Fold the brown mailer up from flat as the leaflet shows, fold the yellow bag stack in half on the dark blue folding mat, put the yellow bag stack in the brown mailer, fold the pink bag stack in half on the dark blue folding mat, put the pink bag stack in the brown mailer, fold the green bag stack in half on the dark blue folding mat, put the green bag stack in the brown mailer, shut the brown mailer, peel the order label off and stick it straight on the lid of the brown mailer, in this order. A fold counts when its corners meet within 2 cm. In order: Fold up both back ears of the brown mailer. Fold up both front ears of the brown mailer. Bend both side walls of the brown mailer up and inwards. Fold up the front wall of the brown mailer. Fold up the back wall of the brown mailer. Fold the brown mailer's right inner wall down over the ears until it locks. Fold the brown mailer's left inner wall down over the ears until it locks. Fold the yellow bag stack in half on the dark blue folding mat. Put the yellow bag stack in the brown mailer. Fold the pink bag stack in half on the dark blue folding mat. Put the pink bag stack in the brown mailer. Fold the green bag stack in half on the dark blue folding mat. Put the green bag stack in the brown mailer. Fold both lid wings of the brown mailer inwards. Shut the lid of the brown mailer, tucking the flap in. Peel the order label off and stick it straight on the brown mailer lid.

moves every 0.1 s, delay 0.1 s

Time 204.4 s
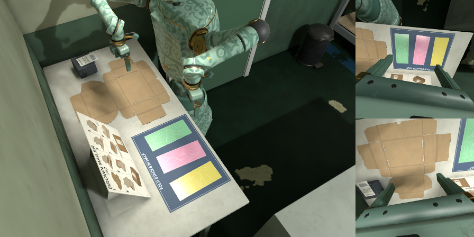C554 R435748516499600499557500418110e405691582 L519738439500600501534501406110e580669475

hold
R501496501 L501496501
R501489501e505485502 L501489501e500488502
R501480501e508473504 L501481501e500479502
R501475501e509470504 L501475501e500475502
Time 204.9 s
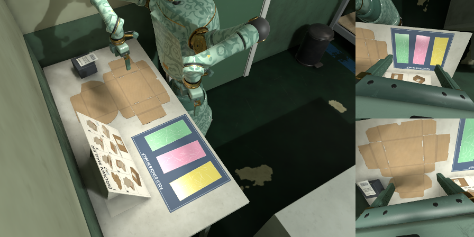C554 R435743516499600499557500418110e407684583 L519733439500600501534501406110e580664476

R501476501e508474503 L501475501e500477502
R500478500e507476503 L499479500e501479501
R499482500e506479502 L499482500e500480499
R499487500e504482501 L500486500e501482497
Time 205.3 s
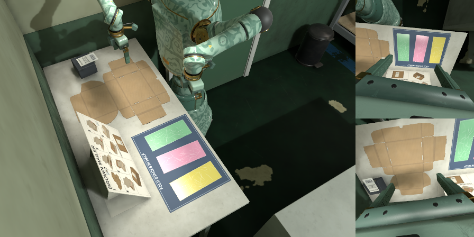C554 R435734516499600500557500418110e410673584 L519723439501600501534501406110e579654476

R500494500e503489500 L500493500e500489496
L499499500
hold
hold
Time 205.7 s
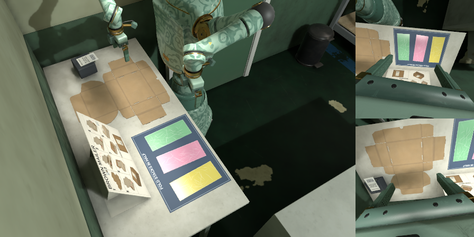C554 R435733516499600500557500418110e411671584 L519722439501600501534501406110e579651475

hold
hold
B499503497
B497509491
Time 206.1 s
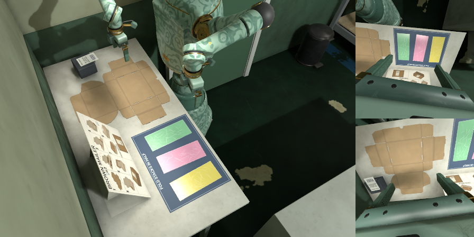C554 R435732516499600499557500418110e411671584 L519722439501600501534501406110e579651474

B495516485
B493523480
B492528475
B491532470
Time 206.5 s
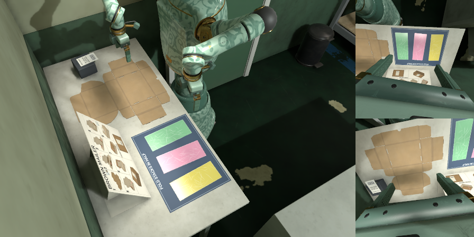C554 R440732515499600499552500414110e419671584 L518722433500600501528501404110e581651465

L500500500 B490536467
B489539464
B488540463
B488541463
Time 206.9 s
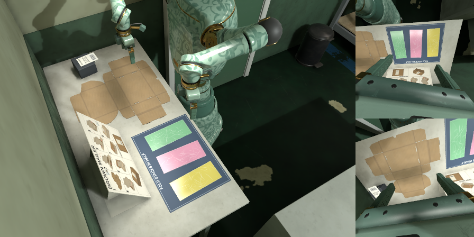C554 R447732512499600500542500409110e434671584 L516722422501600501517501402110e582651447

B489540464
B490538465
R499500500 B490534468
B491530473
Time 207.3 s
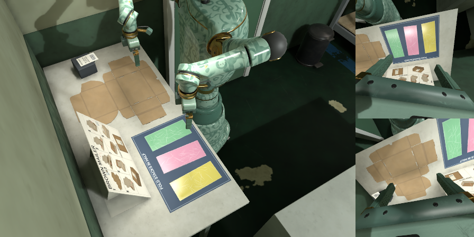C554 R453732509499600500532500405110e448671581 L513722412501600501507501400110e581651430

B493525478
B494519482
B496512488
B498506495
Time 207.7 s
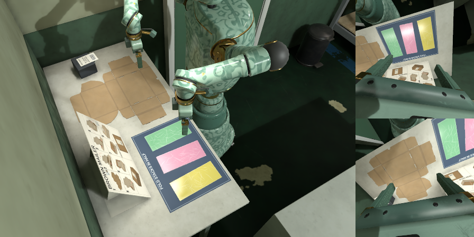C554 R456732507499600500527500404110e456671580 L511722407501600501501501400110e579651421

hold
hold
hold
hold
R501500500
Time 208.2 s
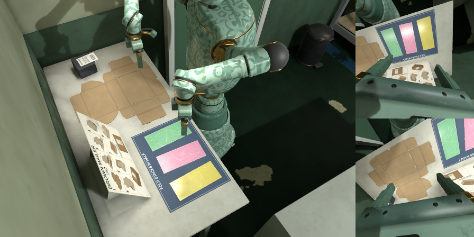C554 R457732507499600500527500404110e456671579 L511722407501600501501501400110e580651421

R503501497498500498500
R509502492496501495500
R515503485492503492500e495511500
R523504478489505488500e493517500
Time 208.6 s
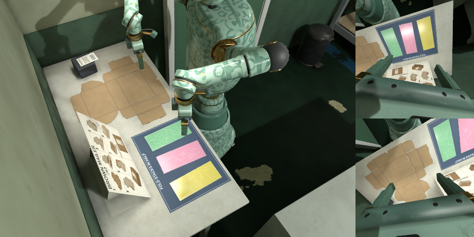C554 R460733503506600493525492403110e455674579 L511722407501600501501501400110e580651421

R529502472486507483500e492521501
R534497466482509477500e490529501
R538489462480512472500e489536504
R538479460479515467500e490540504
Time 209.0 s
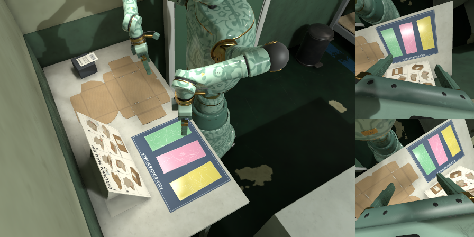C554 R475732489534588467504464407110e451685579 L511722407501600501501501400110e580651421

R534467460479519461500e492544505
R524455462480522455500e494550507
R508445466481525449500e497555509
R487438473482527443500e501559511
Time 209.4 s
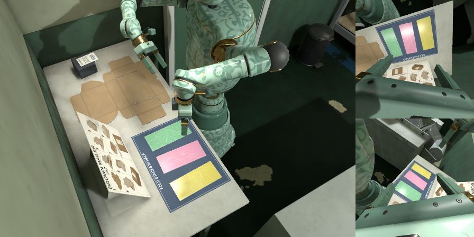C554 R485714472561540432448455427110e448705581 L511722407501600501501501400110e580651421

R463437483484528438500e505560513
R439445495486527433500e510560514
R417460508487526430500e516562515
R399483521488526428500
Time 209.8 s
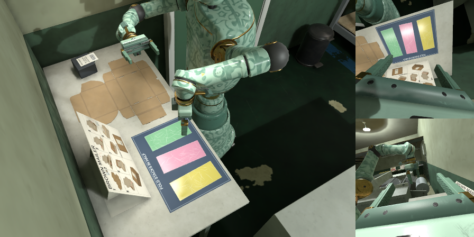C554 R461691469532473409410521462110e452729587 L511722407501600501501501400110e580651421

R390509535488525428500
R389536548487524429500
R397562558486523430500
R411583566486523433500
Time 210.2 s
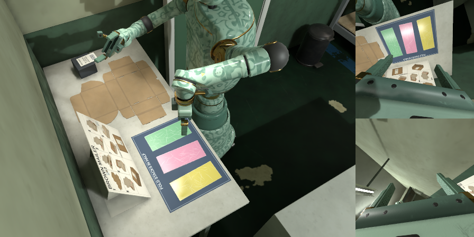C554 R414704488460462417465590476110e464752596 L511722407501600501501501400110e580651421

R430597570487523438500
R450604572488523442500e538532517
R470605571489523447500e536526517
R488600568491522453500e535522516
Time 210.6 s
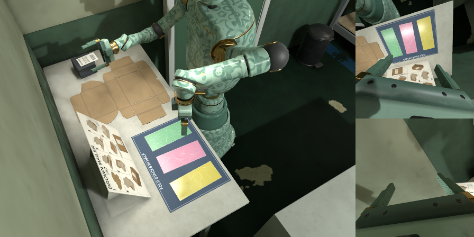C554 R390748518419505441536584458110e480766604 L511722407501600501501501400110e580651421

R501591563492521459500e533519514
R510579556494519465500e529514512
R516566547496516471500e525510510
R517551538497513477500e520507508
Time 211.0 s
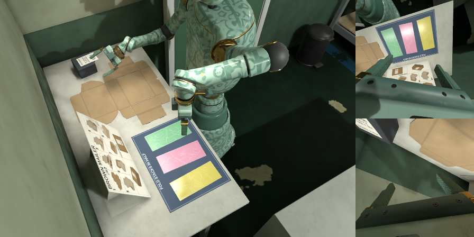C554 R393783542419544461559552438110e492772610 L511722407501600501501501400110e580651421

R515537529498510483500e515505506
R511524519499507489500e509504503
R506512509500504495500
hold
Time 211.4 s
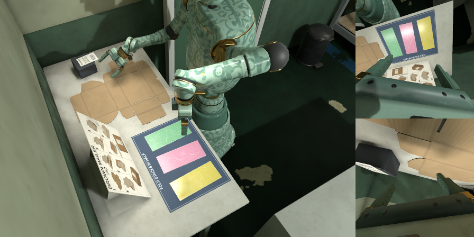C554 R398794551425557468560540431110e497774612 L511722407501600501501501400110e580651421

hold
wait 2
L500501500
L499504499501499501500e502506494
L499507499503498502500e503513489
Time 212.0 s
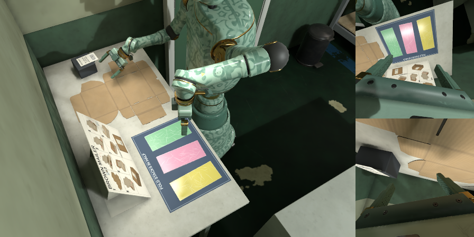C554 R398795551425558468560540431110e497774612 L510722407501600501501501400110e580652420

L498510498504498502500e504517487
L497513498505497502500e503522484
L494516499506496503500e503528481
L492520501506496504500e502534479
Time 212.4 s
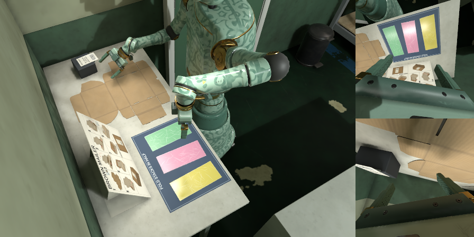C554 R398795551425558468560540431110e497774612 L509727406497600508505508400110e581662413

L490523502507496504500e500539478
L487525504508496503500e497544478
L484529507509496503500e493549479
L481532511509495503500e489554481
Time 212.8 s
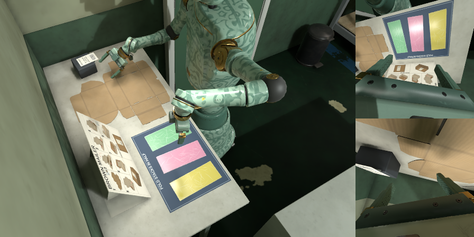C554 R398795551425558468560540431110e497774612 L504738408491598519511520403110e580681403

L479536513508494501500e484557484
L478541516508493499500e478557488
L476547520507491496500e474558493
L474551524505490494500e468557498
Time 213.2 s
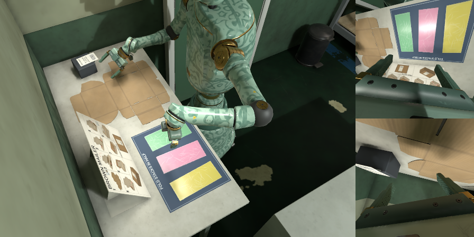C554 R398795551425558468560540431110e497774612 L494756414489595530520532407110e571707398

L472553530502490492500e462555504
L472554536499491491500
L470549542497492491500
L470543546495493492500
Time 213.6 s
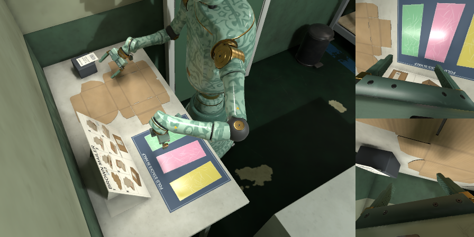C554 R398795551425558469560540431110e497774612 L482779428497595531537530412110e552730402

L470536549492495494500
L470529551490496497500
L471522551490496500500
L473516549490497501500
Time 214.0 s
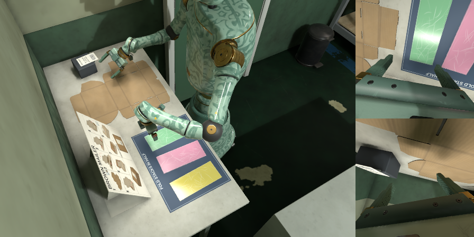C554 R398795551425558469560540431110e497774612 L468794450504598519545516412110e531743413

L475510546490498503500
L478505542490499505500
L481502538491499505500
L484500533493499505500
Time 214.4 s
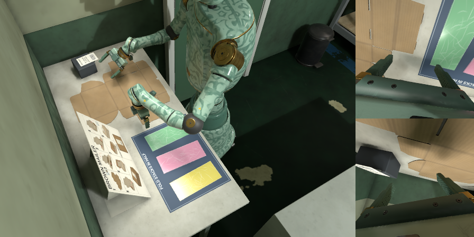C554 R398795551425558469560540431110e497774612 L457798470499600504547504412110e515747426

L488499526494499505500
L491498520496500505500
L494498514497500504500
L497498507
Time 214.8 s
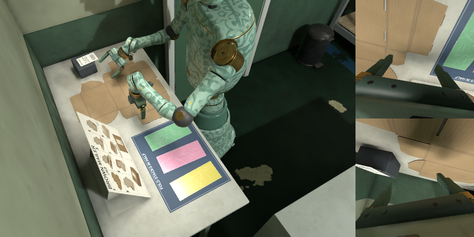C554 R398795551425558468560540431110e497774612 L452797481492600496547500412110e509747433

hold
hold
hold
hold
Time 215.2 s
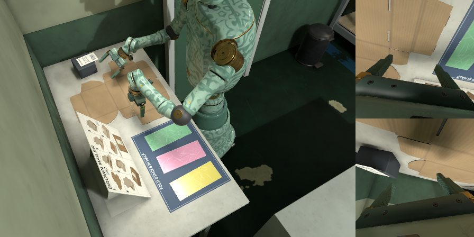C554 R398795551425558468560540431110e497774612 L451797482491599495547500412110e508747434

hold
L501499500
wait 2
R502504508500504491463 L497505499500500500464
R503508516500508483460 L495510497500500500460
R503510518501509480460 L494512496500500500460
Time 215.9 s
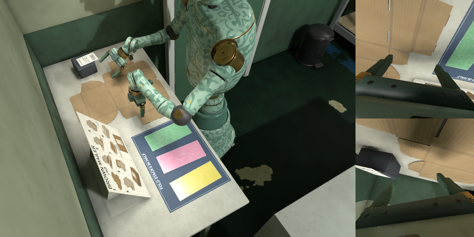C554 R399796554429564471560535428084e495773611 L451798481491599495547500412093e509748434

R502511518501509479460 L494512497500500500460
R501512518501509479460 L494512497500500500460
R499512518501510479469 L494512497501500499461
R496513519502510480500 L494512497502501498500
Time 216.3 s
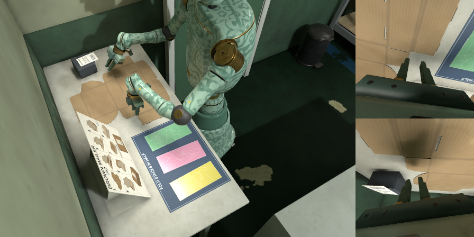C554 R399801562448583481558517420005e488771606 L448804480492600495547500412014e509750437

R493515519502509480500 L495512497502501497500
R490517520501509480500 L496512498502500496500
R489516518501509481500 L497511499503500495500
R493509511501506488500 L498507499
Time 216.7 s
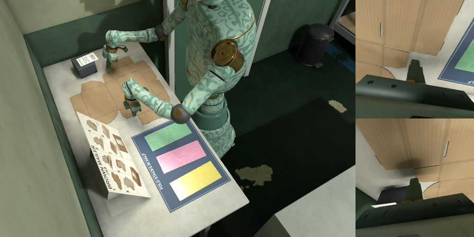C554 R396808570474596488549502413000e476764600 L446810479498600499547500412000e507751440

hold
hold
hold
hold
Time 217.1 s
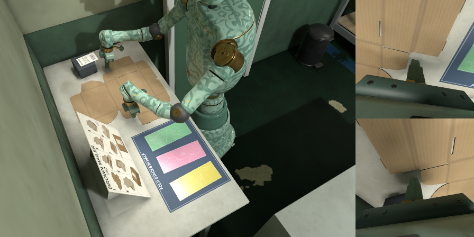C554 R395810572480598490546500411000e474762599 L445811478499600500547500412000e507751440

hold
R500505500 L501505500
R500510499 L501510500
R500512498 L500513501
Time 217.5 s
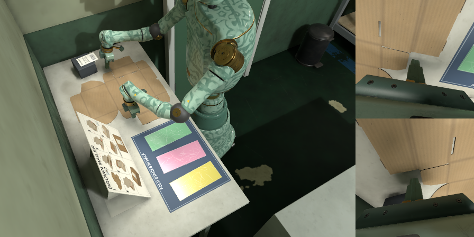C554 R394811572480598490546500411000e474762599 L445812478499600500547500412000e508752440

R500511498 L500512500
R500507499 L500507500500500500500
hold
hold
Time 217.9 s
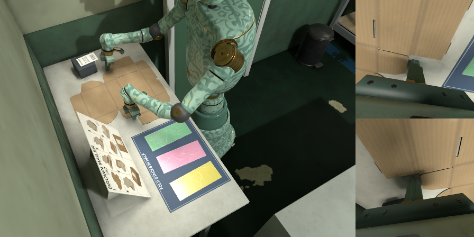C554 R394815571480597490546500411000e474762598 L445816479499600500547500412000e508753442

R502501495 L498502505
R505501491 L495502509
R505501490 L493502512
R504500492 L494500510
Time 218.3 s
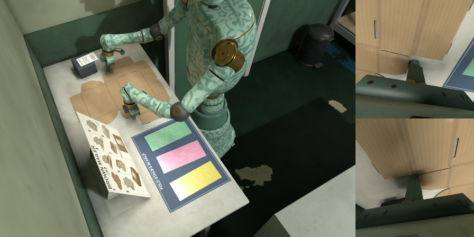C554 R395815569480597490546500411000e475763597 L444816480500600499546499411000e506752444

R503495492 L495495509
R503489491 L495487510
R505482488 L495478513
R506479488 L496475514
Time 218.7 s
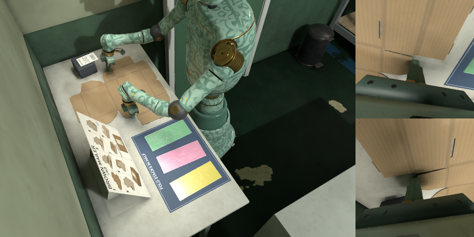C554 R396812568479598492546502411000e475764597 L443813481501600497547497412000e504751444

R499488499 L502485502
R492500512 L508498489
R492501514 L507501486
hold
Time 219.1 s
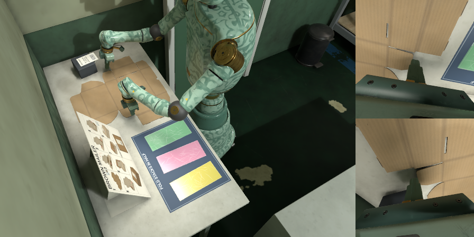C554 R394808571480598490546500411000e474762598 L445808479500600499547500412000e506750439

hold
hold
R500507500 L501509499
R500514500 L502517497
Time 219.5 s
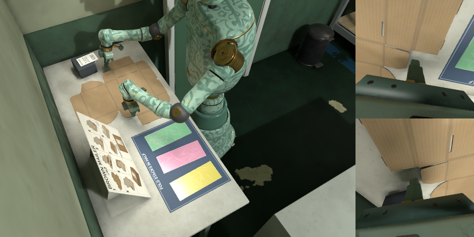C554 R394808571480597490546500411000e474762598 L445808478499600500547500412000e507751439

R501515500 L502517498
R501512500 L501513499
R501509500 L501509500
R501507499498499499500 L500506501
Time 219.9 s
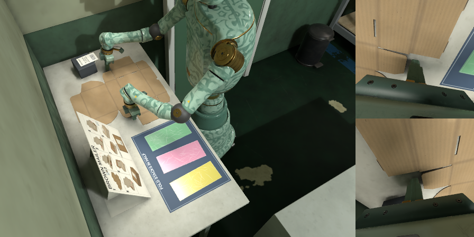C554 R394814571480598490546500411000e474762598 L445815477500600500547500412000e508753441

R504503492489497495500 L498502504502500501500
R507500486480495490500 L497501507505500502500
R507495486480495490500 L497500506504500502500
R506487487484497494500
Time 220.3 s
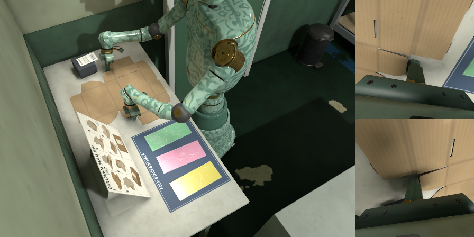C554 R396815568491595470549478416000e472760598 L445816479498600504547504412000e509753441

R506479486489499500500
R510477481492501504500
R515478472495503506500
R518483464497503504500
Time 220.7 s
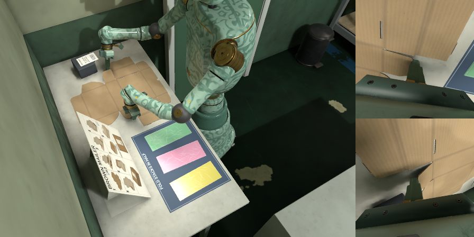C554 R399806562489589457550467420000e477765599 L445816479498600504546504411000e509753441

R518495465499503499500
R517509467501502494500 L499501501
R513519473502499489500
R509523481502498487500 L499501502502500501500
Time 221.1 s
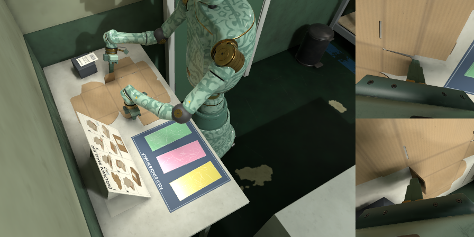C554 R407806547491590457546466418000e479766592 L445816479498600504546505412000e509753441

R505521490502498490500 L497502505509500505500
R502515497503498493500 L495501508516500509500
R500508499 L495495509516500510500
L494488511513499510500
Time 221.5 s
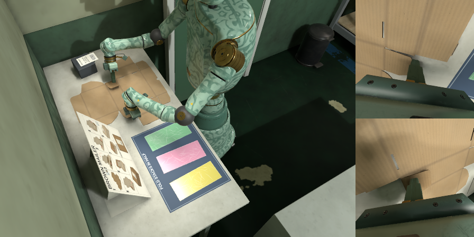C554 R409813543505592461543462418000e474763588 L444815480490598519545521413000e515756437

L492480515507498510500
L490476520501497509500
R502503498 L486476529497496510500
L483481536495496510500
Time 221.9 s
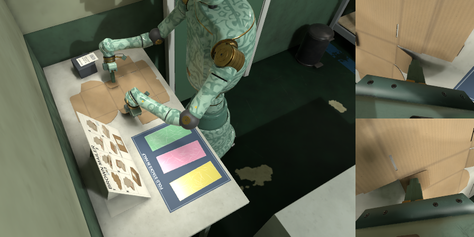C554 R408813543505592461543463418000e474763588 L440807487476594524544533416000e515756437

L482494535496497508500
L483507533499498506500
L486518527503500502500
L490523519506502498500
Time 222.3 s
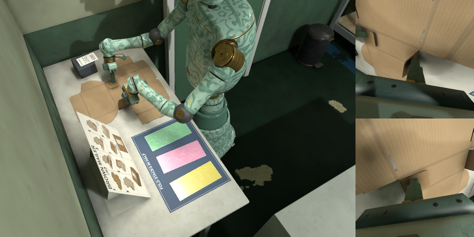C554 R408813543505592461543463418000e474763588 L433806502465592520543534417000e510758448

L495521510505502497500
L499515503503501497500
L500508500
R501501500 L501502498
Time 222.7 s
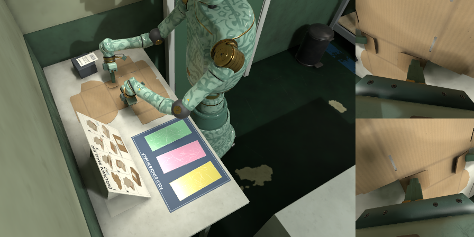C554 R408813543505592461543463418000e474763588 L431814506470592526543538418000e508759452

R499493502498502504500 L502493496498499503500
R497483507496503508500 L504484491496498505500
R493475516500502513500 L509477483492498501500
R489475525506501516500e511508515 L515476476488499495500
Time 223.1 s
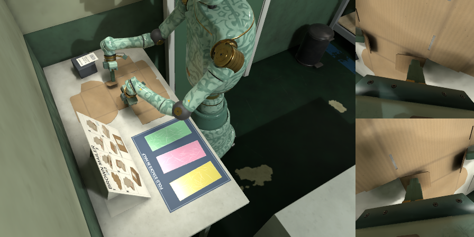C554 R407808545496591458544464418000e478766592 L432809503466591522543536417000e510758447

R487485538513501509500 L524485469486500492500
R491496548517501501500 L534495465486501492500
R509500548513500500500 L545501479490501492500
R530501544508500502500 L553503498494500492500
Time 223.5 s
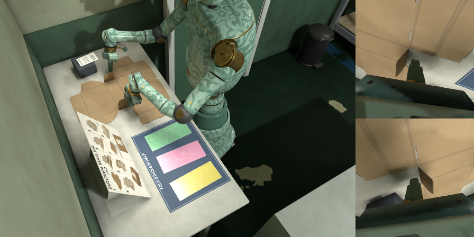C554 R403803563486596476546485413000e480767600 L444804490475597504546515412000e513756439

R541502541506500503500 L558503510495500493500
R544502538505500503500 L558503514496500493500
R544503537504500503500e547513531 L557504514497500493500
R545505535503500503500e548509529 L556505515498500492500
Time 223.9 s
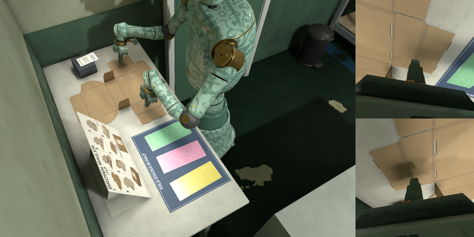C554 R420804581481597484546495412000e498773615 L469805494484599498547506412000e520759436

R545512533504500500500e546504526 L554512517501501489500
R541517528504500497500e539500520 L548518517503501487500
R525512517503500497500 L528513510502500491500
L510505503
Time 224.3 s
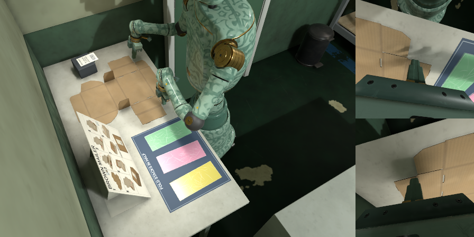C554 R438810594481598490546500411000e515774624 L490810501498600499546500411000e525763437

hold
hold
R500506501 L501505502
R500512503 L501511505
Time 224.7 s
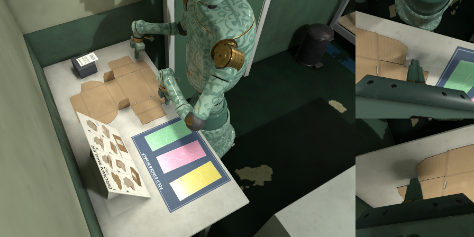C554 R438810594482598490546500411000e515774624 L491811501499600499546500411000e525763438

R499514504 L501514506
R499512503500499500500 L501512505
R500507502 L502507502
hold
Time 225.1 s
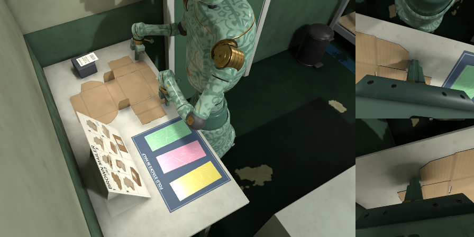C554 R438815596482598490547500412000e516774624 L491816503499600499546500411000e526765440

hold
R502502496 L497503506
R505501492500501500500 L493502511
R506501490 L492501512
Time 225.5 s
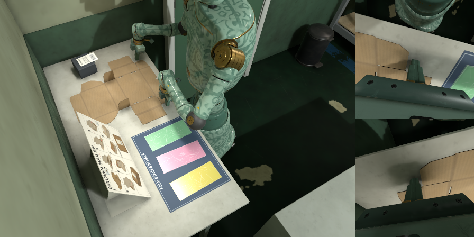C554 R438815595482598490547500412000e516775623 L490816504500600499546499411000e525765441

R498500503500499500500 L499500500500500500510
L499500500500500500505
hold
hold
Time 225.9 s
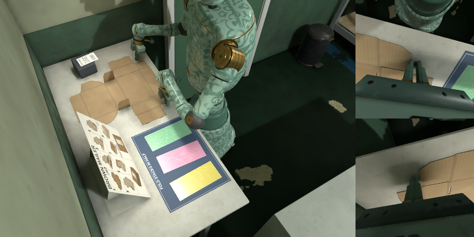C554 R438815595482598490547500412000e516774624 L490816504500600499546499411000e525765441

hold
R500500498500501500500 L498500499501500501500
R500500496 L495500499
R501501494500501500500 L495501501
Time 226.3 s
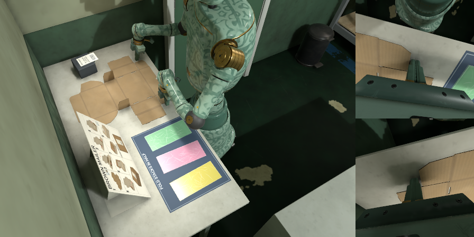C554 R438815595482598490547500411000e516775623 L490816504500600500546500411000e525765440

R502501493 L496501504
R504501492 L496501507
R504500492 L496500508
R504496492 L496494507
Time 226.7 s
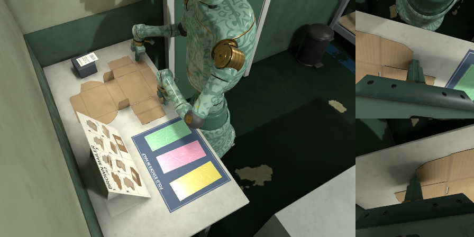C554 R439815593481598492546502411000e516775623 L489816505500600499546499411000e523765442

R504490491 L496487508502499501500
R506483488 L495479511
R506480488e497501496 L496476512
R500489499 L502485500
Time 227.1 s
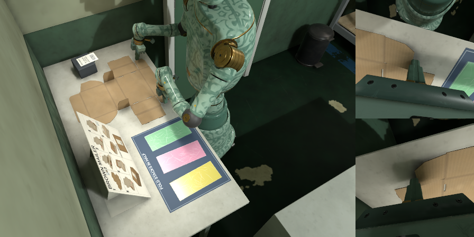C554 R439809592480598493545503411000e515775622 L487810506500600498547498412000e518762442

R493500512 L508498487
R493501513 L507502487
L503500495
R500500502
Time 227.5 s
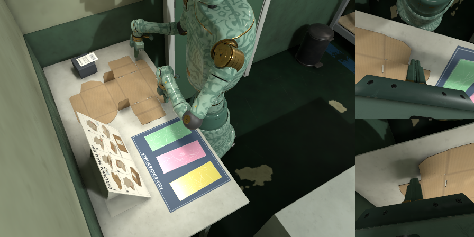C554 R438808595482598491546500411000e513774624 L490808502500600500547500412000e522762438

R500500501
R500501500 L501501499
R500507499 L501508498
R500513499 L501516498
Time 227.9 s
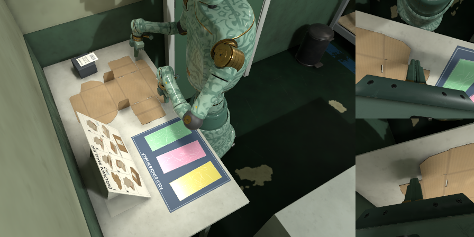C554 R437809595482598490546500411000e514774624 L490809502500600500547500412000e523762438

R501514500 L501517498
R501512500 L501513499
R500509500 L500509500
R500506499 L499506501502500501500
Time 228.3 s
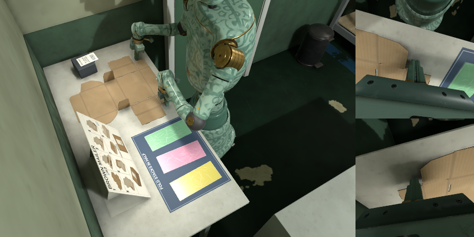C554 R438815595482598491546500411000e515775623 L490815502500600500547500412000e526764438

R502503496498500499500 L497503508511500506500
R504501493495499498500 L493501513520500511500
R503500494 L492496514520500512500
L492489513514500511500
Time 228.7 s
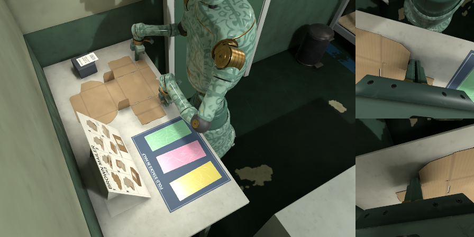C554 R439815593483598487547496412000e516775623 L489815505490598519546521414001e535766433

L492480514507499510500
L491475518501497509500
L487477527497496510500
R502501496 L483482536495495510500
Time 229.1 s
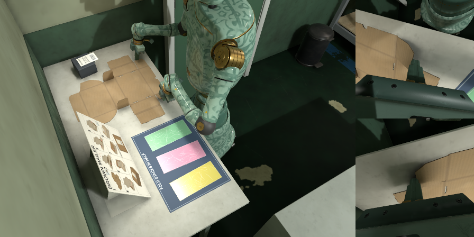C554 R438815594483598487546496411000e516775623 L485807511476594525543533416000e534768438

L482494536496496508500
L483507534499498506500
L487517526503500502500
R501501498498499499500 L491522518506502499500
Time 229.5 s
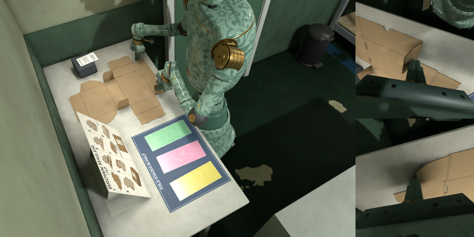C554 R438815594483598487547496412000e516775623 L477806526465592520543534417000e528772452

R502502495491498495500e497500499 L495520510505502497500
R504501492484496491500e494499501 L498515504503501497500
R506495489483496492500 L499508501502501498500
R507488487485497495500
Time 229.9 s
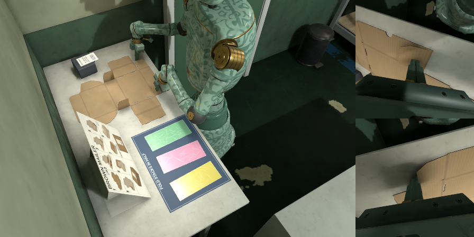C554 R439815593492596472549479415000e513774624 L475813530469592526543538418000e527772452

R508481483488499500500
R511478479491501503500
R515479470494502505500e518506493
R518483465497503505500e518509486
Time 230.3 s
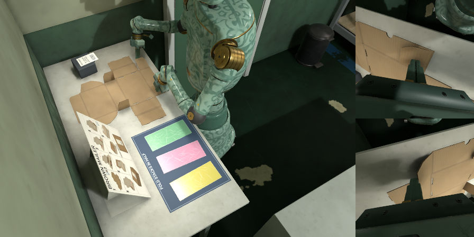C554 R443806586490590458549468419000e518774625 L475813529470592526543538418000e527772452

R518495465499503500500e511508485
R517509467500502494500e503506485
R513519474501499490500e494504487
R509523482502498488500e488502490
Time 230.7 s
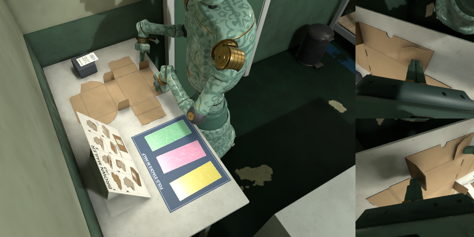C554 R450806571491590458545466417000e520777618 L475813529470592527543538418000e527772452

R506521491502498489500e488501494
R503515497502498493500
R501508500
R500502501 L500502499
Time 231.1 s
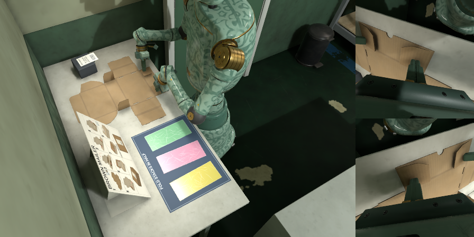C554 R452813567504592461543463418000e516777617 L475813530470592527543538418000e527772452

R498493504499501503500 L502494497498498503500
R495484508497502508500 L504484492496497505500
R491476516501502513500 L509477484492499501500
R487475524507502516500e509497509 L513477475488500496500
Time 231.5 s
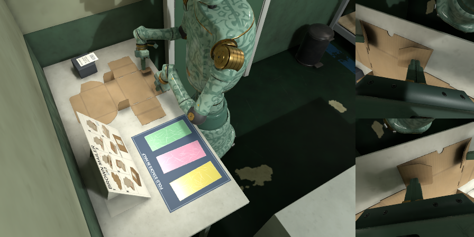C554 R451809570496591459544464417000e519776620 L477809527466591522543536417000e528772451

R476485534510501513500e498496508 L515485460486500493500
R465496542512501508500e483494509 L514495447486500491500
R456501540513501503500e466492507 L506501440490500491500
R449503534513501498500e452489502 L498503438493500491500
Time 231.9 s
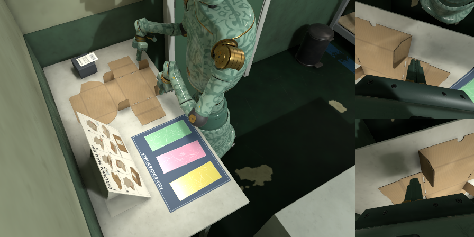C554 R439804586481594473547485413000e512774623 L483804508476597505546516412000e530768442

R446504530512500495500e445485496 L493504438495501490500
R445505528511500494500e444482490 L491505439497501489500
R449512523512501491500e442478482 L489511445499500489500
R455518518512501487500e442474475 L487517453501500489500
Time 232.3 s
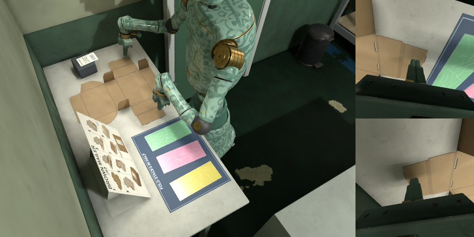C554 R415806598489599490546496411000e487766619 L479806482490600499546504411000e533760428

R472513511508500490500 L491513470501500492500
R490503504504500497500 L497505488
R500499501
hold
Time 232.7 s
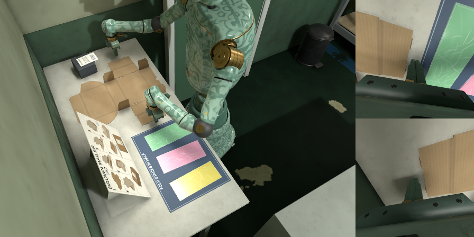C554 R405811602500600500546500411000e477761614 L476811471500600500546500411000e533759426

L500500500
R499505499 L499505500
R499510498 L500510500
R499512497 L500512499
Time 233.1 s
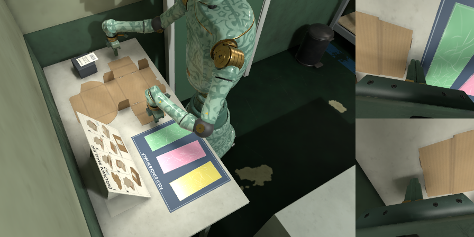C554 R405812601500600500546500411000e477761613 L476813471500600500547500411000e534760426

R499512497 L500513498
R500509499 L500509499
R500504500
hold
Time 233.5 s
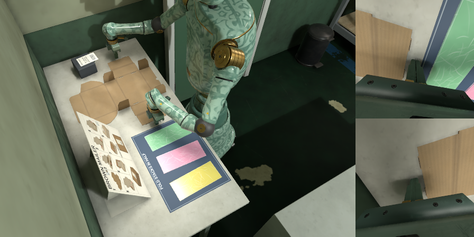C554 R405816601499600500546501411000e477761613 L476816471499600500546500411000e534760427

hold
R503503496 L499502504
R506501492 L498501508
R507502490 L497501510
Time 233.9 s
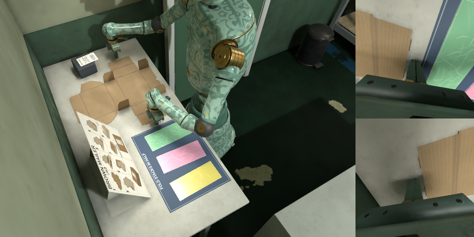C554 R405816600500600501546501411000e477762612 L476816472500600500546500411000e533761428

R505502492 L497502508
R505502492 L497502508
R505501492 L496500508
R504497492 L496495507
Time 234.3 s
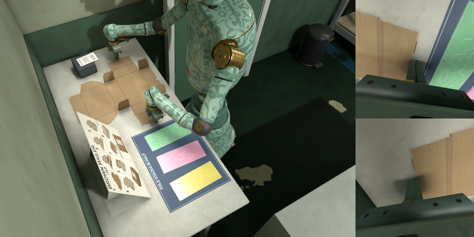C554 R407816598499600502545502411000e479763612 L475816474500600499546499411000e531761430

R503491492498499499500 L496488508
R504485490 L496482511
R505483487 L496479513
R506484485 L495481514
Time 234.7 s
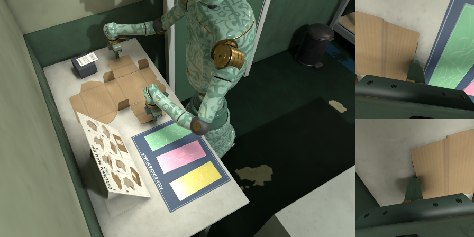C554 R408811597499600503546503411000e479763612 L474811475501600498547498412000e528759429

R505487486 L495485513
R498496501 L503493499
R490503516 L510500483
R491502517 L509501484
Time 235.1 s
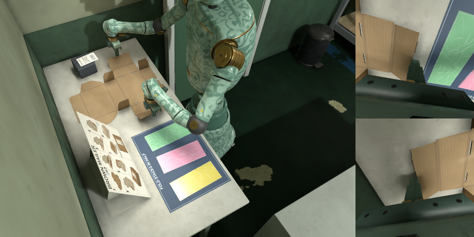C554 R407807597500600501546501411000e477762613 L474806475500600499547499411000e529757426

L504500494
L501500499
hold
hold
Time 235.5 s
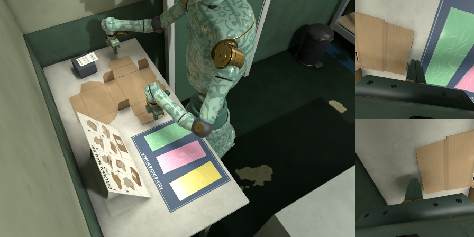C554 R406807600500600500546500411000e477761613 L476806472500600500546500411000e531756424

hold
R500511501 L501512499e506508506
R500521501 L501524499
R500520501 L500522500
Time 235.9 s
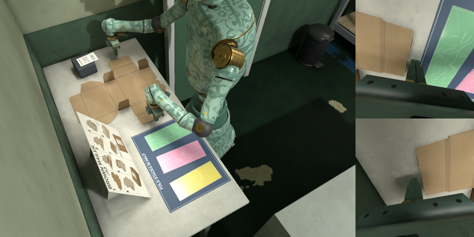C554 R406811600500600500546500411000e477761613 L476811472500600500546500411000e533759426

R500513501 L500515499
R500509500 L500509500
R501506498 L500506501
R505503492498500499500 L499502504501500501500
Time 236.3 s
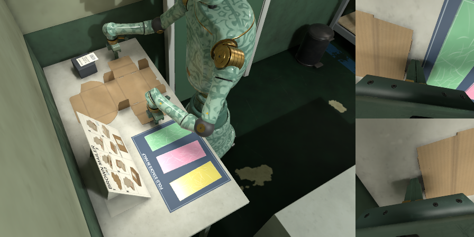C554 R406816600500600500546500411000e477761613 L476816472499600500546500411000e534761428

R508501485495500497500 L497501508502500501500
R507494487493500496500
R505486492491500496500 L498501504
R504480491487501498500
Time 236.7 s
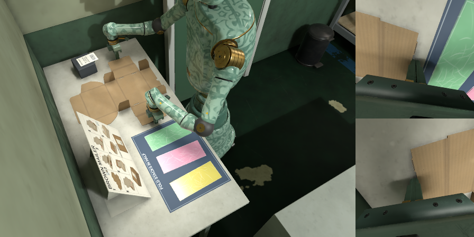C554 R408813596505600491546490412000e477762612 L475816473499600501546501411000e534761428

R505479487484501501500
R508480482484502504500
R511482478486503506500
R515489471491502506500e521516496
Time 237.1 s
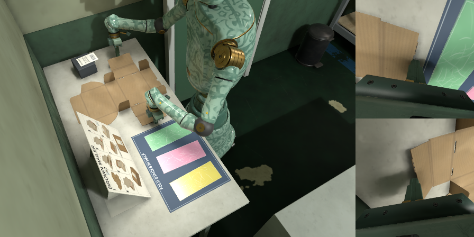C554 R411803590498595470544474414000e483765615 L475816473499600500546501411000e534761428

R517497467498501505500
R516505468502500501500
R513510475502499498500
R501507498500499497500
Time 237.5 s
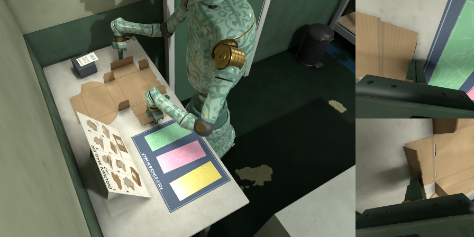C554 R418804577495595470545476414000e489770611 L475816473499600501546501411000e533761429

R490503519499499495500
R487511525501498492500
R490522519504498490500 L499501503
R497524504505498491500 L498501504502500501500
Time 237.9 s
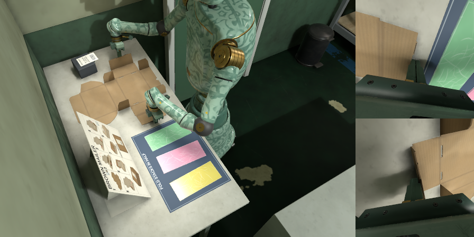C554 R414810585507596472544472415000e481765612 L475816474499600501546501411001e533761429

R503520493504498494500 L496500507504500503500
R504512494 L496494508507500504500
L497486507508500505500
L496480508508499509500
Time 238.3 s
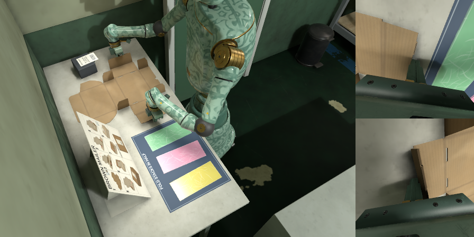C554 R414815584513596476544473414000e479764609 L474813476494599509546511412000e535761428

L494478512508498513500
L491479517506498515500
L489482522503497515500
R501501498 L487488528500497510500
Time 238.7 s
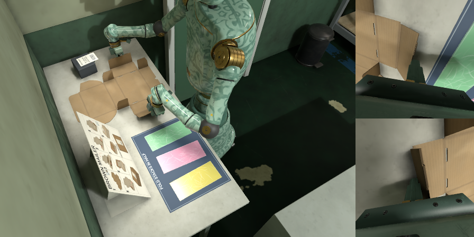C554 R414815584512596476544473414000e479764609 L470804482474595516545527415000e540762427

Re500502495 L484495533497499505500
L484503532497500500500
L488509525499500497500
L499506503502501497500
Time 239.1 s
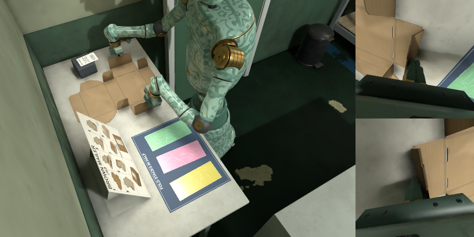C554 R414815584512596476544473414000e479764608 L464805495472595513545525414000e531766438

L510502481505501498500
L513511475506502496500
L509522482506503492500
R500501499 L502524496505503491500
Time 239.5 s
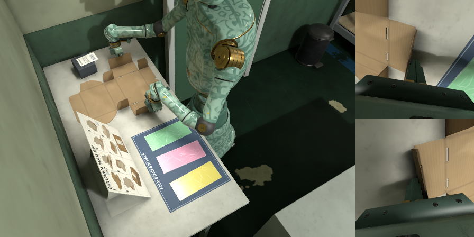C554 R415815584512596476544473414000e479765608 L468810487480596521545528415000e537764431

L497520506503502493500
L497511507
L499503503501500499500
hold
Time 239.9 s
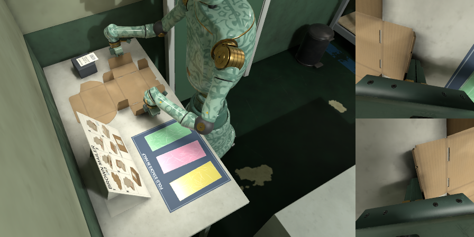C554 R415815584512596476544473414000e479764608 L467815488487596525545528415000e534765433

L500502501500500500500
hold
R501502496501500501500 L499503504498500499500
R503503493503500501500 L497503506497500499500
R504502491 L496502509498500499500
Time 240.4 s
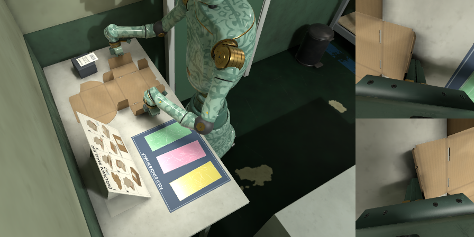C554 R415815583511597478544475414000e480765608 L467815488488597522545525414001e533765434

R505500491 L495500511500500500500
R504494492497500500500 L495494509502500502500
R505486490495500500500 L495486510503499505500
R506481486494501502500 L495479513502498506500
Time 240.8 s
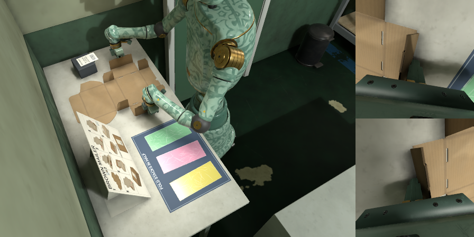C554 R416813582511597478544476414000e481766608 L466814490488597521545524414000e531765435

R508480484495501505500e511508500 L494477516500498506500e495502507
R509482481498501508500e516511498 L493479519495498506500
R510486479502501511500 L492483521490498505500
R511489477504501514500 L490487524486499503500
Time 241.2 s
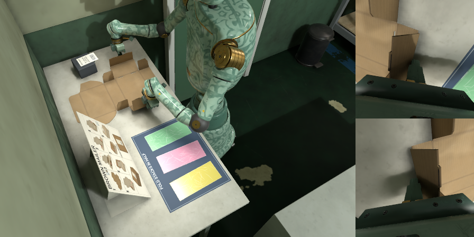C554 R418803578500598478545480413000e486769609 L464804494480597513546521413000e525764439

R511491478506501515500 L489491524484499503500
R511492479506501512500 L489491522486499502500
R512495478506500508500 L490494521490499500500
R511498479 L490496521
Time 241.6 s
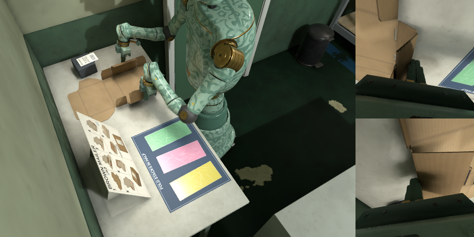C554 R422800569480597487546498411000e493773606 L459800503478597491546503411000e513763453

R509499483 L492498517499500500500
R498499505499500501500 L502499496499500501500
R485498528 L513497473499500503500
R479497541499500502500e497493522 L521496459499500504500
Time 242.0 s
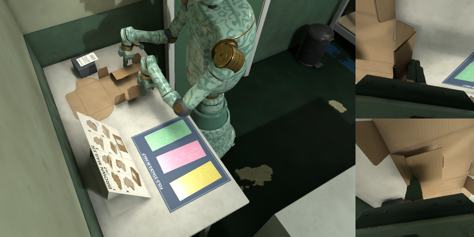C554 R423799567477597489546500411000e493773608 L459799505478597488546500411000e513763451

R479496542498500504500e499493522 L522496458498500504500
R487497528 L514497474
L505499491
hold
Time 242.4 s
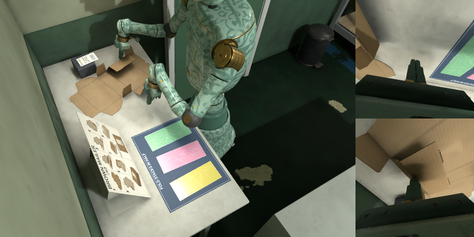C554 R416797581474596486546500411000e493771614 L466798491473595487546501411000e521763441

hold
hold
hold
R492493508499500501500 L485490515500500500510
R483486517 L469481530501499500520
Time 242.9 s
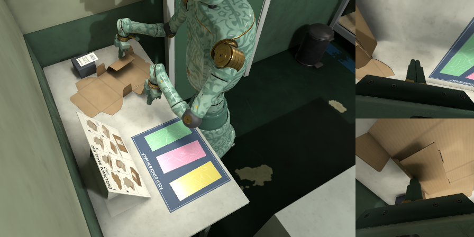C554 R416797581474596486546500411000e492770615 L465798492474596486547500411002e518762443

R478486522498500502500 L463482537501496499500
R479488523497500503500 L464488538502493497510
R481488525497500504500 L466495540503489496500
R482487525497500504500 L467500542504485496510
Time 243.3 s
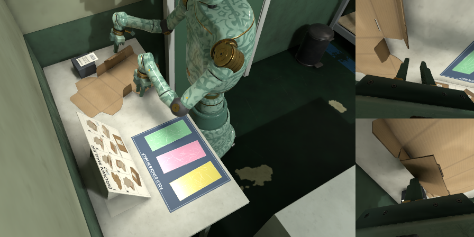C554 R406791591471594483546498411000e487766619 L449791508478597486553500415030e502756462

R485483523496500504500e495493508 L467503543504483496500
R490476519494500505500e497495508 L469503539504485496500
R496470512494500507500 L481501524503491498500
R500469506494500507500
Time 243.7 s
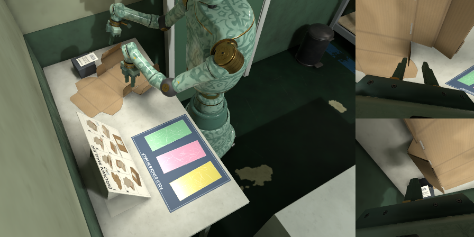C554 R400783600464590476546495412000e486763623 L435792525488598487571499430040e494747482

R501479501496500504500
hold
R500500500
hold
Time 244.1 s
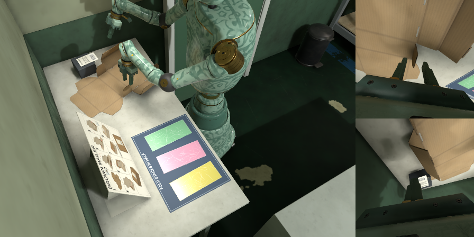C554 R400776601460587472547493412000e486762625 L435792525488598487572500430040e494747482

hold
hold
R501499499
hold
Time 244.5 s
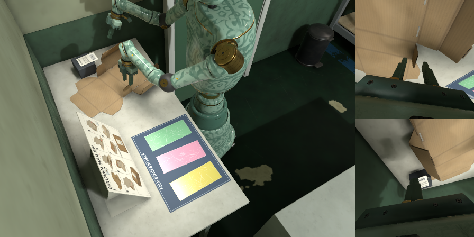C554 R401776601460587472547493412000e486762625 L435792525487598487572500430040e494747482

hold
L500514499501500499500
L499529498503500498500
L499534497503500497500
L500533497503501497480
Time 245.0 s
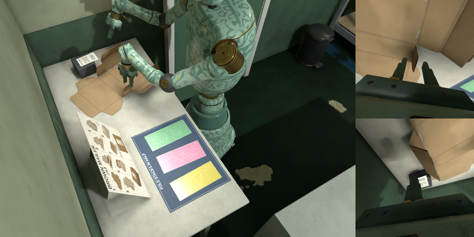C554 R401776601460587472547493412000e486762625 L434800525490599490572500430040e495749482

L500527499
L500519500501500500471
L501509500
L502506499
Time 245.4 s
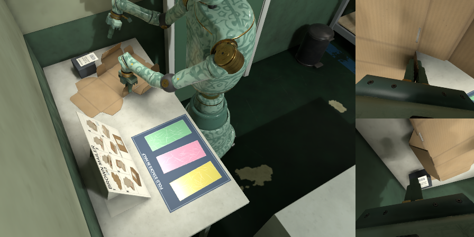C554 R401776601460587472547493412000e486762625 L434809524492599492571500430002e495749484

hold
hold
hold
R502500497500500501500 L501506498
R510498484500500503500 L501506491500503499500
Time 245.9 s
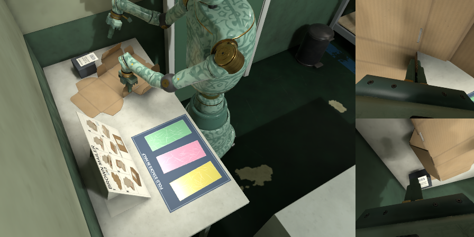C554 R401776601460587472547493412000e486763625 L434809524491599492572501430002e496749484

R520497470501500505500e516514491 L501506482500506500500
R524496463502500506500e517516488 L501506477500507500500
R524496462503498505500e515513488 L501506476499506499500
R523498462504493505500e511510490 L501505477499506499500
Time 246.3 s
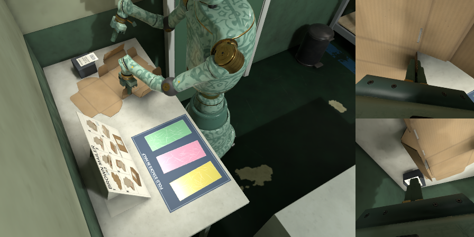C554 R410774588453584473547499412000e493769621 L434810518490599494565502424002e497752476

R522499462507489505500e506507491 L501505477499506499500
R522499461510484504500e499503492 L501505477499506499500
R522498461513479503500e493500492 L500505477499506499500
R521499461514476503500e489498490 L500505477499506499500
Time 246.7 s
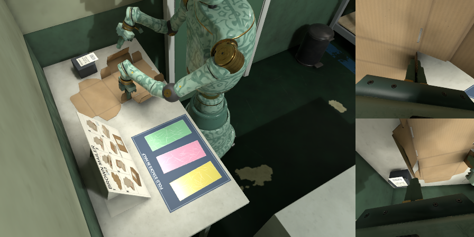C554 R420774571452584475563513423000e494771617 L434810509490599495557501418002e498753469

R520500460515475503500e486497488 L501505477499507500500
R521500460515475502500e484496485 L501505477499507500500
R520499463514477502500e484496483 L500505478499506499500
R512499478509485501500 L500505485
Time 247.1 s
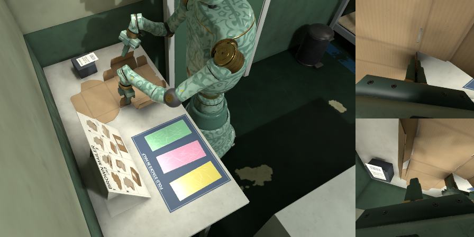C554 R429773554457587477585531457000e488769610 L434810501490599496548502412002e500753462

L501505493
hold
R499500500500500500500
R500500499 L502505497499500500500
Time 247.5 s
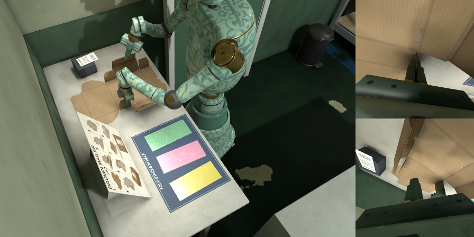C554 R431773551458588478588533466000e486769610 L434810499490599496546501411002e500753461

hold
hold
hold
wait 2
R499501500
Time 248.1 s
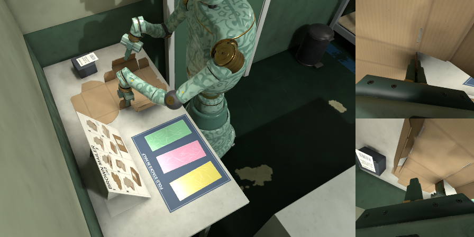C554 R431773550458588479588533466000e486769610 L434810499490599497546502411002e500754461

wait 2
R500499499
hold
R501504497502495499524 L501504497498500499518
R503512495506486497500 L501502498
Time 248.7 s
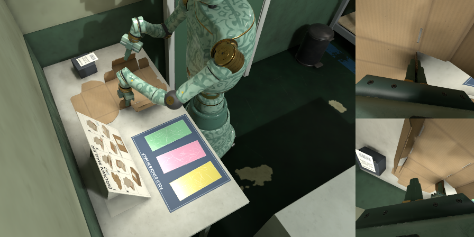C554 R431773550459588478588533467000e486769610 L434810499490599496546502411002e500753461

R504518493510480496540 L501500498499500500536
R504519492511479496525 L500496500
R505518492510479496527e495498493 L500487500499500501500
R505519492510478496500e496499492 L500470501499499503500
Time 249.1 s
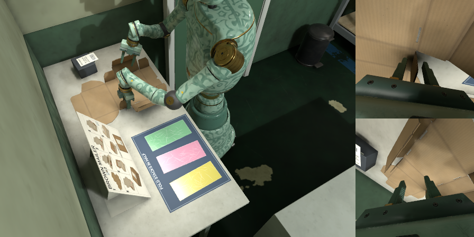C554 R432781547470593481595531499063e484767608 L434809498490599495546500411040e500753460

R505520492510478495523e494499491 L501459499498499504500
R506523492511479494500e494499489 L503456495498500504500
R505527492510481493513 L508464483498500502482
R504530492509485492500 L518480465500500499500
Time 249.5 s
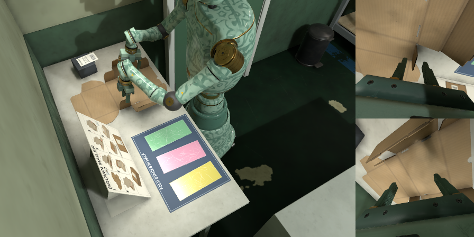C554 R434791543483598489592520534108e481767604 L435792497484598493547501412040e499750454

R504533493508490491500 L526493453501500497479
R504535494507496490500 L529497450501500497500
R503533497505499492500 L535502460503500497494
R501528499 L544510476507500498500
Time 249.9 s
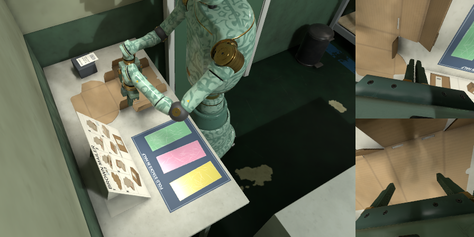C554 R436806540498600499588502547109e480767597 L446789478486599494547502412000e511751435

R500521500 L550517490509500500500
R501515501 L551522500510500501500
R501510501 L544530509511501501500
R500505500 L531539518512501501500
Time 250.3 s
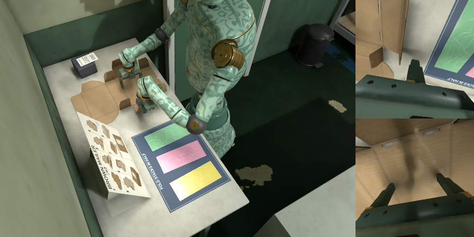C554 R436815540500600500588500547109e482768596 L467797475485599509547515413000e533758425

R500505500500501500500 L514540523513501501500
L498532525513501502500
L489522524511501502500e505516519
L487512523507500502500
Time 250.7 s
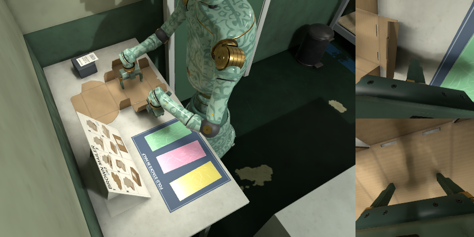C554 R436815540500600500588500547109e482768596 L471812485484595527545532416000e541766432

L489504520503500501500
L492500514
L494497509
L495492507498499501500
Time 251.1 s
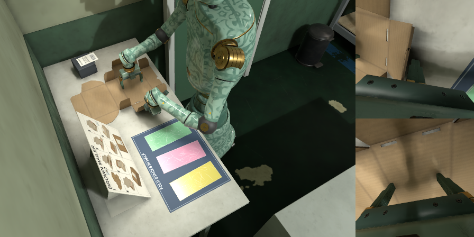C554 R436815540500600500588500547109e482768596 L467814493483593532544536418000e537768437

L496487507496499502500
L495483508493498502500
L495482511490498502500
L494482512486498502500
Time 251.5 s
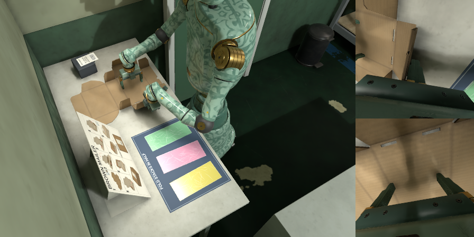C554 R436815540500600500588500547109e482768596 L465808495480595523545530416000e532768439

L494483515484498501500
L492486518482498502500
L490489520483499502500
L489494521487500500500
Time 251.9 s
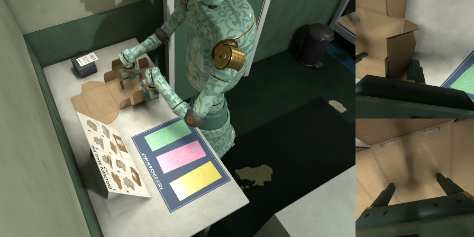C554 R436815540500600500588500547109e482768596 L462801501477597499547510412000e519766450

L489498522492500498500
L489499522
L496499507499500500500
L509498483499500502500
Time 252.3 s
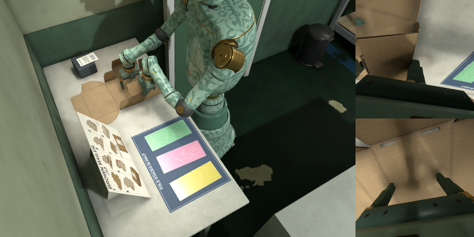C554 R436815540500600500588500547109e482768596 L458800509478597488547500412000e512765459

L518497464499501503500
L522496456498501503500
L529494470498509500500
L539491499498525493500
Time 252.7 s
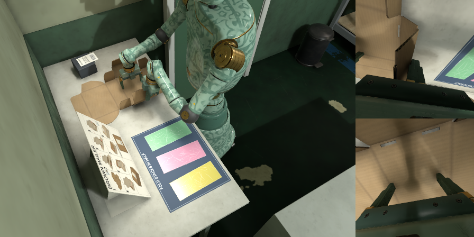C554 R436815540500600500588500547109e482768596 L466798495474596487545500411000e522766444

L544489520497537488500e490485485
L543489526497540487500e472472486
L535490525496541488512e468473495
L521491525496542490500e469479506
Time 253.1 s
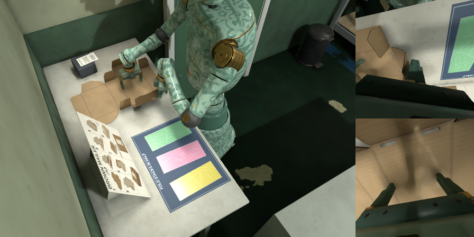C554 R436815540500600500588500547109e482768596 L485793503484599495493493400000e514757439

L507492526496542493518
L497494527496542495500e475488521
L490496529497542496540
L486500531498540496540
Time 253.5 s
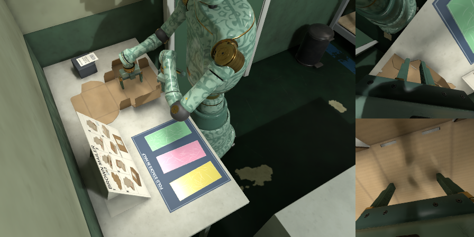C554 R436815540500600500588500547109e482768596 L487791514490599495434490425041e504752448

L487514527500530496540
L491536516501514497533e523532523
L495539507501503498500e527531514
L498521501e516515506
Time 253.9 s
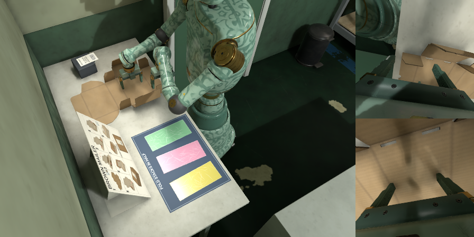C554 R436815540500600500588500547109e482768596 L482800523496600497412495453100e509762458

hold
hold
hold
L500500500
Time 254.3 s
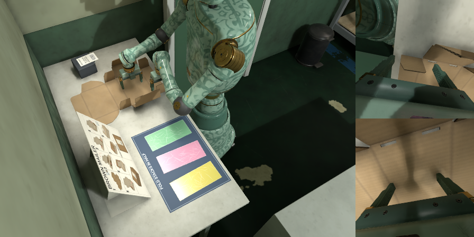C554 R436815540500600500588500547109e482768596 L482803524495600498412495453100e510763458

hold
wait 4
L498500500
hold
hold
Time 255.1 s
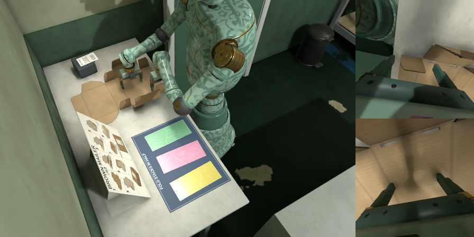C554 R436815540500600500588500547109e482768596 L482803524495600498412495453100e510763459

hold
L501507502500500500488
L502514504
L501513502
L498508499
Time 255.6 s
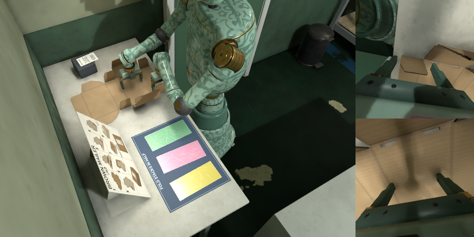C554 R436815540500600500588500547109e482768596 L482807525495600498412495453088e512765460

L493502496
L490496495
L490489495500499501500
L490484495499499502500
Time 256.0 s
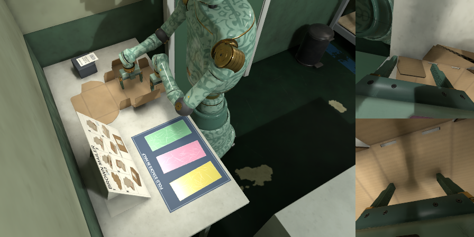C554 R436815540500600500588500547109e482768596 L479807523495600498412495453089e511764459

L488481493498500504500
L485480492497500505500
L482481491496500506500e489490498
L480484490496500506500
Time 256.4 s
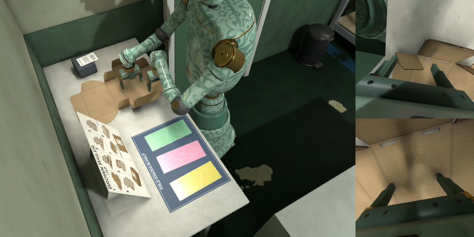C554 R436815540500600500589500546109e482768596 L475800521491599496413490453089e507760457

L478488488498500504500
L476492487
L475497486
L474501485500499500500
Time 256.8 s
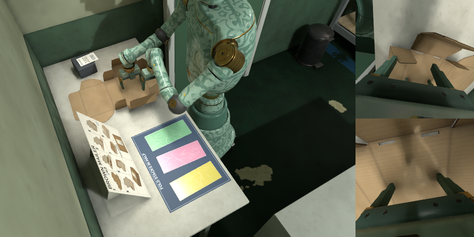C554 R436815540500600500589500546109e482768596 L466793516486599494413485453089e503755455

L472508483500499499500
L473514482e504506502
L478519484498500501500
L485522487498500500500
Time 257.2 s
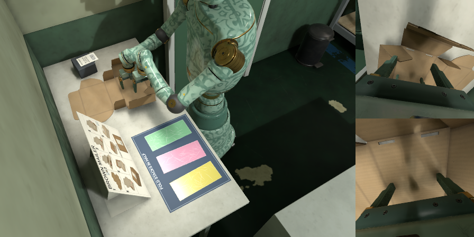C554 R436815540500600500589500546109e482768596 L455793511490599497413490452087e502754456

L493520492
L499518495
hold
hold
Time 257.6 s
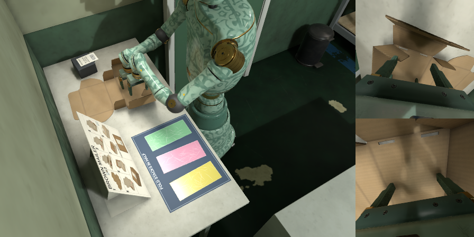C554 R436815540500600500589500546109e482768596 L451794509492600498413492452086e502754456

L499510498496502503500
L494505498496504503500
L490505495497505503500
L488507493497504503500
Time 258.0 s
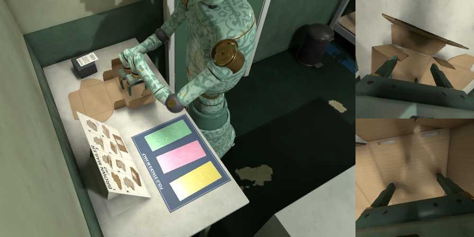C554 R436815540500600500589500546109e482768596 L450794509491600497411491455088e501754456

L489508492498504502500
L490509492498504502500
L493509494499504502500
L496507497499503501500
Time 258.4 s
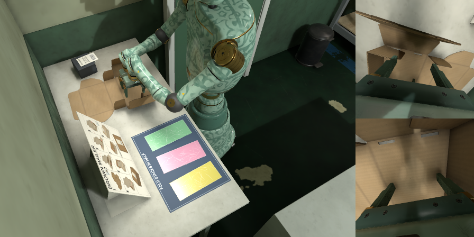C554 R436815540500600500589500546109e482768596 L445797506490599496409489460088e501754457

L498505499
L499504499499501501500
hold
hold
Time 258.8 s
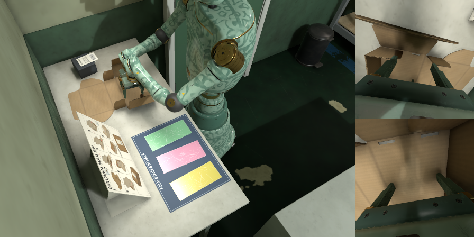C554 R436815540500600500589500546109e482768596 L444797505489599496408489462088e501754457

R499484501498502504500e504502504 L500503500499500501497
R497463500496504509500 L500504500499500502493
R495451498495505511500 L500502500499501502500
R498452499495506510493 L501502499499501502500
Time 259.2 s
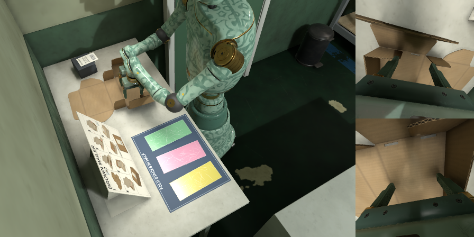C554 R435805540491600496590509543109e482768599 L444798505488599496408487462080e501754457

R511461506496505509500
R525475513497503507493
R530498515499501502500
R526520513502500496500
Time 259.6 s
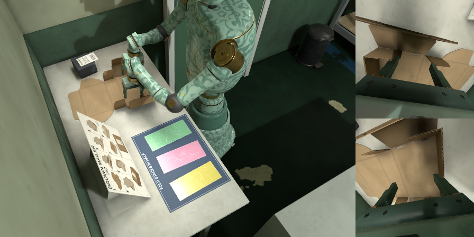C554 R440791543479597492590522536095e483768605 L444798505487599495408486463080e502754456

R513536507505500489500
R501544501506500485500
R494541498506500485500
R492532497505500488500
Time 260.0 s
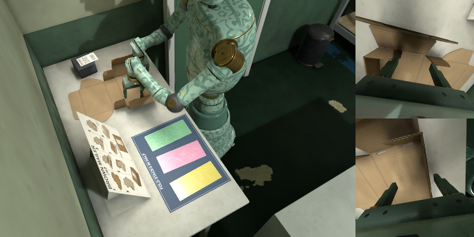C554 R445807546496600499593504537095e486770604 L444798505487599495408486463080e502754456

R494522497502500493500
R496514498 L499499499500500500510
R497507500 L489488495500500499500
R498507500 L477479490501500497518
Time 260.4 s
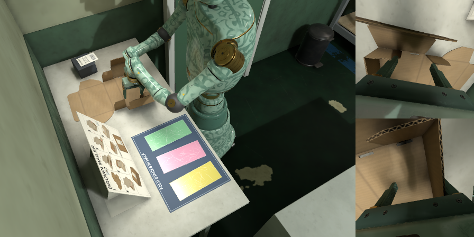C554 R443814545504600501593496538095e485770601 L443797505487599495408486463090e500752457

L463484484502500496500
L458501481503500494500
L470525486503500493500
L486540494503500493500
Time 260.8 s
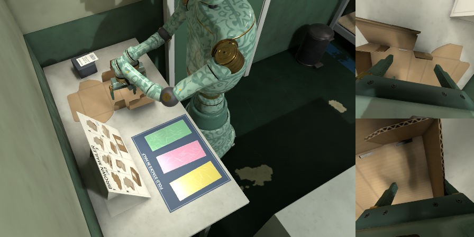C554 R443814545502600501593498538095e485770601 L428794497495600498408495462108e493744463

L496530498502500496500
L498511499
L499503499
hold
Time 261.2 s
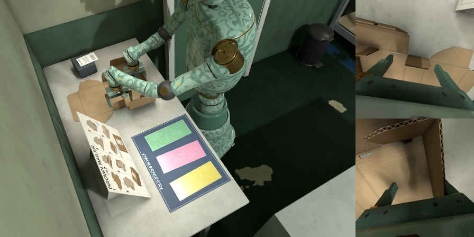C554 R443814545502600501593498538095e485770601 L426803496500600501407501462108e492744467

hold
hold
hold
L499501500
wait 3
L502510499500498500500
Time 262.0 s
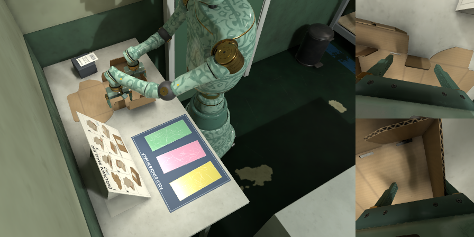C554 R443814545502600501593498538095e485770601 L426804497500600501407500462108e492744467

L505518498500496500500
L508512500500497500500
L510500504
L510490505501500498500
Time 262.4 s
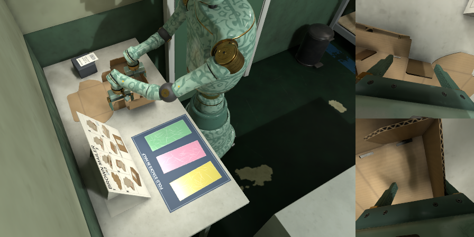C554 R443814545502600501593498538095e485770601 L429808497500600501409500459108e495748465

L510484505502500495500
L513480507503500493500
R501506501 L516479508504500492500
L519481510504501491500
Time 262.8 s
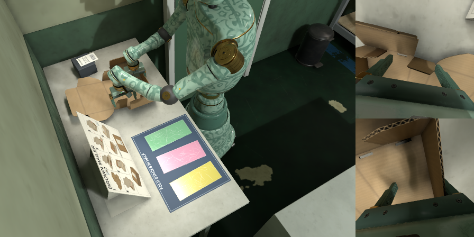C554 R443814545502600500593498538095e485770601 L434800499506600504409506458110e495747462

L520484510504501490496
L521489511503500493500
L522494511502500496485
L521499511
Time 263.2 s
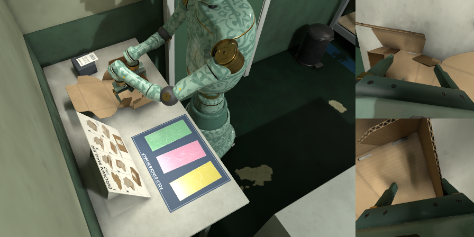C554 R443814545502600501593498538095e485770601 L442793502513599507410515459094e496748459

L520504510501500497483
L519509509501500496500
L517512507502500495490
L514515506502500494500e507511504
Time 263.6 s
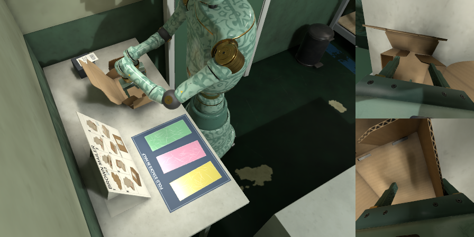C554 R443814545502600500593498538095e485770601 L450794506515599507410516459066e498750457

L511514504502500494500
L506513502
hold
hold
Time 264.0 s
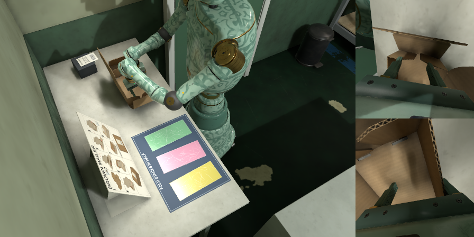C554 R443815545502600500593498538096e485770601 L454795509518598509411520459064e499752458

hold
L499510499497492504500
L500512501494486510500
L501512500494490511500
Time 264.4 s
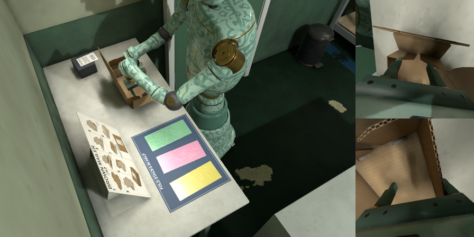C554 R443815545502600500593498538096e485770601 L454796509512599507413514452065e501754457

L500511499494496509492
L499510498496500504500
L498508499500501500490
L498507500501501499500
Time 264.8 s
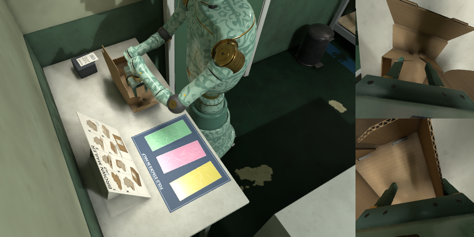C554 R443815545502600501593498538095e485770601 L454798509499600500415499447052e503756456

L498506500
hold
hold
hold
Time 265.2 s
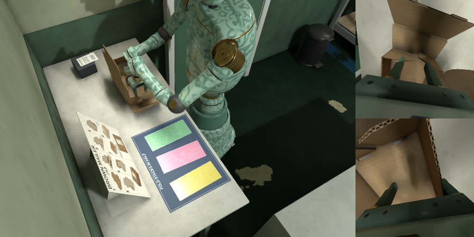C554 R443814545502600501593498538095e485770601 L454798509499600500415499447052e503756456

R504483502497493506500e507502511
R507460504493486515500e511501526
R507445505491490520500e510498530 L499506500500501499500
R504441503489497520495e508497525
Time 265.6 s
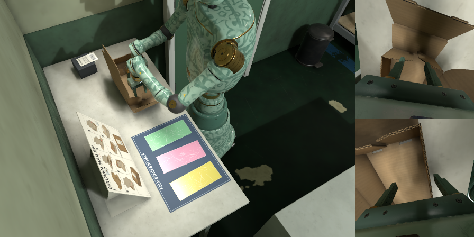C554 R445800546483598491585520548095e489770610 L454798509499600500415499448051e503756457

R495443500486502520500
R484449500484506520476
R471460505482514515500
R460469512478523509486
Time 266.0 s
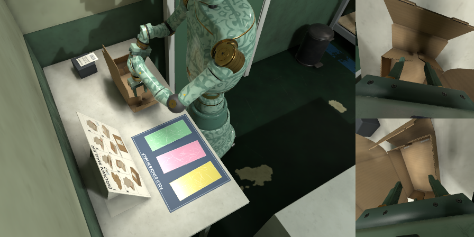C554 R439778547455585473580552531070e491769618 L454798509499600500415499448051e503755457

R457479520475528502500e510502507
R460488527474529496493e512504505
R464495531474529491500e511504504
R467499534474529488493e509503503
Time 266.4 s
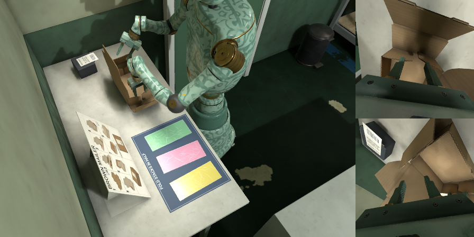C554 R421772558445576464584548475049e495770620 L454798509499600500415499448051e503756457

R469501536474529487500e507503501
R470502536474529487494e504503498
R470504535474528487500e501502496
R471507533475527486497e498501495
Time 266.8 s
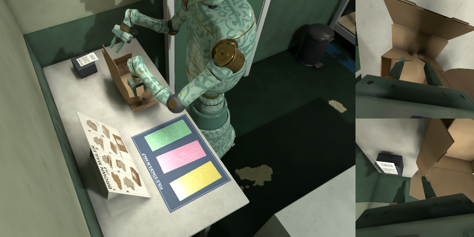C554 R408773573444572458569512428036e497771620 L454798509499600500415499448051e503756457

R478521525480521483500e495500494
R486537514485514481500e494500493
R494547503490506481500e493500492
R501549496493500482500e492500492
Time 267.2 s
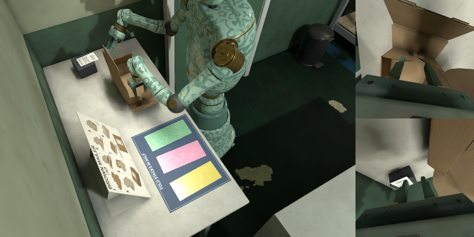C554 R402788580455575452549476416033e494771617 L454798509499600500415499448051e503755457

R507535487492498486500e497501492
R511519480490499491500e503504491
R513508477491500494500
R513502477492500495500
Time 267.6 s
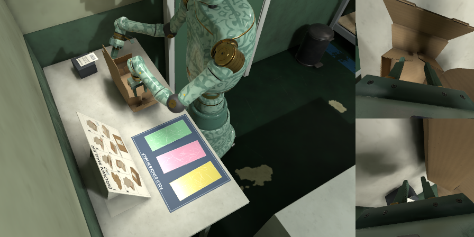C554 R406798573468574441545457422033e494772613 L453798509499600500415499448051e503755457

R512499479490500495500
R510499482489500494500
R509500483489499493500
R509500483490499493500
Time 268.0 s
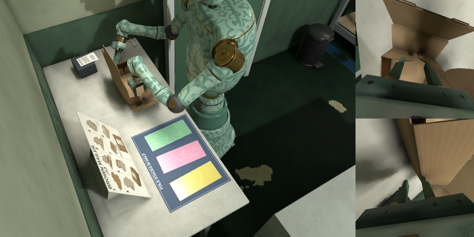C554 R411797565474566430540441430033e496773611 L453798509499600500415499448051e503755457

R509499484494500496500
R509499484e507505491
R509500484e507505490
R508502483501499500500e506505492
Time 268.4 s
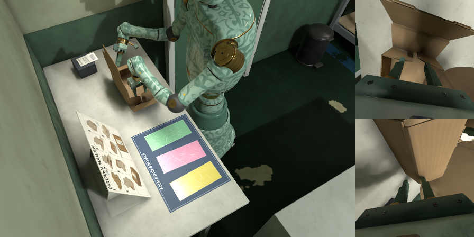C554 R415796559476563426538436433032e499775608 L453798510499600500415499448052e503755457

R506503488507499504500e506504494
R504505492514499508503e507504494
R503507495518499509500e507503494
R501508497519500510500
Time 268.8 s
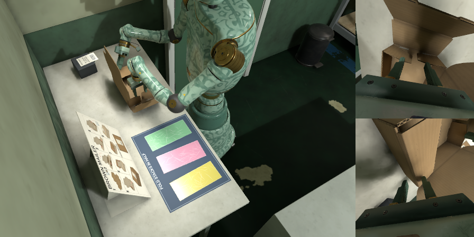C554 R417797555470572437544452424036e501777606 L453798510499600501415500448051e503756457

R500509499519500510500 L500506498
R500510499519500510500
R500510499519500510500
R500510500517500509500
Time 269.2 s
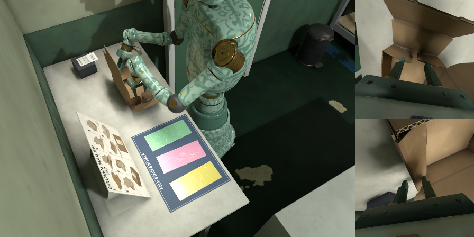C554 R417800554458580458549481415036e504778603 L453798510499600501415500448051e503756457

R500513501514500508500
R499517501512500507495
R498518502
R497517505504501501490
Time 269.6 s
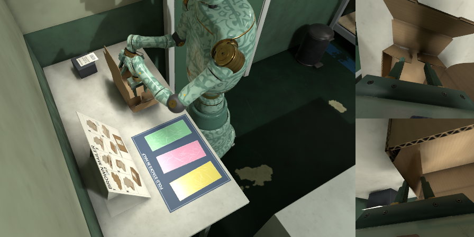C554 R417806554450581470550499414032e507779603 L453798509499600501415500448051e503756457

R496512508502501500500
R495507509501500500477
R495503508
R496501507
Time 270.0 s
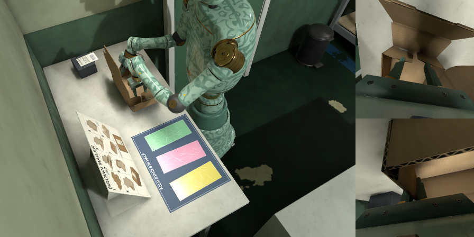C554 R416809555450581470550499413010e507779604 L453798509499600501415500448051e503755457

R497500506
hold
R498499504
hold
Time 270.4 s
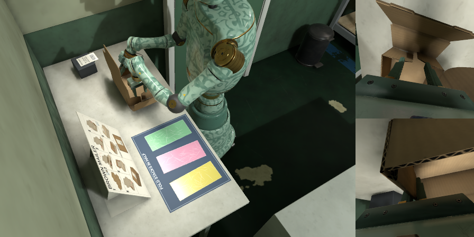C554 R416809556450581471549500413009e507779604 L453798509499600501415500448052e503756457

hold
hold
hold
hold
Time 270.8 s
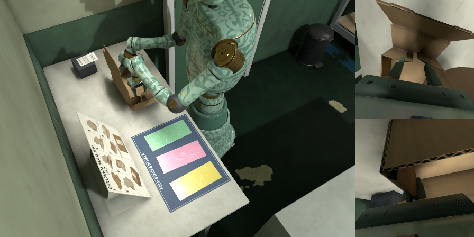C554 R416809556450581471549500413009e507779604 L453798509499600501415500448052e503756457

R500501501500500499506
R501503500
R501506499
R501510500
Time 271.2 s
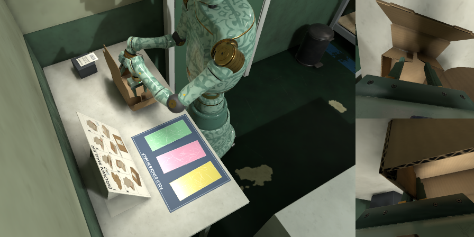C554 R416809556449581471549500413009e507779604 L453798509499600501415500448052e503755457

R501514500501499499506
R500515500
R500516500
R500516499
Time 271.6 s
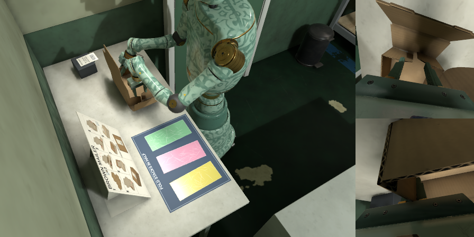C554 R416811556450582472549500413009e507779604 L453798509499600501415500448052e503756457

R500515499
hold
R499513499499499501506
hold
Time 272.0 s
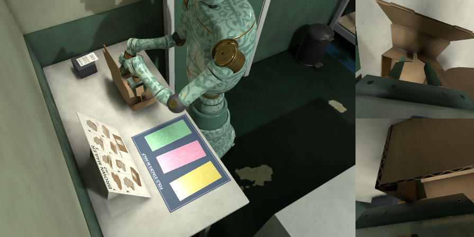C554 R416811557451583473549501413010e507779603 L453798509499600501415500448052e503756457

hold
hold
hold
R499511498499499501490 L502482499493500512500
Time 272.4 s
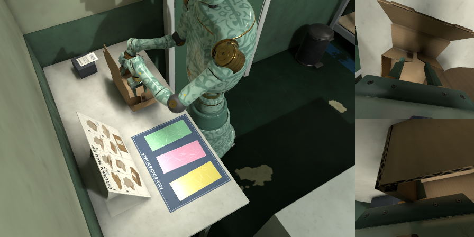C554 R416811557451583473549501413009e507779603 L453798509499600501415500448052e503756457

R499509498 L503459499486497525500e495491490
R499507498 L501455498487488531500e493490493
R499506498 L499465495493478531497e491486492
L501476487501471529500e491481484
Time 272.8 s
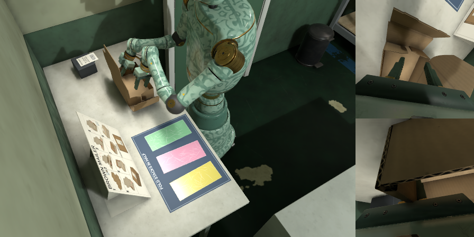C554 R416811557451583473549501413009e507779603 L455782508460590481434457438049e501751452

L504485477508468526495e498484478
L508494467515468521500e513497470
L510500461521468517495e528507463
L512503457525468516500e537511461
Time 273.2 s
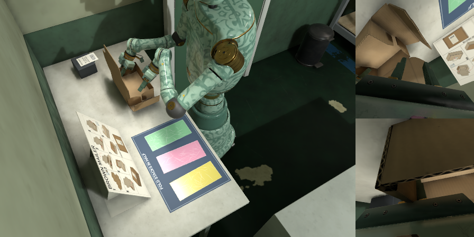C554 R416811556451583473549500413009e507779603 L458778495442578475488461409039e506749439

R499506499 L513504457525469516495e541509461
L512505457525470515500e543505463
L511509460525471514500e544500466
L507526472524478510500e539496472
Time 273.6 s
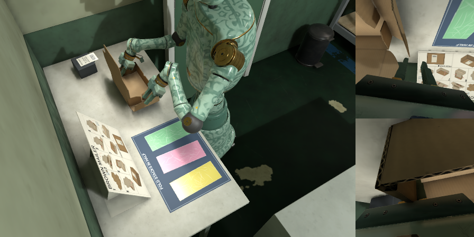C554 R416811556451583473549500413009e506779603 L464781477436573476537502407034e525751423

L501543487522487505500e532495479
L497553498519496500500e523498487
L495552507517501499497e515501494
L490532518517502503497
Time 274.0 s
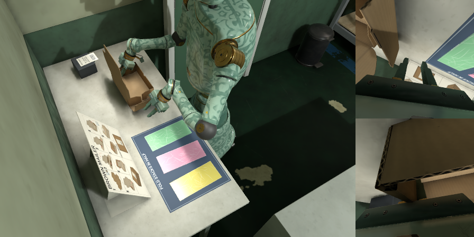C554 R416811556452583473550500413009e506779603 L464801475436576491547530417033e535751417

L485508527516502506500
L484493530510502504500
L485488528
L485490527502501501500e481508517
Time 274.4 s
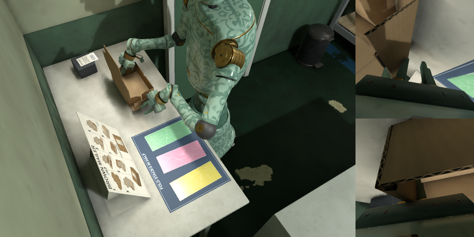C554 R416811556452583473550500413009e506779603 L457801486432573504544545422031e532754422

L486495526504500502500e485507515
L488497523507500504500e492506511
L489498520509501505500
L490499518511501505500
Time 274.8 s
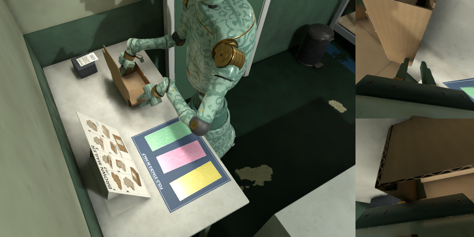C554 R416811556452583473549500413009e506778603 L452798495427567510541555427031e528757427

L491499518511501505500
L491500518507501503500
L491501517
L492502516
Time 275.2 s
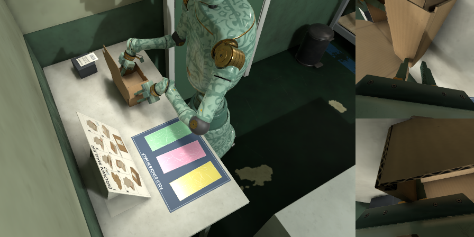C554 R416811556452583473549500413009e506779603 L448797503423562518537565434031e528760430

L492502514498500499500
L495504510492500495500e482501515
L497505506485501491503
L498506504482501489500
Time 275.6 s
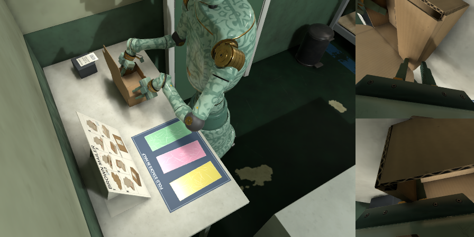C554 R416811556452583473549500413009e506779603 L446797507427568511540555427035e521761437

L498507503482500489500
L499508502481500489500
L499509502481500489500e482500528
L499509501482500489500
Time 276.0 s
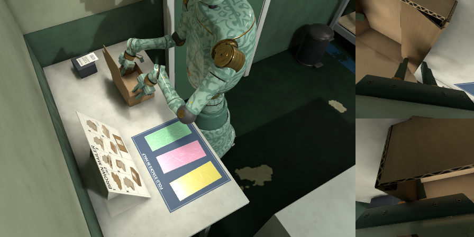C554 R416811556452583473549500413009e506779603 L446800508439578491547526415034e513761448

L499510501484500490500
L500513500487500492500
L500517500489500494495
L501518499494500496500
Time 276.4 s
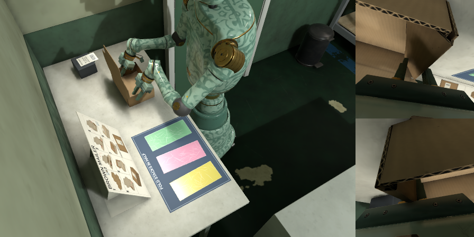C554 R416811556452583473549500413009e506779603 L445805508448581474548503412034e509762458

R499505500498500502521 L501515498498500498488
R500503500 L502509496
R501501502499501502500 L503504494500500500465
R501499502 L502501494
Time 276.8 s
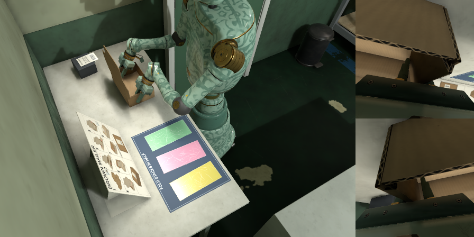C554 R416811556452583473549500413030e507779603 L446809506449581472548500412013e510763458

R500497501499501502500 L501500497e499498495
R500497501 L501498498e499497496
L501498498
hold
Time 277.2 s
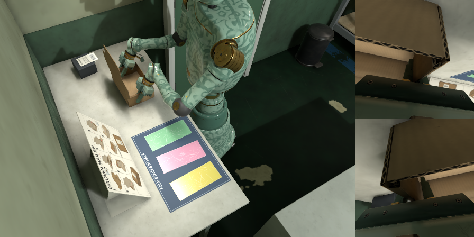C554 R416810557450582473548500412030e508779604 L447809505449582472548500412009e510762457

hold
hold
hold
hold
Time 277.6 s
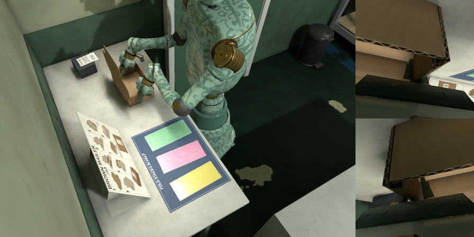C554 R416810557450582472548500412030e508779604 L447809505450582472548499412009e510762457

hold
hold
hold
R501496500501500499500 L500500500501500501506
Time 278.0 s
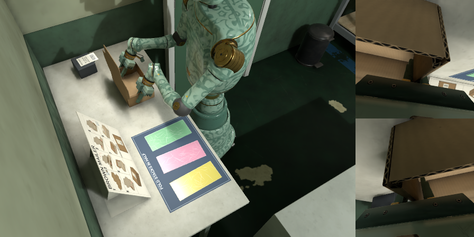C554 R416810557450582472548500412030e508779604 L447809505450582472548499412009e510762457

R502492501501500498500 L500502500
R503490501501500498500 L501506500
R503490501501500498500 L501509500500500500506
R502491501502500498500 L501513500
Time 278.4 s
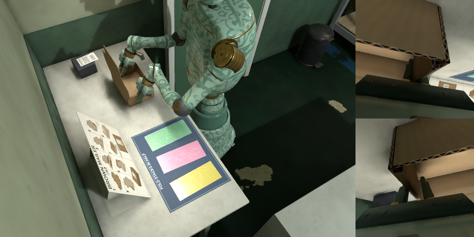C554 R418806557453584474548500412030e507779603 L447810505449581472548500412009e510762457

R501491501502500497500 L501515500
R501491501501500497500 L501517500
R501492502501500497500 L501517500
R500495501 L500516500500500501506
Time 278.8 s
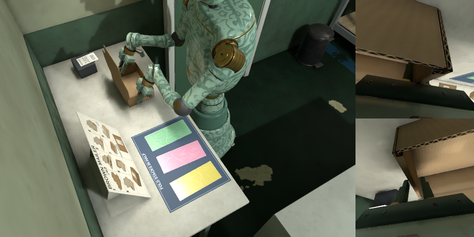C554 R419802558456586476548500412030e505778602 L447811505451583473548500412010e510762457

hold
hold
hold
hold
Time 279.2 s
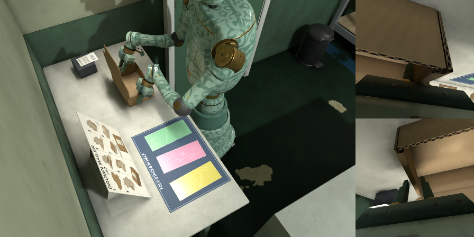C554 R419802558456587476548500412030e504778601 L447812505452583473548500413010e510762457

hold
R498501500
hold
R498501500
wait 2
R503483506 L500509499499500503510
R508466512500500500503e500501498 L499505499499500503520
R512463520500500501500e503501502 L499500498
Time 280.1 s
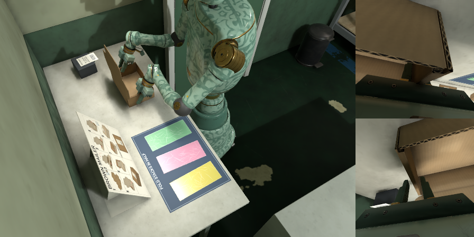C554 R420797560456586476548500412031e504778601 L447812506452584474548501412030e510763457

R513468527499500502503 L500494499
R513474534499500503500 L504482501500500499500e498498499
R513479537499500503504 L509468504504500492500e497497500
R513482537498500503500 L512456503508500484500e495496503
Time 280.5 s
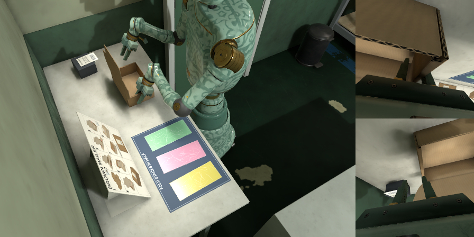C554 R425784572453584474548500412040e508778609 L448806506453585475548501412030e510762456

R513484535498500503500 L515450501511501478500e490491503
R508490524499500502500 L522462483510506478500e491483477
R503496509 L529481461507512482500e501476446
L532495445504516486500e517481437
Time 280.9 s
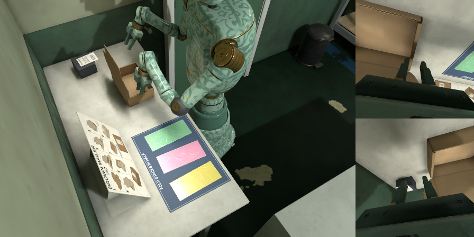C554 R429778585450582472548500412040e512777616 L456789502479597490543500410030e508756446

L531501440503517488500e531490445
L528504440501519491500e541497454
L523505438500521496503e546498461
L520505436499521498500e548497465
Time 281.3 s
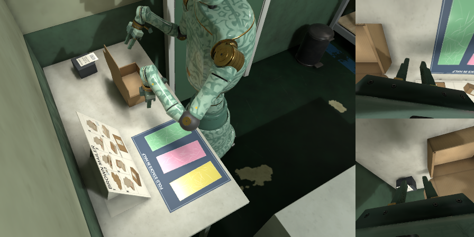C554 R429778584450582472548500412040e512777616 L469789476491600497517499401030e525753425

L520505435499521498500e547494470
L520505436499521498500e546490474
L519505437499521498500e544487478
L519504437499522498500e540485482
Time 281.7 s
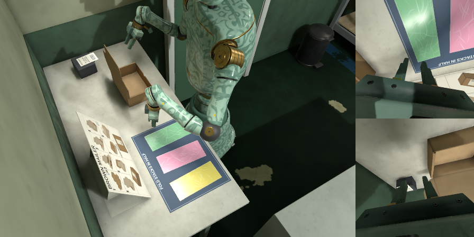C554 R429778584450582472548500412040e512777616 L477792448494600500485499401033e546750413

L519504437499522498500e536484484
L519504437499522498500e532484487
L519504438499522499503
L519504438499521499500
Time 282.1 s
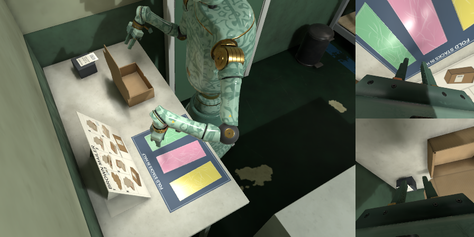C554 R429778584450582472548500412040e512777616 L486794420497600502453500411033e561742407

L519504438499521498500
L518504437499522498500e510493497
L518504437498522499500e505498499
L519505438499521499500
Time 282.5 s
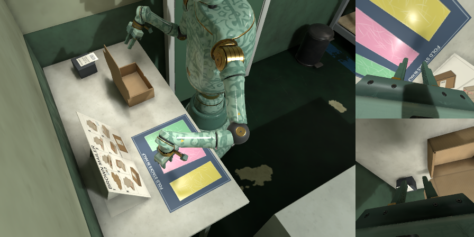C554 R429778584450582472548500412040e512777616 L494796393499600503428501431036e566738405

L519505440499521498500
L513503460499514499500
L505502485499506499500
hold
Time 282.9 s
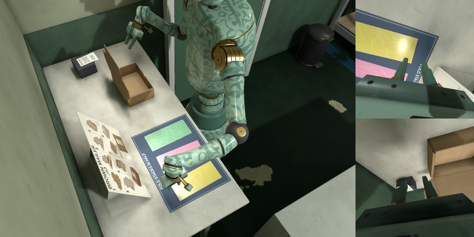C554 R429778584450582472548500412040e512777616 L501797372501600503413502450036e563738405

hold
hold
hold
R501500501 L500499501
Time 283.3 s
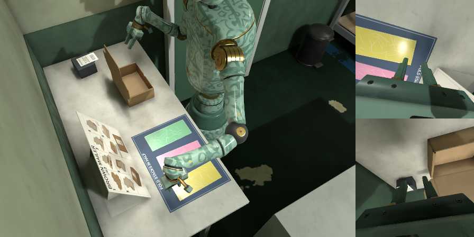C554 R429778584450582472548500412040e512777616 L501798372502600502413503451036e563738405

R502500501
L501499500
hold
hold
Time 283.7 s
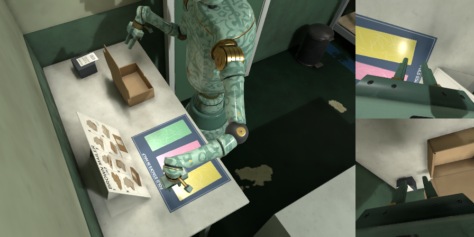C554 R430778585450582472548500412040e513777616 L501797372502600502413503451036e564738405

L505521505500499500500
L510541508
L508541506
L503529502e498517511
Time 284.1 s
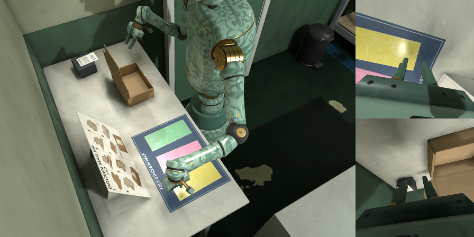C554 R430778584450582472548500412040e513777616 L503810374502600502413503450036e565743408

L501520501
L500514501499500500500
L500508500
hold
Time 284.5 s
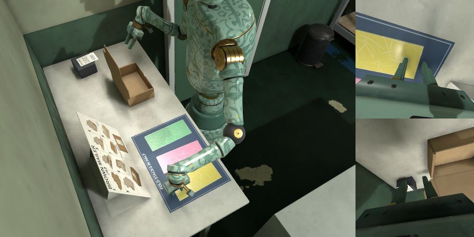C554 R430778585450582472548500412040e513777616 L503816374502600501413502450036e563747410

hold
L500505500
L501506500500500501494
L502507501
L502507501500500500494
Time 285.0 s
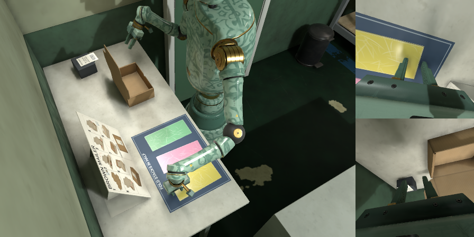C554 R430778585450582472548500412040e513777616 L504816374502600501413502450030e563747410

L503507502
L503507502500500501492
L503507502
R500499499 L503507502501500500495
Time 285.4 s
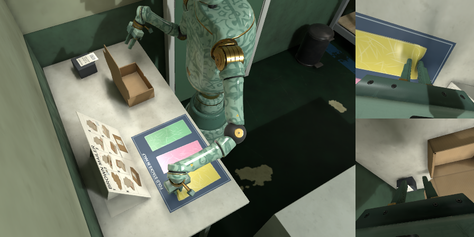C554 R430778585450582472548500412040e513777616 L504816375501600501413502450016e565747410

L504507503
L503507502500500500496
L504507503
L504507503
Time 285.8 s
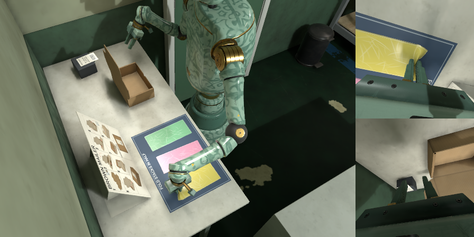C554 R430778585450582472548500412040e513777616 L505816375501600501413502450006e566746410

L504507503
L504507502
L504506502
L503501502
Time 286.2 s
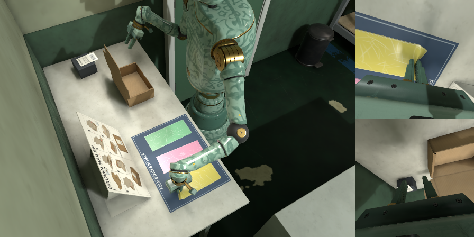C554 R430778585450582472548500412040e513777616 L506816376501600501413501450006e567746410

L504481502499500502500
L504460502498500505500
L502467503
L500487502
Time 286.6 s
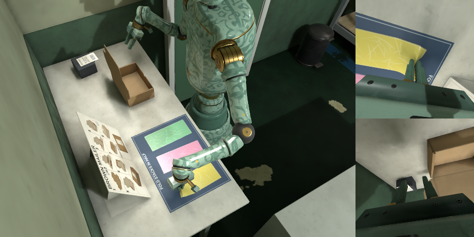C554 R430778584450582472548500412040e513777616 L508806376497600499413497450006e574739407

hold
L500499500500500500500
hold
hold
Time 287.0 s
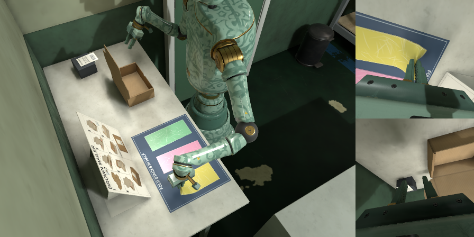C554 R430778584450582472548500412040e513777616 L507805377497600499413497450006e574738407

L500500500
hold
L506493503499500501500
L515480509498500504500e527486500
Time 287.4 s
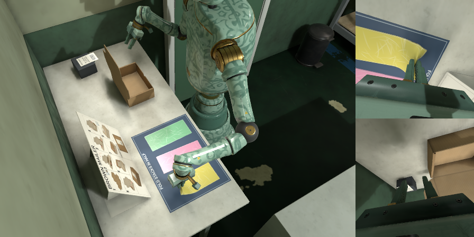C554 R430778584450582472548500412040e513777616 L508805377497600499413497450006e576737407

L522473514497501506500e539488507
L526473516496501507500
L529479517496500508500
L533487517495500509500
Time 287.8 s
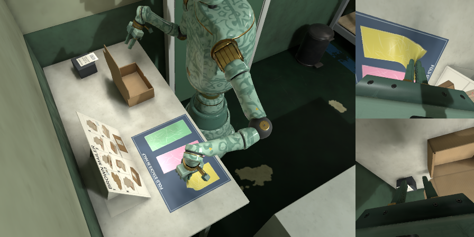C554 R430778585450582472548500412040e513777616 L517794383487599493414485451006e595737414

L536495517494500509500
L537503519494500510500
L536511519493500512500
L535518517491499514500
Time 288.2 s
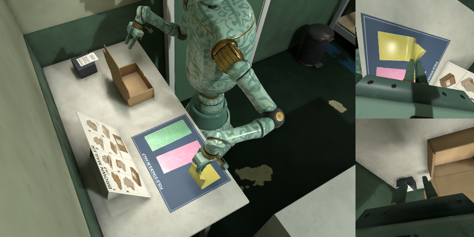C554 R430778584450582472548500412040e513777616 L532792391471595485418468453006e612748439

L530523515491500516500
L525527513491500517500
L520528510490500517500
L515527508489500517500e489515558
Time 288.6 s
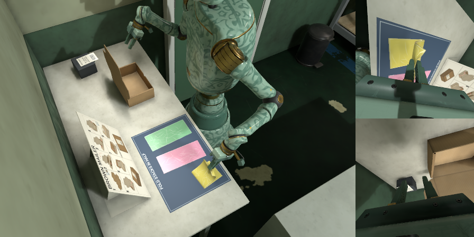C554 R430778585450582472548500412040e513777616 L544803397449582473429442459006e616757472

L510522505490500515500e488511541
L506515503493500511500e490507524
L503508501496500507504e494504512
L502503501e498501505
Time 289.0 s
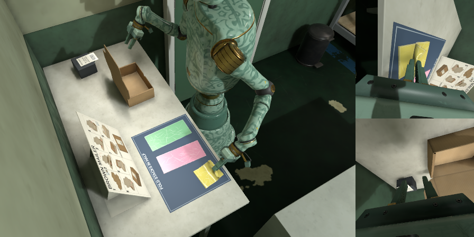C554 R430778585450582472548500412040e513777616 L547811399434566464443425467008e611761485

L501499501499500500509e501499502
hold
L504492503504496496510
L510479507511488488500e511489499
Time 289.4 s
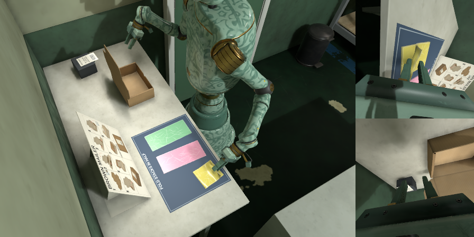C554 R430778585450582472548500412040e513777616 L548811400434565463444424467028e613760485

L509477507516479484514e501500495
L504486502520470485500e488514483
L499495498522463487512e481520469
L498501496522458491500e476521463
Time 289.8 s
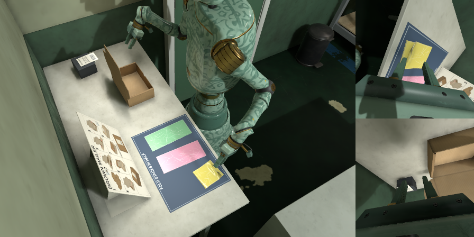C554 R430778585450582472548500412040e513777616 L551803402463586465449450430054e610763479

L498504497522455494512e472521462
L498506499522453496500e470518462
L498506498522453496512e471513462
L497507498522453497500
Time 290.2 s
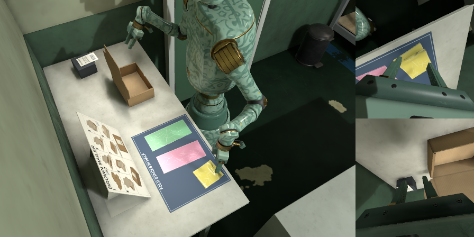C554 R430778585450582472548500412040e513777616 L550805401491598481505481402078e598771463

L497509498518459497500
L499515499510477498500e489503488
L502519501e489507506
L504516503501499500500e494506512
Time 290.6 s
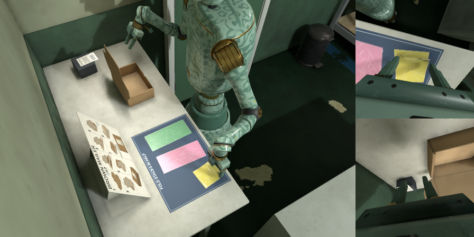C554 R430778584450582472548500412040e513777616 L549811400499600500549500413078e592772457

L505512503
L504509502
L503506502
hold
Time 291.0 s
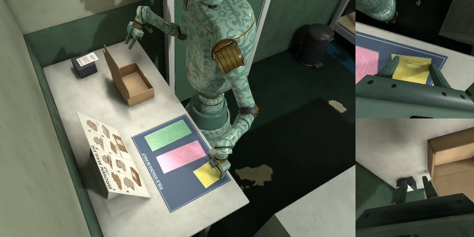C554 R430778585450582472548500412040e513777616 L550815401499600500550501413078e591773460

L502502500
L500493499
L495484497500506500490
L486482493500526500500e499494477
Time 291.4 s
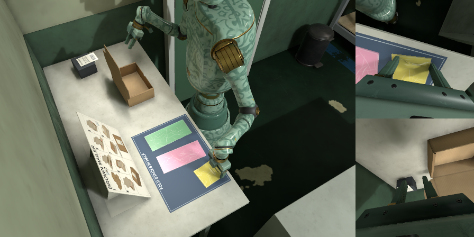C554 R430778584450582472548500412040e513777616 L550813401499600500549501413076e593772457

L478485488501544499492e495492468
L474488486502551499500e500484459
L475489486502551499491e498482460
L476488487502551499500e493484464
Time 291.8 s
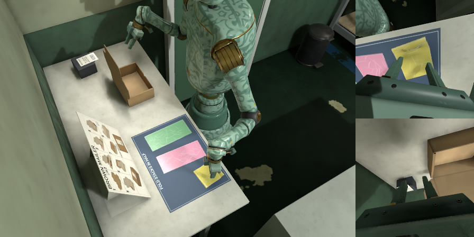C554 R430778584450582472548500412040e513777616 L541807396501600503486503401051e591766441

L475487487501551500491e490483466
L475488487502551500500e485486471
L479490488502545500500e482493479
L488494493500525500500
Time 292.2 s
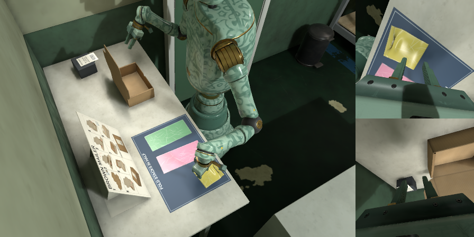C554 R430778585450582473548500412040e513777616 L531802390505600504421506439042e585760428

hold
L500499501500501501500
hold
hold
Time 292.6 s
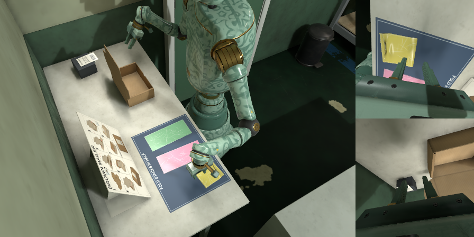C554 R430778585450582472548500412040e513777616 L529801389504600503413506451042e584760428

L506514501500495500500
L511528502500491500500
L508531501500493500500
L503526500e492514516
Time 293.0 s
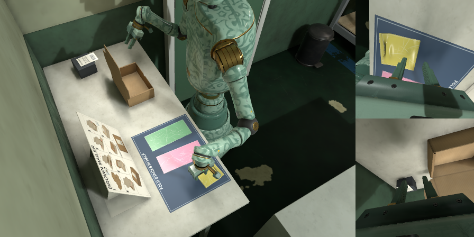C554 R430778585450582472548500412040e513777616 L531809390504600504417506444042e584766434

L501520500e493510512
L500515501499500500494
L501508501
L502507502500500500494
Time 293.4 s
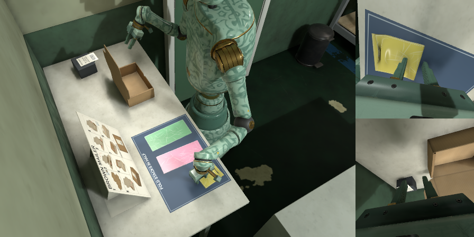C554 R430778585450582472548500412040e513777616 L532815390504600503418505443036e581768437

L503507502
L503507502500500500493
L503507503
L503508503500499501493
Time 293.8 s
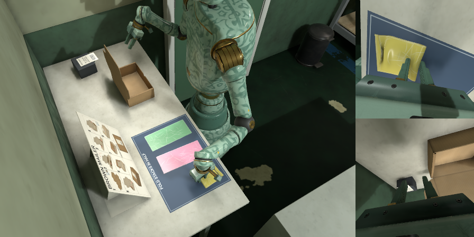C554 R430778585450582472548500412040e513777616 L533815390505600503418506443024e582768437

L503508503
L503508503501500500493
L504508503
L504508503501500500493
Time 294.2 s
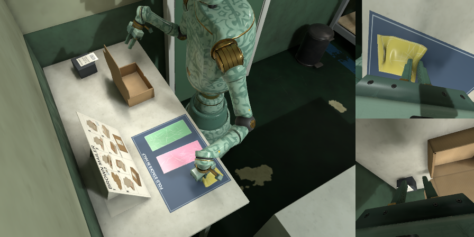C554 R430778585450582472548500412040e513777616 L533815391504600503418505443014e583768438

L504508503
L504508503500500500494
L505508504500500500494
L505508504501500499494
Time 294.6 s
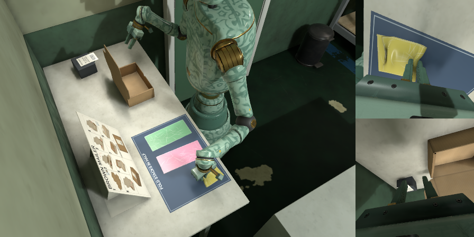C554 R430778585450582472548500412040e513777616 L534815391504600503418504443011e585768439

L504507503
L502503502501500500500
L501485501498500503500
L500464500495500507500e515493501
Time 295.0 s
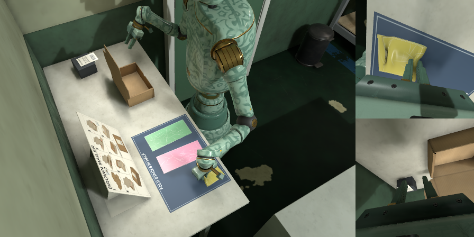C554 R430778585450582472548500412040e513777616 L535815392503600503418505443011e587767439

L500451500494500509500e517489497
L500452501495500508500e517487493
L499470500e510490493
L499490500e503496496
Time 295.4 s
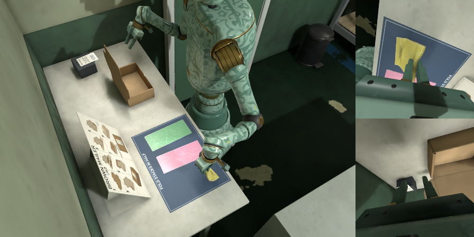C554 R430778585450582472548500412040e513777616 L535796392492599494418490443011e593763438

L500498500500500500500e501499499
hold
L500499500
hold
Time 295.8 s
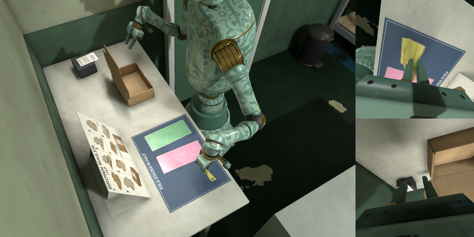C554 R430778585450582472548500412040e513777616 L535795392492600495418490443011e593763437

hold
L480485507498495508500
L460471515496489515500
L453467520496487516500e486505497
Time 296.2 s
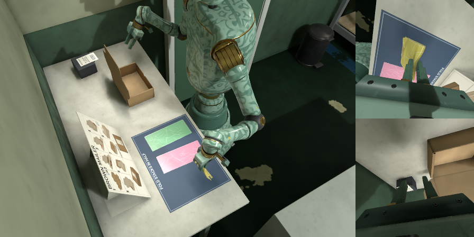C554 R430778584450582473548500412040e513777616 L526789395482598490425480437011e592763437

L453470524497486515500e483507497
L456477532500484513500e483505495
L459483540502483510500e483502491
L460488545504483508500e478499486
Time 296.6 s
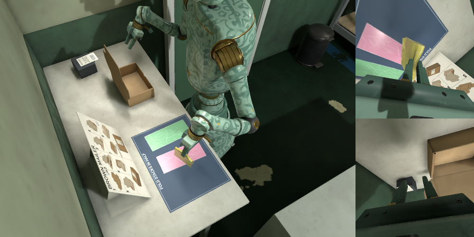C554 R430778584450582473548500412040e513777616 L507778408467593482447466422011e584765434

L460492547506483506500e471497482
L459495547507483505500e461496480
L459495547508483505500e454497483
L463493550509483506500e453491481
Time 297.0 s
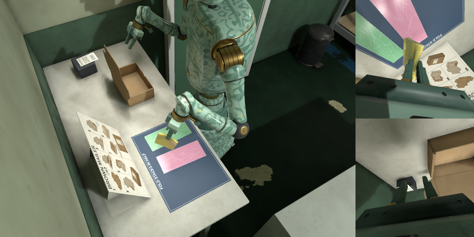C554 R430778584450582473548500412040e513777616 L489775428465592480473470409011e568763425

L467492553510483507500e453484480
L473492555512482507500e453487488
L477491556514482507500e452489496
L479491559515482507500e451488500
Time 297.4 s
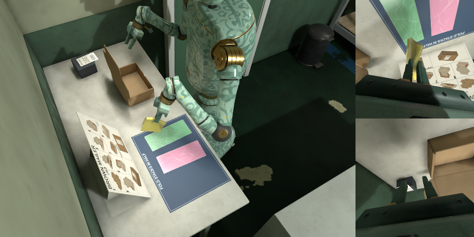C554 R430778584450582473548500412040e513777616 L476772452461591485502484401011e547757420

L482491560516482507500e450488505
L483491560516482507500e451492513
L481490559515483507500e450491519
L479490558515483507500e453495528
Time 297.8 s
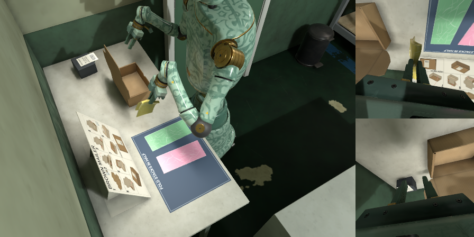C554 R430778584450582473548500412040e513777616 L468768477454588492529507405010e524753425

L477492558515484506500e457496533
L475495557514488503500e461495536
L473498556512493500500e469500541
L472502555511498497500e477506545
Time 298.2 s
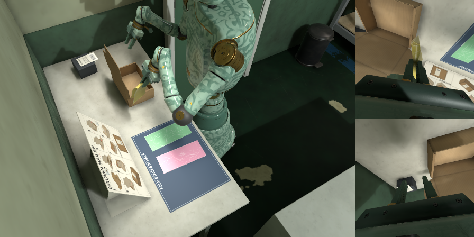C554 R430778585450582473548500412040e513777616 L457766502451587500546526415010e507751441

L472505554511501495500e482507545
L472510553510503493500e486506544
L472515552510504493500
L473522550510505493500
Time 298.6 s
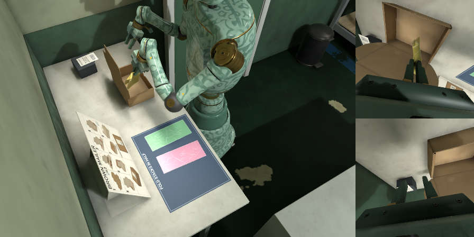C554 R430778585450582473548500412040e513777616 L444771525461591514547533418007e499752461

L474528547509505492500
L475531546508505492500
L477532542508505492500
L488529523507504494500
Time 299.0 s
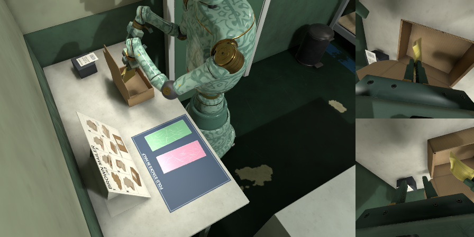C554 R430778585450582473548500412040e513777616 L433784545475593527546536419007e496750478

L501525500505503495500
L512521478501501497500
L519520465497500498500
L522526462494500496500e518520476
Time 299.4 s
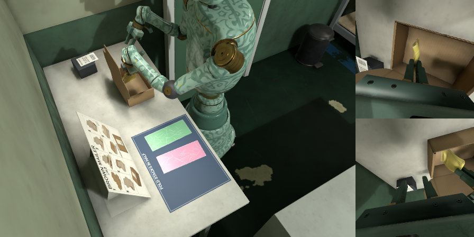C554 R430778584450582472548500412040e513777616 L437793538480594529546535419007e500755473

L521534463491500494500e517517483
L518540468488501493500
L515540474487501493508
L509524485492500495500
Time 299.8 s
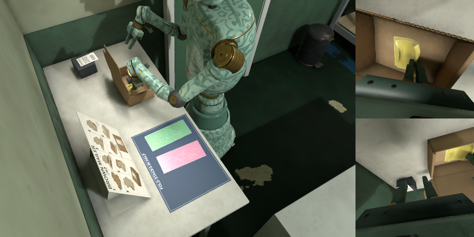C554 R430778585450582472548500412040e513777616 L444807525488598516548520415007e505760468

L504507494497500498523
L501499498
L501494499
L502478497
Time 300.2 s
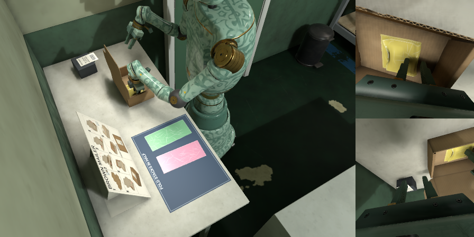C554 R430778585450582472548500412040e513777616 L446810522491599511548514414030e505761468

L503460494498500501500
L503450491488500507500
L505450486479500511500
L516466469484504506500
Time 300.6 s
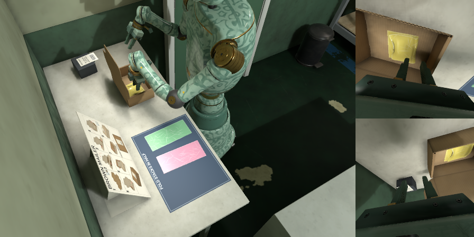C554 R430778585450582472548500412040e513777616 L447791518482598495548505412030e501756465

L527487452494508498500
L533499442500510494500e517493437
L534502440501511492500e524490436
L532502440501514492500e534495445
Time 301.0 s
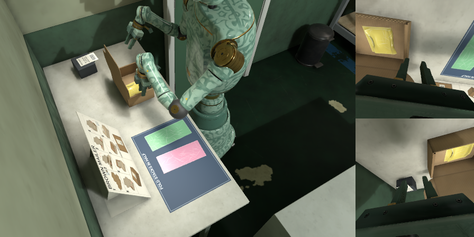C554 R430778584450582472548500412040e513777616 L460788495486599494535499406030e509754441

L528504440501519493500e541499453
L523506437500527494500e545501459
L519507435499532496503e547500466
L517508434499534497500e547498471
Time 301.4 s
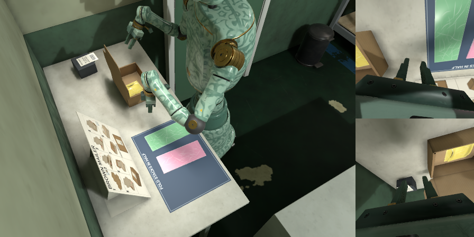C554 R430778584450582472548500412040e513777616 L471791468493600499498499400033e529754423

L517507434498535497500e545495475
L516507434498535497500e541492479
L516507434499535498500e536490483
L516507435499536498500e532490486
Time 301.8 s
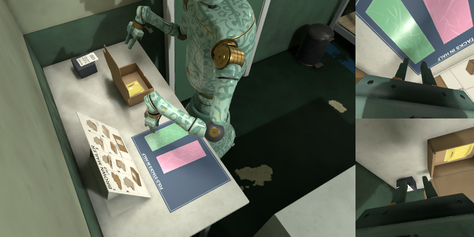C554 R430778585450582472548500412040e513777616 L478794440497600502447500415033e547751414

L515506440499533498503e525491489
L510503463499520499500
L504501487499507499500
hold
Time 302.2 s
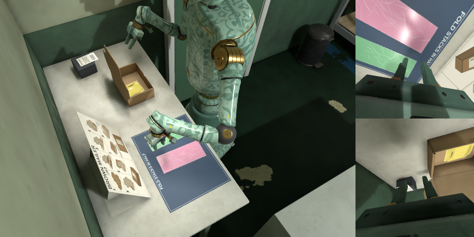C554 R430778584450582472548500412040e513777616 L482796423499600503423501436036e554748411

L499500501499500500500
hold
hold
hold
L507502473500515499500
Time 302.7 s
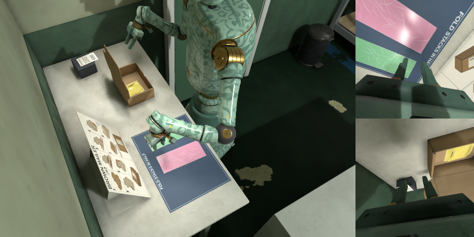C554 R430778584450582472548500412040e513777616 L482796423499600502423501436036e554748411

L513505450500527498500
L510504462500520499500
L504501487
hold
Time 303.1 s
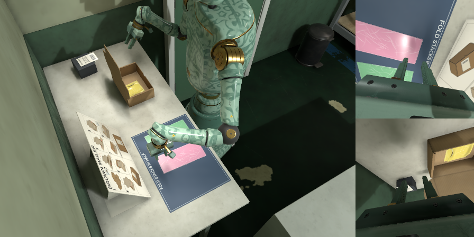C554 R430778584450582473548500412040e513777616 L485798409502600502409502459036e557746409

hold
hold
R500500500 L500501499e499503504
R500501500e505495496 Le499501506
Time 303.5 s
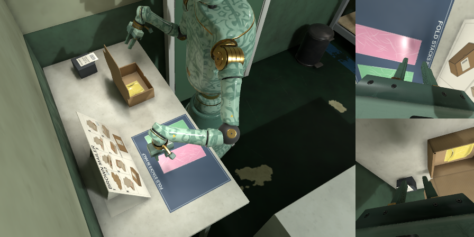C554 R430778584450582472548500412040e513777616 L486798409501600502409502458036e557747410

Re508492495 Le499497506
Re510488495 Le500494507
Re512486495 Le500493509
Re512484495 Le500492509
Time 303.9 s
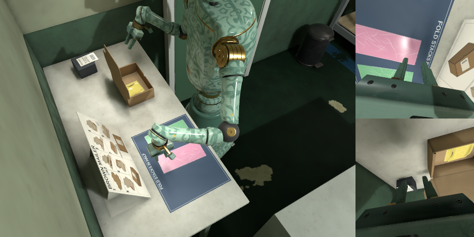C554 R430778584450582472548500412040e517772614 L485798409502600502409502459036e557744413

Re511484496 Le500491509
R500499501e510484496 Le499491508
Re508486497 Le499491507
Re506489498 L500499500e500493505
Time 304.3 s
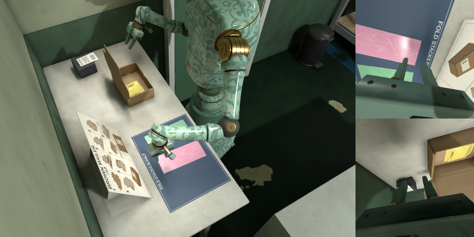C554 R429778585450582472548500412040e521765612 L485798409502600502409502459036e557740417

R501499500 Le500496503
hold
hold
hold
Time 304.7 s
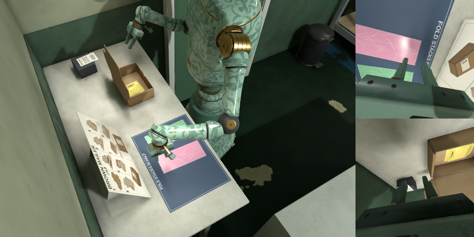C554 R430778585450582473548500412040e522763612 L485798409501600502409502459036e556739418

R500499500
L501499500
L501503500
L500520500499500500500
L499538500
L499539500499500500500
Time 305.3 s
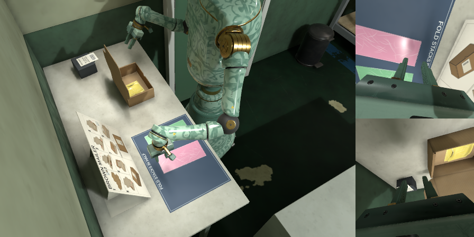C554 R430778585450582473548500412040e522764612 L485804409502600501409502459036e555742420

L500531500
L500522500
L500515500499500500494
L501507500
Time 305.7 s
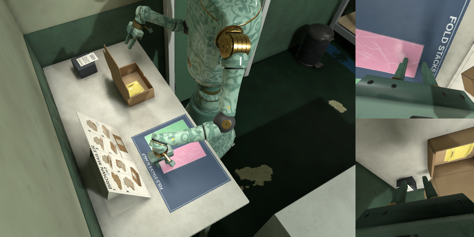C554 R430778585450582472548500412040e522763612 L485816409502600501409502459036e553745424

L503507501500500500491
L504507502
L503507502500500500492
L504507502
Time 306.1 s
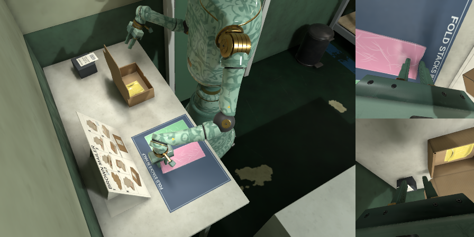C554 R430778585450582472548500412040e522763612 L486816409502600500409502459017e554745424

L504507502500500501494
L504507502
L504507502500500500497
L505507502
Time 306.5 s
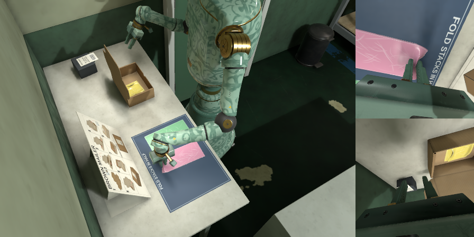C554 R430778585450582472548500412040e522764612 L487816410501600500409501459008e556745423

L505507502
L505507502
L505507502
L504506502
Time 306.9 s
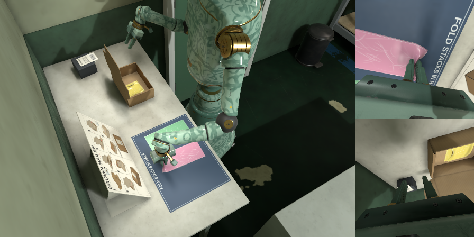C554 R430778585450582472548500412040e522764612 L487816410501600500409501459007e557745423

L504501502
L505481502499500502500
L504461502498500504495e520488488
L503468501498500503500
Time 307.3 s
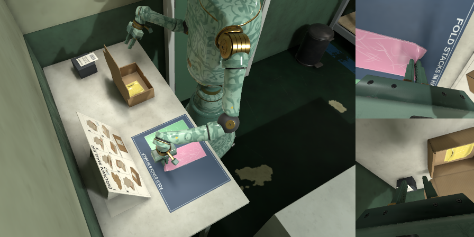C554 R429778584450582473548500412040e522763612 L489810410499600499409498458006e562743420

L501487501
hold
hold
hold
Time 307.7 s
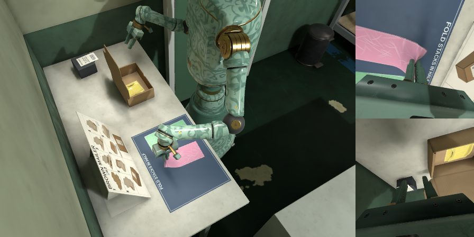C554 R429778585450582473548500412040e522763612 L489805411497600498409497458005e563742419

hold
hold
L510487504499500503500
L521475509497500506500
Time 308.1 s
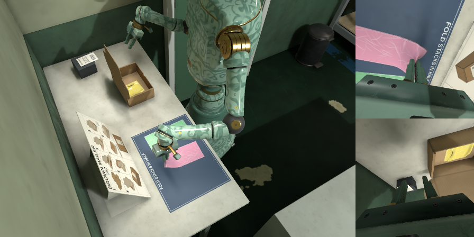C554 R430778585450582473548500412040e522763612 L490804411497600498409496458005e566740418

L527471512497501507500
L529474514497501508500e543478492
L532482515496500509500e547480499
L534491516495500510500e550484508
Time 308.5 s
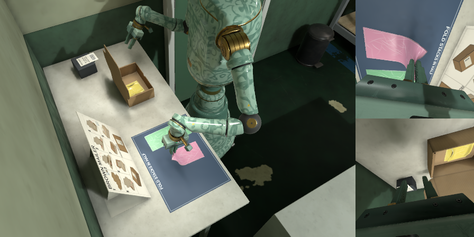C554 R430778585450582472548500412040e522763612 L502793416485599493410483459005e585731415

L536499517495501511500e553492521
L537506517495501512500
L535514515493500514500
L532520513492500516500
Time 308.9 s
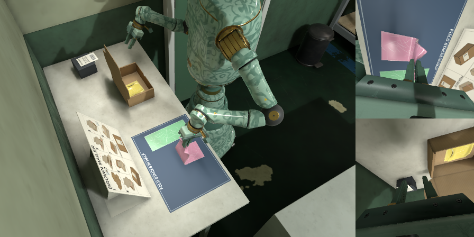C554 R430778585450582472548500412040e522764612 L517793424468594486415465461005e609729430

L528524510491500518500
L524527508491500518500
L519527507491500519500
L514525505491500519500
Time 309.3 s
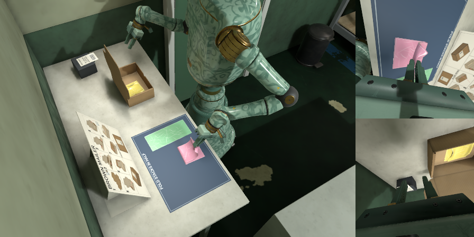C554 R430778585450582472548500412040e522764612 L528804428445580475428439467005e624730455

L509519504493500515500
L505512503495500510510
L502506502498500505505
L501502501499500501503
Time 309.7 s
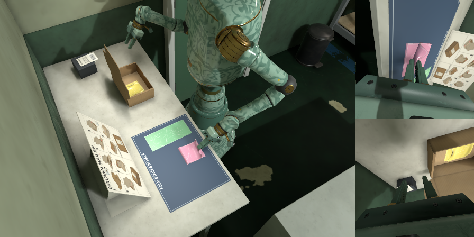C554 R430778585450582473548500412040e522764612 L531811430431565468441424473014e625734468

L501499501500500500500
L502496501501498499518
L507486503506491491500
L512477506512483483532
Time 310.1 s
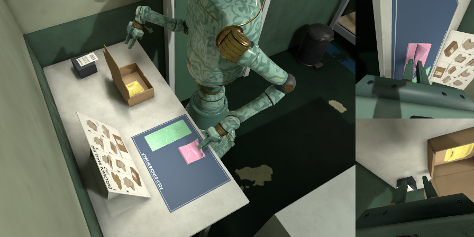C554 R430778585450582473548500412040e522764612 L532810430433567467440425470012e626732469

L508481505517474482500
L502491501520466484512
L499499500522459487500
L498503500523455491512
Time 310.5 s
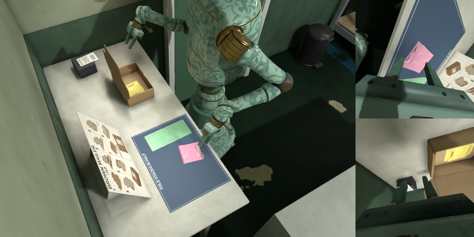C554 R430778585450582473548500412040e522764612 L535803431467588467447453429054e617744477

L498505500522454493500e433548531
L499507500521453494512e427540527
L498508501521452495500e434529511
L497509501520454495500e447520495
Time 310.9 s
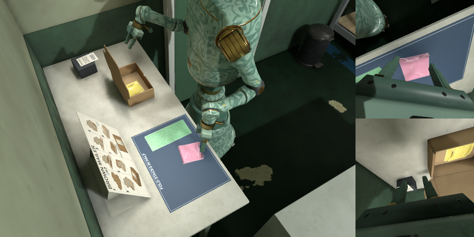C554 R430778585450582473548500412040e522763612 L534805431493599485506486401078e589761486

L499513499514469496500e470511491
L501518499506487498500
L503518501
L505513502
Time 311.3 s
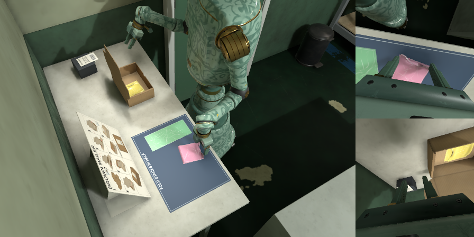C554 R430778584450582473548500412040e522764612 L533812431500600501542500409078e583763483

L505509502
L503507501
L502506501
L502505501
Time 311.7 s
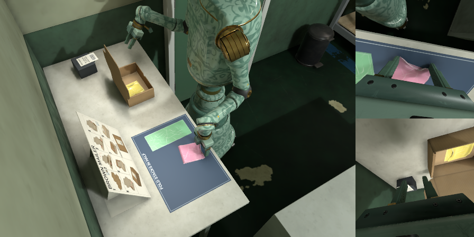C554 R430778585450582472548500412040e522763612 L535815431499600501542501409078e585762483

L501497500
L499487499499502498490
L489482495499518499500
L479485492501538499483
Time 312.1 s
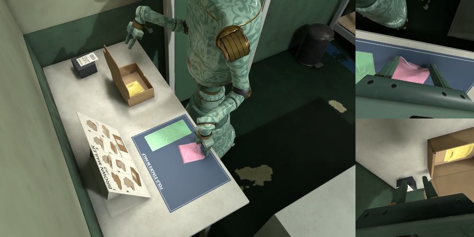C554 R430778585450582473548500412040e522764612 L534811431500600501538500407068e583763481

L475488489502549499500
L474489487502551499491
L474488488502551499500
L474488489502551500491e488495459
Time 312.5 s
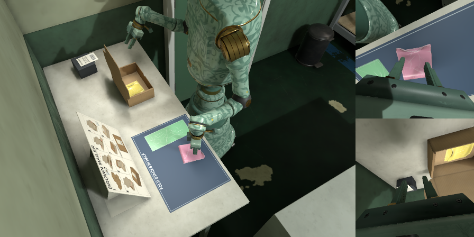C554 R430778584450582473548500412040e522764612 L523806426503600502466502406051e581763462

L474488489502551500500e485494463
L474488489502550500500e484492465
L483492492501533500500
L494497497500512500500
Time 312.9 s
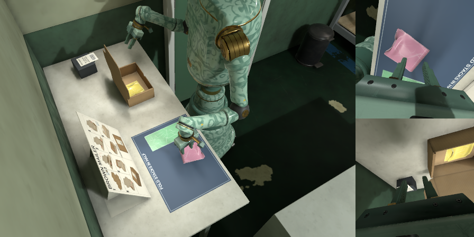C554 R430778585450582473548500412040e522763612 L512801421505600502411505454042e575760448

hold
hold
L497514504500511500500
L494528508500521500500
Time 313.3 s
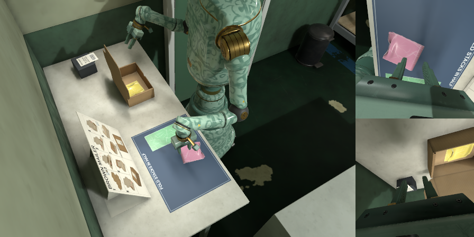C554 R430778585450582473548500412040e522763612 L512802421505600501408505461042e575760448

L495530506500516500500
L499526502
L500520500
L501514500500500501494
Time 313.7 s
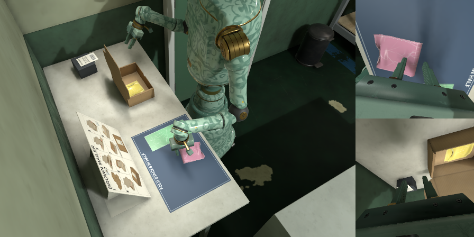C554 R430778585450582473548500412040e522763612 L510814423506600501402506479042e575760448

L501507501e501501504
L503508501500499500489
L503508501
L503508501500500501492
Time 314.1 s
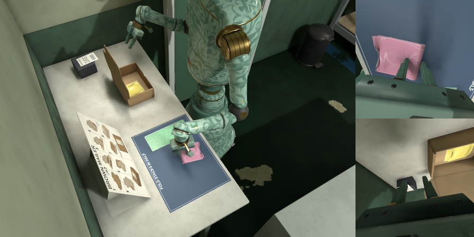C554 R430778585450582472548500412040e522763612 L511815423506600500403506478031e575760449

L504508501
L504508501500500501493
L504508501
L505508502500499500490
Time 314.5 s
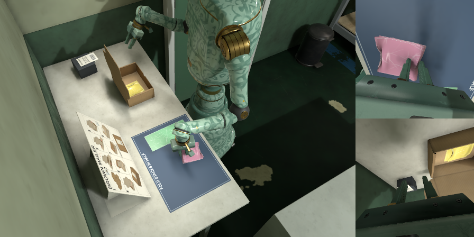C554 R430778585450582472548500412040e522763612 L511815423505600500402505479020e576760449

L505508502
L506508502501500499492
L506508502
L506508501500500499494
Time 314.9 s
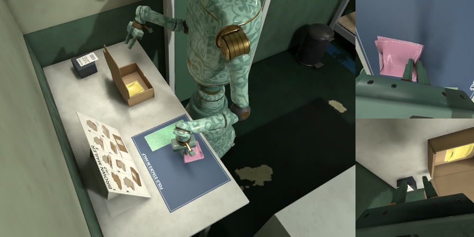C554 R430778585450582472548500412040e522763612 L512815424505600501402505478011e577760449

L506508501500500500494
L506508502
hold
L504503501
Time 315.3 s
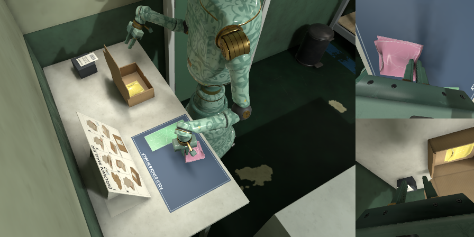C554 R430778585450582472548500412040e522763612 L513815424504600500402504479008e579759450

L503486501499500503500
L501465500498500508500e515497502
L500451500498500510500e515496500
L500453501498500509500e512495497
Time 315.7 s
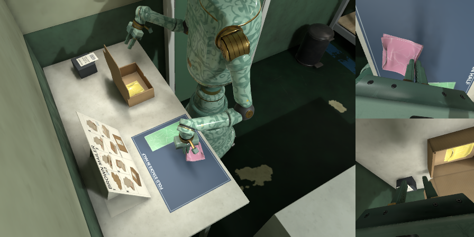C554 R430778584450582473548500412040e522764612 L514805424496600499402496479005e584758450

L499471500499500505490
hold
L500498499
hold
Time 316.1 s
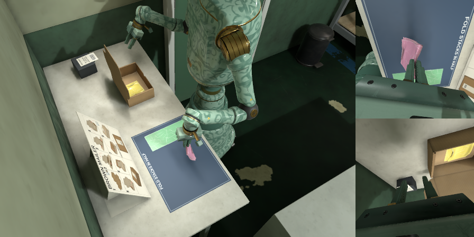C554 R430778585450582473548500412040e522763612 L514795424490599497403490479005e586757449

L500499501
hold
hold
hold
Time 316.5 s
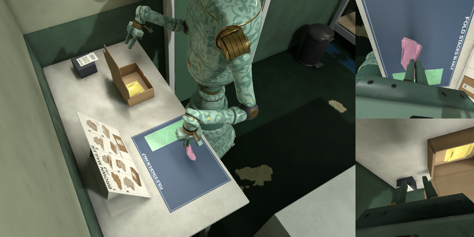C554 R430778585450582473548500412040e522763612 L514795424490599497403490479005e586757449

L500499500500500501500e505495493
Le511486478
L499499500e513479468
Le511475465
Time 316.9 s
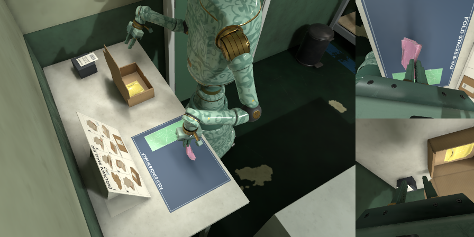C554 R430778585450582472548500412040e522763612 L514795424490599497403489478005e589752440

Le509473465
L500500500e506471466
L499499500e503470467
L492493503500494504500e499473472
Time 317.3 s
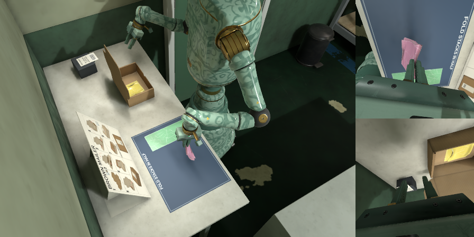C554 R430778585450582473548500412040e522764612 L514795424490599497403490478005e592740425

L479482510500482510500e494490488
L469474516500473513500e488510504
L466472518499470514500e481521512
L466473522501469514500e475526516
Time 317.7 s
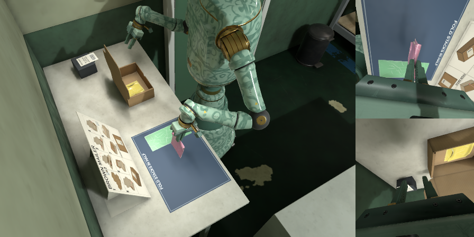C554 R430778585450582473548500412040e522763612 L502785430476596490420474447005e586741424

L467476529505468513500e468530521
L468480536508469511500e463532527
L470484544512470510500e460531534
L472487550515471509500e461529542
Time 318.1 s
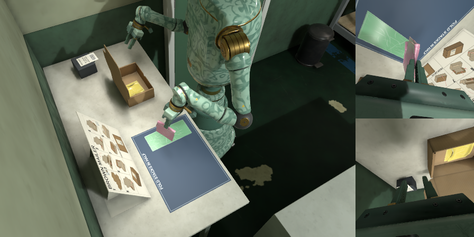C554 R430778584450582473548500412040e522764612 L488776445466593486458472414005e571754436

L474489552516473508500e463525549
L474490552517473507500
L474490552517473508500
L474489552517473508500
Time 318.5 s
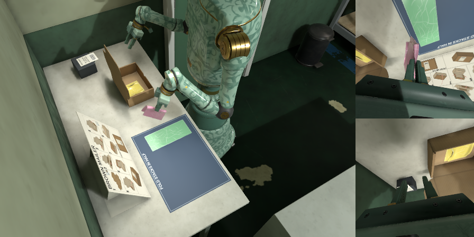C554 R430778585450582473548500412040e522763612 L476771468459591493499492400005e555764459

L474489551517473508500
L474490552516474507500
L474492552515477506500e479496537
L473494552514482504500e474493518
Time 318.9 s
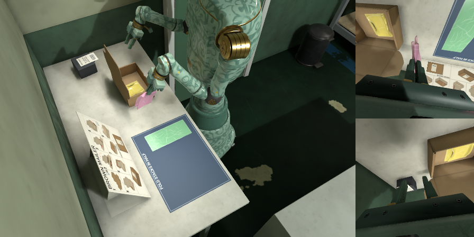C554 R430778585450582473548500412040e522763612 L464766491452588497537517409005e545764480

L472498552513488500500e467491505
L471503551512495497500e464488502
L471506551511501495500e462485500
L472509551510503494500e463483503
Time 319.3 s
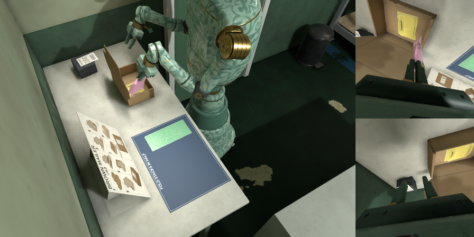C554 R430778585450582473548500412040e522764612 L451767514455589507547530417005e529759483

L473513550510504493500e463480501
L473518549510504493500e465478502
L474523547509504492500e469477509
L475525547509505492500e467472508
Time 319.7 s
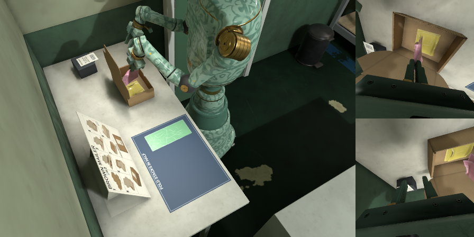C554 R430778585450582473548500412040e522764612 L439775535467592520547534418005e514749486

L475526547509505493500e464464508
L481526534508504494500e470467508
L492525511506503494500e485483501
L505523488504502495500e500503488
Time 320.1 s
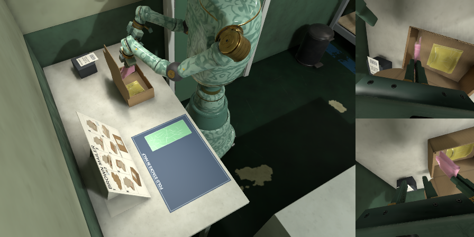C554 R429778585450582473548500412040e522763612 L431786550479593530546536419005e502736490

L515520469500501497500
L520522461496500497500
L521529461493500495500
L520536464490500494500
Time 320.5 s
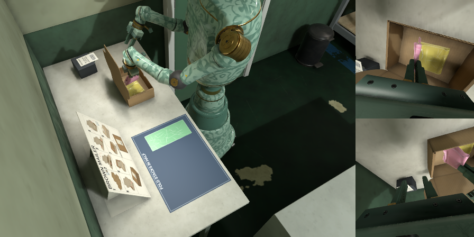C554 R430778584450582472548500412040e522763612 L439796536484595526547530417005e507744480

L518542469487500493500
L513536477489500493510
L506517489494500496500
L502502496498500499520
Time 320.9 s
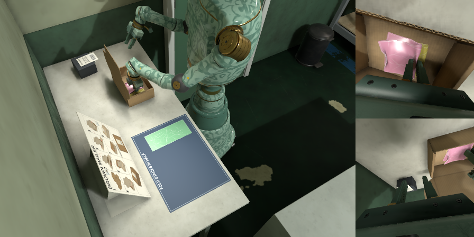C554 R430778585450582473548500412040e522763612 L444810526492599512549514414015e509745480

L501497499
L502489498
L502471496
L503457493494499503500e499500488
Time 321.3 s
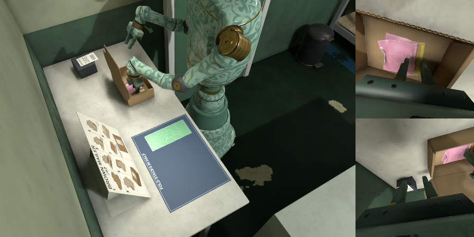C554 R430778585450582472548500412040e522763612 L445804525492599512549514414030e510746478

L502451490483499509500
L508459479479502510500
L520478462488505504500
L529494448497507497500
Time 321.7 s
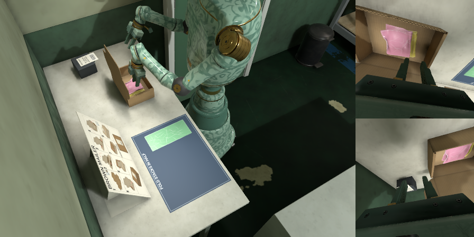C554 R429778585450582472548500412040e522763612 L449788516481598491545501411030e512748471

L533500442500509493500
L533502442501510492500
L531503443501513492500
L525504445501519493500
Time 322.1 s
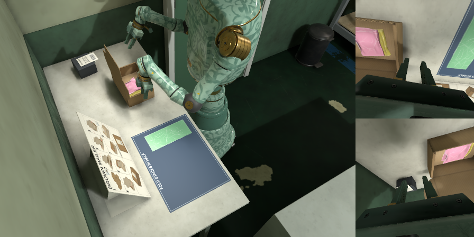C554 R430778585450582472548500412040e522763612 L463788491490599495530499405030e525752450

L515506449500527495500
L507507454499532496503
L503507458499534497500
L502507459500535497500
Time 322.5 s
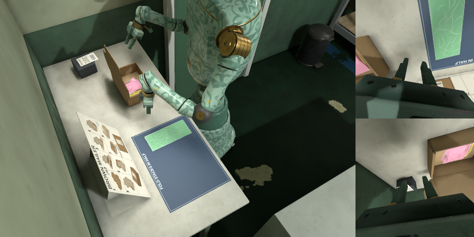C554 R430778585450582472548500412040e522763612 L468791470494600499485498401033e533748436

L503507459500535497500
L502507459499534498500
L502507459499534498500e510493487
L502507460499535498503
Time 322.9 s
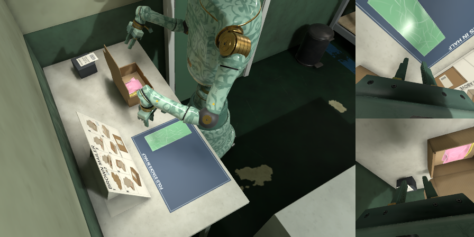C554 R430778585450582472548500412040e522763612 L469795452499600501437499422033e538744428

L503507460500535498500
L502505467500528498500
L501502484499514499500
L500500496499504500500
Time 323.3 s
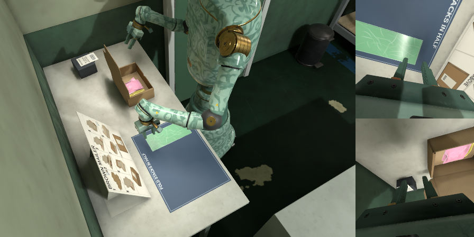C554 R430778584450582473548500412040e522763612 L469797439502600501413502452036e540741424

hold
hold
hold
hold
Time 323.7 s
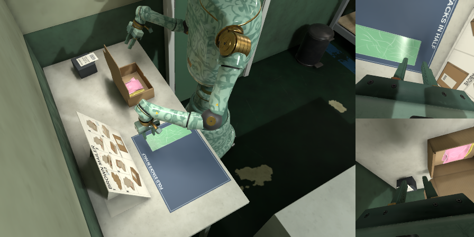C554 R430778584450582473548500412040e522763612 L469797439502600500412502452036e540741424

hold
R501501488507485500500
R501503476514469499500
R501504472517464498500e468492510
R502503472517464499500e467492504
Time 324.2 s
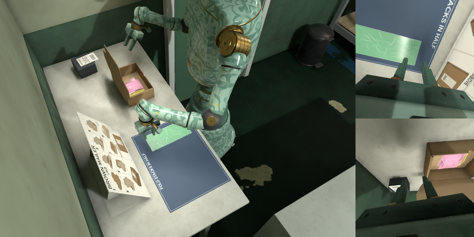C554 R430779578459586471572511431040e513761615 L469797439502600500412502452036e540741424

R502502472516464499500e467491500
R502503473516464498500e466490495
R502503473516464498500e466490490
R501503472516464499500e468490486
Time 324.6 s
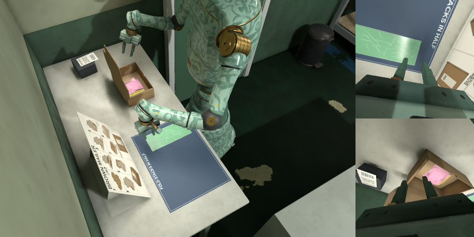C554 R431781565476594476596520483040e499757613 L469797439502600500412502452036e540741424

R501505471516464499500e470490480
R501509472516466498497e473491475
R500522474514474495500
R499536477510483493500
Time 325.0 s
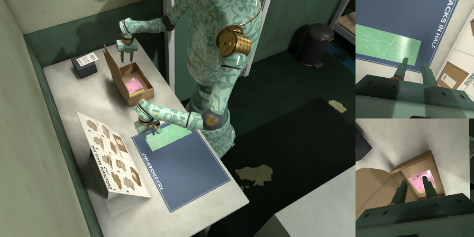C554 R431784553488599490591514538037e487753603 L469797439502600500412502452036e540742424

R498544482507492493500
R498543487505498494500
R499527493502500496500
R500509498
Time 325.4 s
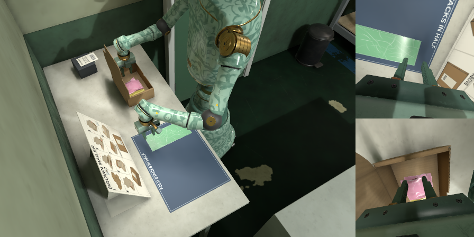C554 R430802546500600501586499550037e484752593 L469797439502600500412502452036e540742424

hold
hold
R503509501501501497485
R506518502503501494500
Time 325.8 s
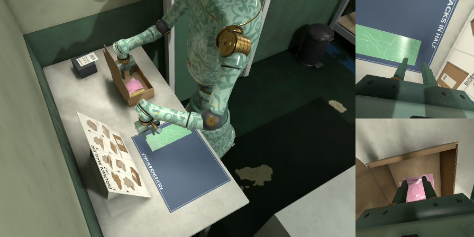C554 R430804545501600500587499550037e484752593 L469797439502600500412502452036e540741424

R504520502503500496500
R501517501501500499500
R500513500
R500510500
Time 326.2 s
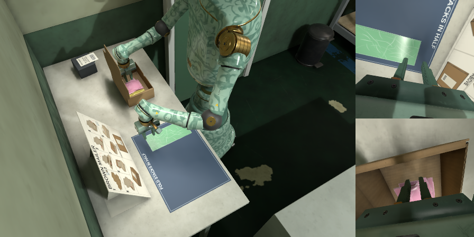C554 R432812546506600504587493549022e483751591 L469797439502600500412502452036e540742424

R501506500
R501505500
hold
hold
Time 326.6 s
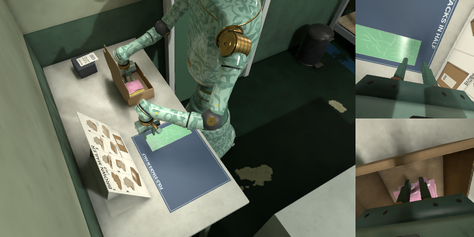C554 R431814546506600503587493549023e483751591 L469797439502600500412501452036e540741424

hold
R502503500500501500503
R503502501500502501508
R504502501500503501500
R504502501499504501505
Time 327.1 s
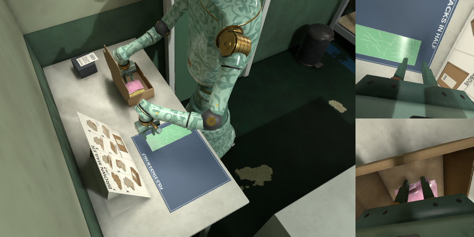C554 R432814546506600503588494548030e484752591 L469797439502600500412502452036e540742424

R504502502499504501500
R504502502500503501505
R504502501
R504502501500502500500
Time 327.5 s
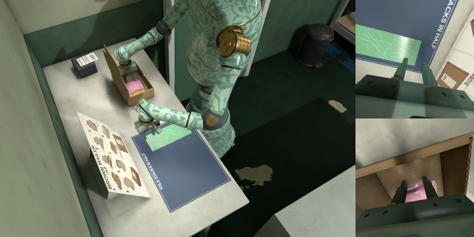C554 R433814546504600502590495543040e486753592 L469797439502600500412502452036e540742424

R504502501
R503501502500501500500
hold
R501499501500500500503
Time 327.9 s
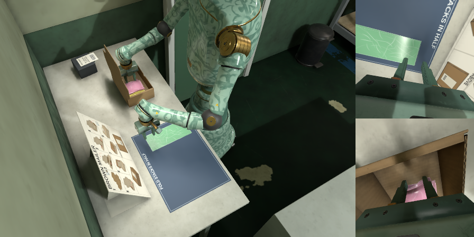C554 R434814547504600502591495542040e486753593 L469797439502600500412502452036e540742424

R501493501
R501486501500500500497
R501477500
R501472500
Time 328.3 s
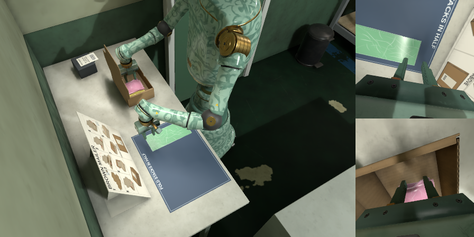C554 R434809547504600502591496542040e487753594 L469797439502600500412502452036e540742424

R500480500
hold
hold
hold
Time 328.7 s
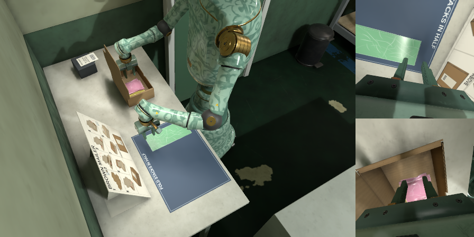C554 R434803547504600502591496542040e486753594 L469797439502600500412502452036e540742424

R500499500500500500503
hold
hold
R501500500
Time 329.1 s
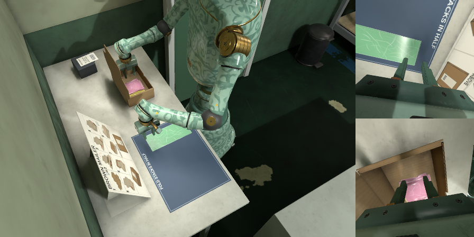C554 R434803547504600502591495542043e486753594 L469797439502600500412502452036e540742424

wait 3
R498510503499507503500
R497519506498513506500
R498521505498509505500
R499519502499503502500
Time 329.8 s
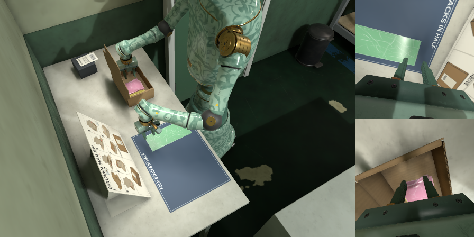C554 R433808548499600500595501531043e489755596 L469797439502600500412502452036e540742424

R500515501
R500511500
hold
R501502500
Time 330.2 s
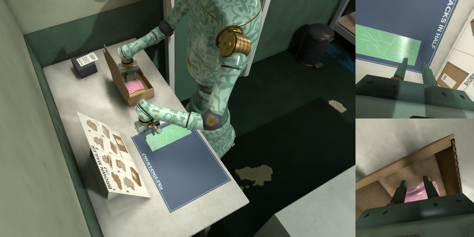C554 R433814548499600499595502530043e489755596 L469797439502600500412502452036e540741424

R503502500
R505502500
R507502501
R508502501
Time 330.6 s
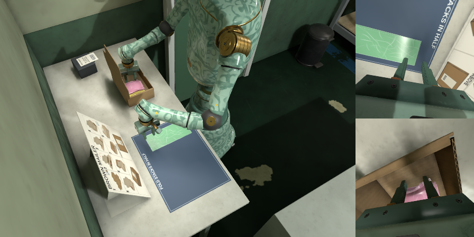C554 R434814548499600499595502530043e490755597 L469797439502600500412502452036e540742424

R507502500
R506502500
R504501500
R502498500
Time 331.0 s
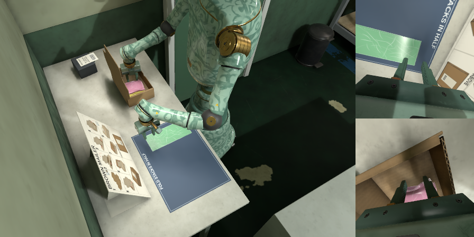C554 R436814548498600499595502530043e491756597 L469797439502600500412502452036e540742424

R501492500
R500484501
R498476501e499500498
R496473501
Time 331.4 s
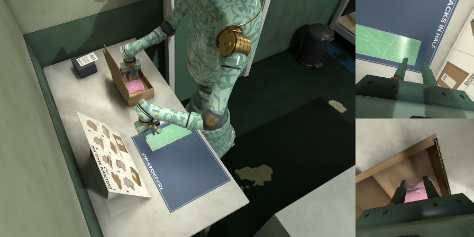C554 R436809548498600499595502530043e491756598 L469797439502600500412502452036e540742424

R497482500
hold
R500499500
hold
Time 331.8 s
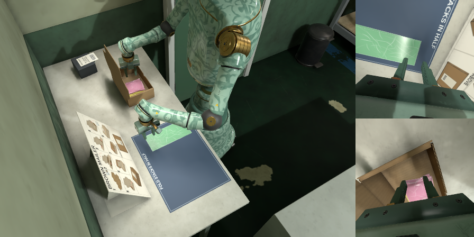C554 R435803548498600499595502530043e490756597 L469797439502600500412502452036e540742424

R501500499500503500510
R503501494500519497500
R505503488499535495514
R506503484498543494500
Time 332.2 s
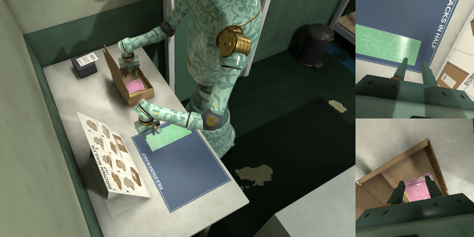C554 R436803547501600499599499511061e491756593 L469797439502600500412502452036e540742424

R506503485499544494509
R506503485499544494500
R506505486499541494500
R504513491499525497500
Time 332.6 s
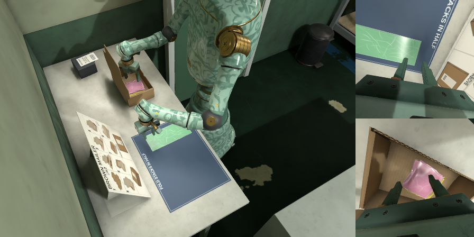C554 R439805540508599493584489447070e494757583 L469797439502600500412502452036e540742424

R502519497500508499500
R503515498500501500500
R504508497
R504506497
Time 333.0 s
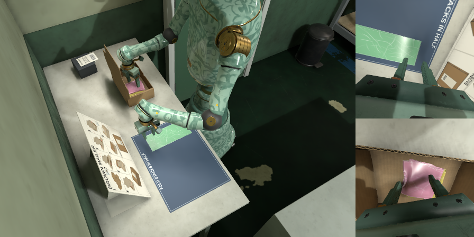C554 R440812538509599492575488435070e495758583 L469797439502600500412502452036e540742424

R502505499
R501505500
hold
hold
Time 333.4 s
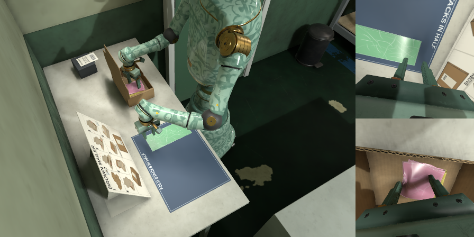C554 R440812537508599492576489435070e495758583 L469797439502600500412501452036e540742424

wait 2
R501503500500500499500
R501503500500500500504
R502503499
R503502499500499499509
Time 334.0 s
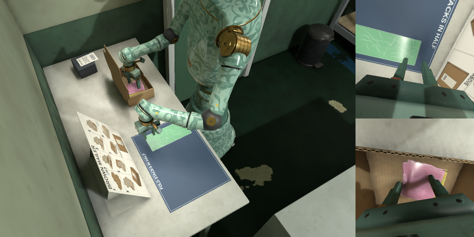C554 R440813537507600493576490435070e496758583 L469797439502600500412502452036e540742424

R503502498500499499500
R504502498500500500513
R503503499
R503503499
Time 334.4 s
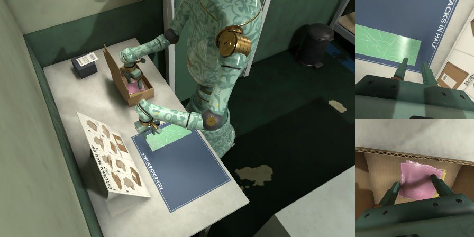C554 R441813536506600493576491435084e497758583 L469797439502600500412502452036e540742424

R503502499
R502500499
R501496500
R500489501
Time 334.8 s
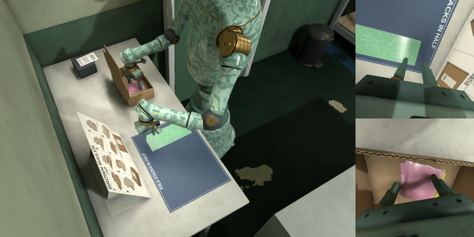C554 R442812536506600493576491435084e497759583 L469797439502600500412502452036e540742424

R499477502
R498470502501500500500
R499479501
R499492500
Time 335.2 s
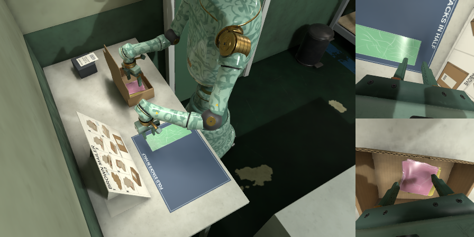C554 R441803537506600494576491435084e497758580 L469797439502600500412502452036e540742424

hold
hold
R499476504499503507484 L500522501
R497454509498507514473 L499542500500501500500
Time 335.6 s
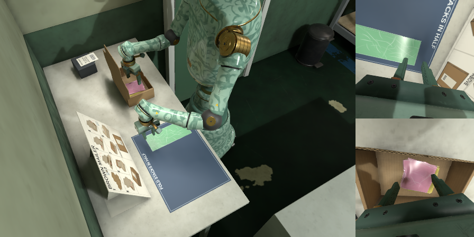C554 R441801537506600494575492435084e498759580 L469798439501600500412501452036e540743425

R495455522496510517500 L500541500
R492466536494510516494 L500531500
R489479548491509514500 L500522501
R488488553490509513495 L501515501499500501494
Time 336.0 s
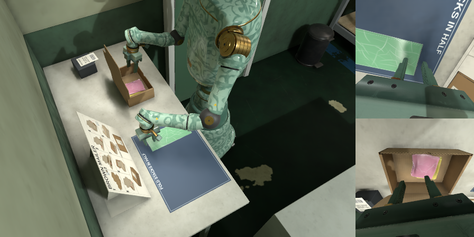C554 R438783548480597487566503425051e506763591 L469815439502600501412502453036e539747430

R488492554489509513500e523503549 L502508501
R488493553489509513494e527500545 L503508501500500500493
R487492552489508513500e528497540 L504508501
R487492549490508512500 L504508501500500500492
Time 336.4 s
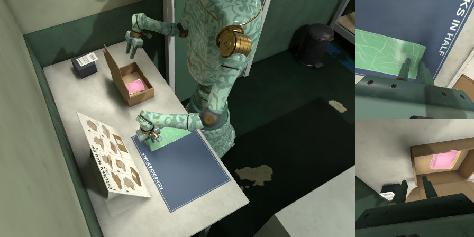C554 R432780572459588475554501416040e517763611 L469815440502600501412502453024e539747430

R492495531494505508500 L505508501
R497498510 L504508501499500500495
L505508501
L505508501500500500496
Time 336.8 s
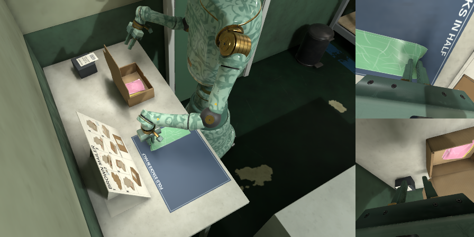C554 R430778583450581471550499413040e521762616 L470815440501600500412501453011e540747430

R500500499 L505508501
L505508501
L506508501
L506508502
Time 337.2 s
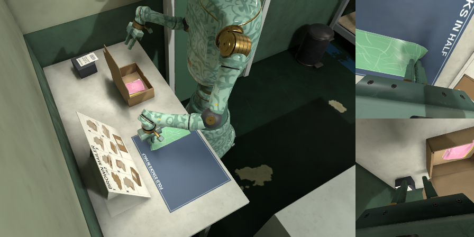C554 R430778583450582471549500413040e521762616 L471815440501600500412501453006e541747430

L506507501
L505502501
L505482501499500501500
L505462502498500504500
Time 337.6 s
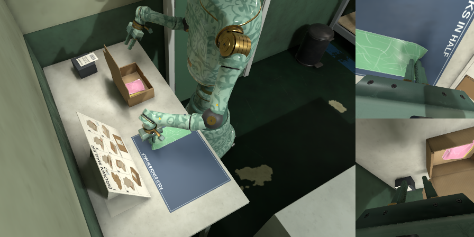C554 R429778583450582471550500413040e521762616 L472815441501600500412501453006e543747428

L503468502498500504500e509494490
L502488501e503500499
hold
hold
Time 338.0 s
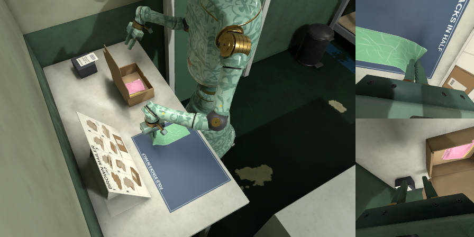C554 R430778583450582471550500413040e521762616 L473805442497600498412496453006e546745426

hold
L500499500
L501497501
L510487505498499502500
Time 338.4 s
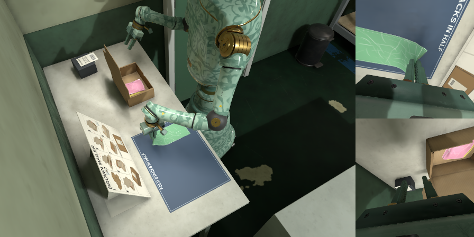C554 R429778583450582471550500413040e521762616 L473804442497600498412496453006e546745425

L519476510497499505500
L525472513496499507500
L529474515496500508500
L531482517495500508500
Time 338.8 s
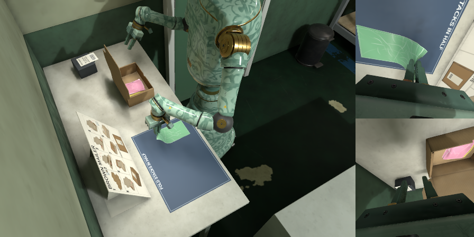C554 R430778583450582471550500413040e521762616 L482795446488599493413486452006e556742420

L533491518494500509500
L535500519494500510500
L536507519494500511500
L534514517492500513500
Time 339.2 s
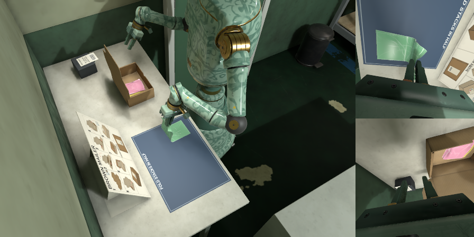C554 R429778583450582471550500413040e521762616 L496792454474595485417470454006e571741419

L530520516491500515500
L525525514491500517500
L521527511490500518500
L517527509490501518500
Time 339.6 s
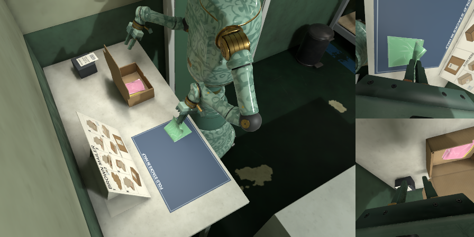C554 R429778583450582471550500413040e521762616 L509801461453584473427445459006e585742425

L512525506490501517500
L507518504492501514500
L504511502495501510504
L502505500497500505500
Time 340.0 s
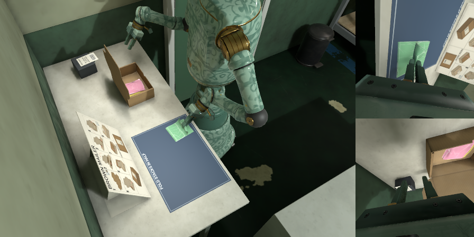C554 R430778583450582471550500413040e521762616 L513810464435567464442425468006e590745431

L501501500499500502509
hold
L502497501501498498510
L507486504506491491500
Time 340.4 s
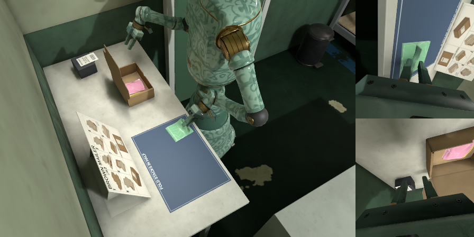C554 R429778583450582471550500413040e521762616 L514811464433564462444423469027e591745432

L512477506513483484514
L508480504520472483500
L501490501523463485512e505525547
L499499499524457489500e500528558
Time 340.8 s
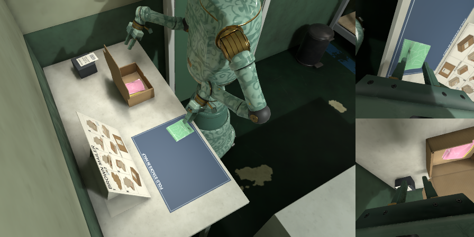C554 R430778583450582471550500413040e521762616 L517803465461584463446447435054e595751444

L499504499523455493512
L500506499521453495500
L500507499521453496512
L500507499520453497500e477512559
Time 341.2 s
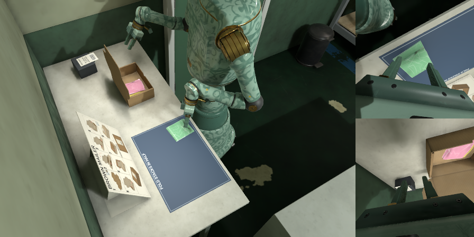C554 R430778583450582471550500413040e521762616 L516805465492598480501480402078e591760472

L499508499518456497500e474508549
L500514500511473498500
L501519500504491499500
L504517500500499500500
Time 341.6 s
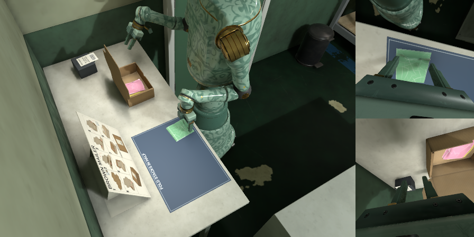C554 R429778583450582471550500413040e521762616 L515810465501600500549500413078e585762484

L505512502
L504509503
L503508502
hold
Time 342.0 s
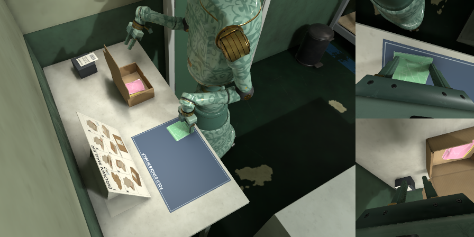C554 R430778583450582471550500413040e521762616 L516814465499600501549501413078e587762482

L503506501
L503497501
L502486500
L499475499
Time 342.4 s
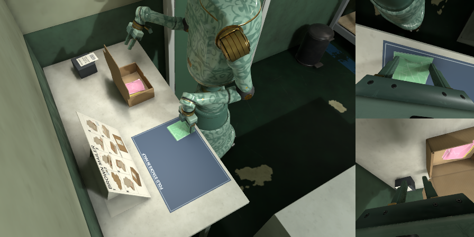C554 R429778583450582471550500413040e521762616 L517813466500600501549500413078e587762484

L495471498500504499491e487503507
L487480493501522499500e483506485
L478491488501541499482e479508465
L475496486502550499500
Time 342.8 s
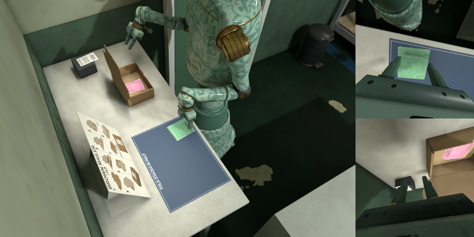C554 R430778583450582471550500413040e521762616 L513803464501600501528501404060e580764478

L475496486502552499491
L475495487502551500500
L475496487502550500491
L475496487502551499500e475494463
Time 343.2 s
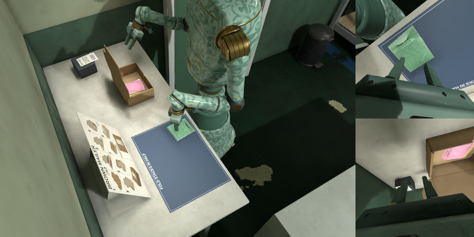C554 R429778583450582471550500413040e521762616 L502802458503600502452503413042e570764459

L477496487502548499500e476494471
L486497492502529500500
hold
L501499500500501501500
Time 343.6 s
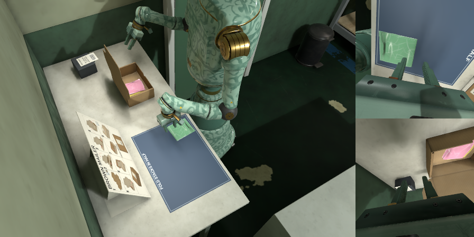C554 R429778583450582471550500413040e521762616 L495801453505600502413506451042e563762451

hold
hold
L507514502500497500500
L513528505500494500500
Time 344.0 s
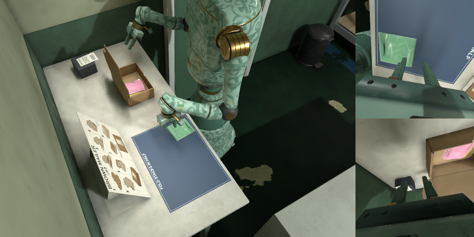C554 R429778583450582471550500413040e521762616 L495802453504600502413505451042e565762452

L511530504
L504526501
L500520499
L500514499500500500494
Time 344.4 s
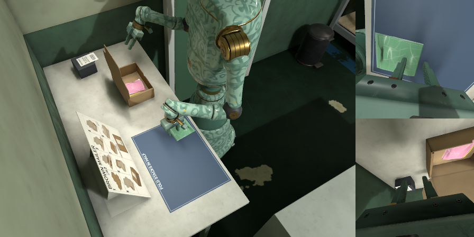C554 R430778583450582471550500413040e521762616 L499814455505600502415505447042e568762452

L502509501
L503509501500499500488
L503509501
L503509501499500501492
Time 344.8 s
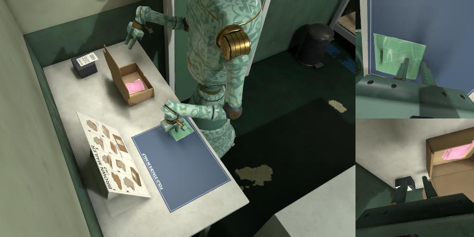C554 R430778583450582471550500413040e521762616 L499815455505600503415506447031e569762452

L504509502
L504509501499500500492
L505509502
L505509502500500500490
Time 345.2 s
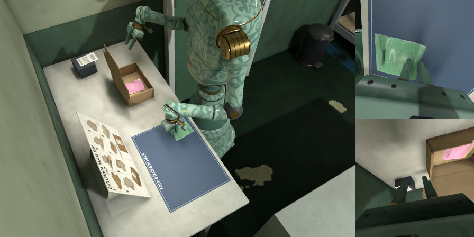C554 R430778583450582471549500413040e521762616 L499815455504600502415505447020e570762453

L506509503500500500490
L506510502500500499495
L506510502
L506510503500500499495
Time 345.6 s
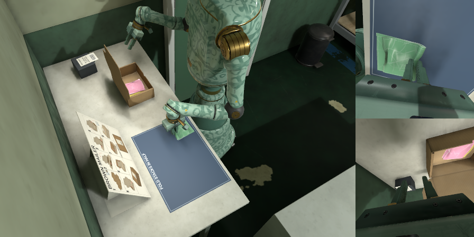C554 R430778583450582471550500413040e521762616 L500815456504600502415504447010e571762453

L506510503
L507510503
L506509502
L505504502500500499500
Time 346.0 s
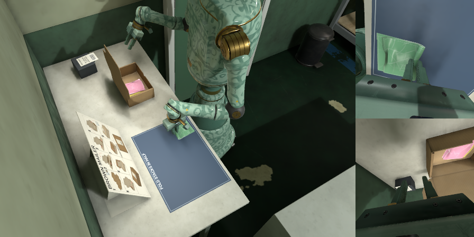C554 R430778583450582471550500413040e521762616 L501814456503600502415504447010e572762453

L504487501498500502500
L502466500495500506500e509500505
L499452500494500508500
L500453500495500508500
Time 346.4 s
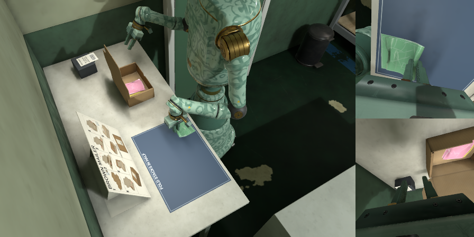C554 R429778583450582471550500413040e521762616 L502805457497600498415496447010e575762454

L500471500497500505500
L500490499
L499498500
hold
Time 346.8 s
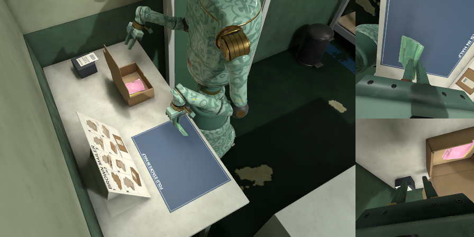C554 R429778583450582471550500413040e521762616 L502795456491599494416489447010e576762455

hold
hold
L500499500e500494484
L499499500e498486463
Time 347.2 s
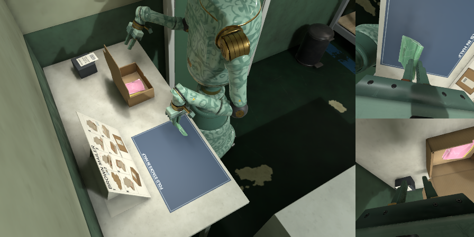C554 R429778583450582471550500413040e521762616 L502795457491599494416489447010e576761452

L499499500e495480452
Le493477452
L500499501e490475455
L499499501e487473459
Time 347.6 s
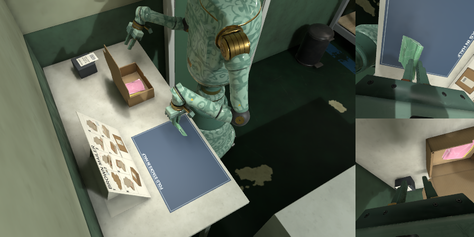C554 R429778583450582471550500413040e521762616 L502795457491599493416489447010e572752432

Le486472463
Le485472468
L500499501e484473472
Le483474475
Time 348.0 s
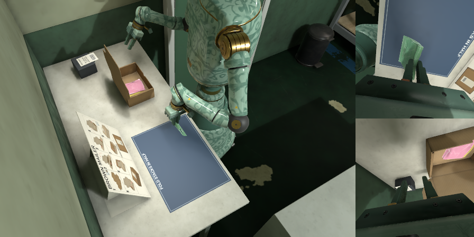C554 R429778583450582471549500413040e521762616 L502795456492599493416489447010e566740418

Le484475478
L500499501e484476482
Le484477485
Le484478487
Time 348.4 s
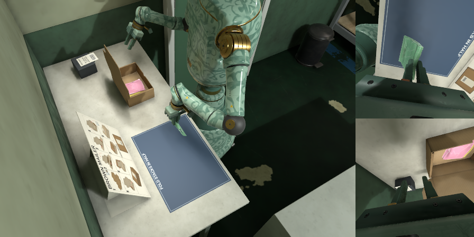C554 R429778583450582471549500413040e521762616 L502795457492599493416489447010e558730410

L494496502500499502500e484482490
L476483506499493508500e480494499
L459472511498487513500
L454469515498483515500
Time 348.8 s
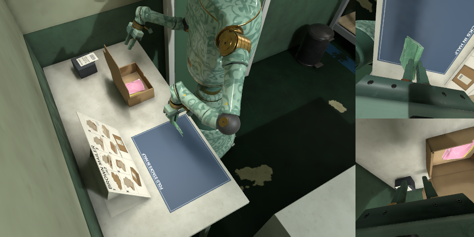C554 R430778583450582471549500413040e521762616 L495790458484598491421482441010e549727409

L456470518500480515500
L462473524505475514500
L470477528510472512500
L478482529514471510500
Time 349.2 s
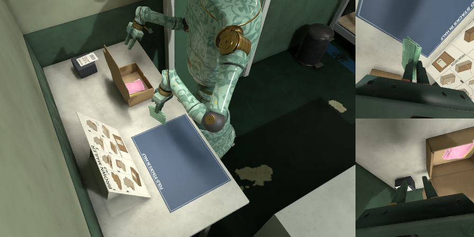C554 R429778583450582471549500413040e521762616 L476778467468594486451471418010e536732417

L483486529517470509500
L485487529517470509500
L486488530517471509500
L486488531518472509500
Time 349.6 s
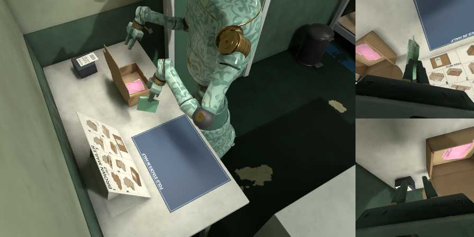C554 R429778583450582471549500413040e521762616 L469771480460591492496490401010e529738426

L486488532518472508500
L482489537519472506500
L478492543518475504500
L475497548515484500500
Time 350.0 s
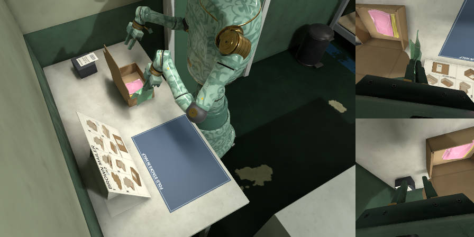C554 R430778583450582471549500413040e521762616 L461767495453588498537518409006e521745441

L473501551513493497490
L473505551511499495500
L473508550510503494500
L473511550510504494500
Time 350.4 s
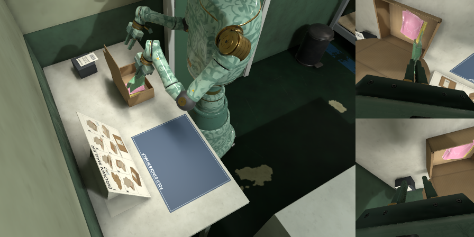C554 R429778583450582471549500413040e521762616 L449768517458590509548531418005e510744459

L472515549509504494500
L473519548508505493500e480484537
L474521547508505492500e480479538
L475521545508505493500
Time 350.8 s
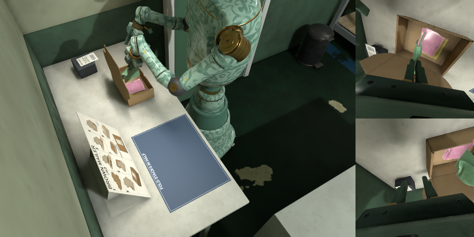C554 R429778583450582471549500413040e521762616 L437776539470593522547534419005e501737477

L477521540507504494500
L488521520505503495500
L501522498504502496500
L511521477501502498500
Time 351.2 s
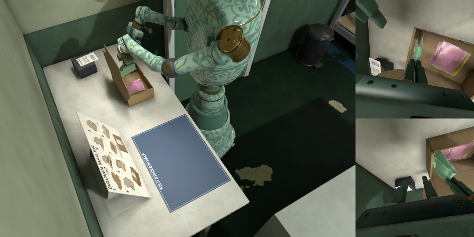C554 R429778583450582471549500413040e521762616 L430785552481593531546536419005e498731489

L518520464497501498500
L521525461494500496500
L521533463491500494500
L519540468488500493500
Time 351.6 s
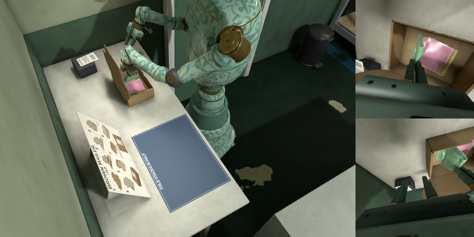C554 R429778583450582471550500413040e521762616 L437796537486595526548530417005e504740478

L515540475487500493510
L509524485491500495500
L504506494497500498520
L501498498
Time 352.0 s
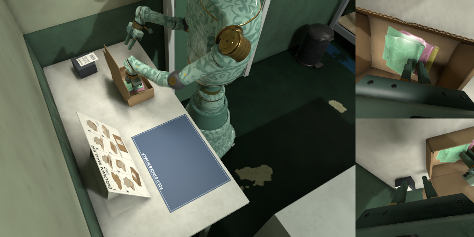C554 R429778583450582471549500413040e521762616 L442809528494599512549514414028e505741480

L501494498
L501478497e498498487
R499498499501499500500 L503461494498500502500
R492490493507490503500 L510454489488500510500
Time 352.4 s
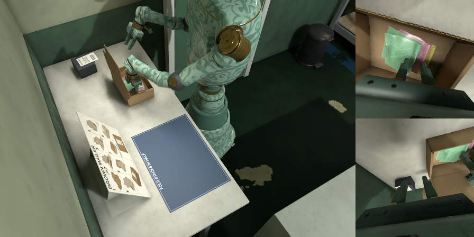C554 R429778583450582471550500413040e521762616 L443802527493599512549514414030e504741475

R484481487512480507500 L517455484478501517500
R480478485514476508500 L520457477475509518500
R479478485515475508503e464489505 L520458470475519513500
R479479484515475508500 L518463465478526507500
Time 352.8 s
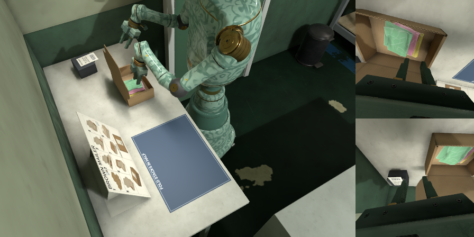C554 R422771578450582471571520433041e506758619 L450783519470594485539498408030e507742466

R479480483515475507500 L515469463481531502504
R479482484515475506500 L509473465483533499500
R479484485514475505507 L501477467486534499511
R479487484514475504500e466483491 L493482471490535499500
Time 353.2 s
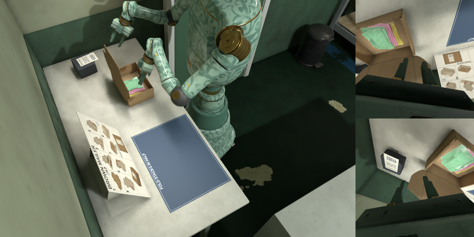C554 R413762570453584472587539471050e490750619 L456769504457588479494474404042e508738449

R479488484515475503505e467482486 L486485473492536500509
R479488483515475503500e468480485 L481487476494536500500
R478488484515475503505e470479484 L479489478496537500510
R478488484514475502500e471479481 L478490478497537500500
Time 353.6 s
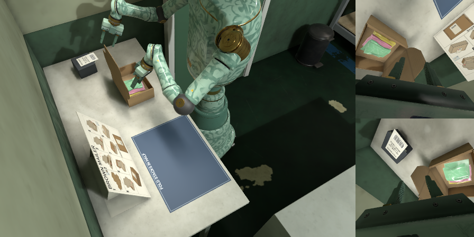C554 R403757563460588475588545516060e476742613 L449764493450587495446464424060e513730432

R480488485513476502500 L478489479498534501500
R489492491508485502500 L486492487499521501500
R497497498
R501499501500500501500
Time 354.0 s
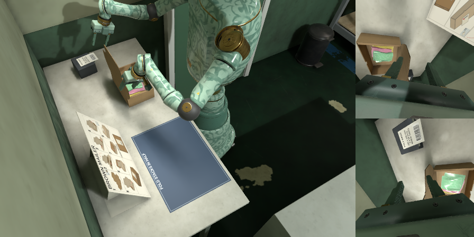C554 R396754558465591478578542547060e469736608 L442760485452587513421463452060e516725425

L501500501500500500500
hold
R500500499
hold
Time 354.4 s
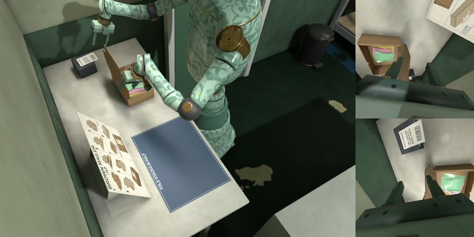C554 R396754558464591478578542546060e469736608 L442760486452587513421463452060e516725425

hold
hold
L502500500
hold
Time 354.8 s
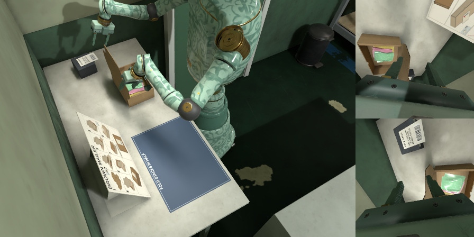C554 R396754558464591478578542546060e469736608 L442760486452587513421463452060e516725425

hold
hold
R520506509502501497500
R540513516503502495500
R547520515503503493500 L501499501
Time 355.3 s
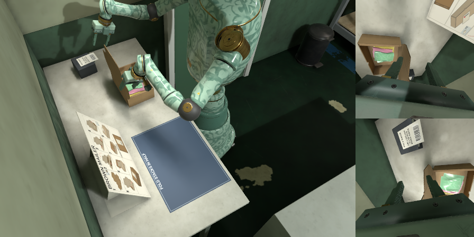C554 R402755560466592480580539546060e473739613 L442761485452587513421463452060e516725425

R545525508504506490500e518512514
R538531495505510487500
R533536483505512486500
R530539478505513486500
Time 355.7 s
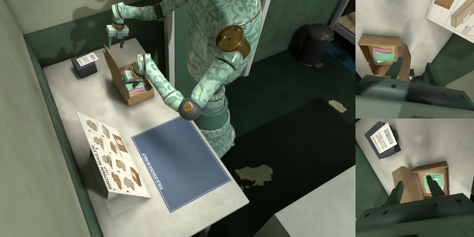C554 R420767561478597489589524538060e478743614 L442760486452587513421463452060e516725425

R527539478504514486500e502510476
R522541480504513486500e504511474
R517545483504512487495
R510548487503510490500
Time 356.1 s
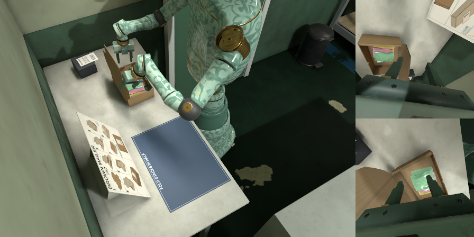C554 R431786552498600498598502520060e480748604 L442760486452587513421463452060e516725425

R506546490502508492500
R503528495501505495500
R501509499
hold
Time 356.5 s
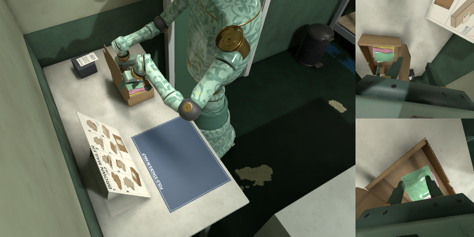C554 R433801548509600501599491510055e481749598 L442761486452587513421463452060e516725425

hold
R500499500
hold
hold
R501512501500502500494
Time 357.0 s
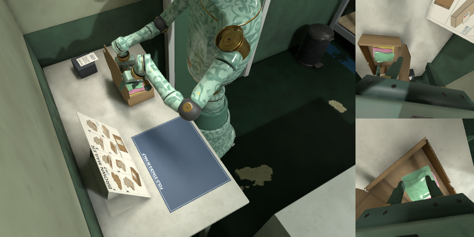C554 R433801548508600501599492510055e481750598 L442761486452587513421463452060e516725425

R501523502500503499500
R501524502500502499500
R500519501
R501513500
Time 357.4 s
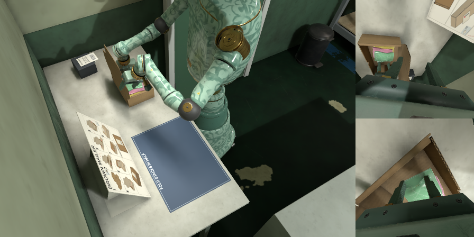C554 R433811549510600501599490507049e482750596 L442761486452587513421463452060e516725425

R501508500
R500505500
R500503500
hold
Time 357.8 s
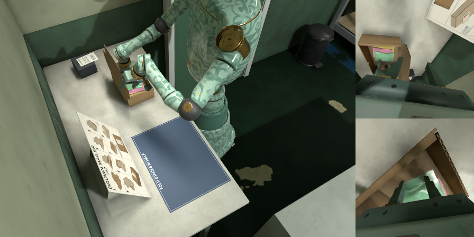C554 R433813549509600501599491507049e483751596 L442760486452587513421463452060e516725425

hold
R501502501500500500504
R502502501500499501508
R503502501500498501500
R503502501500498500505
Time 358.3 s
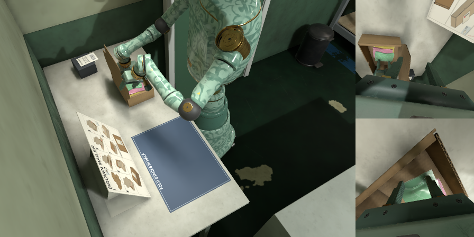C554 R433813549508600501599492508056e483751597 L442760486452587513421463452060e516725425

R503502501500497500500
R504502502500497500504
R504502502500498500500
R503502501500498500500
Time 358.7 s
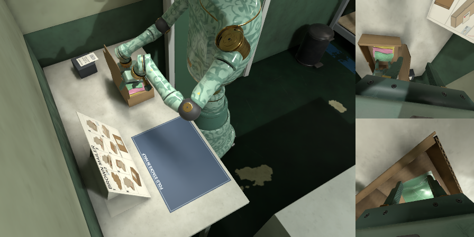C554 R434813550507600500599493512065e484752598 L442761486452587513421463452060e516725425

R503502501
hold
R502501501
R502498501
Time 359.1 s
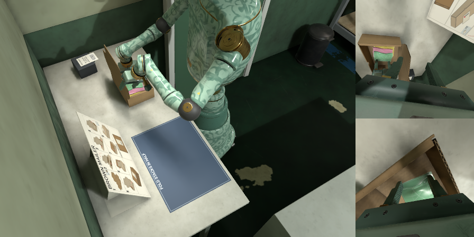C554 R435813550507600500599493513065e484752599 L442760486452587513421463452060e516725425

R501492500
R500484500
R500474500
R501469500
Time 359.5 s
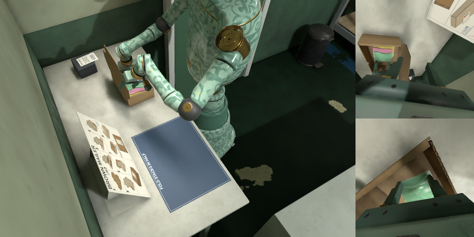C554 R435809550507600501599493513065e484751600 L442761486452587513421463452060e516725425

R500479500
R500492501
hold
hold
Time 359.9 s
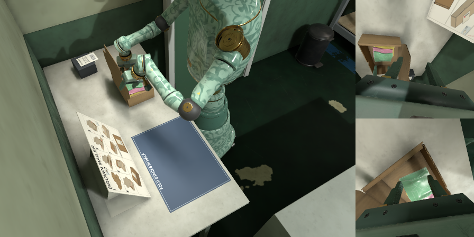C554 R435801550507600501599493513065e483750601 L442761486452587513421463452060e516725425

R496478502499495504500e500499506
R491456505497491509500
R487449510496489511500
R484450514496489511500
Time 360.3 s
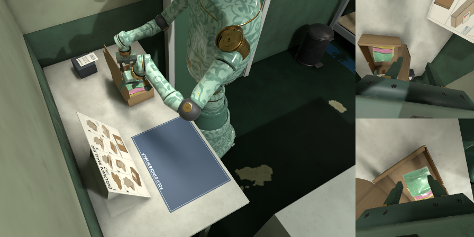C554 R432789551498600498598502522065e481748607 L442761486452587513421463452060e516725425

R480454518497489512500e493488521
R476458522496488512500e496489520
R473459523496488512500e496489519
R471461521496489512497
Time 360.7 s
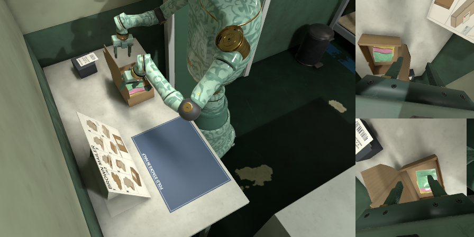C554 R424772558483598491591519536065e479744614 L442760486452587513421463452060e516725425

R464467511496491511497
R457473499496494510496
R454480487496496509500
R457487481497498507500
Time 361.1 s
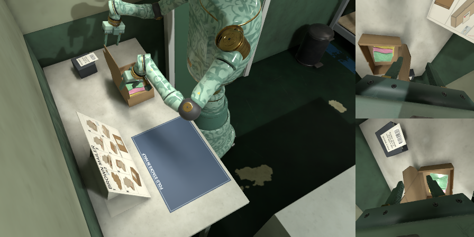C554 R406756562468593481580537546060e472738612 L442760486452587513421463452060e516725425

R473493487
R491497495499500502500
hold
hold
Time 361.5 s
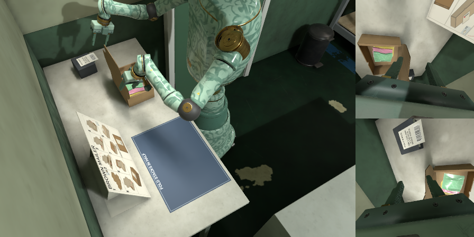C554 R396754558465591478578542547060e469736608 L442761486452587513421463452060e516725425

B499500500
B491502498
B477504495
B468505493
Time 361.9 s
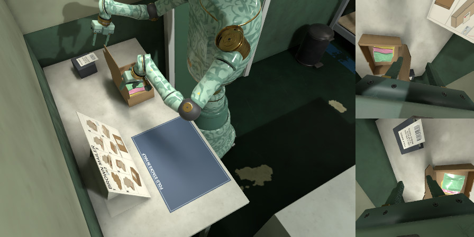C554 R398754559464591478578542546060e475736609 L444761486452587513420463452060e520725426

B470505493
B481504495
hold
hold
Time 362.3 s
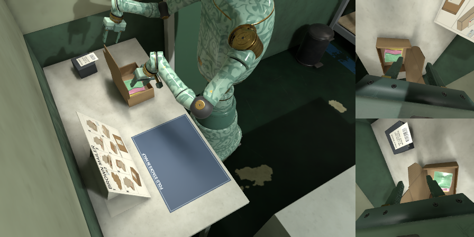C554 R411753563463590479579543545060e484736611 L456760490451586514420462454060e527725427

hold
hold
hold
hold
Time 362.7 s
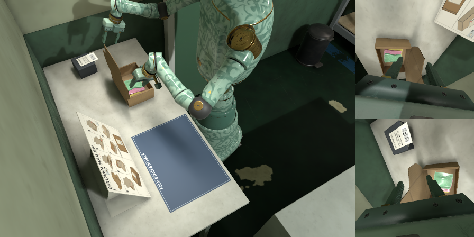C554 R411753563463591479579542545060e484736611 L455760490452587514420462454060e527725427

hold
hold
hold
R488505495 L487499494
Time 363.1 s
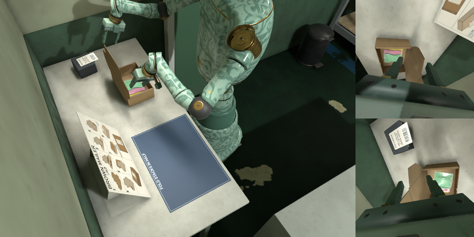C554 R410754563464591479579542545060e484736611 L454761489452587514420463454060e527725427

R476512490501501499485 L474503488502502500485
R477523490504501493500 L478518491514505499500
R485531493507500486477 L488532497525507498465
R494528496505499481500 L491534503529507499500
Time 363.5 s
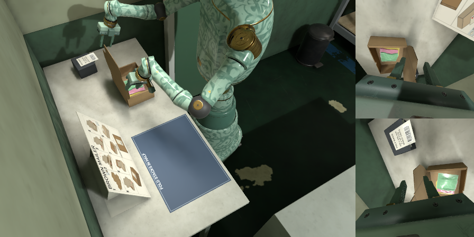C554 R402761559471594483582534546031e478730600 L446766486455585528417471453031e530729427

R498520499500498481500 L489527507526505500500
R500511500498499488500 L491515506516502501500e502506504
L496504504e497491495
R501499500500500500500 Le495484490
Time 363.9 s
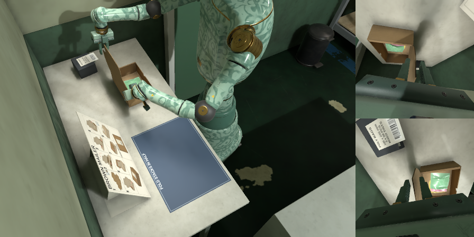C554 R401769558493598484587514548026e473721592 L442776489458573554414486452025e532731428

R501498501500500500475 L502499500500500500475e494483491
R499499500501500498500 L501500499502500498500e494487495
R499500500503500495500 L500500500503500495500
R502500501503501495500 L502500501503499495500
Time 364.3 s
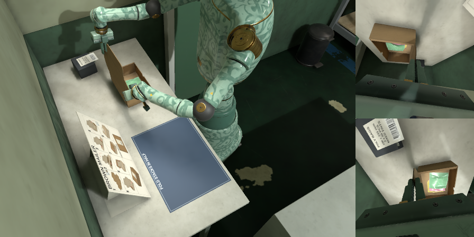C554 R401769558495599485587511548002e472717589 L443776488459572555413489451002e529726426

R505500502502503497500 L504499502502497497500
R509500505500510499500 L508500505500490500500
R514501507498520501500 L512502508500480502500
R516501506497528501500 L514503511501473502500
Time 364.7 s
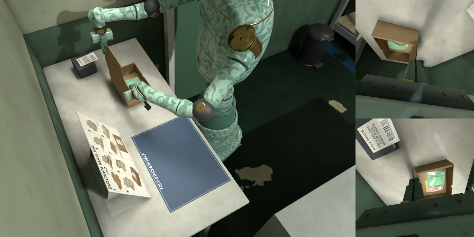C554 R403769559498599486592508538002e474723593 L445776490454572552420492441002e533727423

R516501504497532500500 L514503513502469502500
R516502502497535499500 L512504515502466502500
R517502500496539499500 L510505517503462503500
R518502498495542499500 L507506518504458504500
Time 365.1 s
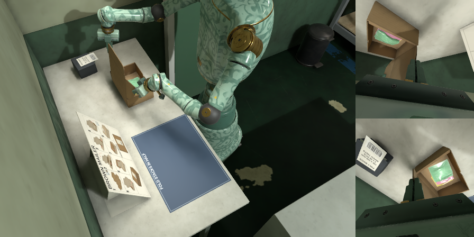C554 R410770561489598484599509489002e481735600 L450776496432568525458490410002e540742433

R517502496494543499500e518522500 L504506519504457504500e506546572
R515502493494542498500e517520494 L501507518504457504500e503536581
R513502491494541498500 L499507517504458504500e501524585
R512503491493538499500 L500508516504461505500e499511579
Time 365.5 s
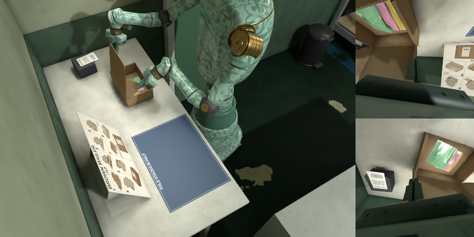C554 R418770558480597485573505431002e489744599 L451777504424562482520496402002e541758466

R513505494491532503500 L501511514502466508500e499502564
R515510498488524508500 L505515512498474512500e499498544
R518518505485513517500 L511521509492486520500e504501520
R520523510485502525500 L515526506485496525500e508504506
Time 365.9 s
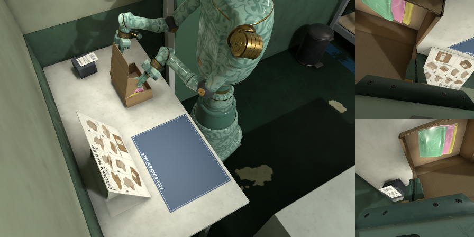C554 R424774556463591481538496407002e505755604 L451780511427547450559505419003e541758485

R518524512488494529500 L516527502481505524500e508504499
R513520512492491526510 L513523499482508519500e505502499
R508510508496494515507 L507514497489504510500
R503502503499499505514 L502506497497500503500
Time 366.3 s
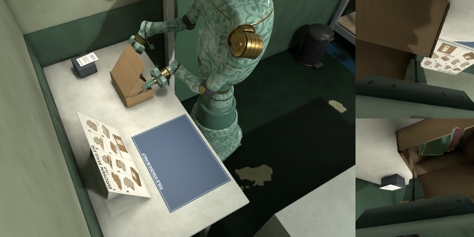C554 R430784562435567464546498411012e526759622 L457790512414508450551503414002e543759485

R501500500
R503495504499501499500
R507482516498503495500
R505471526495508490510
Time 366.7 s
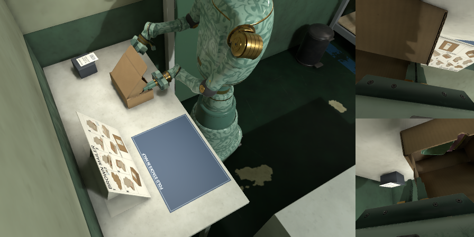C554 R432782563434566464545496411017e527758624 L457790512414506450551503414002e543759485

R491468529491517484500
R478469521487523480513
R473467504484528480500
R475463491482531481513
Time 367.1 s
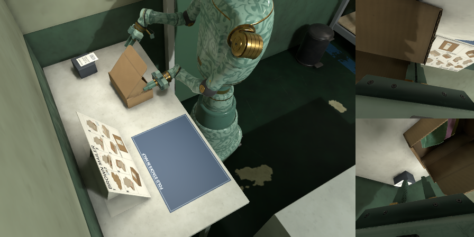C554 R427768573443576469516473405036e514756619 L457790512414506449551502414002e543759485

R478462485482532482500
R484466480483532483510
R499475468486529485500
R513484457489525487508
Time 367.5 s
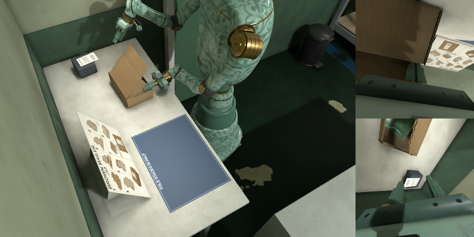C554 R419753565451583473463452421059e499752599 L457790512414506449551502414002e543759485

R521490452491522489500
R524493451491521490508
R524494451491520491500 L501501499
R521494457493517492500
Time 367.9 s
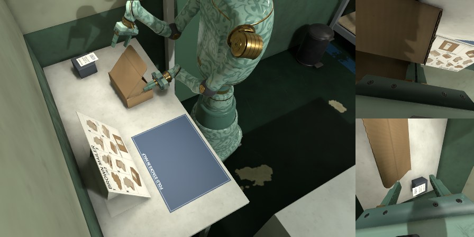C554 R428749544457587476432451446075e502751575 L457790512414506449551502414002e543759485

R512496476496510495500
R504499493
hold
hold
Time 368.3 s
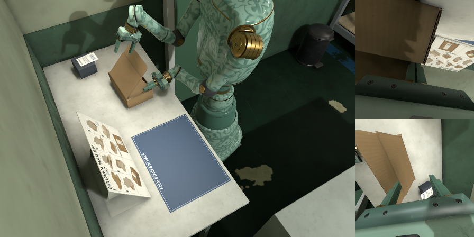C554 R433748535459588477423453457075e504750568 L457790512414506449551502414002e543759485

hold
R506509501500497500500
R511518503500494500500
R513519506501496499500
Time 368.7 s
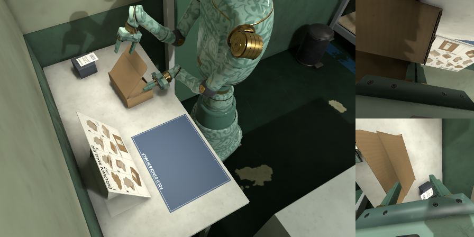C554 R434751536460588476424453455075e506752571 L457790512414506449551502414002e543759485

R513518508501498498500
R513519508502499497500
R512523507504500495500
R508527506504501494500e506505508
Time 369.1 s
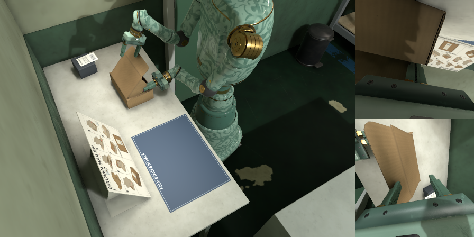C554 R440759539464590477424457451074e512756573 L457791512414507449551502414002e543759485

R503530503504500494500e502504513
R498531499503500495500e497502513 L499498500
R494528497503500496490e494501512
R491524496e493500512
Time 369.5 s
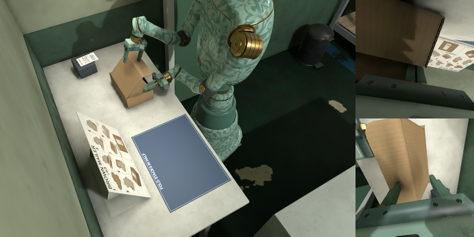C554 R440771539471594482421466450074e511757578 L457791512414507449551502414002e543759485

R490521495500500500465e494499512
R492517495e496500511
R494512496498500502460
R495507496495500506500
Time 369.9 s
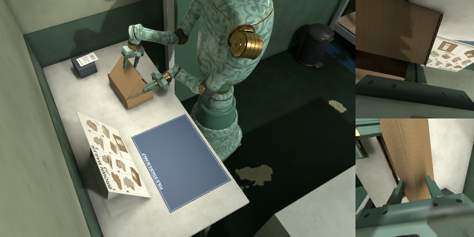C554 R437778537472594482420467449035e509757581 L457791512415508448552502415002e543759485

R496508496494500509496
R497506498496500507500
R499504499
hold
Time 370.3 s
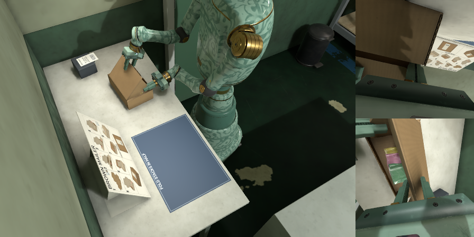C554 R435779536462589476425455452031e511759587 L457791512415508448552501415002e543759485

hold
R500504499 L501498502500501502510
R500504497499500500500 L502498502500501502516
R499504496499499501500
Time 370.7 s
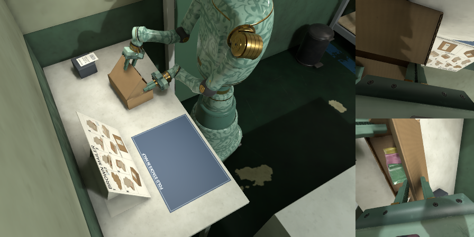C554 R435779536462589476425455452031e511759587 L457790512415507448552502415018e543759485

R499503496499499501500 L503501501500501500500
R499503496 L513499508502501497500
R500502497499499501497 L524497515504500493500
R500502497 L528496517507500490500
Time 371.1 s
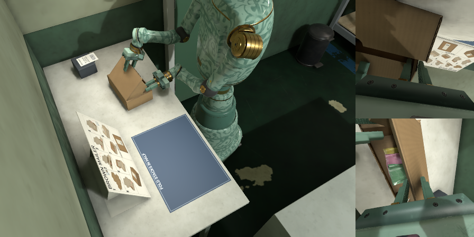C554 R435780534461588474426453452030e512759588 L462790515414511449551502414018e548761485

R500503497499499502500 L527495513507500488500
R501505498497500504500 L525493494502500486500e518506486
R503508501496500506500 L523490474497501483497e517506472
R506513503493500510500 L518486466495504481500e515504465
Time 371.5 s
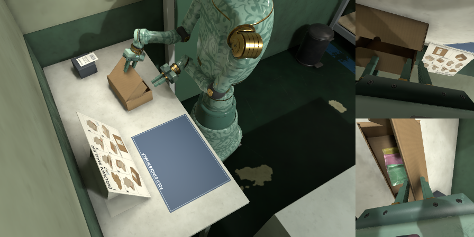C554 R435781534456585471429447453029e515760591 L473787516419531451551497414018e556764479

R507517504490500514500 L512483467494507480495e510501466
R507518504490500515500 L503479473493512480500
R507517504492500512513 L495477478494516480497
R508513505501500499500e506501509 L490476481494518480500
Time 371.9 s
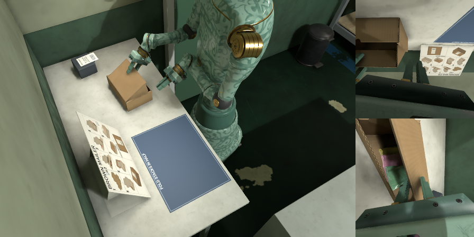C554 R438788536441570461441429462032e526764604 L478779503424551459533476409004e558763464

R508507505509500487512 L487477485494519480495
R508504506512500482500 L485478487495520482500e479490485
R509503506513500481524 L484479490495521484500e476488484
R513504509514500479500 L482481493495523486500
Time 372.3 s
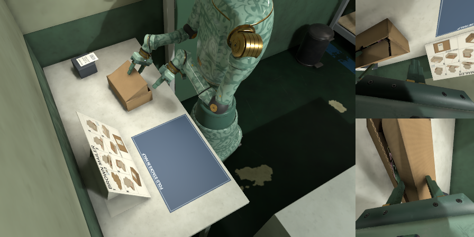C554 R441791538454584470430445454070e521763597 L472770497432569476496464407000e549759456

R516505510514500478505 L481483495496525488500
R514510509512500482500 L480485497496526489500
R509513506508500487500 L479485498497526490500
R505516505505500492500 L478485499497526491500
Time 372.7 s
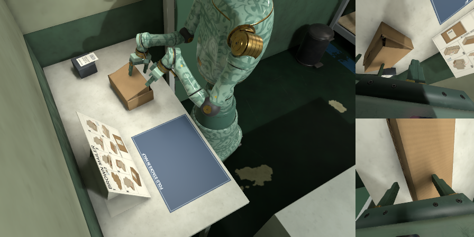C554 R447794541479597486419475447086e517761587 L463763495440580495455462419000e538751449

R503516503504500495500 L480486499497524492500
R502511502 L489491500499515495500
R501506501 L497496500500505498500
hold
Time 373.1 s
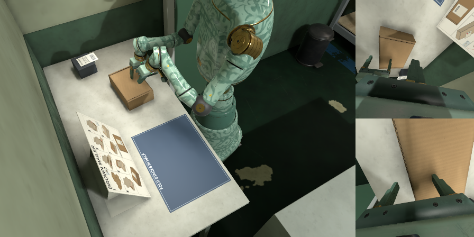C554 R448799542485598490418482446086e516761587 L457758494449586508431465437000e531745445

R500499501500500500500
R494484502497500504500e499500505
R488468503494500509500e498500508
R485460503493500511500e498500508
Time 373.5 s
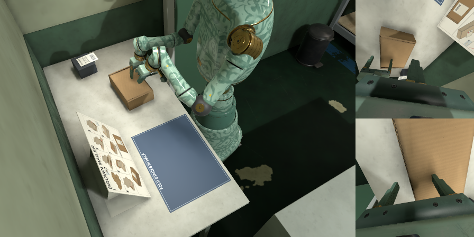C554 R446795543480597487419477446086e516761589 L457758494449586508431465437000e531745445

R486462503493500511500e497499507
R491476501 L500500500
R497492500498500502500
hold
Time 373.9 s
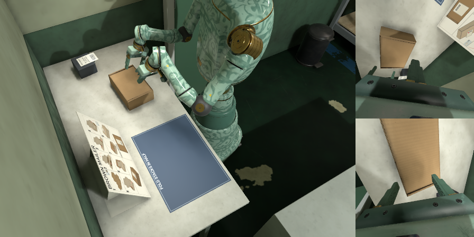C554 R441782544469593480423463449086e515760590 L457758494449586508431465437000e531745445

hold
R488490517497500506489
R476481534493500511480
R471478541491500513500
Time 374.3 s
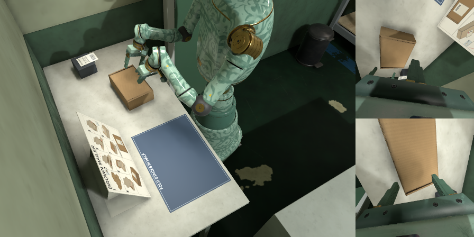C554 R438780549464590476425457450066e515760597 L457758494449586508431465437000e531745445

R471478540491501513491
R470479539492501512500
R468481538493500512494
R466483539493500512500
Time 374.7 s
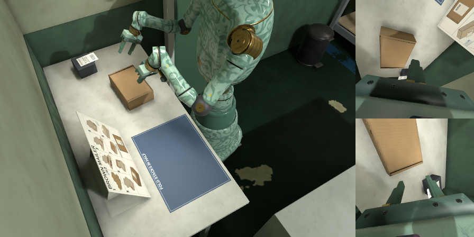C554 R424770566448578466434438458050e514758611 L457758494449586508431465437000e531745445

R465485539492499512494
R464487538493499511500
R464489538493499511496
R463490538493499511500
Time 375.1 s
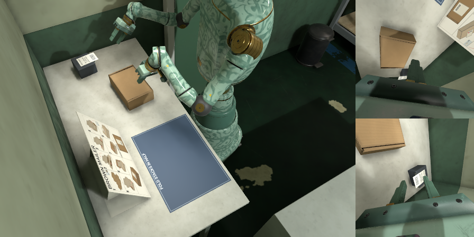C554 R408764583436564457447423465040e510754619 L457758494449586508431465437000e531745445

R465491535494500510500
R479494521497500506500
R494498507499500502500
R500500500
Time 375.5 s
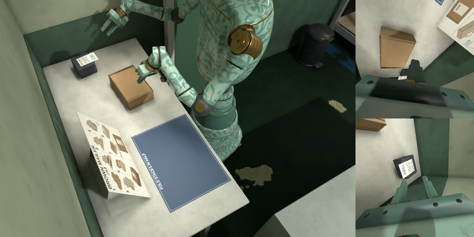C554 R396761595430553452456415470041e505750622 L456758494449586508431465437000e531745445

hold
L500500500
R501506499e501503507 L500505500e497500493
R501514499e501508515 L500513500e495504488
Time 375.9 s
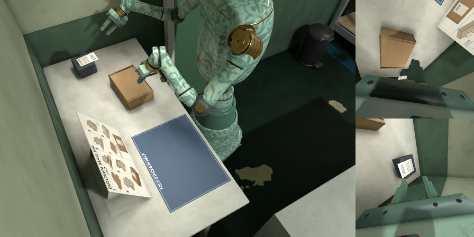C554 R396762595430553452456415470041e505751623 L456759494449586508431465437000e531744444

R500521499e501512518 L500520500e494510488
R500526500e501514517 L500525500e495513488
R500525500e500515514 L500525500e496515490
R501521500e499515513 L500521500e495515492
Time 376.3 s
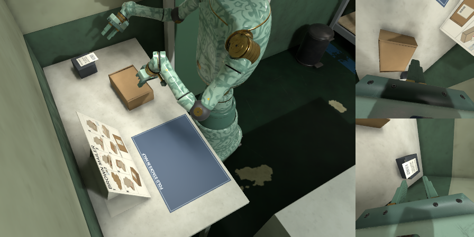C554 R396772595430553452456415470041e506757630 L456769494450586508431465437000e529750439

R501519500e499514513 L501519501e494514492
R501519500e499512514 L501519501e493513491
R501515500e498510515 L501516500e492511490
R501507500e497505516 L500507500500501500500e490505491
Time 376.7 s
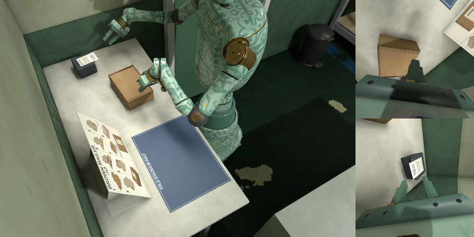C554 R397781595430553452456415470041e506762636 L457778494449586508431465437000e526756435

Re498499511 L500500500e493499494
Le498497498
hold
hold
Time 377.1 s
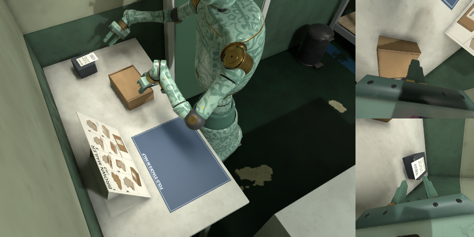C554 R397781595430553452456415470041e505762639 L456778494449586508430465437000e524755434

R498502498
R489508494499500502500
R480514489497500504500
R475517487497500504500
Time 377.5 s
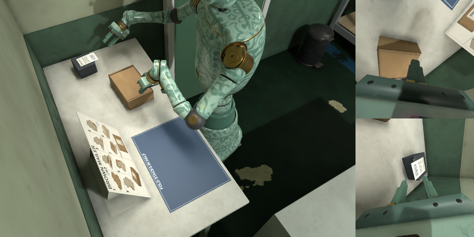C554 R393784593429551451458414471041e502764634 L457778494449586508430465437000e524755434

R475518487497500504500
R475518487497500505500
R475517487498500505490
R477514487498500503500
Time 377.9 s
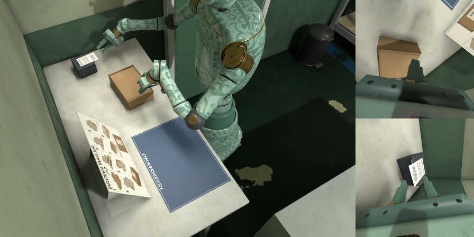C554 R382792587426544449464410475040e494765622 L457778494450586508430465437000e524755434

R481511488499501502485
R489506493
R494503495500500501485
R494504495
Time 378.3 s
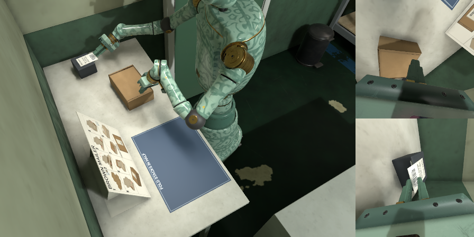C554 R377795584425541448466409476001e489764616 L457778495449586508430465437000e524755434

R496502497
hold
R501498501
R500498501
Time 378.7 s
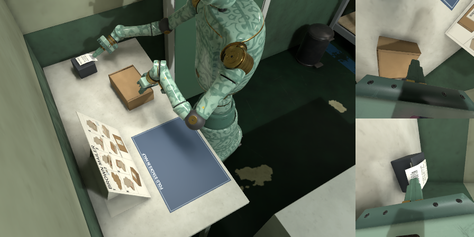C554 R375796582425541448466409477000e488763614 L457778494449586508430465437000e524755434

R500497500
R500492499
R500485499
R499480499500500499500
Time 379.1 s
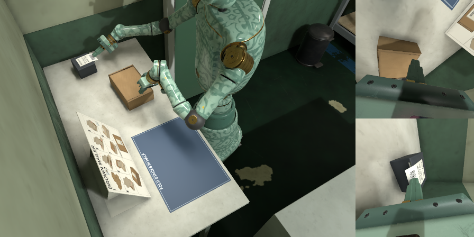C554 R375794582425541448466409477000e488763616 L456778494450586508430465437000e524755434

R499477499501500498500
R500474500502500497500
R502473499502500497500
R507473497502500497500
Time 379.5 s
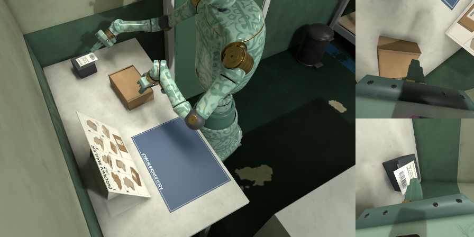C554 R374783582426544449463410475000e487760620 L456778494450586508430465437000e524755434

R512475495
R509484497501500499500
R504495499
hold
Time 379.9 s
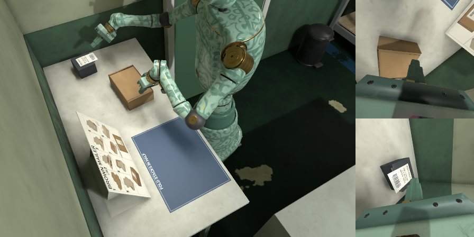C554 R378775581427547451461412473000e488759623 L457778494450586508430465437000e524755434

hold
R505510507499499501522
R509521513498500502539
R509527514498500502500
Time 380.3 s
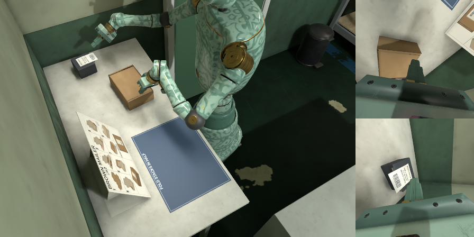C554 R379778583427546450462411474027e491761625 L456778494450586508430465437000e524755434

R506528510499500502500
R500529504499500502500
R494529498499500502491
R486521492499500502500
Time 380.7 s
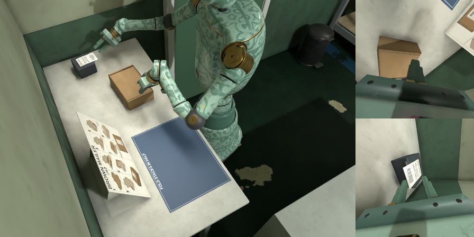C554 R380791586426543449464410476039e493764621 L457778494450586508430465437000e524755434

R482513489499501502481
R486506491
R493502495
R498499498
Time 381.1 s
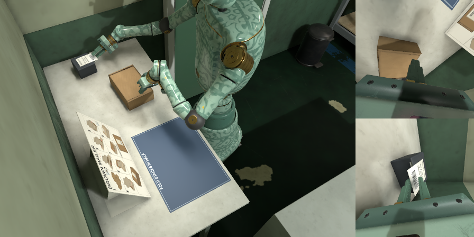C554 R374796582425541448466409477020e487763614 L456778494450586508430465437000e524755434

hold
hold
R500500500500500500490
hold
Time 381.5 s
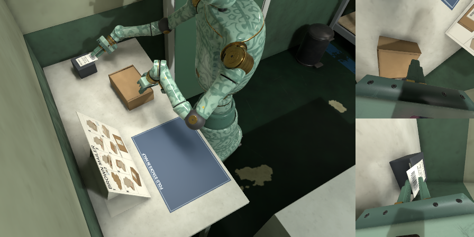C554 R374796581425541449466409477020e487763614 L456778494450586508430465437000e524755434

R500499500
hold
hold
hold
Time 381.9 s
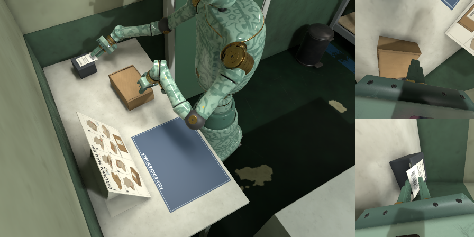C554 R374796581425541448466409477010e487763614 L456778494450586508430465437000e524755434

R501499500500500500490
hold
hold
hold
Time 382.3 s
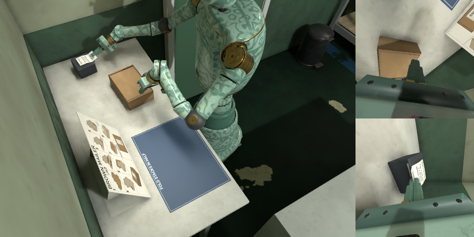C554 R374795581424540448467408478000e487763614 L457778494449586508430465437000e524755434

R501501501
R500497500
R499492500
R498486499
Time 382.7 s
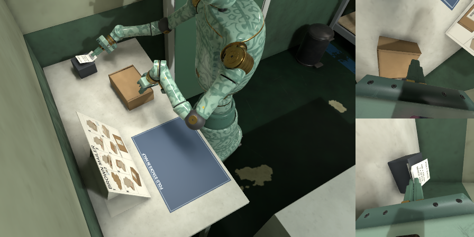C554 R373794581424540448466409477000e487762614 L456779494450586508430465437000e524755434

R497482497501500499500
R495479496502500498500
R494477496502500497500
R495476496502500497500
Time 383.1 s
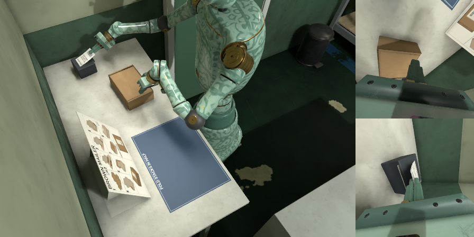C554 R372786580425543449464410476000e484759616 L457778494450586508430465437000e524755434

R498478497502499497500
R502481499
R510483500501500499500
R517485499
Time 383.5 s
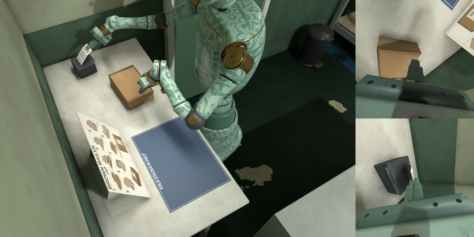C554 R371777579427547450461412474000e484757619 L456778494450586508430465437000e524755434

R514492499
R505497499
hold
hold
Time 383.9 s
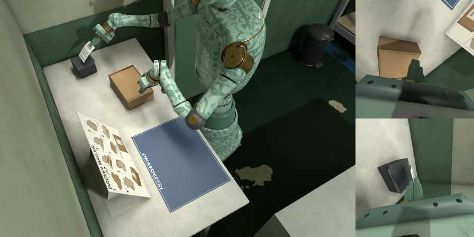C554 R375774579427547451461412473000e486758622 L457778494450586508430465437000e524755434

R520500485
R540500471
R548501466
R547501465e528524495
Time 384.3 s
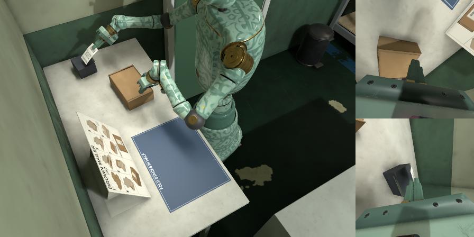C554 R386774571427547451461412473000e494764624 L457778494450586508430465437000e524755434

R546501464e527524489
R546500465499501500500e526522487
R546500465
R546501465
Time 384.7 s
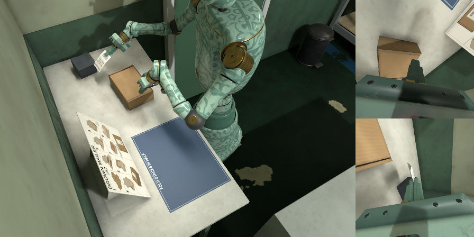C554 R406775556426547451461412474000e506774619 L456778494450586508430465437000e524755434

R546501465
R546501465500501500500
R547501465
R543500467
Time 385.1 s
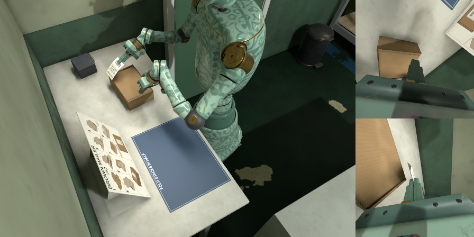C554 R426775541426547452461412474000e519782608 L456778494450586508430465437000e524755434

R526499480e516507484
Re504502496
R501501500
R500500500
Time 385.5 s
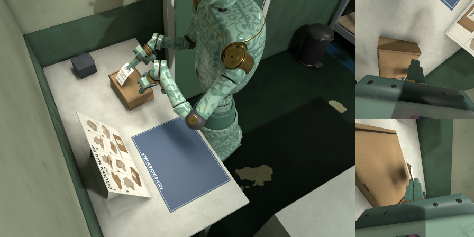C554 R436775534426547452461412474000e524784604 L456778494450586508430465437000e524755434

R501501500 L499500502
R503508500 L488503513500500498500
R505515500500501500500 L476507526499501497500
R505517502 L470508533499502496500
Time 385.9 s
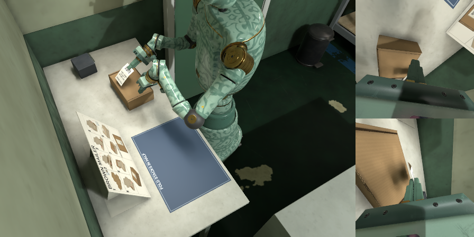C554 R437778534426547452461412474000e526785604 L453780498451587508430466437000e518755440

R506516503499500501500e512500511 L470507533499502496500
R508515504497500504500e516499516 L470507532499501497500
R509516505496500505500 L471508533499501497500
R508517505497500505500 L473510534499502496500
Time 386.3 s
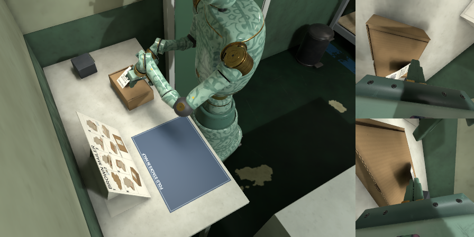C554 R439785535424543451464410477000e533785610 L439784512457590507426469440000e507752457

R506516504498500504500 L475512535499502496500
R505513503 L479516536499502495500
R503509502499500501500 L484519534499501495500
R501504501 L491518521499501497500
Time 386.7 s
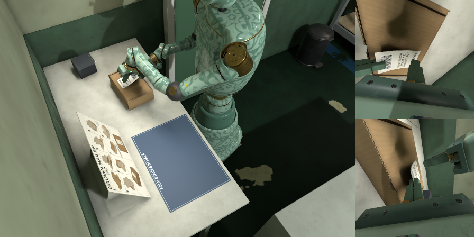C554 R442792537422538450468408480000e539784612 L429790527464593506422474442000e501746477

L497515507
L500512500
L501508500
L500504501
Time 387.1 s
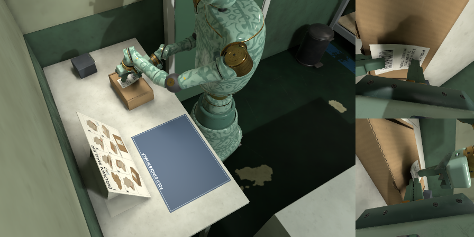C554 R442792537422538450468407480000e539784612 L427796530466594506422475443000e501746480

hold
hold
R501499500
R501498500500500500514
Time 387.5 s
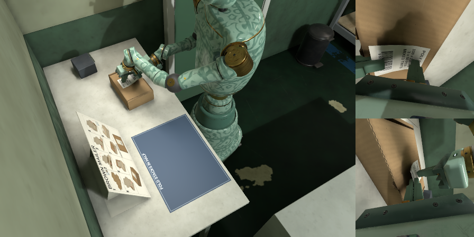C554 R442792537422538450468407480000e539784612 L427796530466594505422475443000e501746480

hold
L500503500
hold
hold
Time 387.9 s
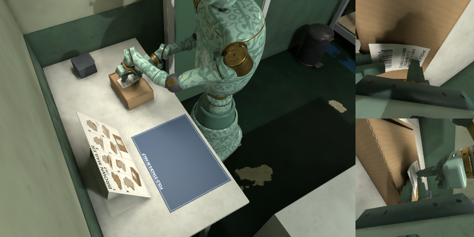C554 R442792537422538450468407480014e539784612 L427796531466594506422475443000e501746480

R501499501
R504498503
R509497507
R515496510
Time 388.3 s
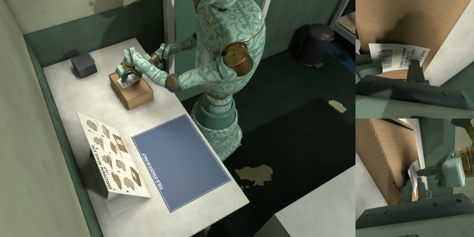C554 R444791539422538450468407480014e541784613 L427796531466594506422475443000e501746480

R520494512
R519491515501500499516e515493518 L501502500
R507488523503500495500e495492524 L506496504
R493485530506500490513e475491526 L512490508
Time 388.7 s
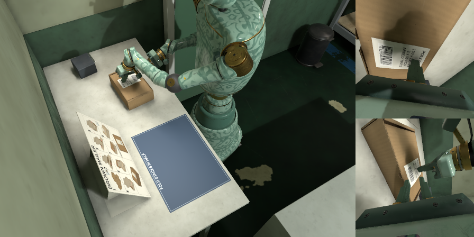C554 R451788546423541451465409478030e545781621 L428795531466594506422475443000e501746480

R484484530508500488500 L515494509
R478482528508500488500 L515503509
R474482524507500488500 L510508505
R472482521507500489500 L504507502
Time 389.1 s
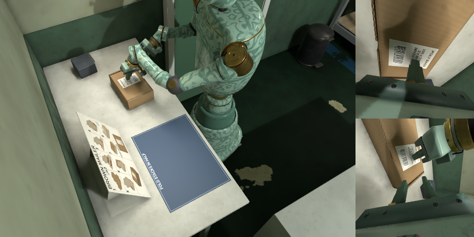C554 R442780558432559457450419469038e527777629 L434795535466594506422475443000e503749479

R471482519507500490500 L507498504
R472482518507500491503 L514489508
R483488511504500494500 L517494510
L515503510
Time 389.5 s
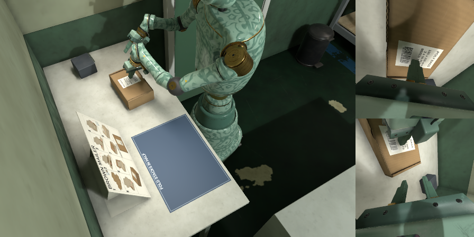C554 R431774565440571462440429462041e509770630 L439794538466594506422475443000e504751479

R500499501 L510507506
L504506502
L500498500
L501487498500500500516
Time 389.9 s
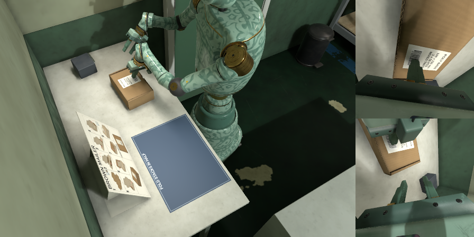C554 R431773565441571462440430462041e509770630 L441796539466594506422475443000e505752480

L508474486499499504500
R501500499 L514467473498498507527
L518467466498498507500
L519469464498498506506
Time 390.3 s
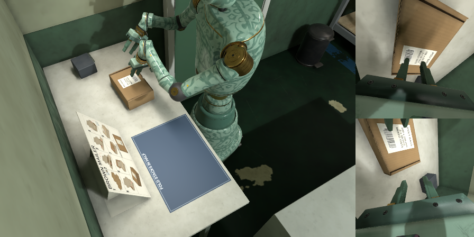C554 R431773565441571462440430462041e509770630 L446783530458591504425468442029e507754469

L520472463499498505500
L521475461499499504505e508498461
L522478459499499503500
L521481462500499502500
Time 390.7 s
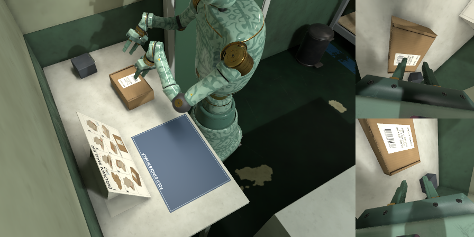C554 R431774565441571462440429462041e509770630 L455772513451587502429462441040e511754452

L513489477500499501500
L505496492
hold
hold
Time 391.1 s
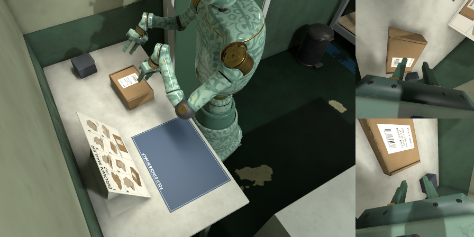C554 R431774565441571462440430462041e509770630 L459769507450587502430461440040e513753446

hold
hold
L500500500
L500500499
hold
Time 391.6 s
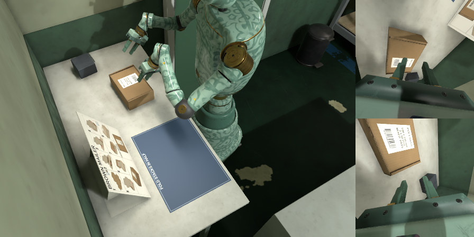C554 R431773565441571462440430462041e509770630 L459769507451587502430461440040e513753446

hold
hold
hold
L500499500
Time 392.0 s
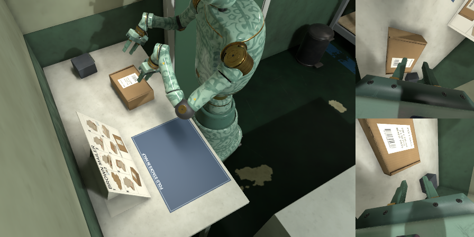C554 R431773565441571462440430462041e509770630 L459769507451587502430461440040e513753446

hold
hold
hold
hold
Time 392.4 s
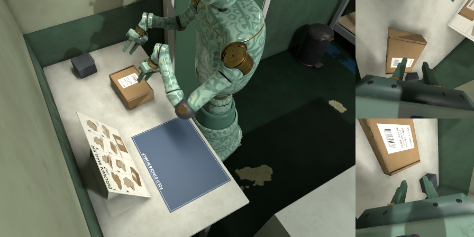C554 R431773565441571462440430462041e509770630 L459769507451587502430461440040e513752446

hold
hold
hold
hold
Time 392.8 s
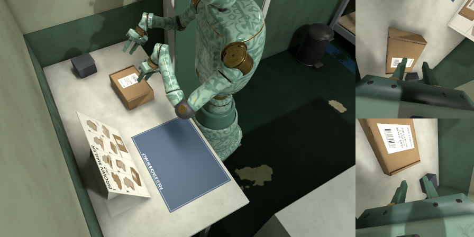C554 R431773565441571462440430462041e509770630 L459769507451587502430461440040e513752446

done
